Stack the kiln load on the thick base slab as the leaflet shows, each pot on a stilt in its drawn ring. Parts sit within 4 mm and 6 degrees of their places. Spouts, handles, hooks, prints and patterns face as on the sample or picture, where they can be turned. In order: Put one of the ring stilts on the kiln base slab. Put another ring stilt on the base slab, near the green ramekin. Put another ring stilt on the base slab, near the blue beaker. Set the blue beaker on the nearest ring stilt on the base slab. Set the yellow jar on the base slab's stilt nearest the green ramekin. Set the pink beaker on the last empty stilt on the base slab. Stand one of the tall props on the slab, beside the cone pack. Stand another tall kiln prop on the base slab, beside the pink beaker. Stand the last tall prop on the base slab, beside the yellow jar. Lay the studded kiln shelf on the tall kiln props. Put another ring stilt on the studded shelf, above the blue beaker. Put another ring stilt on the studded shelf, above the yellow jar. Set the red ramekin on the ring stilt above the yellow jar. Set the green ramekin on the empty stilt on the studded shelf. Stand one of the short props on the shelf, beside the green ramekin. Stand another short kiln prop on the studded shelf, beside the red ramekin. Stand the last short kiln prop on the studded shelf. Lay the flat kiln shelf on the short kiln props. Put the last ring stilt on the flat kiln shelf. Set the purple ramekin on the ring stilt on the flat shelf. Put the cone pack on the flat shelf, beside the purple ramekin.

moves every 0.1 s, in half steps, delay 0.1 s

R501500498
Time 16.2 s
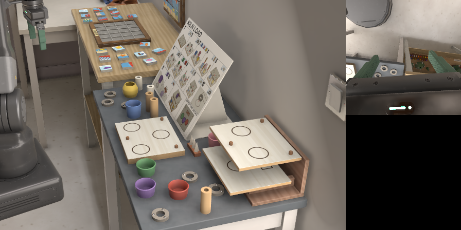C530 R384667659500600500449500586110e381567576

R509504496
R524512494500502500460
R546528492500510500460
R569544490500520500460
R586552489500528500500
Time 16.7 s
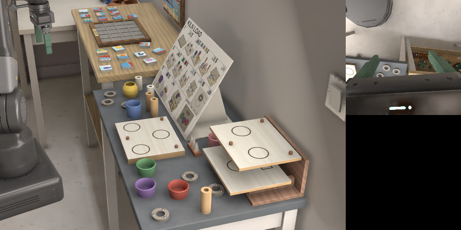C530 R393673658500600499456500590094e383567579

R591554486500534500466
R592554484502536499500
R591556486502536499500
R593556487500538500500
R593556487500538500500
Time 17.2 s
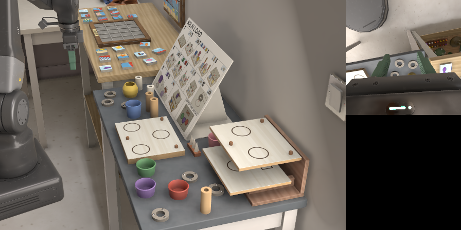C530 R418689655499600500489500599060e392571588

R591554486501536498500
R591554486501536498500
R591554486501536498500
R592556484501536498500
R589554485501534498500
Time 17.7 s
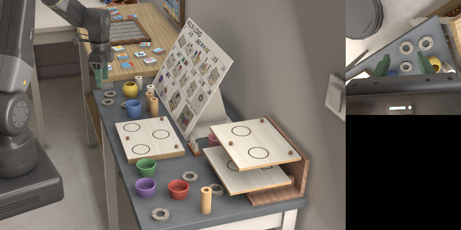C530 R444704651500600500524500597060e406578600

R587552487500530500500
R570542488500522500500
R548530491
R525514492501502498500
R509504496
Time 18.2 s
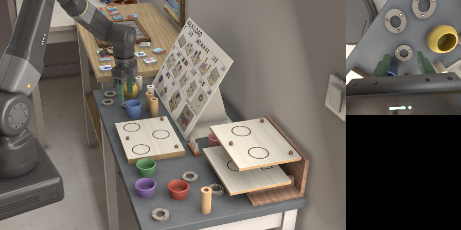C530 R460715649499600500539500592060e418586606

hold
hold
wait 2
R499496498
hold
hold
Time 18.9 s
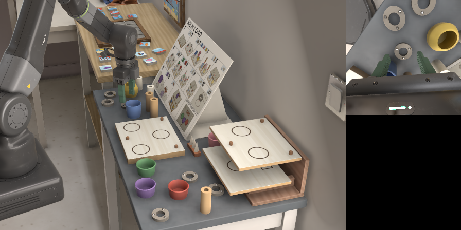C530 R461714649500600500539500592060e418586606

R499500498
R499518496
R499536496
R499536498500502500500
R499526498
R499512498
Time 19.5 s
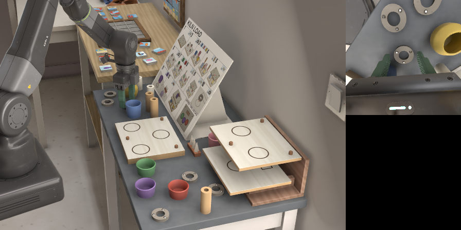C530 R460722649500600500540500592060e420589609

hold
hold
R501498498500500500477
hold
hold
hold
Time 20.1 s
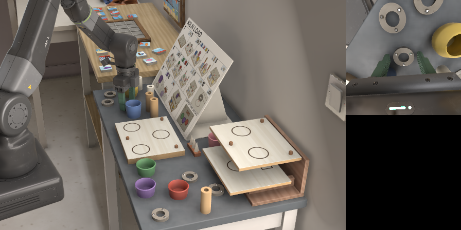C530 R461722649500600500540500592044e420590610

hold
hold
R499500498502500501492
hold
hold
hold
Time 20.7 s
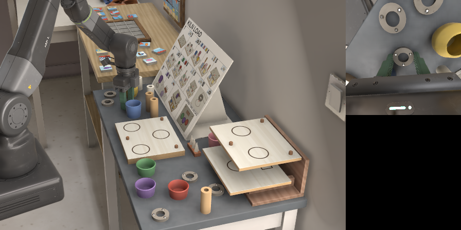C530 R461722649500600500540500592044e421590610

R499482498500500500490
R499460498
R501430496
R505410489500498500500
R517412467500488500500
R530432444500478500500
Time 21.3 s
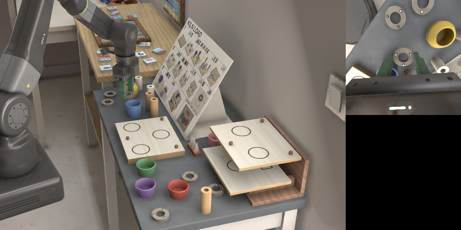C530 R462704646500600500537500593044e416580598

R542460423500470500500
R550484412500466500500
R551504408498464499500
R551514408498462499500
R550520410501462498500
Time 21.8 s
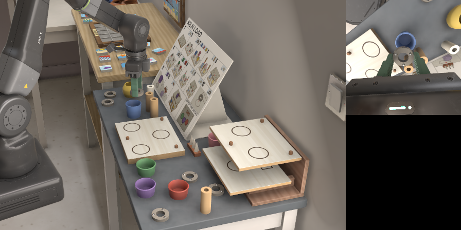C530 R474700625499600500509500600044e421576587

R550526412501462498500
R550528412498462499500
R549530414498464499500
R545530419500468500500
R538528430500476500500
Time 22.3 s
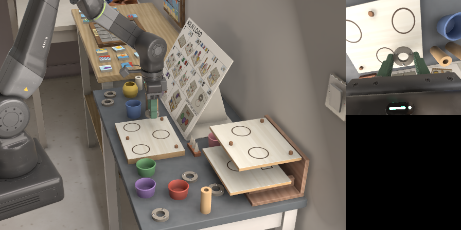C530 R488708602499600501474499597044e433579580

R523526455499486498500
R508522479
R499512496
R498502499500500500500
hold
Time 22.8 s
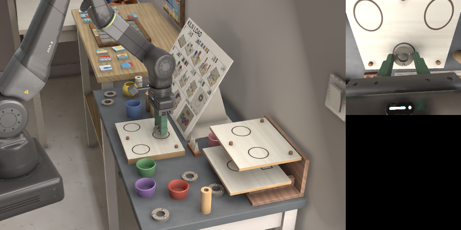C530 R492714593500600500465500594044e438581579

hold
hold
hold
R499500502
hold
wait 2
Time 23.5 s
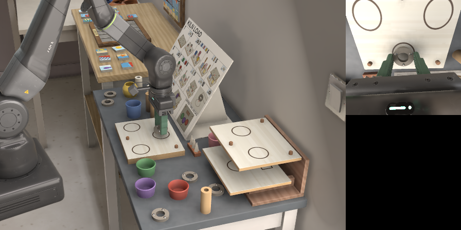C530 R493714594500600500465500594044e438582579

R498508499
R498518499
R500516500
R500508500500500500512
R498504499
hold
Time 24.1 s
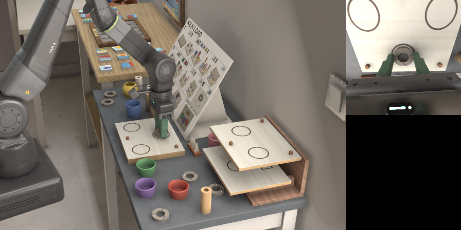C530 R493717594499600500465500594044e440583581

hold
hold
hold
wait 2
R499482498
R502464492500500500503
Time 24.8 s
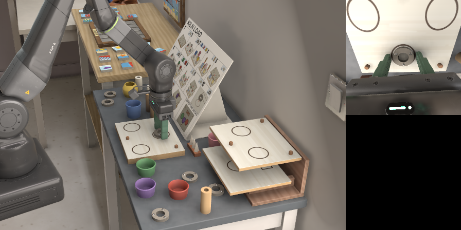C530 R493715594499600500465500594056e439583580

R509446474
R518440451500502500500
R529458427500504500500
R538482409500504500500
R542502402500504500500
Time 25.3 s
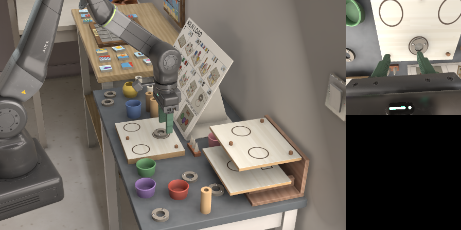C530 R501705576499600501468499595059e437578569

R540514401500504500500
R538522401499504498500
R538526403499504498500
R537528406
R537528413498504499500
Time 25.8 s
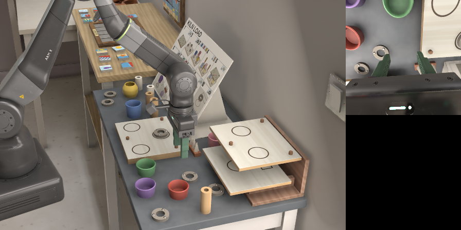C530 R511711552500600501470499596059e449583558

R527520433
R516512459
R505504481
hold
hold
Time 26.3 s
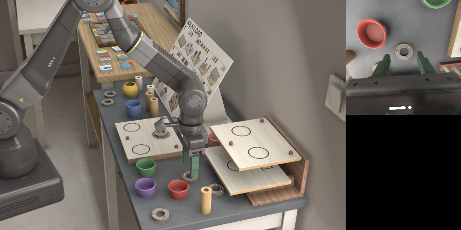C530 R515715541500600500472500596059e454587553

hold
hold
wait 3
R497510503
R497522503
R498530501
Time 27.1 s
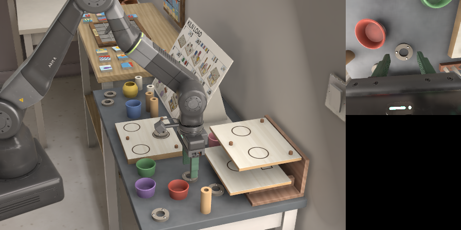C530 R515718542500600500472500596059e455588553

R498530501
R498522501
R498510501
R498502499
R498500499
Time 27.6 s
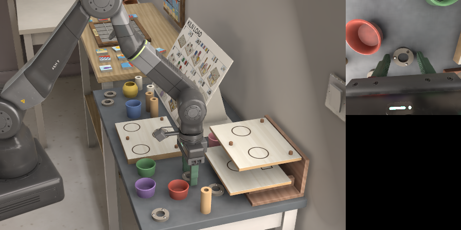C530 R515722542500600500472500596059e459591553

R498500499500500500477
hold
hold
R498498501
hold
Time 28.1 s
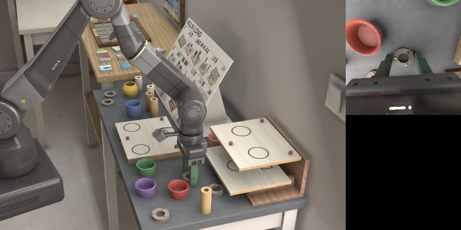C530 R515723542500600500472500596042e459591553

hold
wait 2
R492486506501500498490
R482472514501502498500
R455466533500510500500
R431468553499520502500
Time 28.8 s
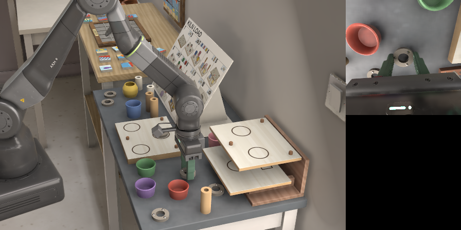C530 R510718545500600500475500597042e453587555

R420470565500524500500
R417472566502526501500
R415474568502526501500
R415478568500524500500
R418486562499522502500
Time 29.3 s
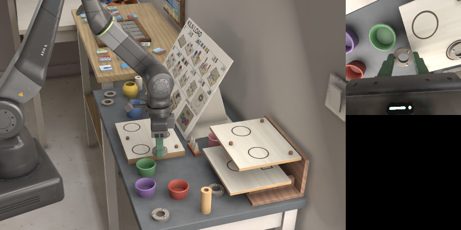C530 R486711565501600500501500600042e435576564

R429498555501520502500
R455514535502512501500
R479522517
R493516504
hold
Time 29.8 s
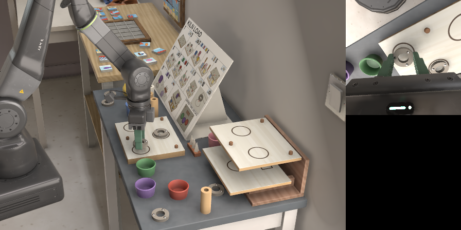C530 R477714572500600500508500600042e431575568

hold
R500500500
hold
R500510500500502500500
R498518499500504500500
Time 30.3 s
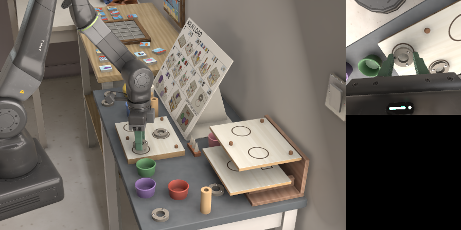C530 R477716572500600500509500600042e432575569

R498516499
R500508500500502500514
hold
R498500499
hold
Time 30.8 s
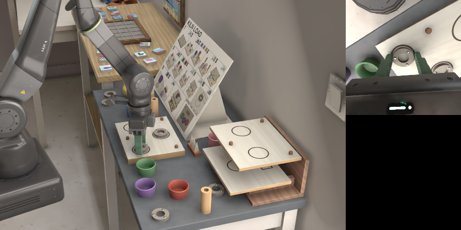C530 R478718572500600500511500599056e435577570

R498500499
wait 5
R499500498
hold
hold
hold
R498484499
R499466496500500500503
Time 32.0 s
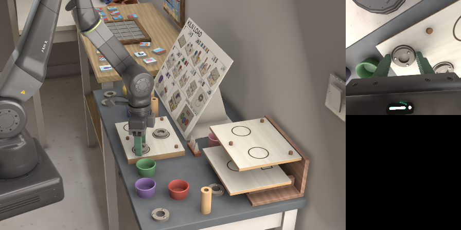C530 R478718572500600500511500599056e434576569

R503444480500498500500
R508432463500494500500
R514440435500490500500
R517460416500486500500
R523482405500484500500
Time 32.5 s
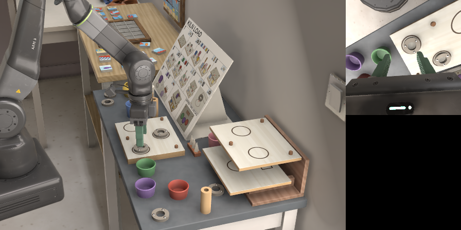C530 R480703561500600500505500600059e424570558

R526498401498484499500
R524512401498484499500
R524518401498482499500
R524524401498482499500
R523526403498484499500
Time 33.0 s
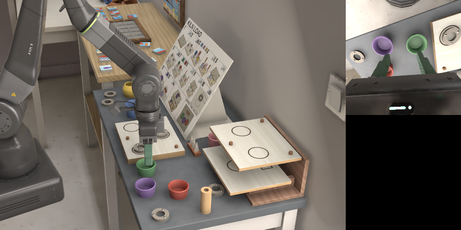C530 R487704534500600501489499599059e433573547

R521528404498484499500
R523530405499484498500
R521530408501484498500
R519526416500488500500
R514518435498492499500
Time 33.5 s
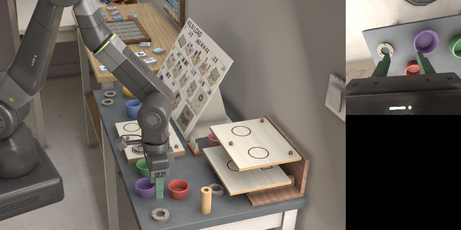C530 R494713506500600501473499596059e445581533

R507512460
R501504482
hold
hold
hold
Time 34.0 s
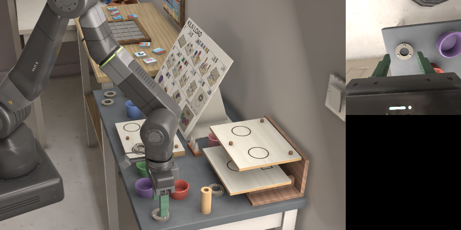C530 R495715500500600500472500596059e447583530

hold
hold
R499498504
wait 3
R498510501
R497522503
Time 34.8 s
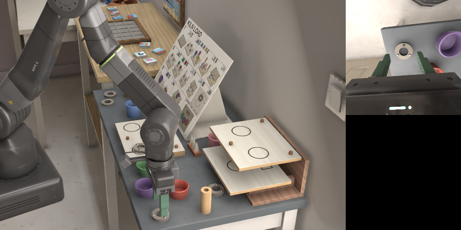C530 R495716501500600500472500596059e447583530

R499530502
R499532502
R498524501
R498512501
hold
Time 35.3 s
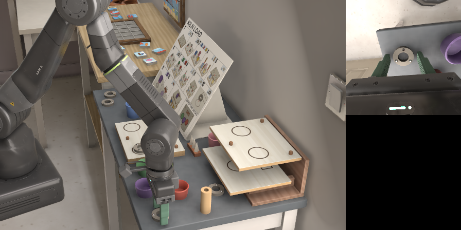C530 R495722501500600500472500596059e452587529

hold
R498498501500500500477
hold
R498500501
hold
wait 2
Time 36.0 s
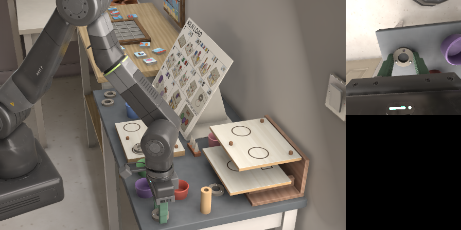C530 R495723501500600500472500596042e452587529

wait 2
R498482501500500500490
R495464509
R490446535500506500500
R483440562500512500500
R476452585500520500500
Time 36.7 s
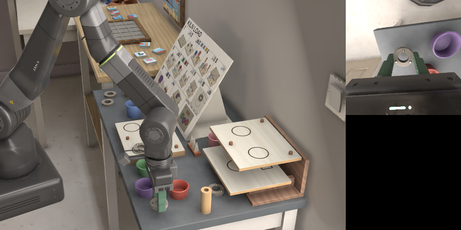C530 R493712508500600500476500597042e444580535

R472470600500528500500
R472486606500530500500
R472496608502530501500
R472502608502530501500
R472502608502532501500
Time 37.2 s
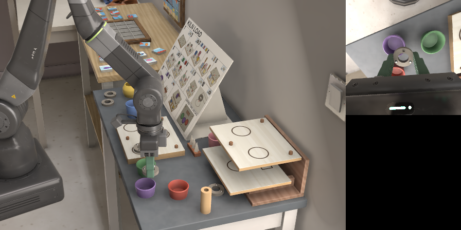C530 R485709540500600499507501600042e435574550

R470504608502532501500
R470504608502530499500
R472504608502530499500
R472502608502532501500
R472502608502532501500
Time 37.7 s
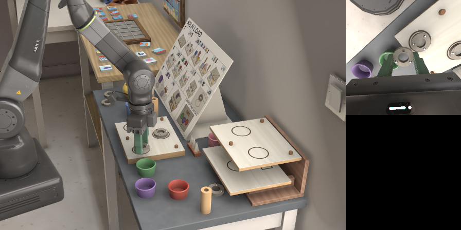C530 R478710566500600500533500594042e429573564

R471504610502530501500
R472504608502530501500
R472504608500530500500
R473506605502526501500
R476508593502518501500
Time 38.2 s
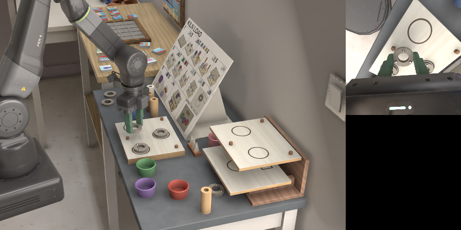C530 R470711595500600499558500582042e424574578

R485514562502510501500
R493518533
R499512512
R499504502
hold
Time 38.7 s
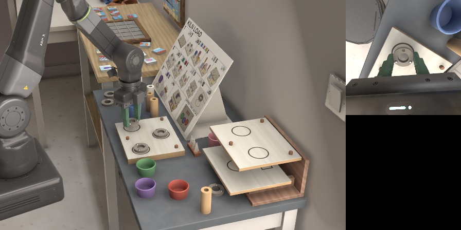C530 R468714605500600500561500579042e424577584

hold
hold
hold
R501498498
R501498496
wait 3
R498510499500498500500
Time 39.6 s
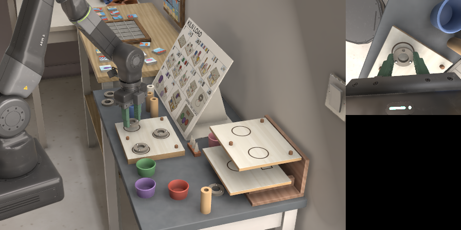C530 R469714604500600500561500579042e424577584

R496518499
R497516497501498498500
R499508498501498498514
hold
R500500500
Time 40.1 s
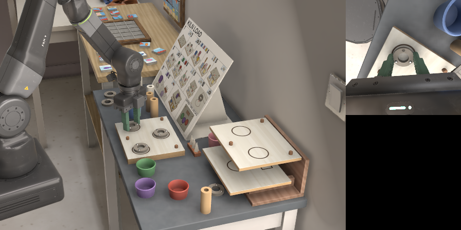C530 R468718604500600500560500580042e426578586

hold
hold
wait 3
R498486499
R498470501500498500513
R498456508500490500500
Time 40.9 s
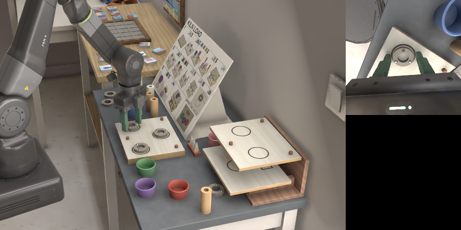C530 R468715605501600500559500581056e424577585

R498450516500480500500
R498458522500470500500
R499470527500466500500
R500478531500466500500
R499484535500466500500
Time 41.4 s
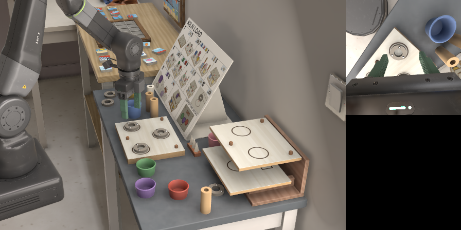C530 R468705611501600500536500593069e418573582

R497490534500464500500
R499494535500464500500
R498496537500466500500
R498500537500466500500
R498502537500466500500
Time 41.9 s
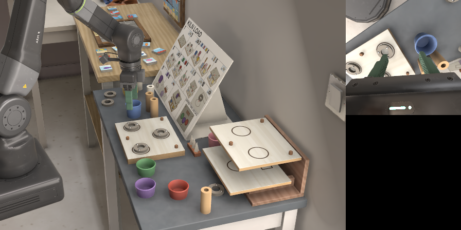C530 R468703620500600500506500600069e418575586

R498504537500466500500
R497504534500466500500
R497506532500470500500
R498506531500478500500
R497506524500486500500
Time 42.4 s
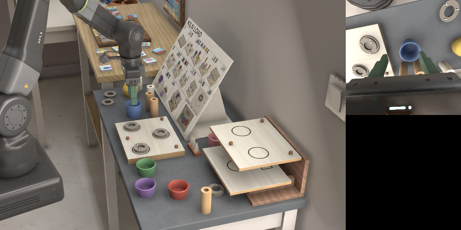C530 R467705630500600499476501597069e419578592

R498502514
hold
R501498498502500501500
hold
hold
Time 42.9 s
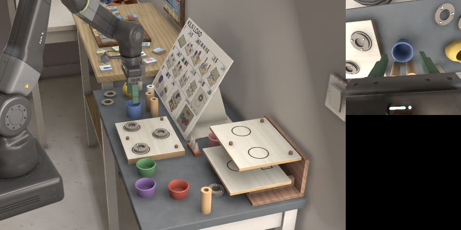C530 R467706633500600500472500596069e419579593

R499510498
R499522496
R499536496
R499542498
R500534500
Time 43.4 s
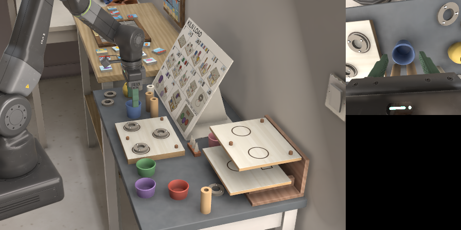C530 R467712633500600500472500596069e422582597

R500520500
hold
R499500498
R499498498500500500477
hold
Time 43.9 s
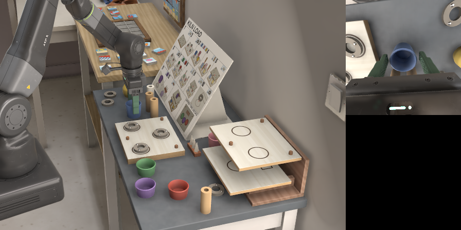C530 R467716633500600500472500596069e423583599

hold
hold
hold
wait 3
R499486496
R499472489
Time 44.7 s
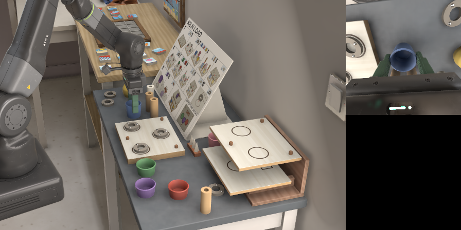C530 R467715633500600500472500596055e423583598

R500458463
R501452436
R500458417
R501468409
R502478411
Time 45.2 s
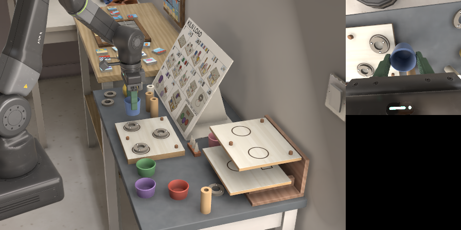C530 R468705616500600500472500596055e418574584

R501488423
R499500450
R500510477
R500508494
hold
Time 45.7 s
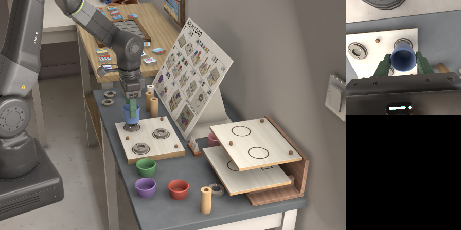C530 R468705604500600500472500596055e418572578

hold
R499510498
R498518499
R500516500
R500508500500500500511
hold
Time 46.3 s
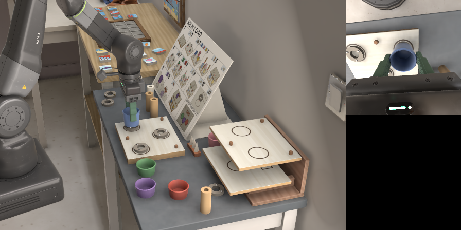C530 R468708604500600500472500596055e420574581

R498500499
hold
R499500498
hold
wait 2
R498484499
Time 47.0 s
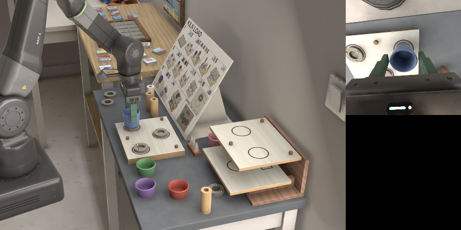C530 R468708604500600500472500596066e420574581

R498466499500500500505
R498446506
R498434516
R494444542
R491464568
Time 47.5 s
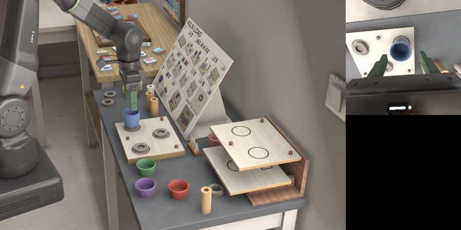C530 R467694611500600500472500596071e413570575

R490488589
R490504597
R490516597
R490522597
R490524597
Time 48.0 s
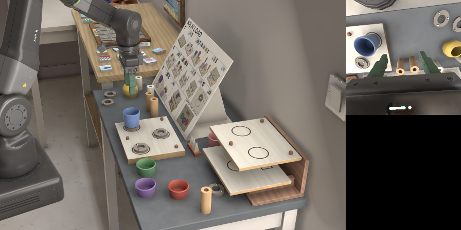C530 R465697638500600499472501596071e414575589

R490526597
R490526595
R490524595
R489522590
R489522584
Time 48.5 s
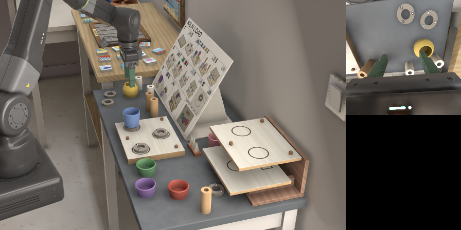C530 R462703662500600499472501596071e416586607

R493516562
R496508538
R498502516
hold
hold
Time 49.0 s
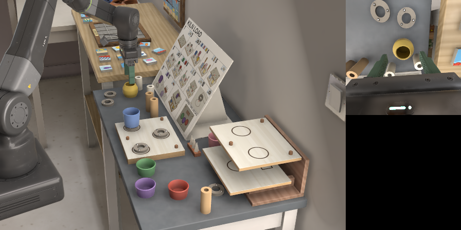C530 R461706672500600499472500596071e416591614

hold
hold
hold
R501498496
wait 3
R499510498
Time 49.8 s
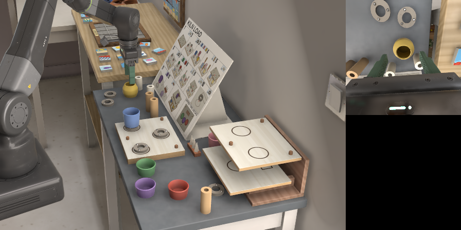C530 R461706671500600500472500596071e417591613

R499528498
R499548498
R501558498
R501548498
R499528498
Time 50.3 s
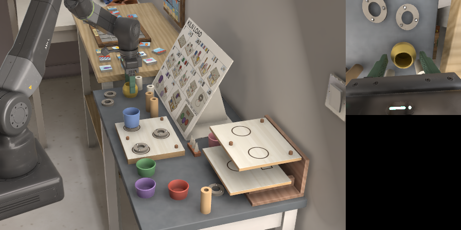C530 R462718672500600499472500596071e419597619

R499510498
hold
hold
R499498498501500498477
hold
hold
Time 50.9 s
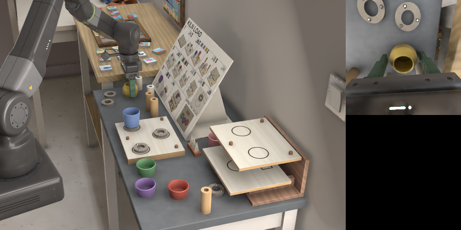C530 R461720672501600500472500596071e419597619

R501498498
hold
hold
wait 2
R501482496
R501460490
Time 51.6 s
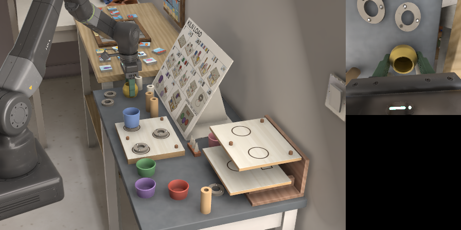C530 R462718671501600500472500596057e419597619

R502436469
R507422446
R512428420
R514444404
R517462395
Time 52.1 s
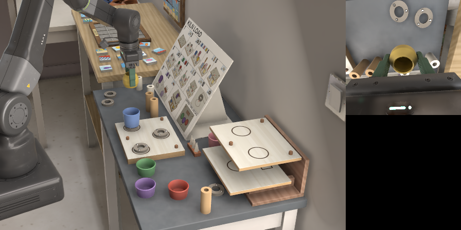C530 R464702655501600500472500596057e416583602

R518474391
R517482388
R517486388
R517490386
R517492386
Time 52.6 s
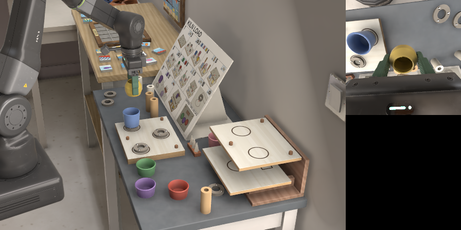C530 R470697622500600500472500596057e416574585

R517492388
R517492388
R517492388
R517496386
R517504388
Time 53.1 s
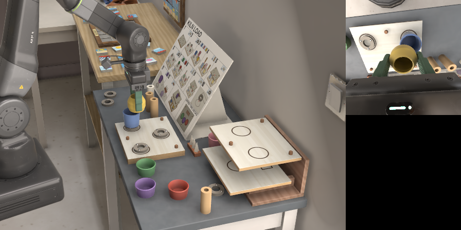C530 R474695594500600501472500596057e415569570

R518514393
R516534405
R511552422
R507554454
R503544482
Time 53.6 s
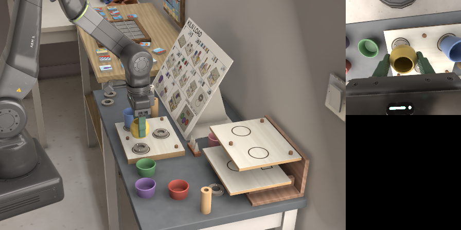C530 R478705572500600500472500596057e424571565

R501524496
hold
hold
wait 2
R498500501
R497500503
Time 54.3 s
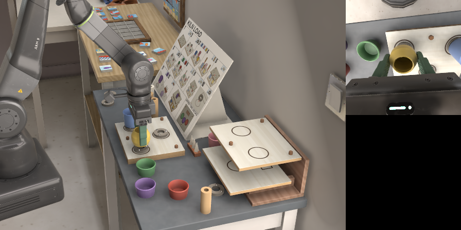C530 R478709571501600500472500596057e427573566

hold
hold
hold
R498508499
R498516499
R498514499
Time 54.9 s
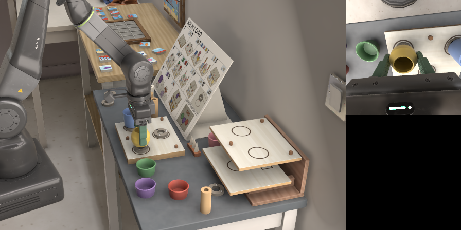C530 R478711572500600500472500596057e429573567

R500508500500500500511
R498504499
hold
hold
hold
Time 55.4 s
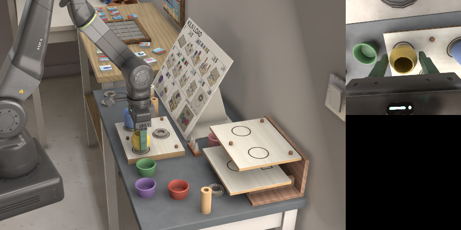C530 R478712572500600500472500596068e430574568

hold
R500482500
R500460500
R506434502501498498500
R516420502500494500500
R532432503500482500500
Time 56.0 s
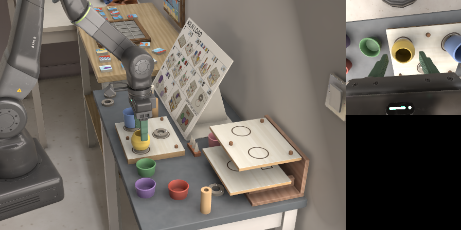C530 R480699572501600500470500595068e421569563

R550458506500470500500
R560480508500464500500
R560494508498462499500
R558504508498460499500
R559508510500460500500
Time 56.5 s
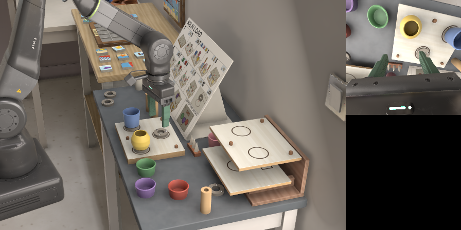C530 R497694575501600500437501578068e427572564

R560510508500462500500
R558512508500462500500
R556514507500462500500
R556516507501462498500
R556516507501462498500
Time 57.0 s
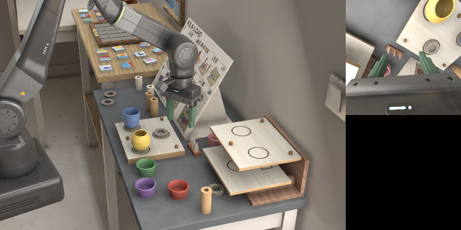C530 R512698577500600500415500553068e441580568

R556516507500462500500
R556518507500462500500
R556518507500462500500
R558516508501462498500
R557516510501464498500
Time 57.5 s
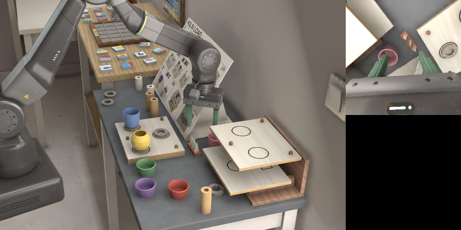C530 R530703579500600500401500515068e453589570

R550514508500476500500
R538512504500488500500
R520506502
hold
hold
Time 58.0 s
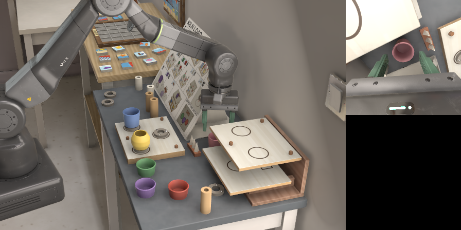C530 R537706580499600500400499506068e460596572

hold
hold
R498510501
R499522502
R499536502
R500542500
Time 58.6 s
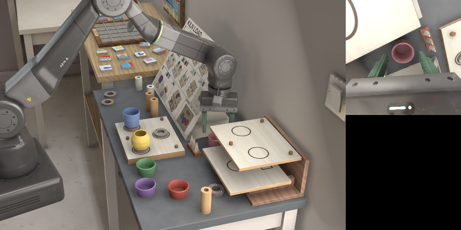C530 R537709580500600500400500507068e462598572

R498534499
R498520499
R498506499
hold
hold
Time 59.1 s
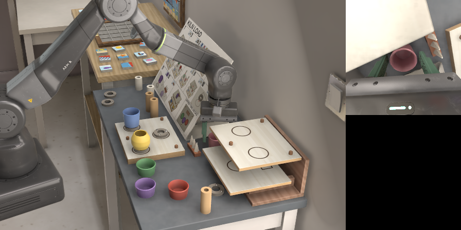C530 R537716580500600500400500507068e464600573

R498498499501498498478
hold
R498498501498500499500
hold
hold
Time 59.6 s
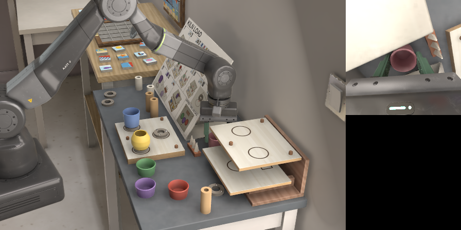C530 R537716580500600500400500506054e464600573

R498500499
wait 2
R498484499500500500490
R494466500500502500500
R484446504500512500500
R473440509500522500500
R464448511500530500500
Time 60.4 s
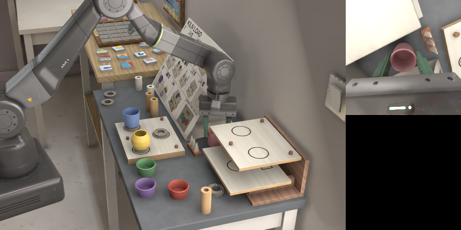C530 R534706581500600500401500515054e458594572

R461462512500536500500
R459474513500536500500
R457480513500536500500
R455482512500536500500
R453486514500536500500
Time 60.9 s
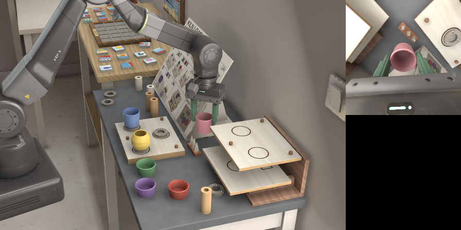C530 R523699585501600500412501547054e448586572

R451490513500536500500
R453492514502536501500
R453494514502536501500
R451498513499536502500
R452498516500536500500
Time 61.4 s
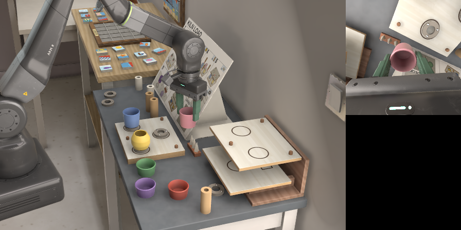C530 R511698588500600500431500572054e440580573

R452500516500538500500
R451502513500538500500
R453506514500536500500
R453510514500534500500
R455518512500530500500
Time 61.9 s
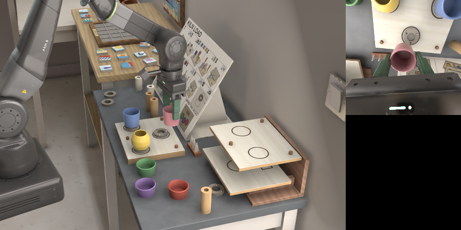C530 R499699592500600499460501592054e432577574

R469526508502518501500
R484526504502508501500
R491516502
R496504501
R498500499500500500500
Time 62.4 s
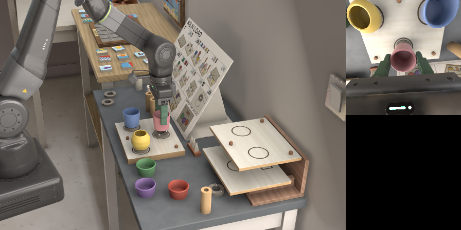C530 R493705594500600500472500596054e433578576

hold
hold
hold
R498506499
R499516498
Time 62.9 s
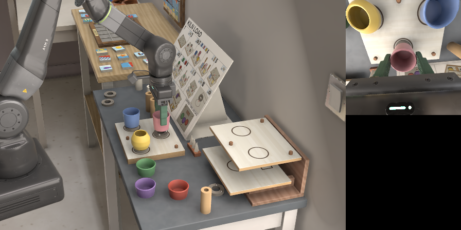C530 R493706594500600500472500596054e433578576

R499516498
R496508499500500500512
R496504499
hold
hold
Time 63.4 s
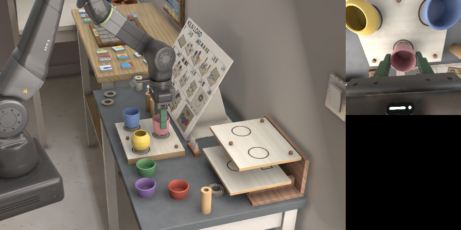C530 R493708594500600500472500596066e435579577

hold
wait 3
R498482499
R498464499
R500438494
R504420485500500500475
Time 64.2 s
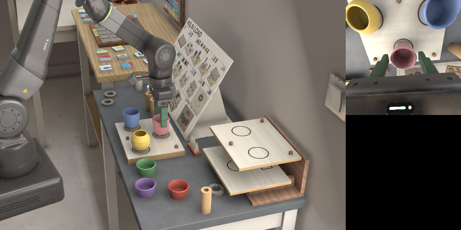C530 R493701593500600500472500596066e430576574

R513424462
R522444436
R529468417
R533486405
R534500401
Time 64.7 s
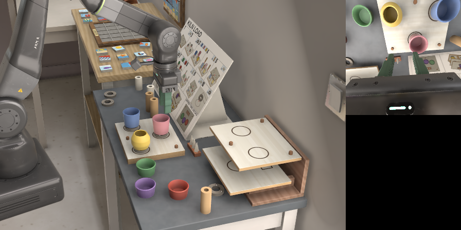C530 R498688578500600500472500596041e427572564

R534510401
R534516401
R534516401
R533516403
R533518403
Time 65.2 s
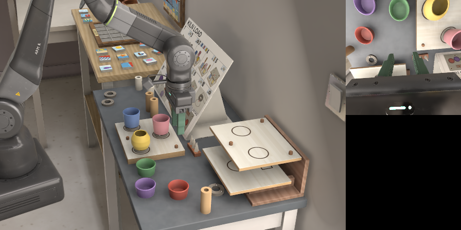C530 R508691551499600500472500596041e437576554

R533518403
R533518403
R533518405
R533516405499500498500
R532516407
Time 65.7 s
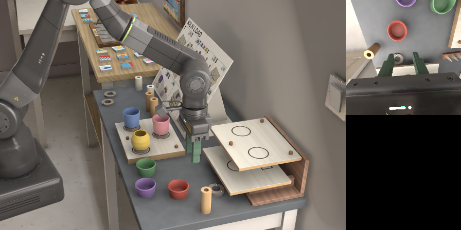C530 R519697522500600500472500596041e448582543

R531514413
R522510436
R511506460
R505502483
hold
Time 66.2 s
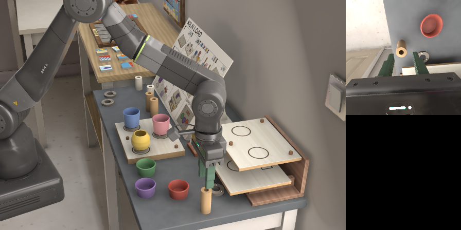C530 R525700507500600500472500596041e454588535

hold
hold
hold
hold
R496510499
R496524499
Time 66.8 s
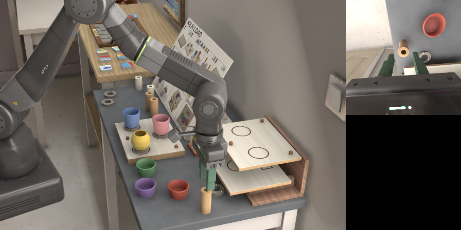C530 R525702506500600500472500596041e455588535

R498540501
R498548501
R498540501
R498524501
R498510501
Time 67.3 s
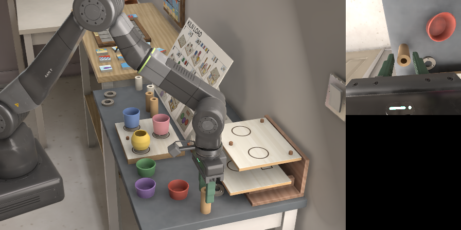C530 R525712507500600500472500596041e459593534

hold
hold
R498498499500500500477
hold
hold
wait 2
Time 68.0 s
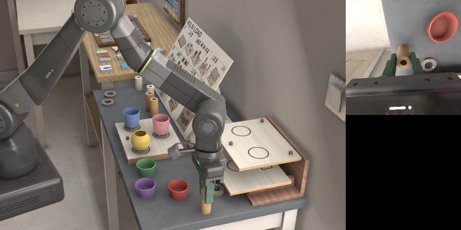C530 R525712506500600500472500596027e460593534

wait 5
R496498501
hold
hold
hold
R496482505
R494466515
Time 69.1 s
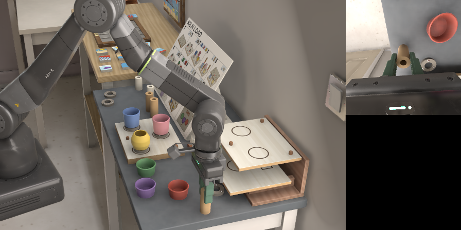C530 R524710507500600500472500596027e459592535

R485456546
R477458575
R470466593
R468478601
R467484605
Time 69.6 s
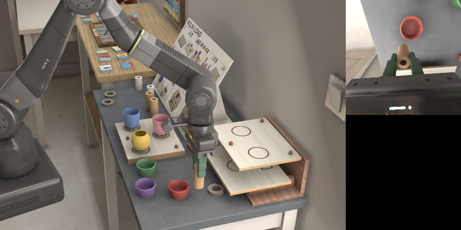C530 R519702527500600499472501596027e450583545

R468486605
R468486605
R467484605
R467484605
R467486603
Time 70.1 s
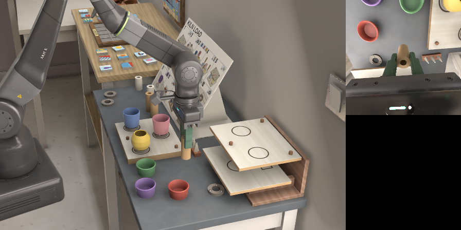C530 R510698556500600499472501596027e441578558

R471496598
R474508586
R482520555
R491524525
R496516505
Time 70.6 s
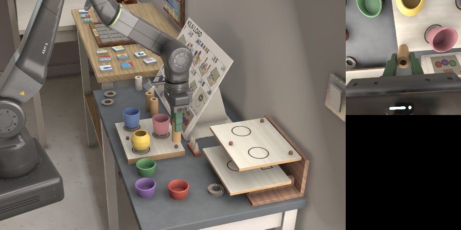C530 R505702575500600499472500596027e438578567

hold
R498498499
hold
R498500499
R498508499
R498516499
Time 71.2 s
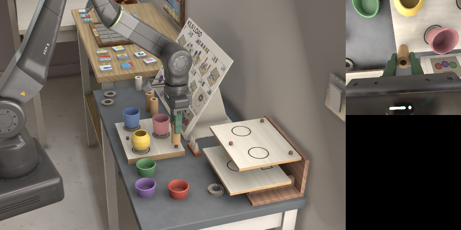C530 R505703575500600500472500596027e439579567

R498520499
R498518499
R498510499
hold
hold
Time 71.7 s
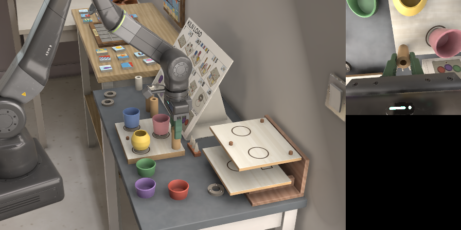C530 R505707575500600500472500596027e442580568

R498498499500500500519
hold
hold
hold
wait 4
R498482499
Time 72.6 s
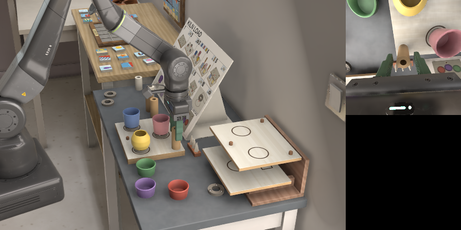C530 R505707575500600500472500596046e442580568

R498458501
R496428505
R494410513500502500495
R486418536500512500500
R476440562500522500500
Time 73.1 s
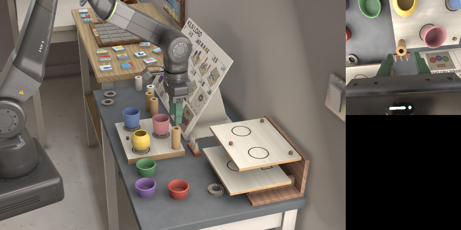C530 R503687580500600500478500598041e431574566

R468472585500530500500
R464498598502536501500
R465516602502540501500
R466528600502540501500
R464534598502538501500
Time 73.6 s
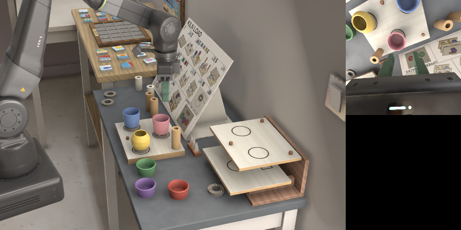C530 R495689604500600500509500600041e426574576

R465538594500538500500
R466538592500538500500
R467538588502534501500
R475528568502522499500
R484518543502510499500
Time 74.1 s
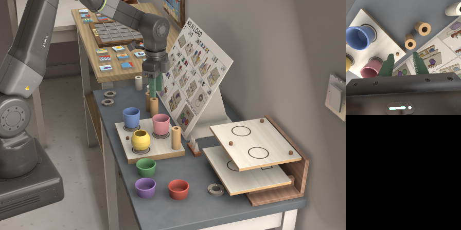C530 R486699630500600499540500592041e427580590

R493508519
hold
hold
hold
R499498498
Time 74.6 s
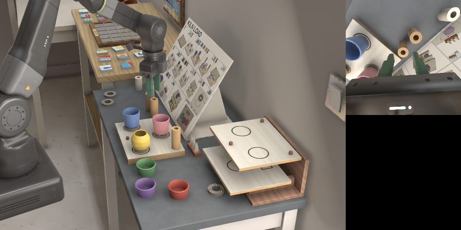C530 R486700631500600500540500592041e427581591

hold
hold
R501498496
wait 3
R499510498
R499524498
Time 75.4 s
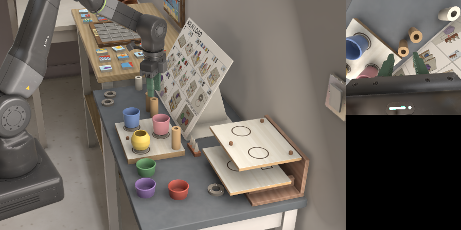C530 R486701631501600500540499592041e427581592

R498542499
R498550499
R499542498
R499524498500500500500
R499510498
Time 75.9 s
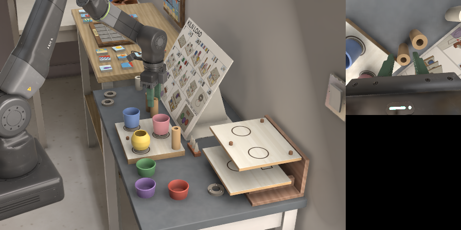C530 R486711631500600500540500592041e431586596

hold
hold
R498498499500500500477
hold
hold
hold
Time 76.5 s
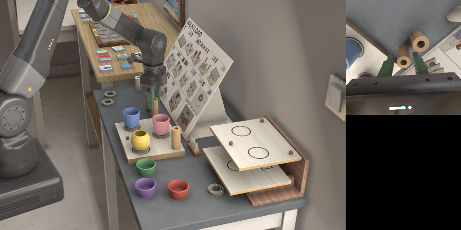C530 R486712631500600500540500592035e431586596

hold
hold
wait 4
R501486496500498500500
R502472494500494500500
R503468490500482500500
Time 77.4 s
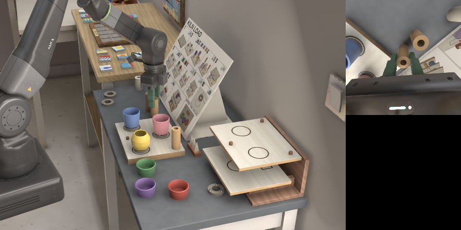C530 R486709630500600500538500592027e431585595

R504472485500472500500
R509474482500468500500
R510476478500466500500
R511480474500464500500
R512482472500464500500
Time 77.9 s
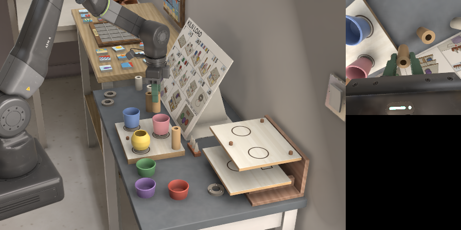C530 R489703625500600500508500600027e430582590

R512484472500464500500
R512488472500464500500
R509492474500468500500
R509494475500472500500
R508502479501480498500
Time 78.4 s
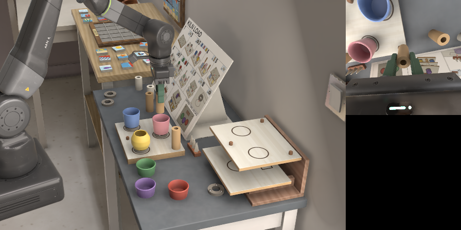C530 R492700618500600500477500597027e430580586

R504510487501490498500
R502510494498496499500
hold
R498498499500500500500
hold
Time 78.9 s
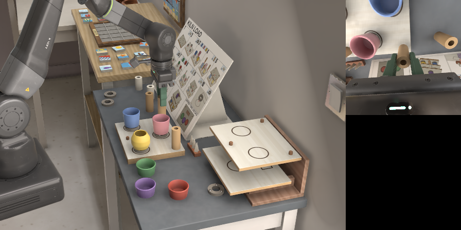C530 R493702617500600500472500596027e431581586

R499500498
R499510498
R498518499
R498520499
R498518499
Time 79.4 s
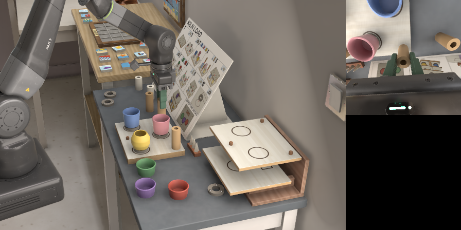C530 R493705617500600500472500596027e433582587

hold
R498502499
hold
hold
R501498498500500500519
hold
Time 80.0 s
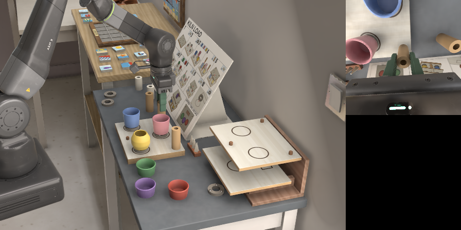C530 R493707617500600500472500596027e433583588

hold
hold
hold
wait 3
R498480499
R498458499
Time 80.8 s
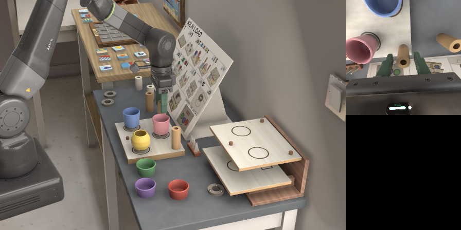C530 R493705617500600500472500596046e433582587

R494432507
R489422518500500500495
R477446544
R468484570
R459522586
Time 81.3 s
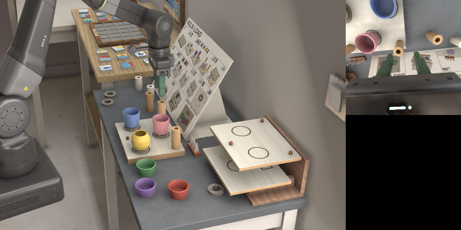C530 R488692626500600500472500596041e425578586

R459540586
R467538566
R480526542
R489512518
R497502503502500501500
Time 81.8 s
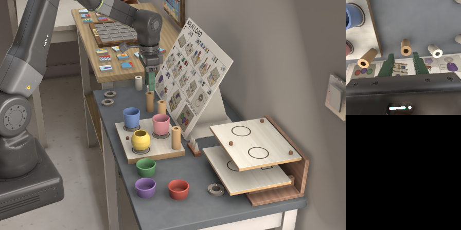C530 R481700642500600499472501596041e425583597

R499498498
hold
R499500498
R499510498
R499524498
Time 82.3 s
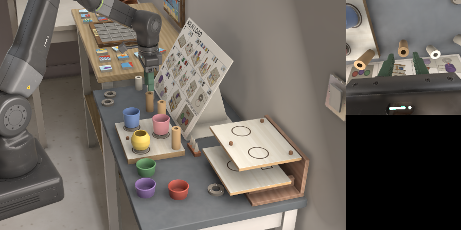C530 R481700642500600500472500596041e425583597

R500540500
R500550500
R499542498
R499524498
hold
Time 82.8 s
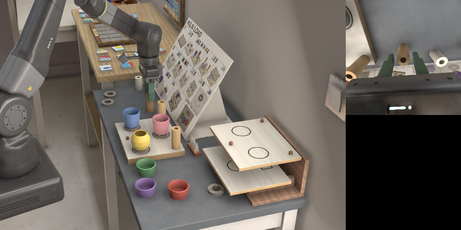C530 R481711642500600500472500596041e429588601

hold
R499498498500500500477
hold
hold
R500500500
hold
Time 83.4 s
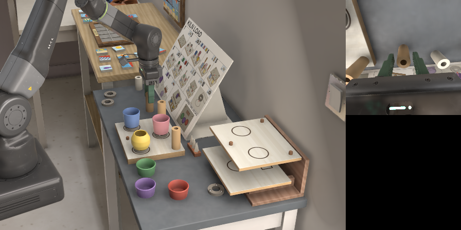C530 R481712642500600500472500596027e429588602

hold
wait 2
R499482496
R497462489
R490440468
R484426446
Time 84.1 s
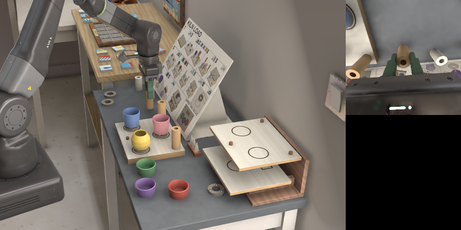C530 R480705639500600500472500596027e426583597

R480426424
R475438410
R475450404
R474458399
R473466397
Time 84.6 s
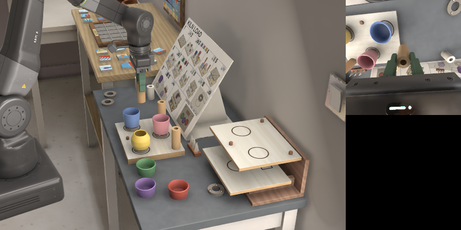C530 R473688612500600500472500596027e414570576

R471476396
R471496396
R473518403
R480550424
R487572451
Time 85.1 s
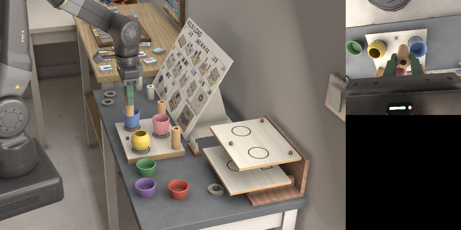C530 R467694588500600500472500596027e408566564

R494566476
R498546491
R499522498
hold
R498498499
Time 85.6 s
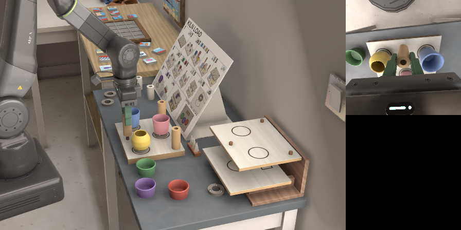C530 R466702586500600500472500596027e415569568

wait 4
R499500502
hold
hold
hold
R499508498
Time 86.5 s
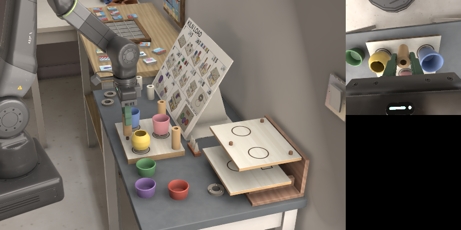C530 R467702586500600500472500596027e415569569

R498518499
R498522499
R498520499
R498512499
hold
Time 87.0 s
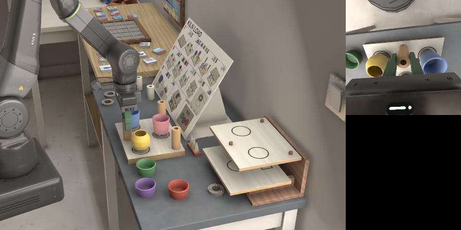C530 R466707586500600500472500596027e418570571

hold
R501502498500500500519
hold
hold
R498502499
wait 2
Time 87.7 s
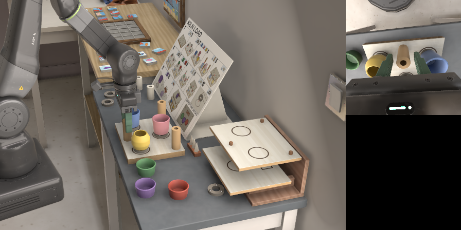C530 R466707586500600500472500596046e419571571

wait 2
R500480500
R501460498
R504434493
R510416486504502499480
R527424470513506497500
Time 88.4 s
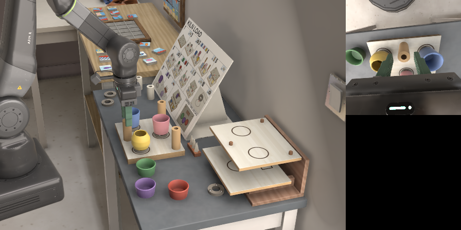C530 R467696585500600500472500596046e409566563

R544444454523512498500
R552466448530516498500
R554480449533516495500
R551492450533516495500
R551496450533516495500
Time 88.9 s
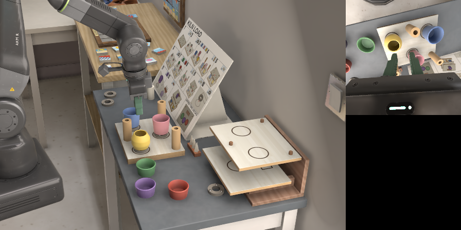C530 R480685573505597525484476596026e410565553

R552500448533518495500
R552502448533518495500
R552504448533516495500
R551504450533516495500
R552504448535516495500
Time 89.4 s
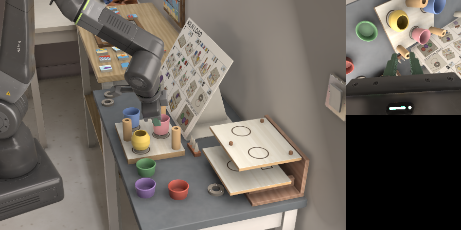C530 R494686559515583553497447585026e424569543

R552502448535516495500
R552502448532518497500
R552502448532518497500
R552502448535516495500
R552500448535516495500
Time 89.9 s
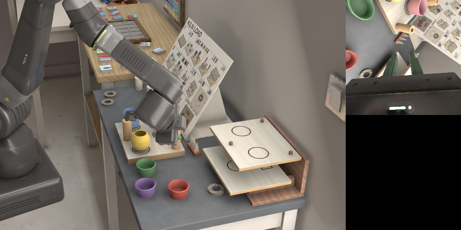C530 R511687543530559575507421560026e440579527

R551500446533518495500
R551500446533518495500
R551500446535518495500
R553500444535516495500
R556500441531516494500
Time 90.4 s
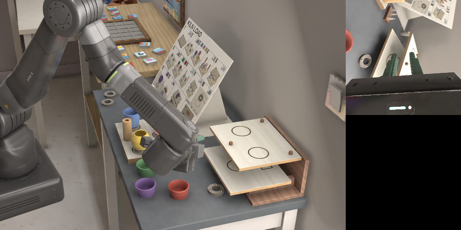C530 R526687527544532584511405531026e451593510

R557502439526514495500
R543502450518510497500
R529502464509506498500
R513498483
hold
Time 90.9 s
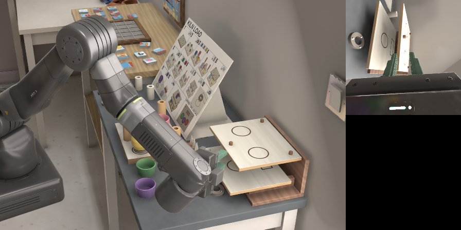C530 R536688515551519584510402516026e457603501

hold
hold
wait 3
R497498503
hold
hold
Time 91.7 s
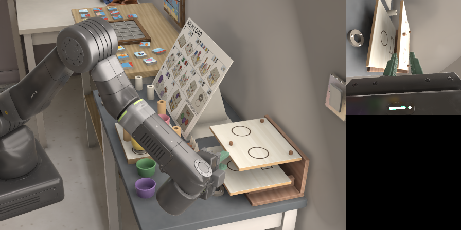C530 R536687516552519583510402516026e457603502

hold
R502512507502500499500
R508524517507500496500
R524526542517500490500
R538520565523500486500
R539514569518500488500
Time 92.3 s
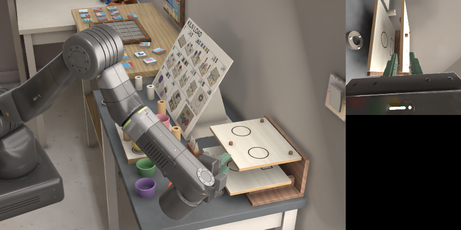C530 R540692522552509585505400507026e464611502

R532504557510500493500
R521498537505500495500
R511496522
R502498509
hold
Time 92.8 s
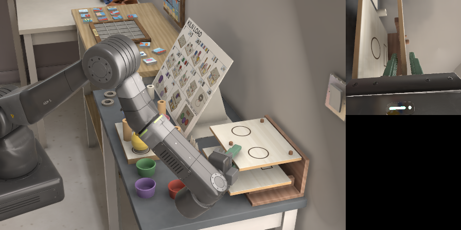C530 R547693533552500585500400500026e469615506

R498498499500500500474
R498498501
hold
R498498501
hold
hold
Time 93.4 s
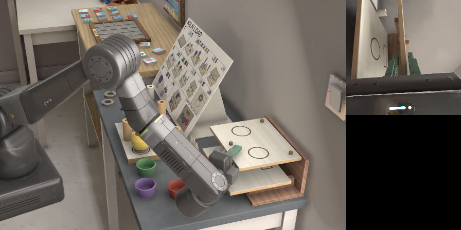C530 R547693533552500585500400500010e469614506

hold
hold
R498484501
R495466503
R488432507
R475412514
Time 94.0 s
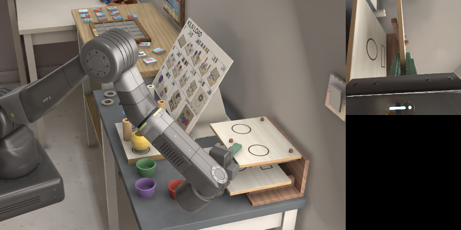C530 R546687534552503585502400502010e465608508

R458410524506500493500
R445424534
R432446543
R423464547
R418480548
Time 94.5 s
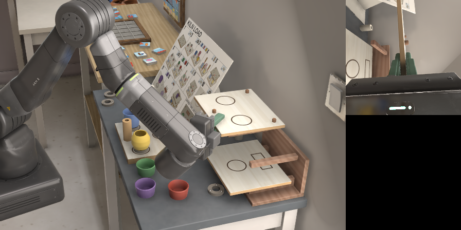C530 R531671543553501585501400501010e452591516

R418490550
R417500552503500497500
R417506552
R418512550
R418514548
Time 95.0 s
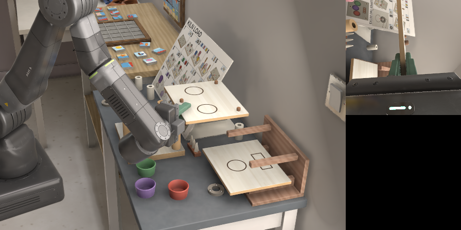C530 R507673558553501585501400501010e444583521

R418518548
R418520550
R420524550505500497500
R422526549
R423530547
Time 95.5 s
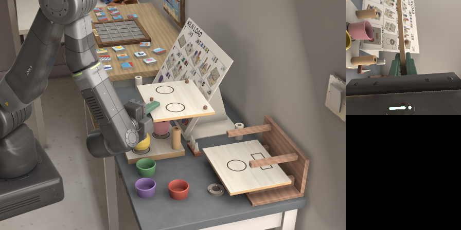C530 R485680571554501584501400500010e446585522

R425534545
R432546541
R443554534
R465548521
R483536510
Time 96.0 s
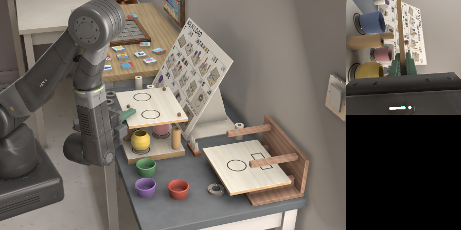C530 R472692580554501584501400500010e463601518

R493518502503500497500
hold
hold
R498494501
R498496501
R498504501
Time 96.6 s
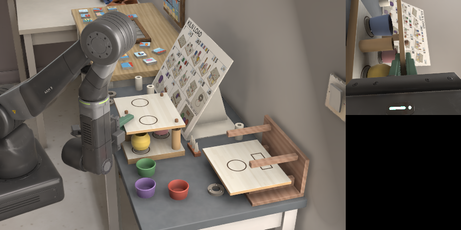C530 R471695580554501584501400501010e466605517

R499510502505500495500
R499510502
R498508501
R498506501
R498504501501500498510
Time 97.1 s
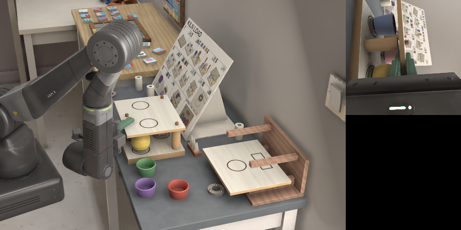C530 R471699580554500584501400500010e470611516

R498502499500500500509
hold
hold
R498500501500500500500
hold
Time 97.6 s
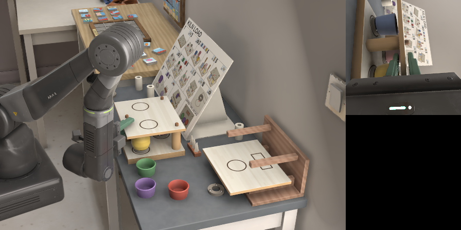C530 R471699580554500584500400500019e471612515

hold
hold
R489500489
R478500473500498500500
R469498456500492500500
R462498450500488500500
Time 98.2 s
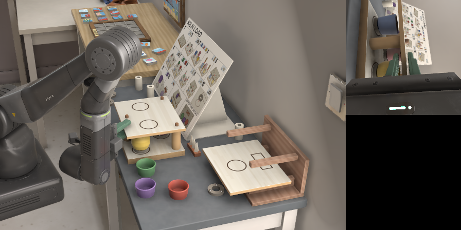C530 R467699574551500586500400500019e467612508

R467500455500490500500
R476496468498492499500
R485482486
R494464500500498500540
R496438515498498499500
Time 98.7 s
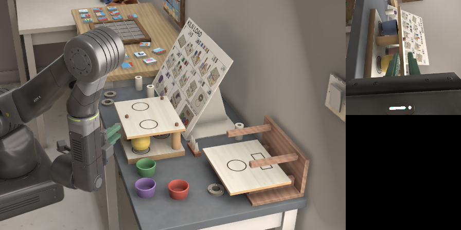C530 R462696567546500589500400500019e459605502

R494418528494496498500
R488424544484490498500
R486444558474486497500
R484466564468484497500
R485484562468484497500
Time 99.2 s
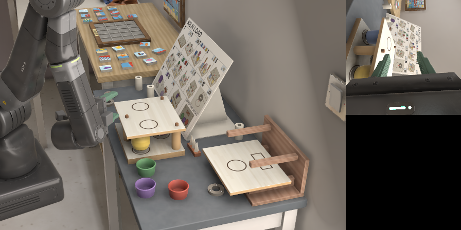C530 R458679582536519591497402521059e433575529

R485496562468482497500
R484502564468482497500
R484506564468482497500
R483512562468484497500
R483516560468484497500
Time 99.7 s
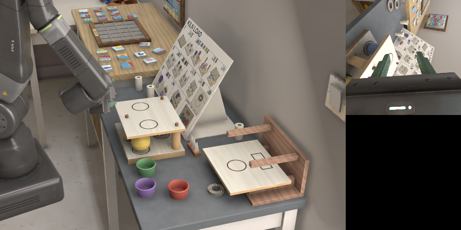C530 R455680597523543587490412546059e410565547

R486518558466482497500
R486520558466482497500
R486522558467482499500
R484524556467482499500
R486526556468482497500
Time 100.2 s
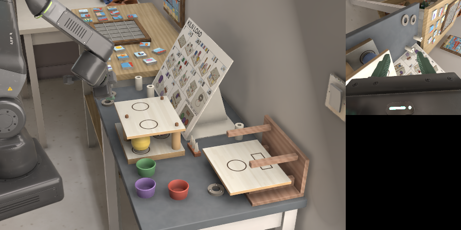C530 R451686613510569572478431569059e401564555

R486526556468484497500
R487526554468484497500
R485526552468482497500
R487528553468482497500
R489528553468484497500
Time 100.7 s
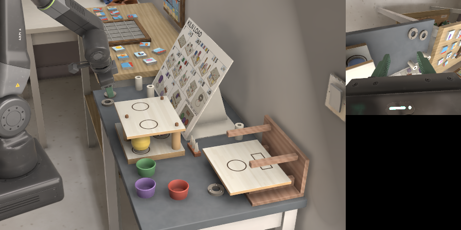C530 R447694630502589546462458583059e402566568

R487528553468484497500
R488528551468484497500
R488528549468484497500
R489530547468482497500
R488532549468482497500
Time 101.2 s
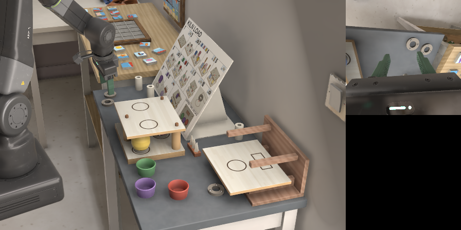C530 R444702643499598519449484584059e405572588

R489542553469484498500
R490550551476486497500
R493548533486492498500
R496536513
R499520502
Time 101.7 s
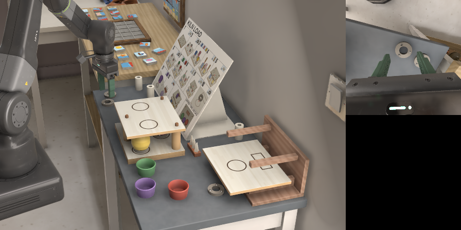C530 R442714654500600500440500580059e407583607

hold
hold
hold
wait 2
R500498494
hold
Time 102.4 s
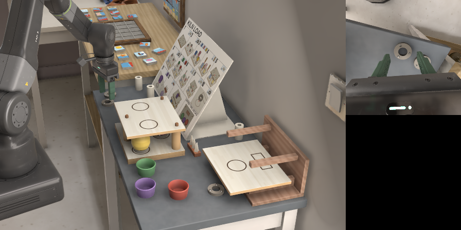C530 R442715654500600500441500580059e408583607

hold
hold
R501518498
R501538498
R499538498
R499524498
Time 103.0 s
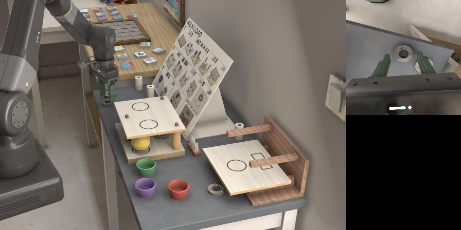C530 R442720654500600500441500580059e409586611

R499510498500500500500
R501502498
hold
R499498498500500500477
hold
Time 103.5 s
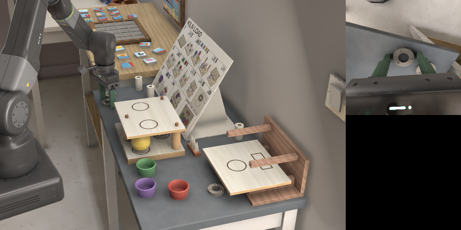C530 R442722654500600500441500580059e409587612

hold
hold
R501498498
hold
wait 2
R501484496500500500490
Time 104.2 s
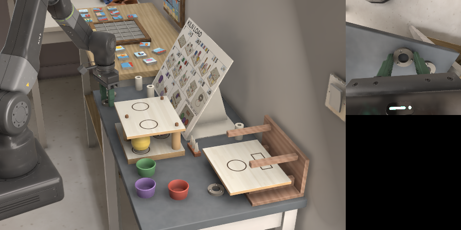C530 R442722654500600500441500580044e409587612

R502464492500498500500
R513440477500494500500
R526426458500488500500
R539426440500482500500
R547436428500476500500
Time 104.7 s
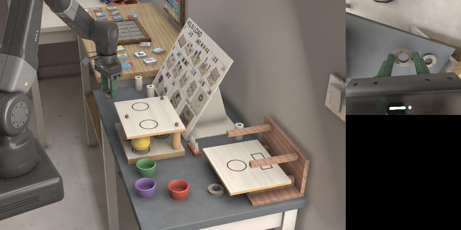C530 R449705644500600500432500573044e409578599

R552450419500476500500
R555458416500476500500
R557462416498476499500
R557464416499476498500
R557466414499476498500
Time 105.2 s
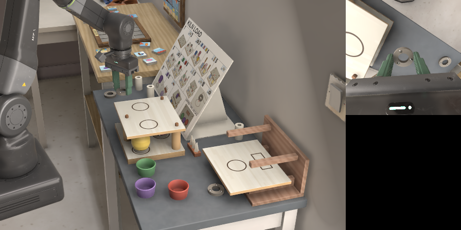C530 R463695623500600500418500557044e412571582

R555468414498476499500
R551480421500480500500
R544492431500484500500
R529510456
R514520481
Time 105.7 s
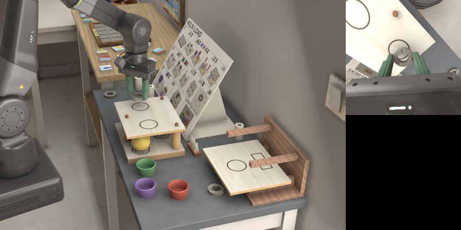C530 R476693604499600500410499543044e415570573

R504516495
hold
hold
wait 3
R498500501
hold
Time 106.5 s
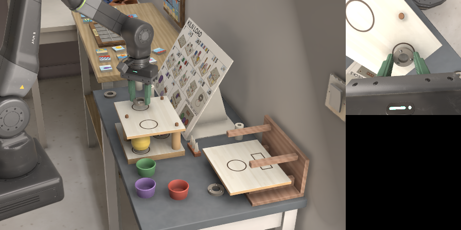C530 R476694604500600500410500543044e417571574

hold
hold
R498504499500504500500
R498508499500508500500
R499512498500508500500
R499512498500508500500
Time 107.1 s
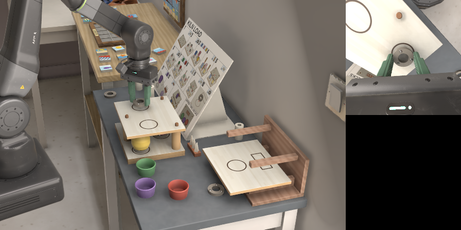C530 R476696604500600500412500547044e418571575

R501510498
R500506500501502498512
R498504499
hold
hold
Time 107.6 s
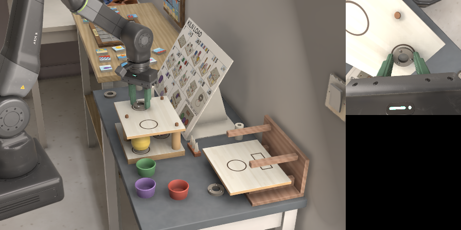C530 R476698604500600500413500549049e418572576

hold
hold
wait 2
R498482499
R497464503500500500503
R488452520500504500500
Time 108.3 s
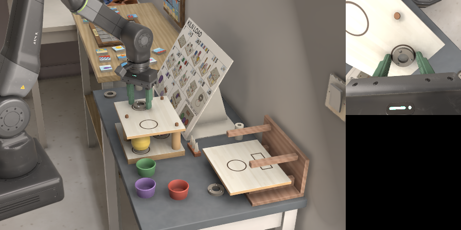C530 R476695604500600500413500549056e416571574

R479450540500510500500
R465470565500518500500
R456496583500528500500
R454518591500532500500
R452532588499532502500
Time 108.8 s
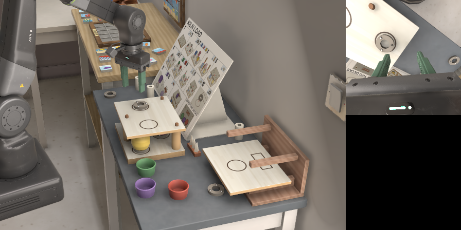C530 R466689623501600499425501566059e411570579

R455540587502532501500
R455546585502532501500
R456546583502532501500
R456546583502532501500
R456546583502532501500
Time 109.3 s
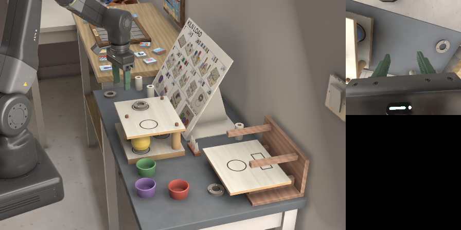C530 R454702647500600499448501585059e411578597

R456548583502532501500
R457546581502530501500
R460542576502526501500
R470530556502516501500
R480518534502506501500
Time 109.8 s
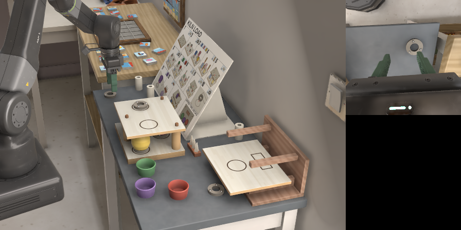C530 R443714668500600499471501596059e408588614

R492506514502502501500
hold
hold
hold
hold
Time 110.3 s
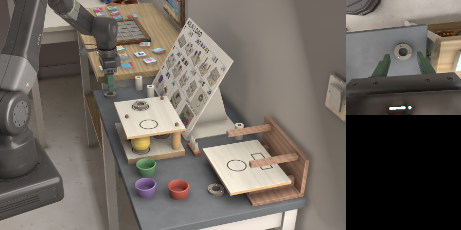C530 R442715670500600500472500596059e408589615

hold
R501498496
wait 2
R499498498
hold
R499510498
R499530498
R499538498
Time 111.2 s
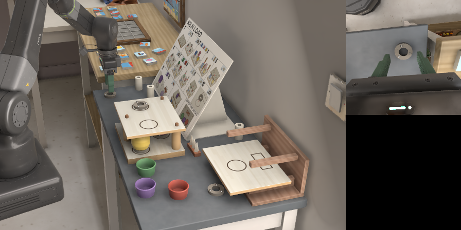C530 R442717670500600500472500596059e408591617

R501530498
R501516496
R499506498
R499500498
hold
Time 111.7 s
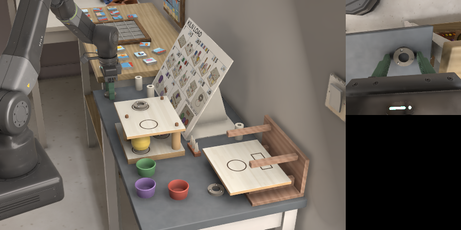C530 R442723670500600500472500596059e409593619

R501498498500500500477
hold
hold
hold
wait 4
R499484498
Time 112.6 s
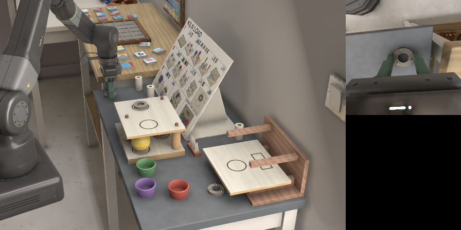C530 R442722670500600500472500596044e409593619

R500464494
R505438481500498500500
R514422466500494500500
R523420448500486500500
R530430431500480500500
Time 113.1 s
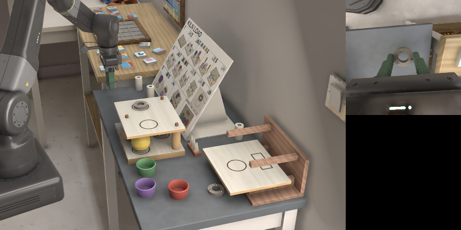C530 R446705661500600500464500593044e408584607

R535444418500476500500
R537456411498474499500
R538466409498474499500
R540472407498474499500
R541478404500474500500
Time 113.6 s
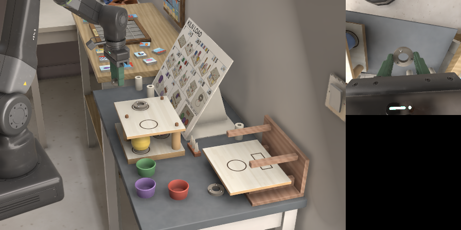C530 R456695639500600500445500583044e409574589

R541484404500474500500
R541486404499474498500
R541488404499476498500
R541490404498476499500
R541490406498474499500
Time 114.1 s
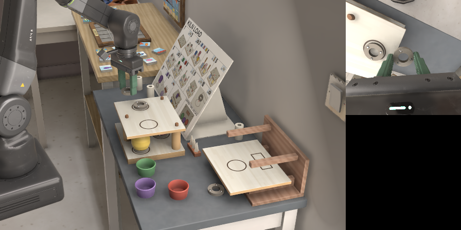C530 R469691611500600500425500566044e411569575

R541490406500474500500
R541490404500474500500
R543490404498474499500
R543492406498476499500
R539500413498480499500
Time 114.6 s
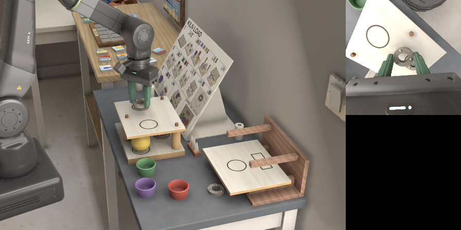C530 R480689585499600500411499546044e415568565

R534512424499486498500
R521522454
R508524479
R502516494
hold
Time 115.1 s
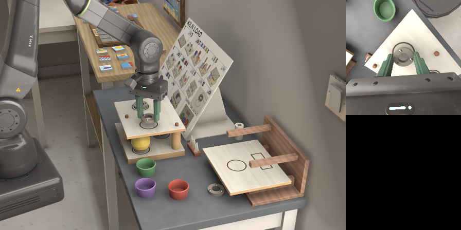C530 R484694576500600500409500542044e420569564

hold
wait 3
R498500501
R497500503
hold
hold
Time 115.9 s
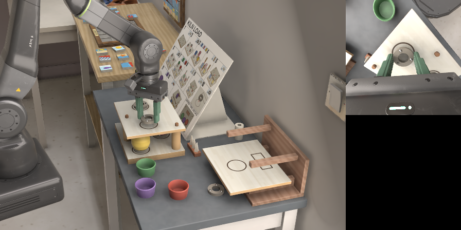C530 R484694576500600500409500542044e420569564

hold
R498508499
R498518499
R500516500
R500510500500500500512
hold
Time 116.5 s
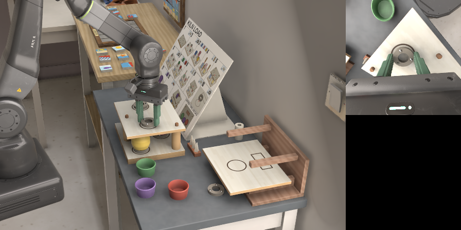C530 R484698576500600500409500542044e423571565

hold
R499500498
hold
hold
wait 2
R498484499
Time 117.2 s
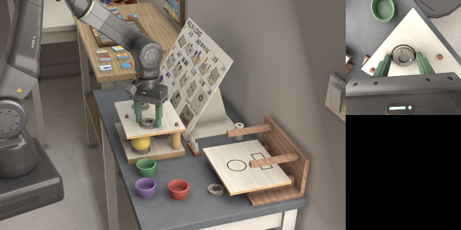C530 R484698576500600500409500542056e423571565

R501468496500500500515
R505454481500504500500
R512452464500512500500
R521468446500522500500
R527492433500530500500
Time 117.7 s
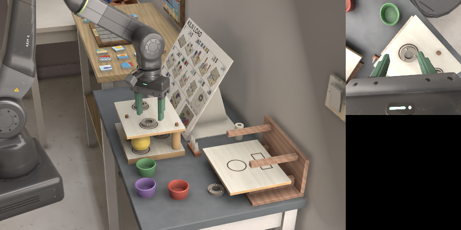C530 R488688567500600500415500553071e418568560

R530512430500534500500
R530522430500534500500
R528530429500534500500
R528534431500536500500
R527536435498536499500
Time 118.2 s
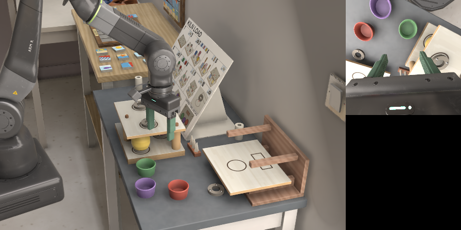C530 R496694549500600501435499576071e429572554

R527538435498534499500
R527538435498534499500
R527538435500534500500
R524538436501534498500
R524538438499530498500
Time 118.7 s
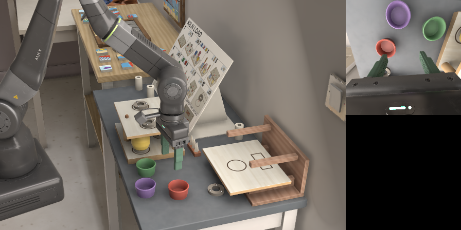C530 R503705531500600501463499593071e442578547

R518528451498518499500
R513518468500508500500
R504508485
hold
hold
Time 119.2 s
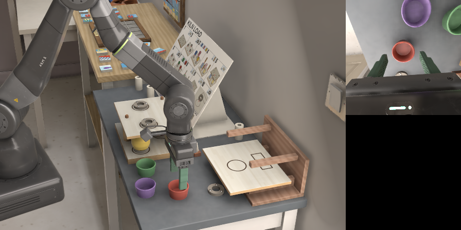C530 R507710523500600500471499596071e448582543

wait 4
R497498503
hold
hold
hold
R498520499
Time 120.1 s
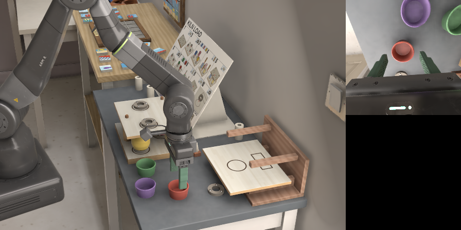C530 R507710524500600500471500596071e448582543

R498542499
R498546499
R498534499
R498518499
R498504501
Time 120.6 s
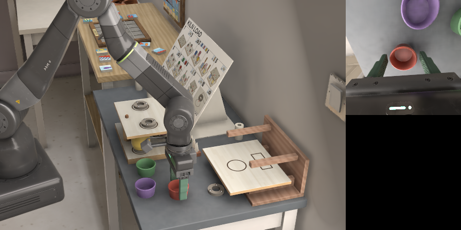C530 R507720523500600500471499596071e454587543

hold
R498498501498502499477
hold
R498500501500500500500
hold
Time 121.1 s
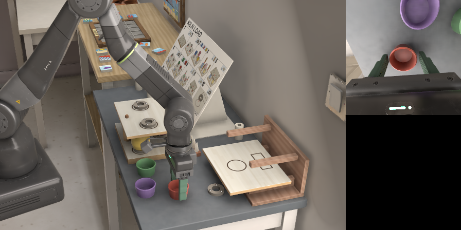C530 R507720524500600500472500596056e454587543

hold
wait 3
R498484501500500500490
R495464505
R489440518
R484422535
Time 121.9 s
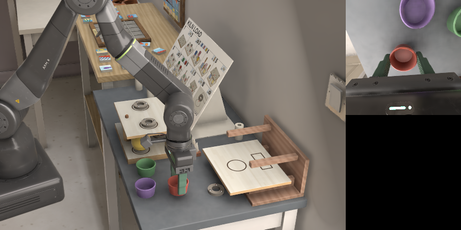C530 R506713525500600500472500596056e449583544

R476420556
R467430572
R463444581
R462452585
R460460591
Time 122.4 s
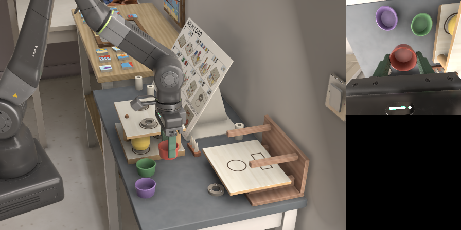C530 R497694547500600499472501596056e431573553

R460466593
R458472592
R460474593
R461478587
R467484574
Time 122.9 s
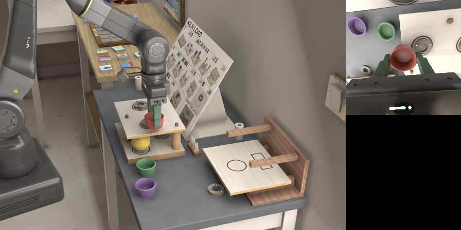C530 R486687571500600499472501596056e418568560

R478498548
R489510524
R496510507
R499504502
hold
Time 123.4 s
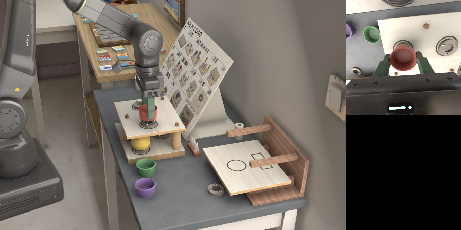C530 R484689576500600500472500596056e417568562

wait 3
R499498498
hold
R499500498
hold
hold
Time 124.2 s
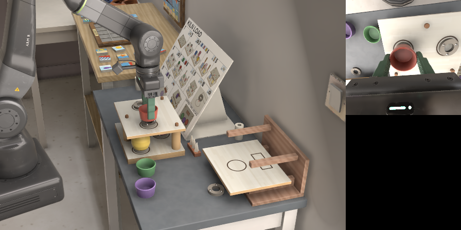C530 R484689576500600500472500596056e417568562

hold
R498508499
R498516499
R500514500
R500508500500500500513
R498504499
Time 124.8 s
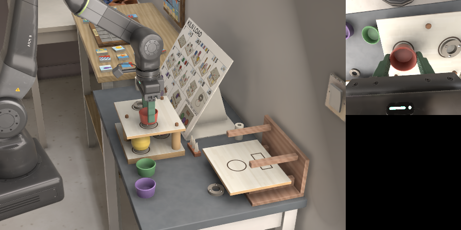C530 R484692576499600500472500596056e419569563

R498502499
hold
hold
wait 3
R498482499
R499462498501502498503
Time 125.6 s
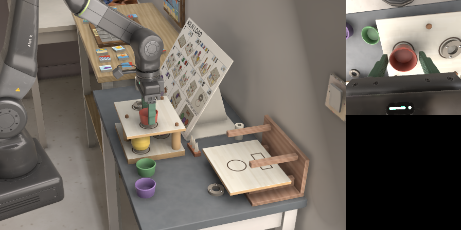C530 R484691576499600500472500596069e418569563

R498444493501512498500
R498436485500524500500
R496446476500532500500
R496462470500536500500
R496480462500538500500
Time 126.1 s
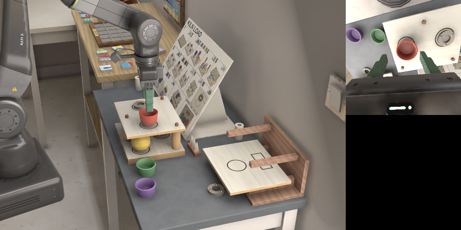C530 R484678572500600500491500600072e409565557

R498494456500538500500
R496508453500538500500
R496518455500538500500
R497524458500538500500
R498530462500538500500
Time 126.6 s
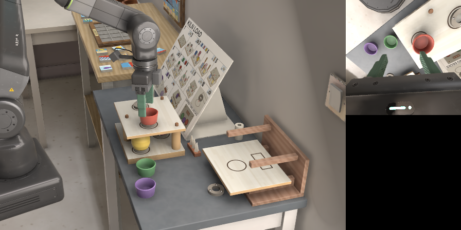C530 R483679560500600500527500596072e409565554

R499534466500538500500
R497538472500536500500
R496542476500536500500
R497542481500538500500
R499544483498538499500
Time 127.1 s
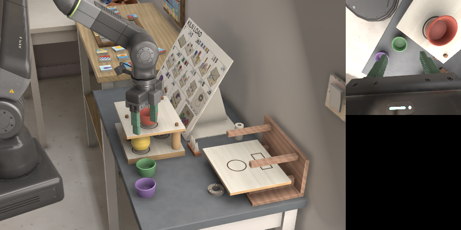C530 R483689552500600501559500580072e417567554

R499548487498536499500
R499562489500532500500
R498570491500524500500
R499560496501514498500
R499544498
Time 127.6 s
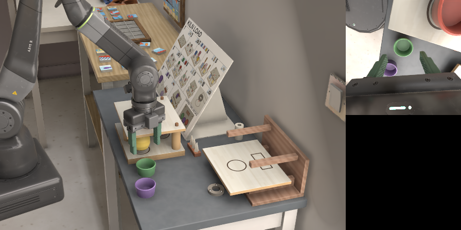C530 R483706549500600500580500560072e430572555

R498522499
hold
hold
hold
R498522499
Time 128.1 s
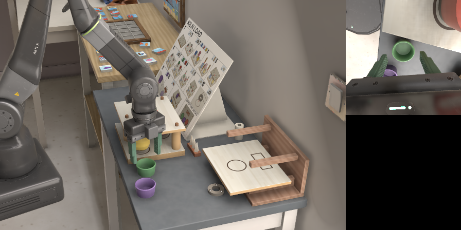C530 R483710549500600500580499559072e433574556

R498544501
R499546502
R498536499
R498520499500500500500
hold
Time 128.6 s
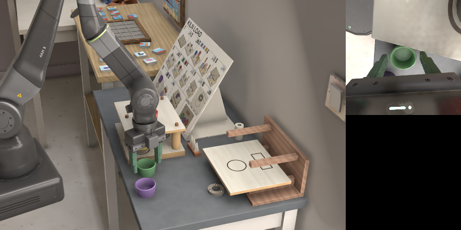C530 R483720549500600500580500559072e442579558

hold
R498498499500500500477
hold
hold
hold
hold
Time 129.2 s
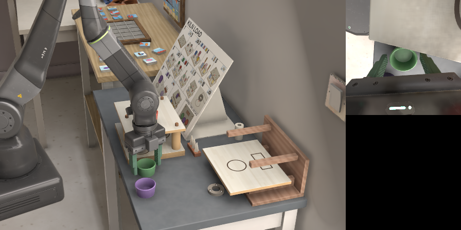C530 R483720549500600500580500559059e442579558

hold
hold
R498500501500500500491
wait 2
R498482499
R498460501
R497430503500498500500
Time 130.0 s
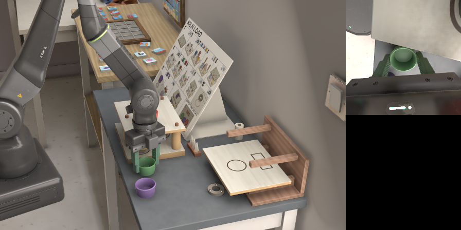C530 R483714549500600500580500560056e438576557

R498408508500494500500
R496400515500484500500
R496404522500472500500
R495412526500464500500
R495418532500462500500
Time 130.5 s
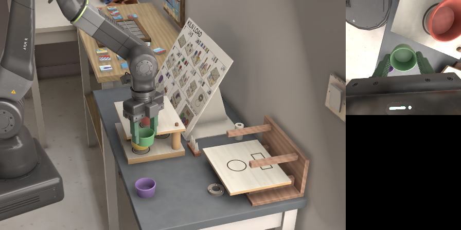C530 R482688554500600500564500576056e416567554

R493424540500462500500
R493430548500462500500
R493438556500462500500
R490444564500464500500
R491452570500464500500
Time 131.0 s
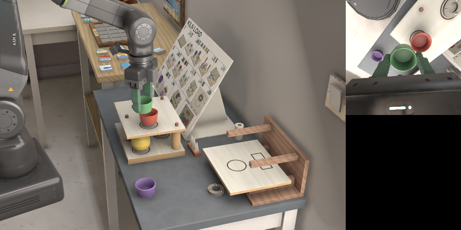C530 R480671569501600500534500594056e403564554

R490462574499462502500
R489470578501462502500
R489478582502462501500
R489494582502462501500
R488510580500462500500
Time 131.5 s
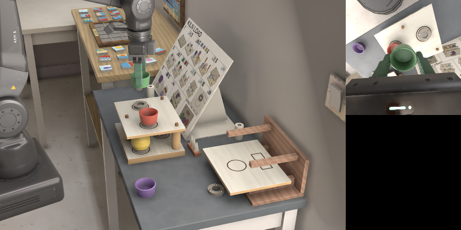C530 R478665589500600500501500600056e402564558

R490532572500462500500
R492554558502464501500
R495578540502472501500
R497590526501482498500
R499574512501492498500
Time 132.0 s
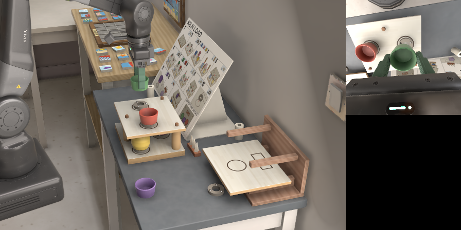C530 R476682604500600499472501596056e411568569

R497548503
R499522498
R499504498
hold
hold
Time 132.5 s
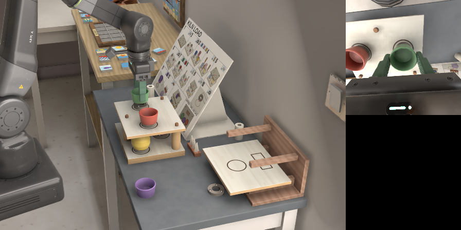C530 R476689604500600500472500596056e414569572

R498508499
R500516500
R501516498
R499510498500500500512
hold
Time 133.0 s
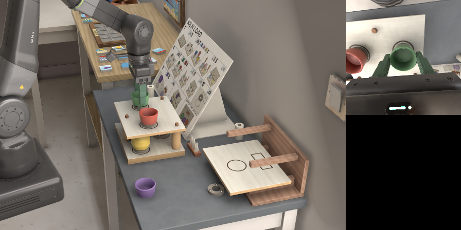C530 R476692604500600500472500596056e416570573

R498502499
hold
hold
hold
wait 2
R498484499
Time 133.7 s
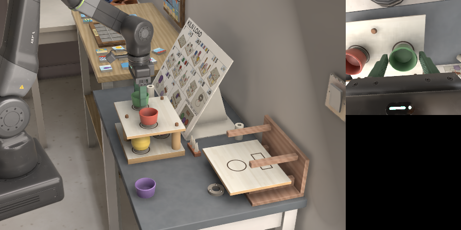C530 R476692604500600500472500596068e416570573

R498466499
R499448504
R501438513500500500473
R502452536
R504478561
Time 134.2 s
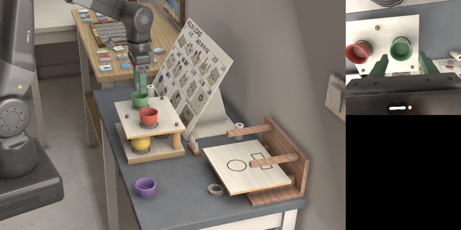C530 R476679610500600500472500596050e411568570

R506508581
R506526589
R506538591
R506544589502500501500
R507546587
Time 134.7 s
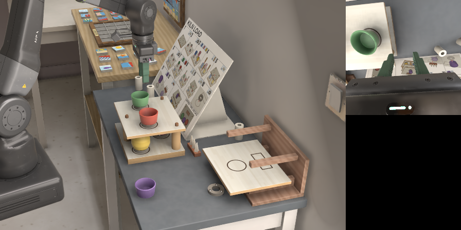C530 R478687632500600499472501596041e418575586

R505546587
R505546587
R505546587
R506544583
R506540576
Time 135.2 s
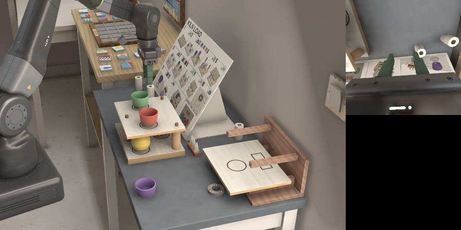C530 R480700656500600499472501596041e425588605

R503530557
R501518534
R500506515
hold
hold
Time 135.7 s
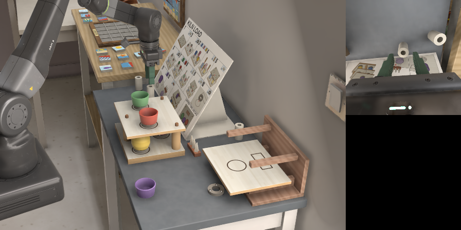C530 R480705665500600500472500596041e427594611

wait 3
R501496496
hold
R499498496
hold
hold
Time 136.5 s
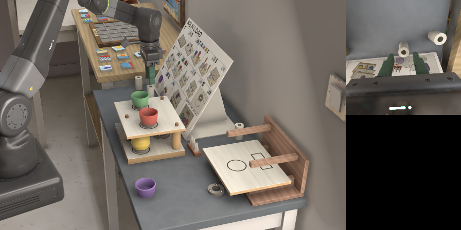C530 R481705665500600500472500596041e427593611

R501510498
R500524500
R500540500
R498548499
R499540498
R499524498
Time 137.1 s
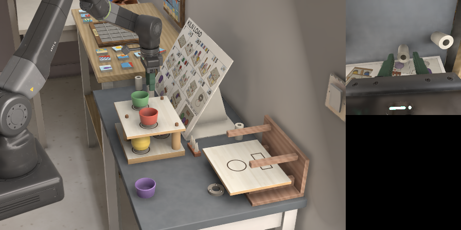C530 R481715665500600500472500596041e429598615

R499510496
hold
hold
R501498498500500500477
hold
hold
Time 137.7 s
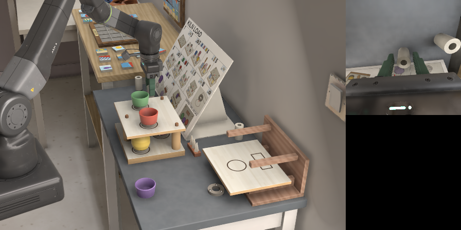C530 R481717665500600500472500596041e429599615

hold
hold
hold
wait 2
R499482496
R501464490
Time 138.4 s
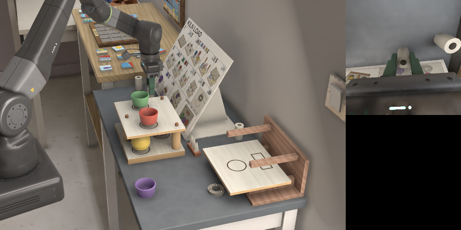C530 R481714665500600500472500596027e429598615

R507442469
R513428446
R519430426
R520440412
R523448405
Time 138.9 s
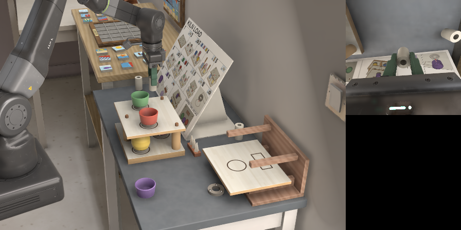C530 R485699650500600500472500596027e427586601

R523452403
R523456403
R523456405
R521462410
R518470420
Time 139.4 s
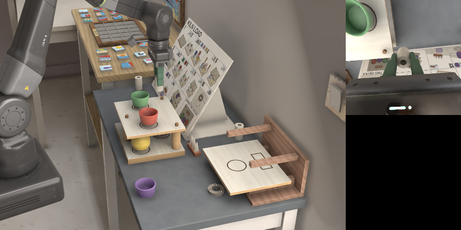C530 R491687624500600500472500596027e425577584

R513488447
R505504474
R500508492
R499502498
hold
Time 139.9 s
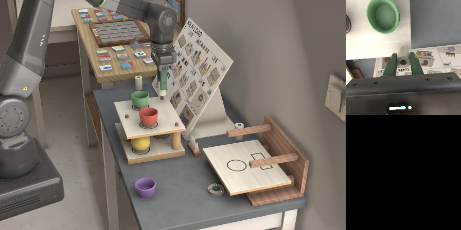C530 R493687617500600500472500596027e426576581

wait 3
R498500499
hold
hold
R498498499
hold
R498500499
R498508499
R499516498
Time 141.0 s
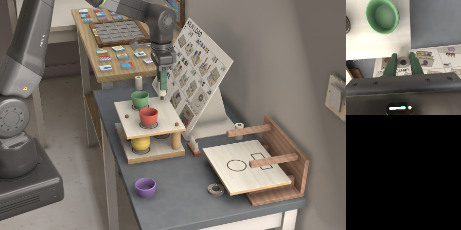C530 R493688617500600500472500596027e426576581

R499520498
R498518499
R498510499
hold
hold
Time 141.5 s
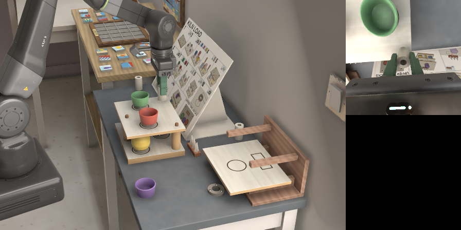C530 R493692617500600500472500596027e427577582

R499500498500500500519
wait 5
R498498499
hold
hold
R498484499
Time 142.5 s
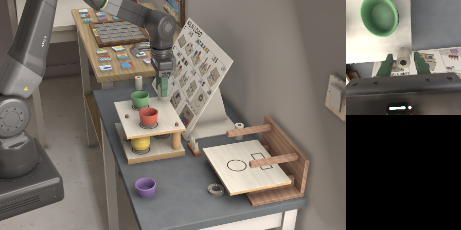C530 R493692617500600500472500596046e427577583

R498466499
R498440501
R495426509500500500495
R488436530
R479460552
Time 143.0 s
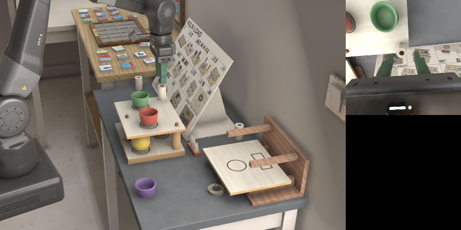C530 R491676622500600500472500596041e422574579

R471492575
R468516586
R466530590
R467538588
R466544584
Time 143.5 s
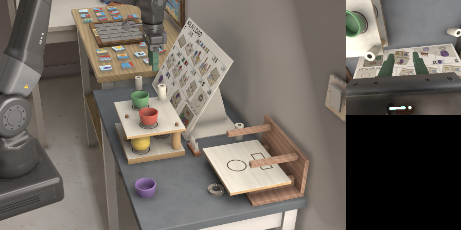C530 R483683645500600499472501596041e421579591

R469546583
R469546583
R469546583
R469546583
R469546583
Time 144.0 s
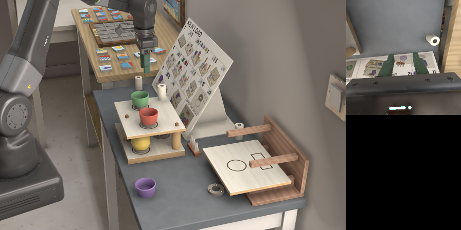C530 R475695666500600499472501596041e421589608

R469544581
R471540573
R479530554
R486518534
R494506515
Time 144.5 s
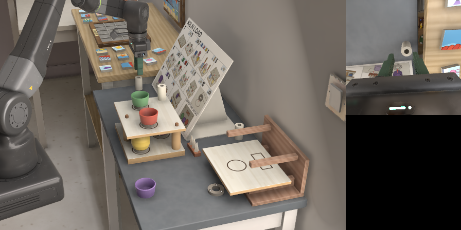C530 R468705684500600499472501596041e420599620

hold
hold
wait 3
R499498496
hold
R501496496
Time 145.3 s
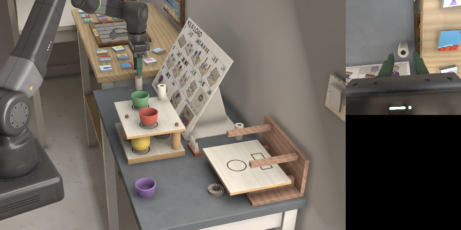C530 R468705684500600500472500596041e420599621

hold
hold
R499510498
R499524498
R499542498
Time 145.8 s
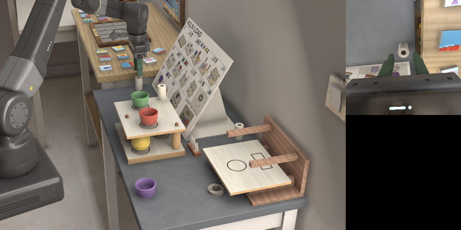C530 R468708684500600500472500596041e421600621

R499550498
R499540498
R501522498
R499510498
hold
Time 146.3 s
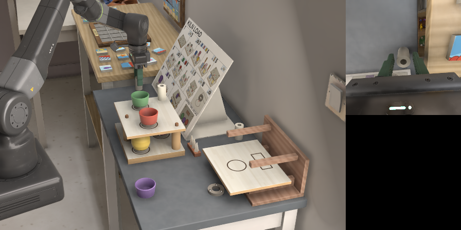C530 R468717684500600499472500596041e422604624

hold
R501496498502500499477
R501498498
R499498498500500500500
R499500498
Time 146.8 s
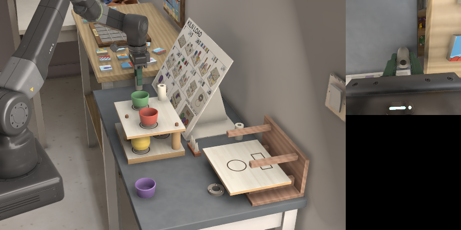C530 R468717684500600500472500596026e422604624

hold
hold
R501482496
R502460494
R504428485
R506406471
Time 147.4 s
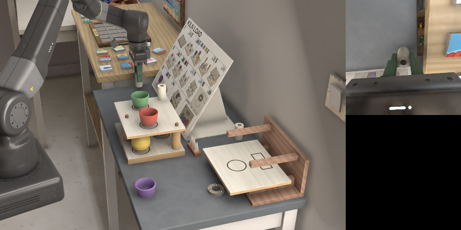C530 R469709683500600500472500596026e421600621

R514402450
R520412435
R526424422
R529436412
R531446403
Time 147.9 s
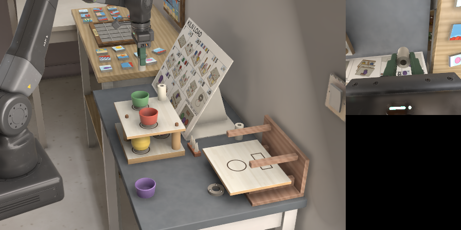C530 R476685663500600501472499596026e419585604

R532456399
R533464397
R533472395
R534476393
R534480393
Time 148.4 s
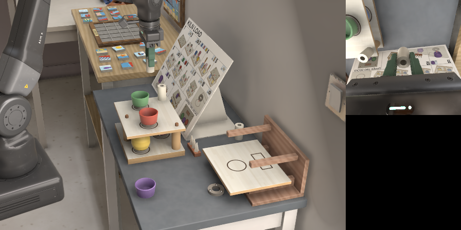C530 R484677637500600501472499596026e419576586

R534484393
R534488393
R534490393
R534492393
R535494391
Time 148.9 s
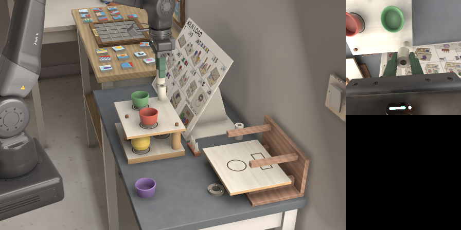C530 R494674608500600501472499596026e420571573

R534494393
R534502393
R533514397
R530536409
R522552427
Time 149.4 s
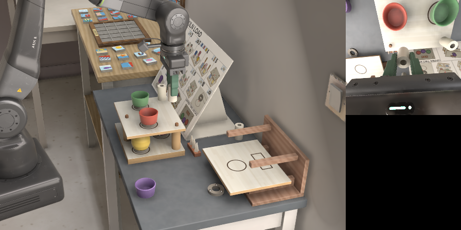C530 R504678580500600501472499596026e426572564

R512552458
R504540485
R499522496
hold
hold
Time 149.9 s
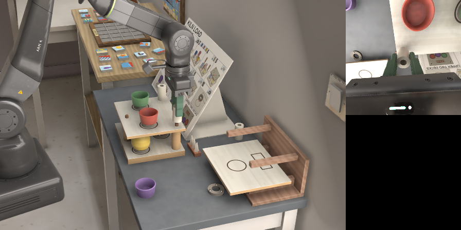C530 R506687574500600500472500596026e431574564

R498498501
hold
hold
R498498501
R497498503
hold
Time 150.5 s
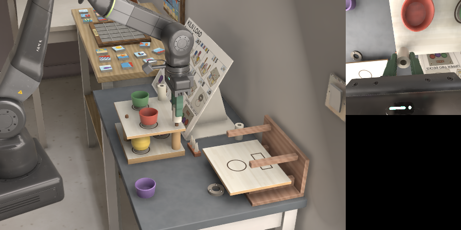C530 R505687575500600500472500596026e431574564

hold
hold
R498510499
R498520499
R498522499
R498516499
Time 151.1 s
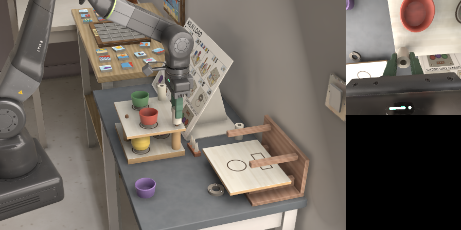C530 R505690575500600500472500596026e433575565

R496508499
R496502499
hold
hold
R498502499500500500520
hold
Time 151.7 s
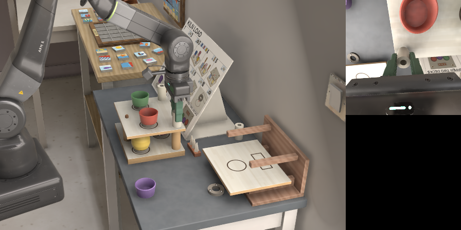C530 R505692575500600500472500596026e433575565

hold
hold
hold
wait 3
R498480499
R500458500
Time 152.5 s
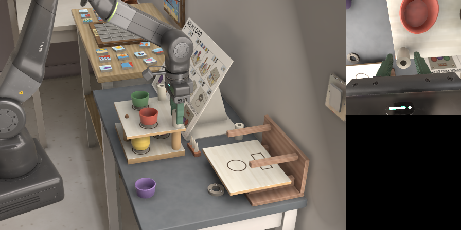C530 R505690575500600500472500596046e433575565

R510432503501496496500
R525418509504490493495
R544434514510482486500
R562466517514476481500
R569498519514474479500
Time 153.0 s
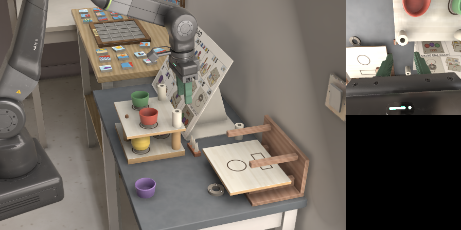C530 R517675578511599509457497590041e429573562

R571522522516472480500
R566536523517472478500
R563542520517474478500
R557544518517472478500
R555546518517472478500
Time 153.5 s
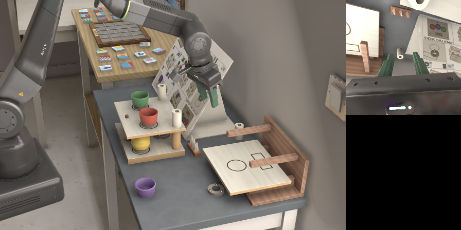C530 R535686584525592529434495575041e441579562

R553548519515472477500
R553550519515474477500
R550552520516474480500
R548552520516476482500
R536544518510484486500
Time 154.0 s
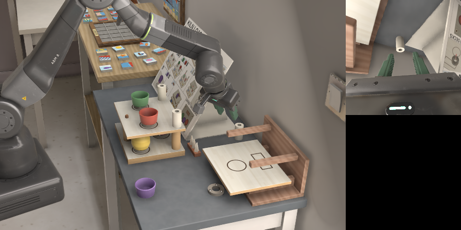C530 R548699589532583546419499558041e457590561

R520532516504492493500
R506516510
hold
R498498501
hold
R499500502
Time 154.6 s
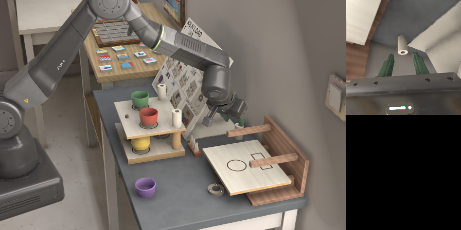C530 R551704591532581549417500555041e461594562

R504512507
R510526515
R519544528
R523554536
R517544528
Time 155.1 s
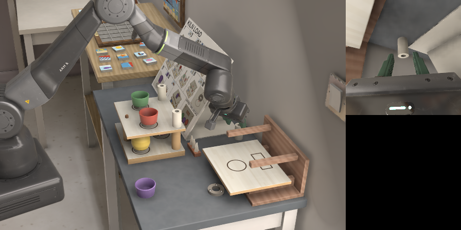C530 R556713597532581549416500555041e467602565

R508522515
R500506506
hold
hold
R498498499500500500477
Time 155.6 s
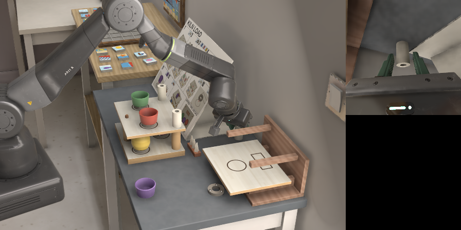C530 R557716599532581549417500555041e469604567

hold
R500500500
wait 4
R498496501500500500492
hold
hold
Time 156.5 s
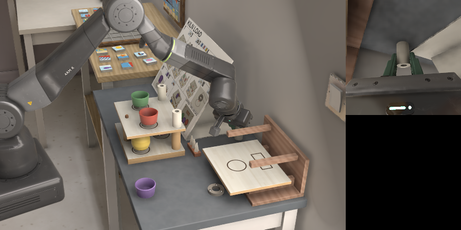C530 R557717599532581549417500555026e469605567

R498498499
R497496497500500500490
R492486492
R483470485
R466448474
R447432467
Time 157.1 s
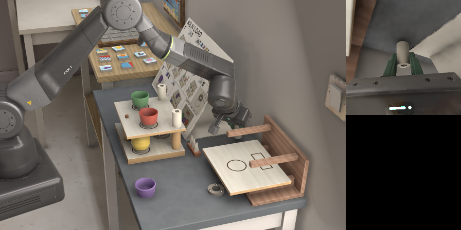C530 R553710595532581549417500555026e465599564

R430426468
R420430474
R414438480
R408442487
R403446490
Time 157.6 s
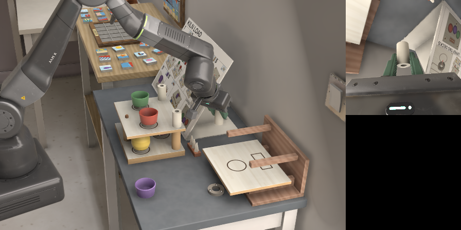C530 R532692589533581549417500555026e444580559

R400450493
R399456497
R399458499
R398460501
R398462503
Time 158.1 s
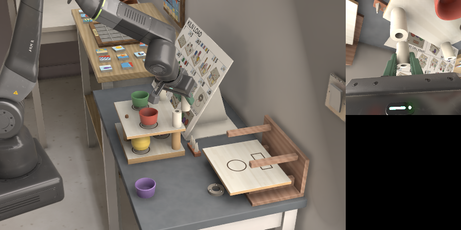C530 R508681587533581549417500555026e418568555

R395468504
R393476503
R393488503
R398502503
R416528502
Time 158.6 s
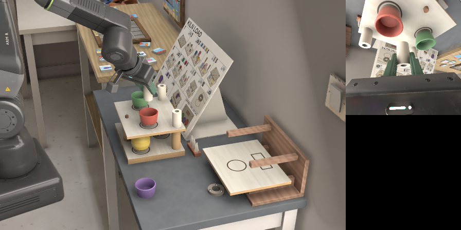C530 R479675588533581549417500555026e391563549

R439550502
R468554502
R489542501
R498522499
hold
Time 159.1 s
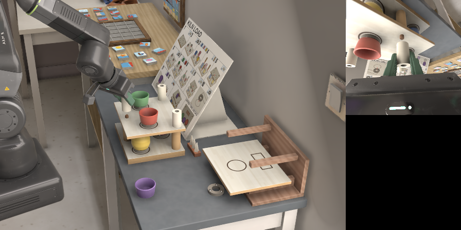C530 R468687588532581549417500555026e394563550

hold
hold
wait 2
R500500500
R502500501
hold
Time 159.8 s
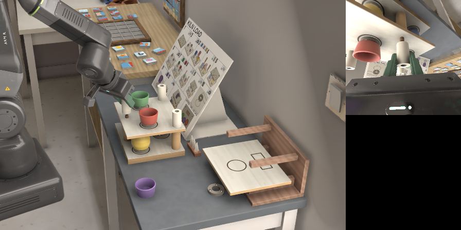C530 R468687588532581549417500555026e395563550

hold
hold
R498510499
R499522498
R501524498
R500520500
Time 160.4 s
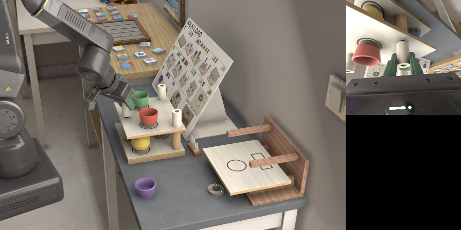C530 R468690588532581549417500555026e399563552

R498512499
hold
hold
R500502500500500500520
hold
hold
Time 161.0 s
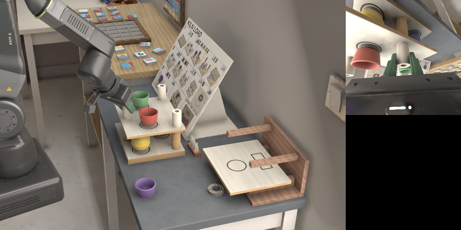C530 R468692588532581549417500555026e401564552

hold
hold
hold
hold
hold
R498482499
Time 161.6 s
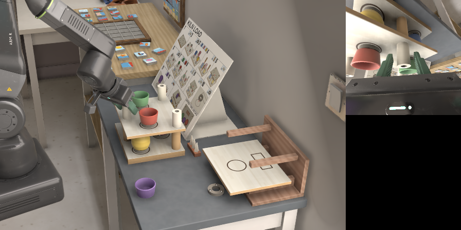C530 R468692588532581549417500555046e401564552

R500460500500500500512
R504434495
R510420486502502501500
R526436466509506507500
R542462447517512513500
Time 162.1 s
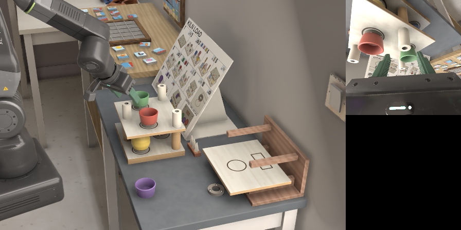C530 R470677586532580550417498556058e387562547

R550488441524516517500
R549504445526518518500
R546514446528518518500
R544518446528518518500
R544520448528520520500
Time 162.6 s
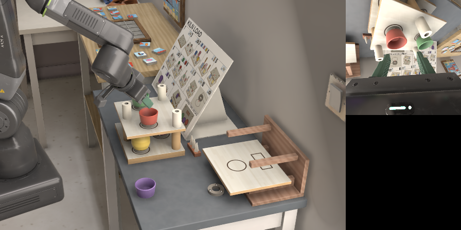C530 R482676570528572564429471564058e407565545

R543522450528520520500
R543524450526518518500
R544524448526518518500
R542524447528520518500
R542524447528520520500
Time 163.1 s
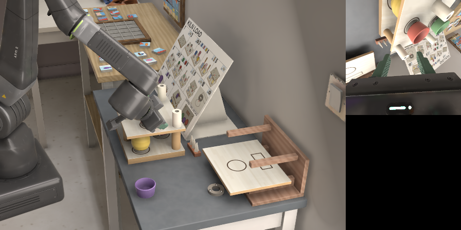C530 R495683556529559576449442564058e430573533

R543524450528518520500
R543522450528518518500
R544522448526520518500
R542522447526520518500
R544522448528518518500
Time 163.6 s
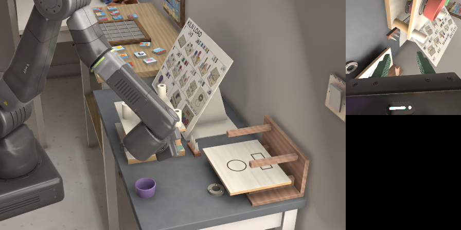C530 R508690539534542584475418551058e446585518

R544522448528518518500
R544524448528520520500
R544522446528520520500
R544522446526520518500
R545522444526520518500
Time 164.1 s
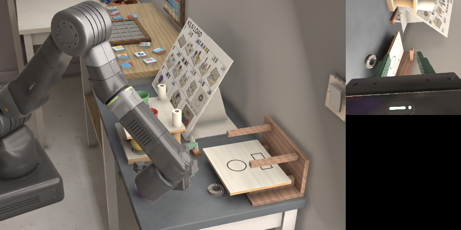C530 R521697524543526586500404529058e456600504

R548526441526518518500
R550528439523516515500
R541522449514512510500
R526514466507506504500
R513506485
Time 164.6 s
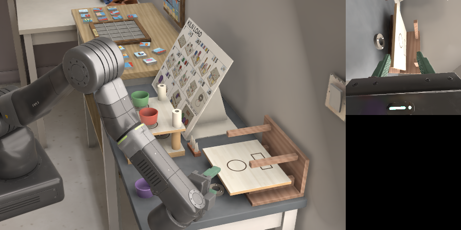C530 R532703511551517584514402512058e461614494

hold
hold
hold
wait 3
R496498501
hold
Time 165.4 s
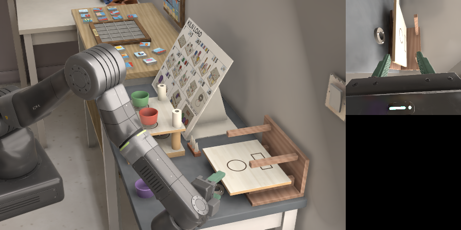C530 R533703510551517584514402511058e461615493

hold
hold
R506506510
R512514524503500497500
R526520547508500494500
R537520562512500493500
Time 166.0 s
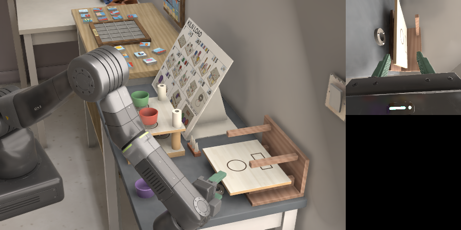C530 R538707517552512585511401507058e465618495

R537516562510500494500
R531506554507500496500
R519500536
R509500519
R504498509
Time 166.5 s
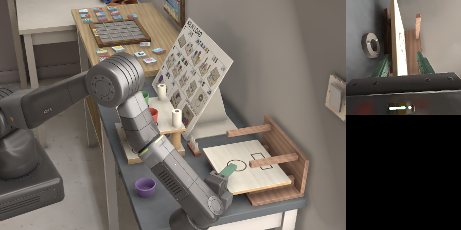C530 R544709527552507585509400503058e471623500

hold
R498498499
R496498499500502500460
R498498501500502500460
R498498501500500500460
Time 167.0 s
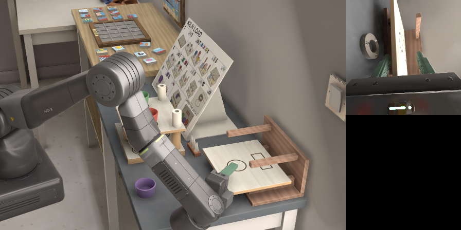C530 R544709527552507585509400503041e471623501

R498498501500498500460
R498496499501500498469
hold
hold
hold
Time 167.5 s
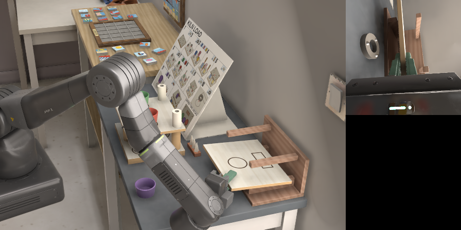C530 R544709527552506585508400502010e471623501

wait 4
R498496501
hold
hold
R494482500
R486470498
R460470489
R435476480
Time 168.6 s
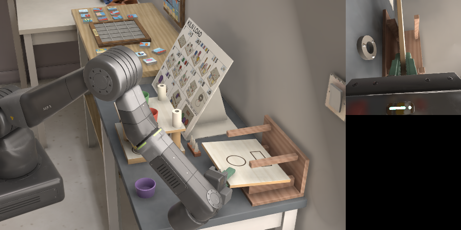C530 R540705526552509585510401505010e468618501

R416484474
R406486472
R404486471
R409480475
R432460483
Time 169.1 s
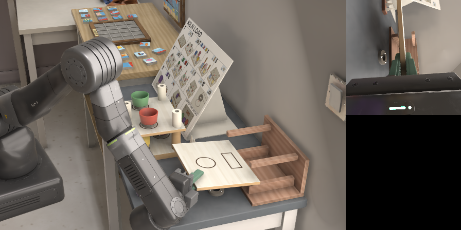C530 R514702518552509585510401504010e457610493

R457436492
R472418511
R475412530505500495500
R465420550506500493500
R454436566506500493500
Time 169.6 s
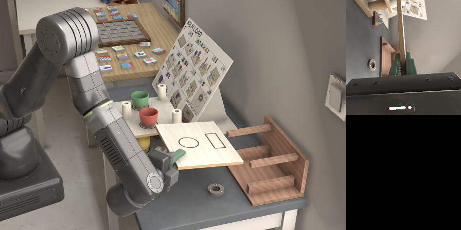C530 R507683523553508585508400504010e445593501

R450454575506500493500
R446466581506498493500
R444478582506498493500
R441484583506500493500
R441490583506500493500
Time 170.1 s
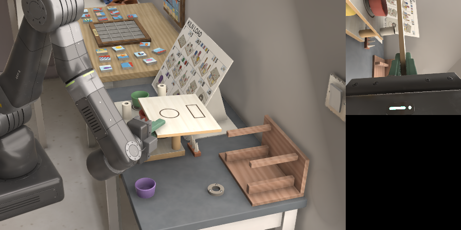C530 R492676545553505584505400503010e438582512

R441492583506500493500
R443496584506498493500
R443500584506498493500
R444504580506500493500
R448508575506500493500
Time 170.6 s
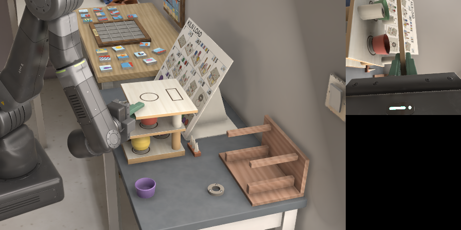C530 R476677570554502584501400502010e439580520

R463514552
R480516528
R491510510
hold
hold
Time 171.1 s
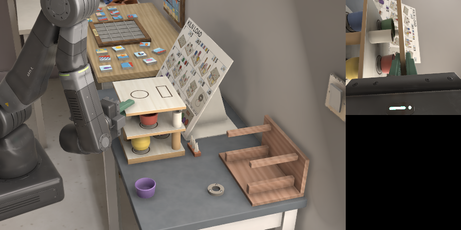C530 R472680575554502584501400501010e446585521

hold
R498494501505500495500
R498496501
R498504501
R499510502
R500510500507500496500
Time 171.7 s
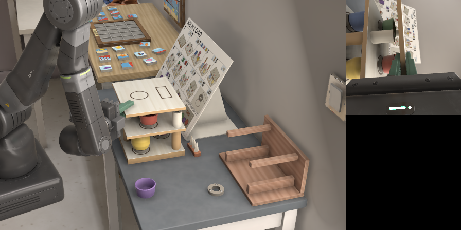C530 R472682575554501584500400501010e449587519

R498508499
R498504501
R498504501498500499510
R498502501498500499509
hold
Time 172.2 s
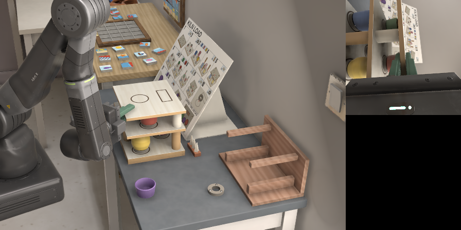C530 R472684575554500584500400500020e452590518

hold
hold
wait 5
R499502502
hold
hold
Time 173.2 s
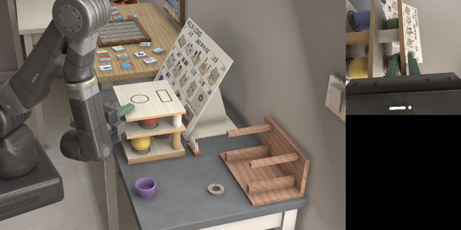C530 R472685575554500584500400500019e453591518

hold
R489498489
R478498473500500500540
R469500456
R463498446
R463490446
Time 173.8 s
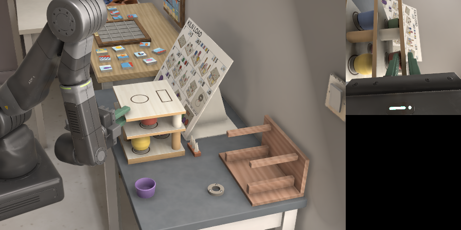C530 R467684566554500584500400500049e448591508

R470480452
R491472464498500501500
R515474475493500504500
R541492480485498510500
R556512478477500516500
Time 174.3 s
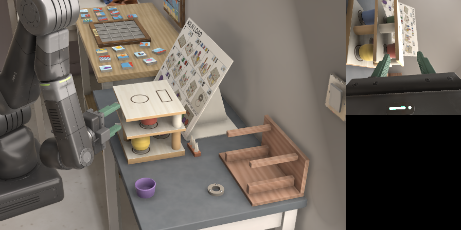C530 R466679557554505584503400504059e434581511

R558524477472502519500
R555528480469500521500
R553530482467500520500
R551530481468502518500
R551530481468502518500
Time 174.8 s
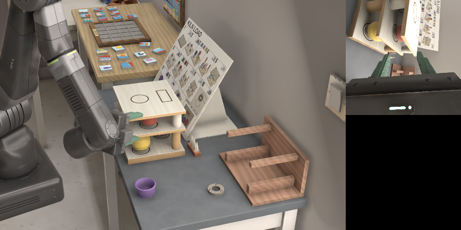C530 R481687551549537579520407531059e429574523

R551530481467502520500
R549530480469502521500
R549530480469500521500
R550530479467500520500
R550528479467502520500
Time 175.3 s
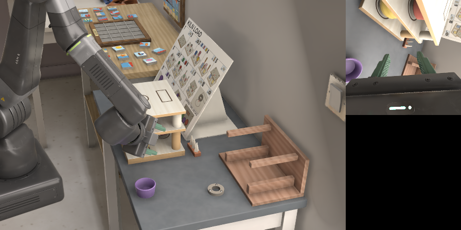C530 R496695545540567563537426556059e432574531

R548528478470502519500
R548528478470500519500
R550528479467500520500
R550526479467502520500
R548524476468502518500
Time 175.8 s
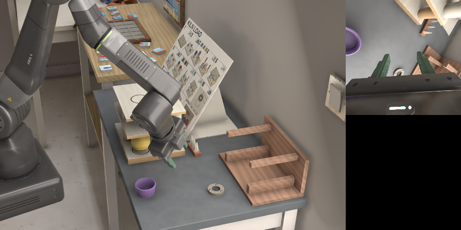C530 R511704538523590537549456575059e442579538

R546524476468500518500
R546526477469500521500
R546526476469502521500
R551526475470502519500
R553524475472500517500
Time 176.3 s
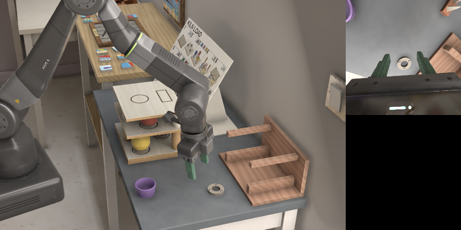C530 R525711531505599509555490583059e457589544

R545520479480500511500
R531514486491500504500
R514506494
hold
hold
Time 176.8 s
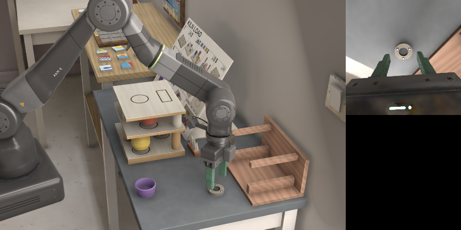C530 R533715528500600500555500584059e464596545

hold
hold
R498518499
R498538499
R498538501
R498524501
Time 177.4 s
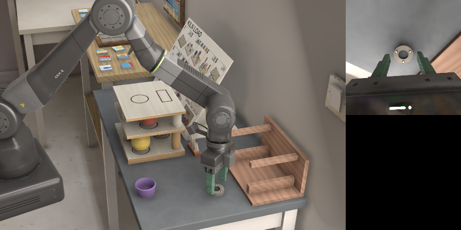C530 R533721528500600500555500584059e467599545

R498510501
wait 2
R498498499500500500477
hold
R498500501
hold
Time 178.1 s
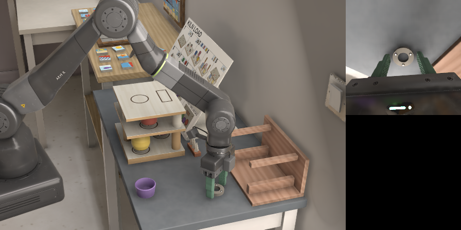C530 R533723528500600500555500584051e468600545

hold
hold
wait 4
R496496499
hold
hold
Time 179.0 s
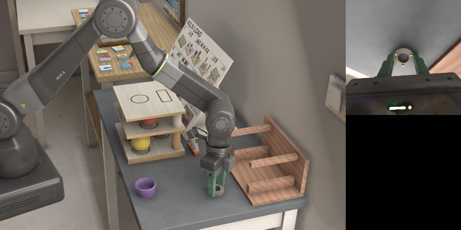C530 R533723527500600500555500584042e468600545

hold
R498482501500500500490
R498462501
R492434506
R486412513500498500500
R477402525500490500500
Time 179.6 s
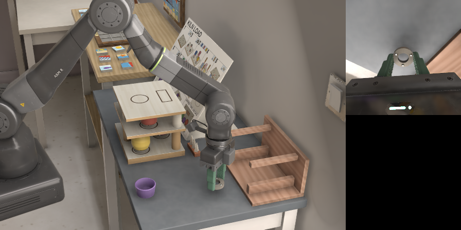C530 R532709529500600500554500584042e461593546

R468406535500480500500
R458414546500472500500
R449422554500468500500
R443434561500466500500
R438444566500466500500
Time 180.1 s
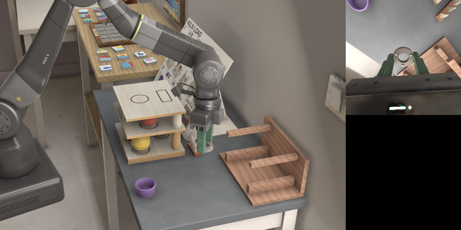C530 R522689540501600500534500594042e442578552

R434454571499466502500
R431462574499466502500
R429472576500468500500
R428478578502468501500
R427482577502466501500
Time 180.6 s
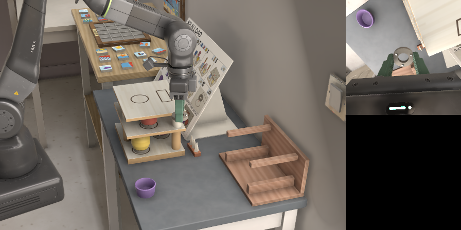C530 R503679560501600499503501600042e423570557

R427486577500466500500
R428492580500468500500
R428496578501468502500
R432498572501472502500
R440504564502480501500
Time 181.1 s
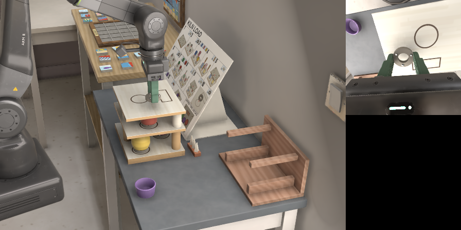C530 R482676583500600499469501595042e409566560

R461512543500490500500
R480516521500496500500
R493512509
R498504501
hold
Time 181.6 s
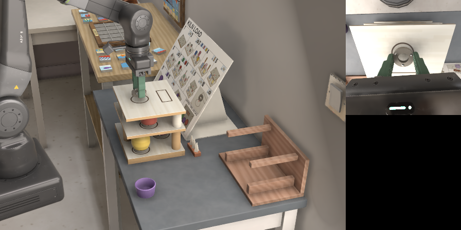C530 R476679590500600500465500594042e407566562

hold
hold
hold
R501500498
R502500499
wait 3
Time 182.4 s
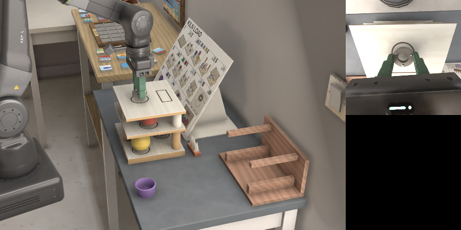C530 R477679589500600500465500594042e407566562

R499504498500496500500
R499510498500492500500
R498512499500490500500
R498512499500492500500
R498510499
R498506499500498500514
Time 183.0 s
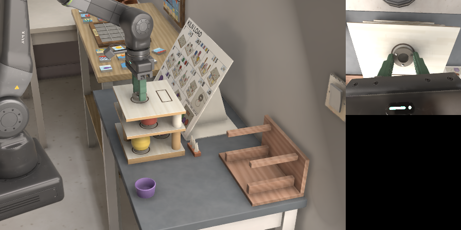C530 R477682589500600500459500591042e409566563

R498502499
hold
R501500498
hold
R498500499
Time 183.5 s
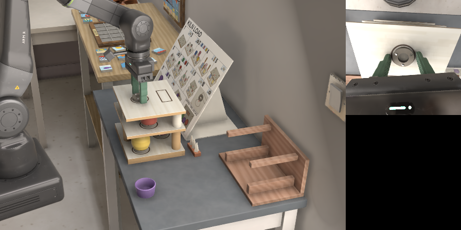C530 R477683589500600500458500591056e409566563

hold
hold
hold
R501482498
R500464492500500500515
R500452469500502500500
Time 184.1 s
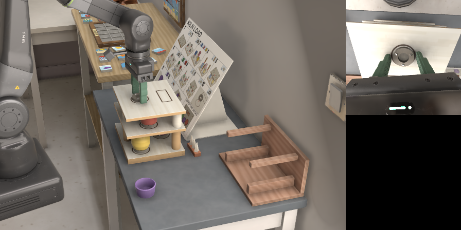C530 R477679588500600500458500591056e407566561

R504450443
R509466417500504500500
R512490399500506500500
R511512393500508500500
R511524393500508500500
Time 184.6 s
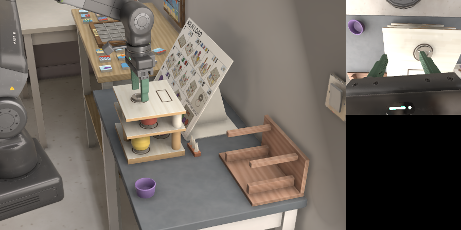C530 R479673566500600500462500593071e403564554

R509532394498506499500
R510538397498506499500
R511546401498506499500
R509556407498506499500
R507570415498506499500
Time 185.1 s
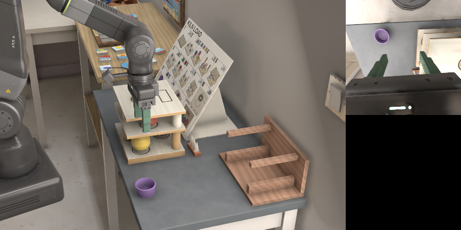C530 R482683541500600500467500595071e413566549

R506580427498506499500
R505590445500506500500
R504592464
R501574482
R500548494498500499500
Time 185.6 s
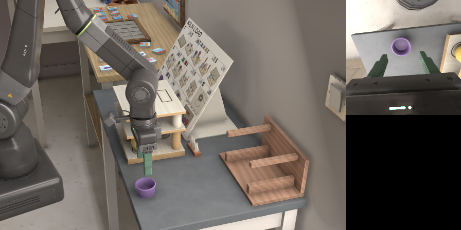C530 R484706525500600501472499596071e433573544

R498522499
hold
hold
R498498501
hold
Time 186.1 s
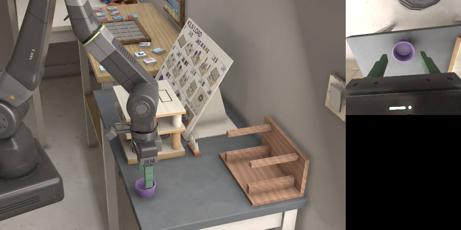C530 R484710525500600500472500596071e436575544

R498498501
R497498503
hold
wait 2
R498520499
R498542499
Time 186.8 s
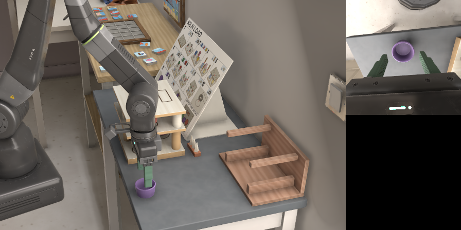C530 R484710525500600500472500596071e437575544

R499546502
R499536502
R498520501
hold
hold
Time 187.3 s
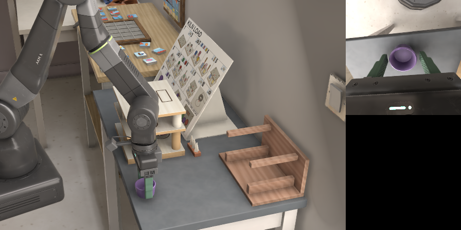C530 R484720525500600500472500596071e444580544

R498498499500500500477
hold
hold
R498500501
hold
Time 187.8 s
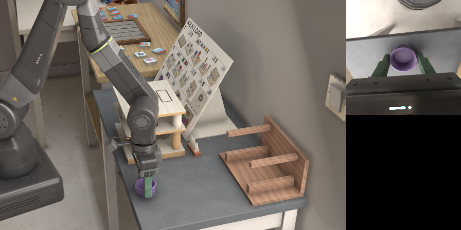C530 R484720525500600500472500596057e444580544

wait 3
R498484501
R498466501
R498438506
R498416514
R495404524
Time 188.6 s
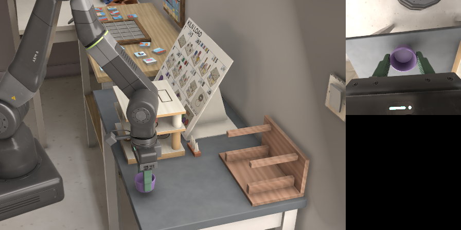C530 R484707527500600500472500596056e433573545

R493404533
R493410546
R492416558
R491426570
R490436580
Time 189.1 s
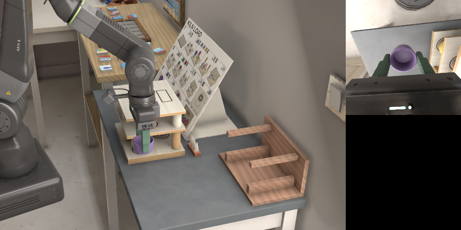C530 R482685538500600500472500596056e411566550

R490448589
R489458592
R490468597
R489476599
R490482601
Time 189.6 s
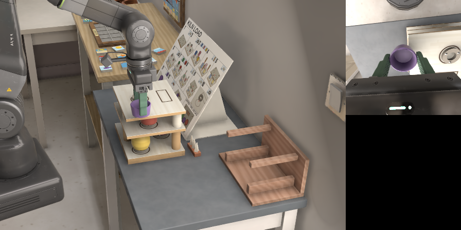C530 R479673566500600499472500596056e402564553

R488488601
R490494595
R491502583
R493512554
R497518526
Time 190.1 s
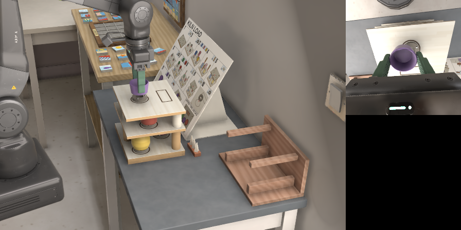C530 R477671587500600500472500596056e403565559

R498512508
hold
hold
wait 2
R501500498
hold
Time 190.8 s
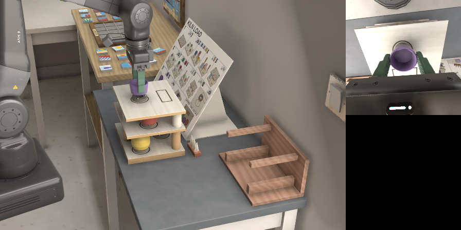C530 R476674589500600500472500596056e404565560

R501500498
hold
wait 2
R498508499
R498518499
R500516500
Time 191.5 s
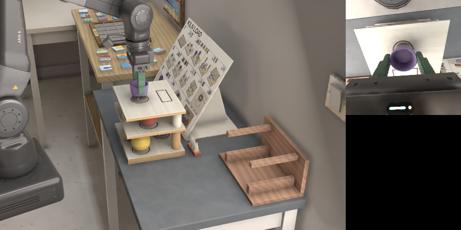C530 R476676589500600500472500596056e406565560

R500510500500500500512
hold
hold
hold
hold
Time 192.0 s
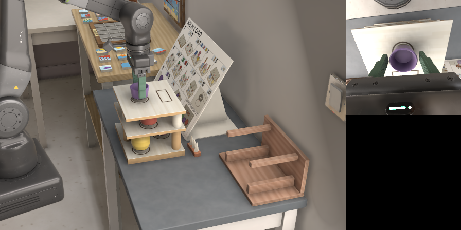C530 R477677589500600500472500596068e406565561

hold
R499482498
R501462496
R508436492502504501500
R521420485503510505467
R532434476504520509500
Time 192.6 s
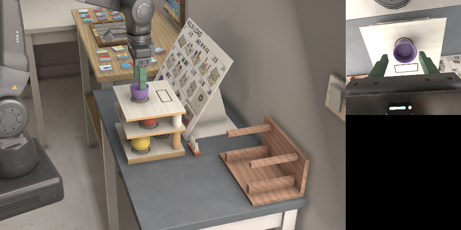C530 R479664587498600501475498597068e403564558

R540464470505530512500
R544490469506534514500
R544506469508534515500
R542518470508534515500
R539524471506534514500
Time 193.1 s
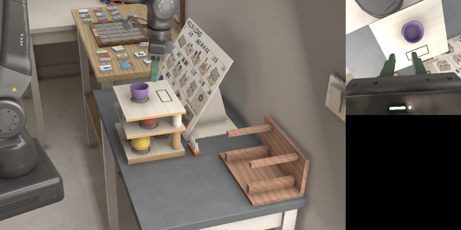C530 R492663578486598511510490599035e414567558

R539526473506534514500
R539528473507534512500
R536532475507534512500
R534534476506534514500
R536534477506534514500
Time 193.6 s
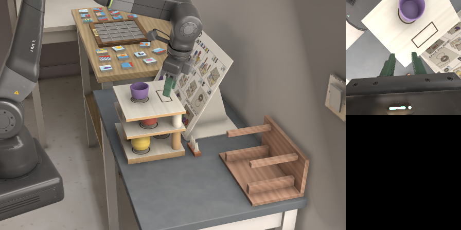C530 R501670572478595522539488591035e431573557

R536534477506534514500
R534534476509534513500
R534536476509534513500
R533536478506534514500
R533536480506534514500
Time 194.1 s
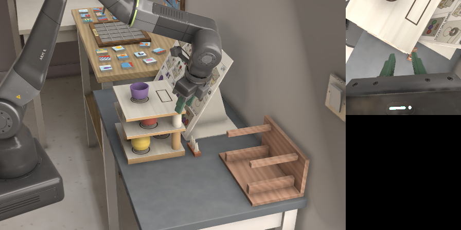C530 R513682565475589538571490570035e446581552

R533536480507534512500
R533538480507534512500
R532542484506534514500
R528546489506534514500
R526556497507532512500
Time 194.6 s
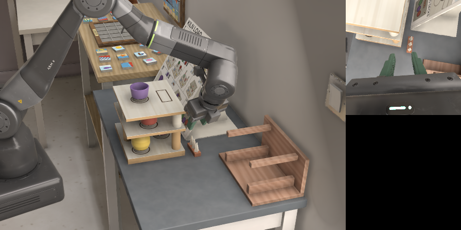C530 R522694561478583551590498543035e458590547

R522564504506526510500
R512556510505516505500
R500538515
R495518511
hold
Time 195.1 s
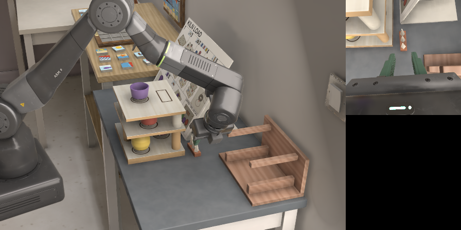C530 R524705563480581556594500534035e465597546

hold
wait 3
R495496503
hold
hold
hold
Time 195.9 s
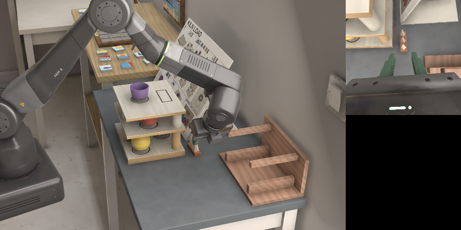C530 R524705564480581556594500534035e465597546

R496510507
R491526518
R486546534
R484560543
R483558539498502499500
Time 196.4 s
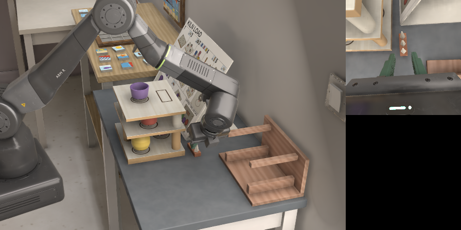C530 R521716571480581555594500534035e468600549

R488542530
R491522518500500500500
R495510509
hold
hold
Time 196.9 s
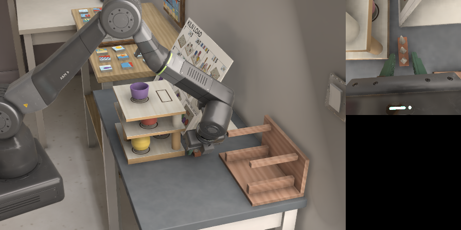C530 R520721575480581555594500534035e470603552

R498498501500500500477
hold
hold
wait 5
R500486492
R503470480
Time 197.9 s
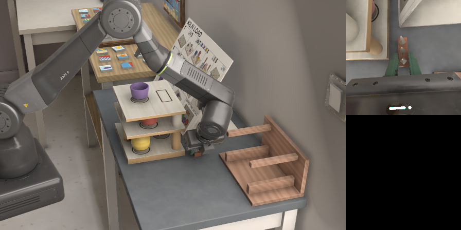C530 R520720574480581555594501534021e470603551

R510444465
R514422458
R513408468
R508404492500502500500
R501408527
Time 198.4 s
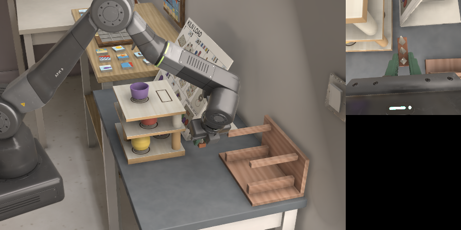C530 R523702566480581555594500533021e462594547

R492418558500502500500
R484432581500504500500
R475444589
R455448579501502498500
R435450563502502499500
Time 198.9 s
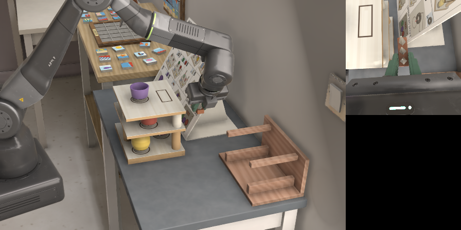C530 R518682586482581555595500531021e449583556

R416454541502504501500
R409462522
R419478508500502500500
R439496502
R467514499
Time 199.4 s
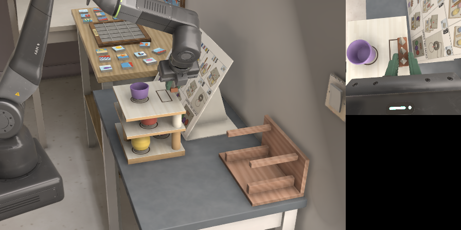C530 R497674592484581557596500528021e430572556

R487524501
R498518501
hold
hold
hold
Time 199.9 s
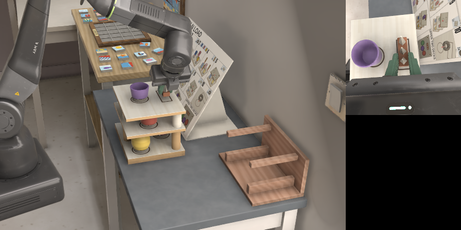C530 R496678592483581556596500528021e431573557

R498508499
R498516499
R498514499
R498508499500500500511
R496504499
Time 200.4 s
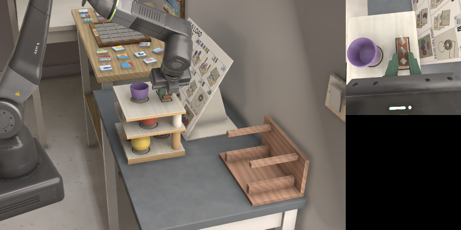C530 R496681592483581556596500528021e433574557

hold
hold
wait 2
R498484499
R498466499
R496438499
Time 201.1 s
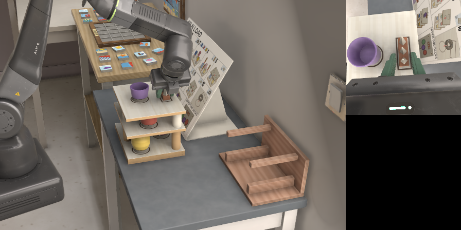C530 R496679592483581556596500528032e431573557

R494416500501498498500
R481412495497490495500
R470420489494480490540
R454436485492474485540
R443450482492470485540
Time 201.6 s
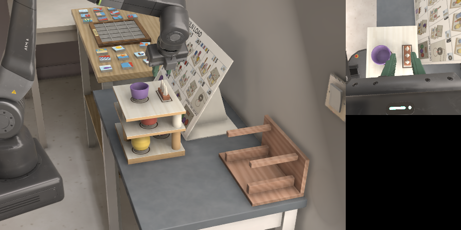C530 R491658590482583552592496538032e415567554

R435462480492470485540
R432472477492470485540
R430482476492470485540
R434488477492474485532
R447492483494482490500
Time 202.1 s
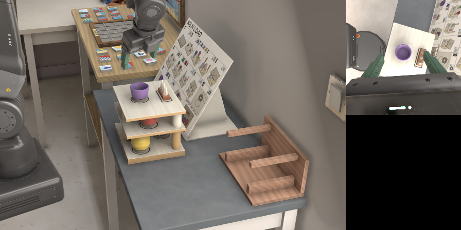C530 R472650584483590539575486564110e395563550

R462496487497490497500
R481500495498496499500
hold
hold
hold
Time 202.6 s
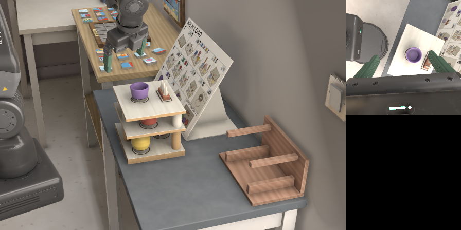C530 R467649582483591537572486568110e390563549

hold
hold
R500500500
hold
hold
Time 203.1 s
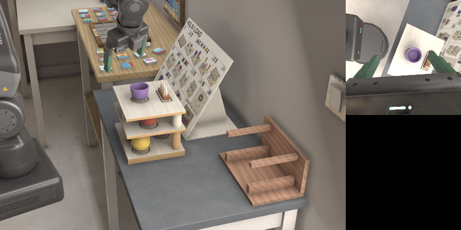C530 R467649582483591537572486568110e391563549

R500500500
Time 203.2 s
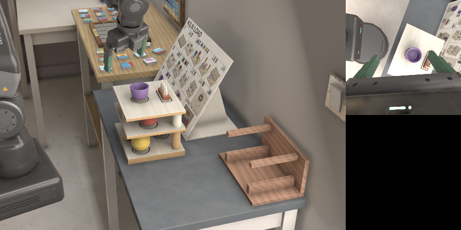C530 R467649582483591537572486568110e391563549

done
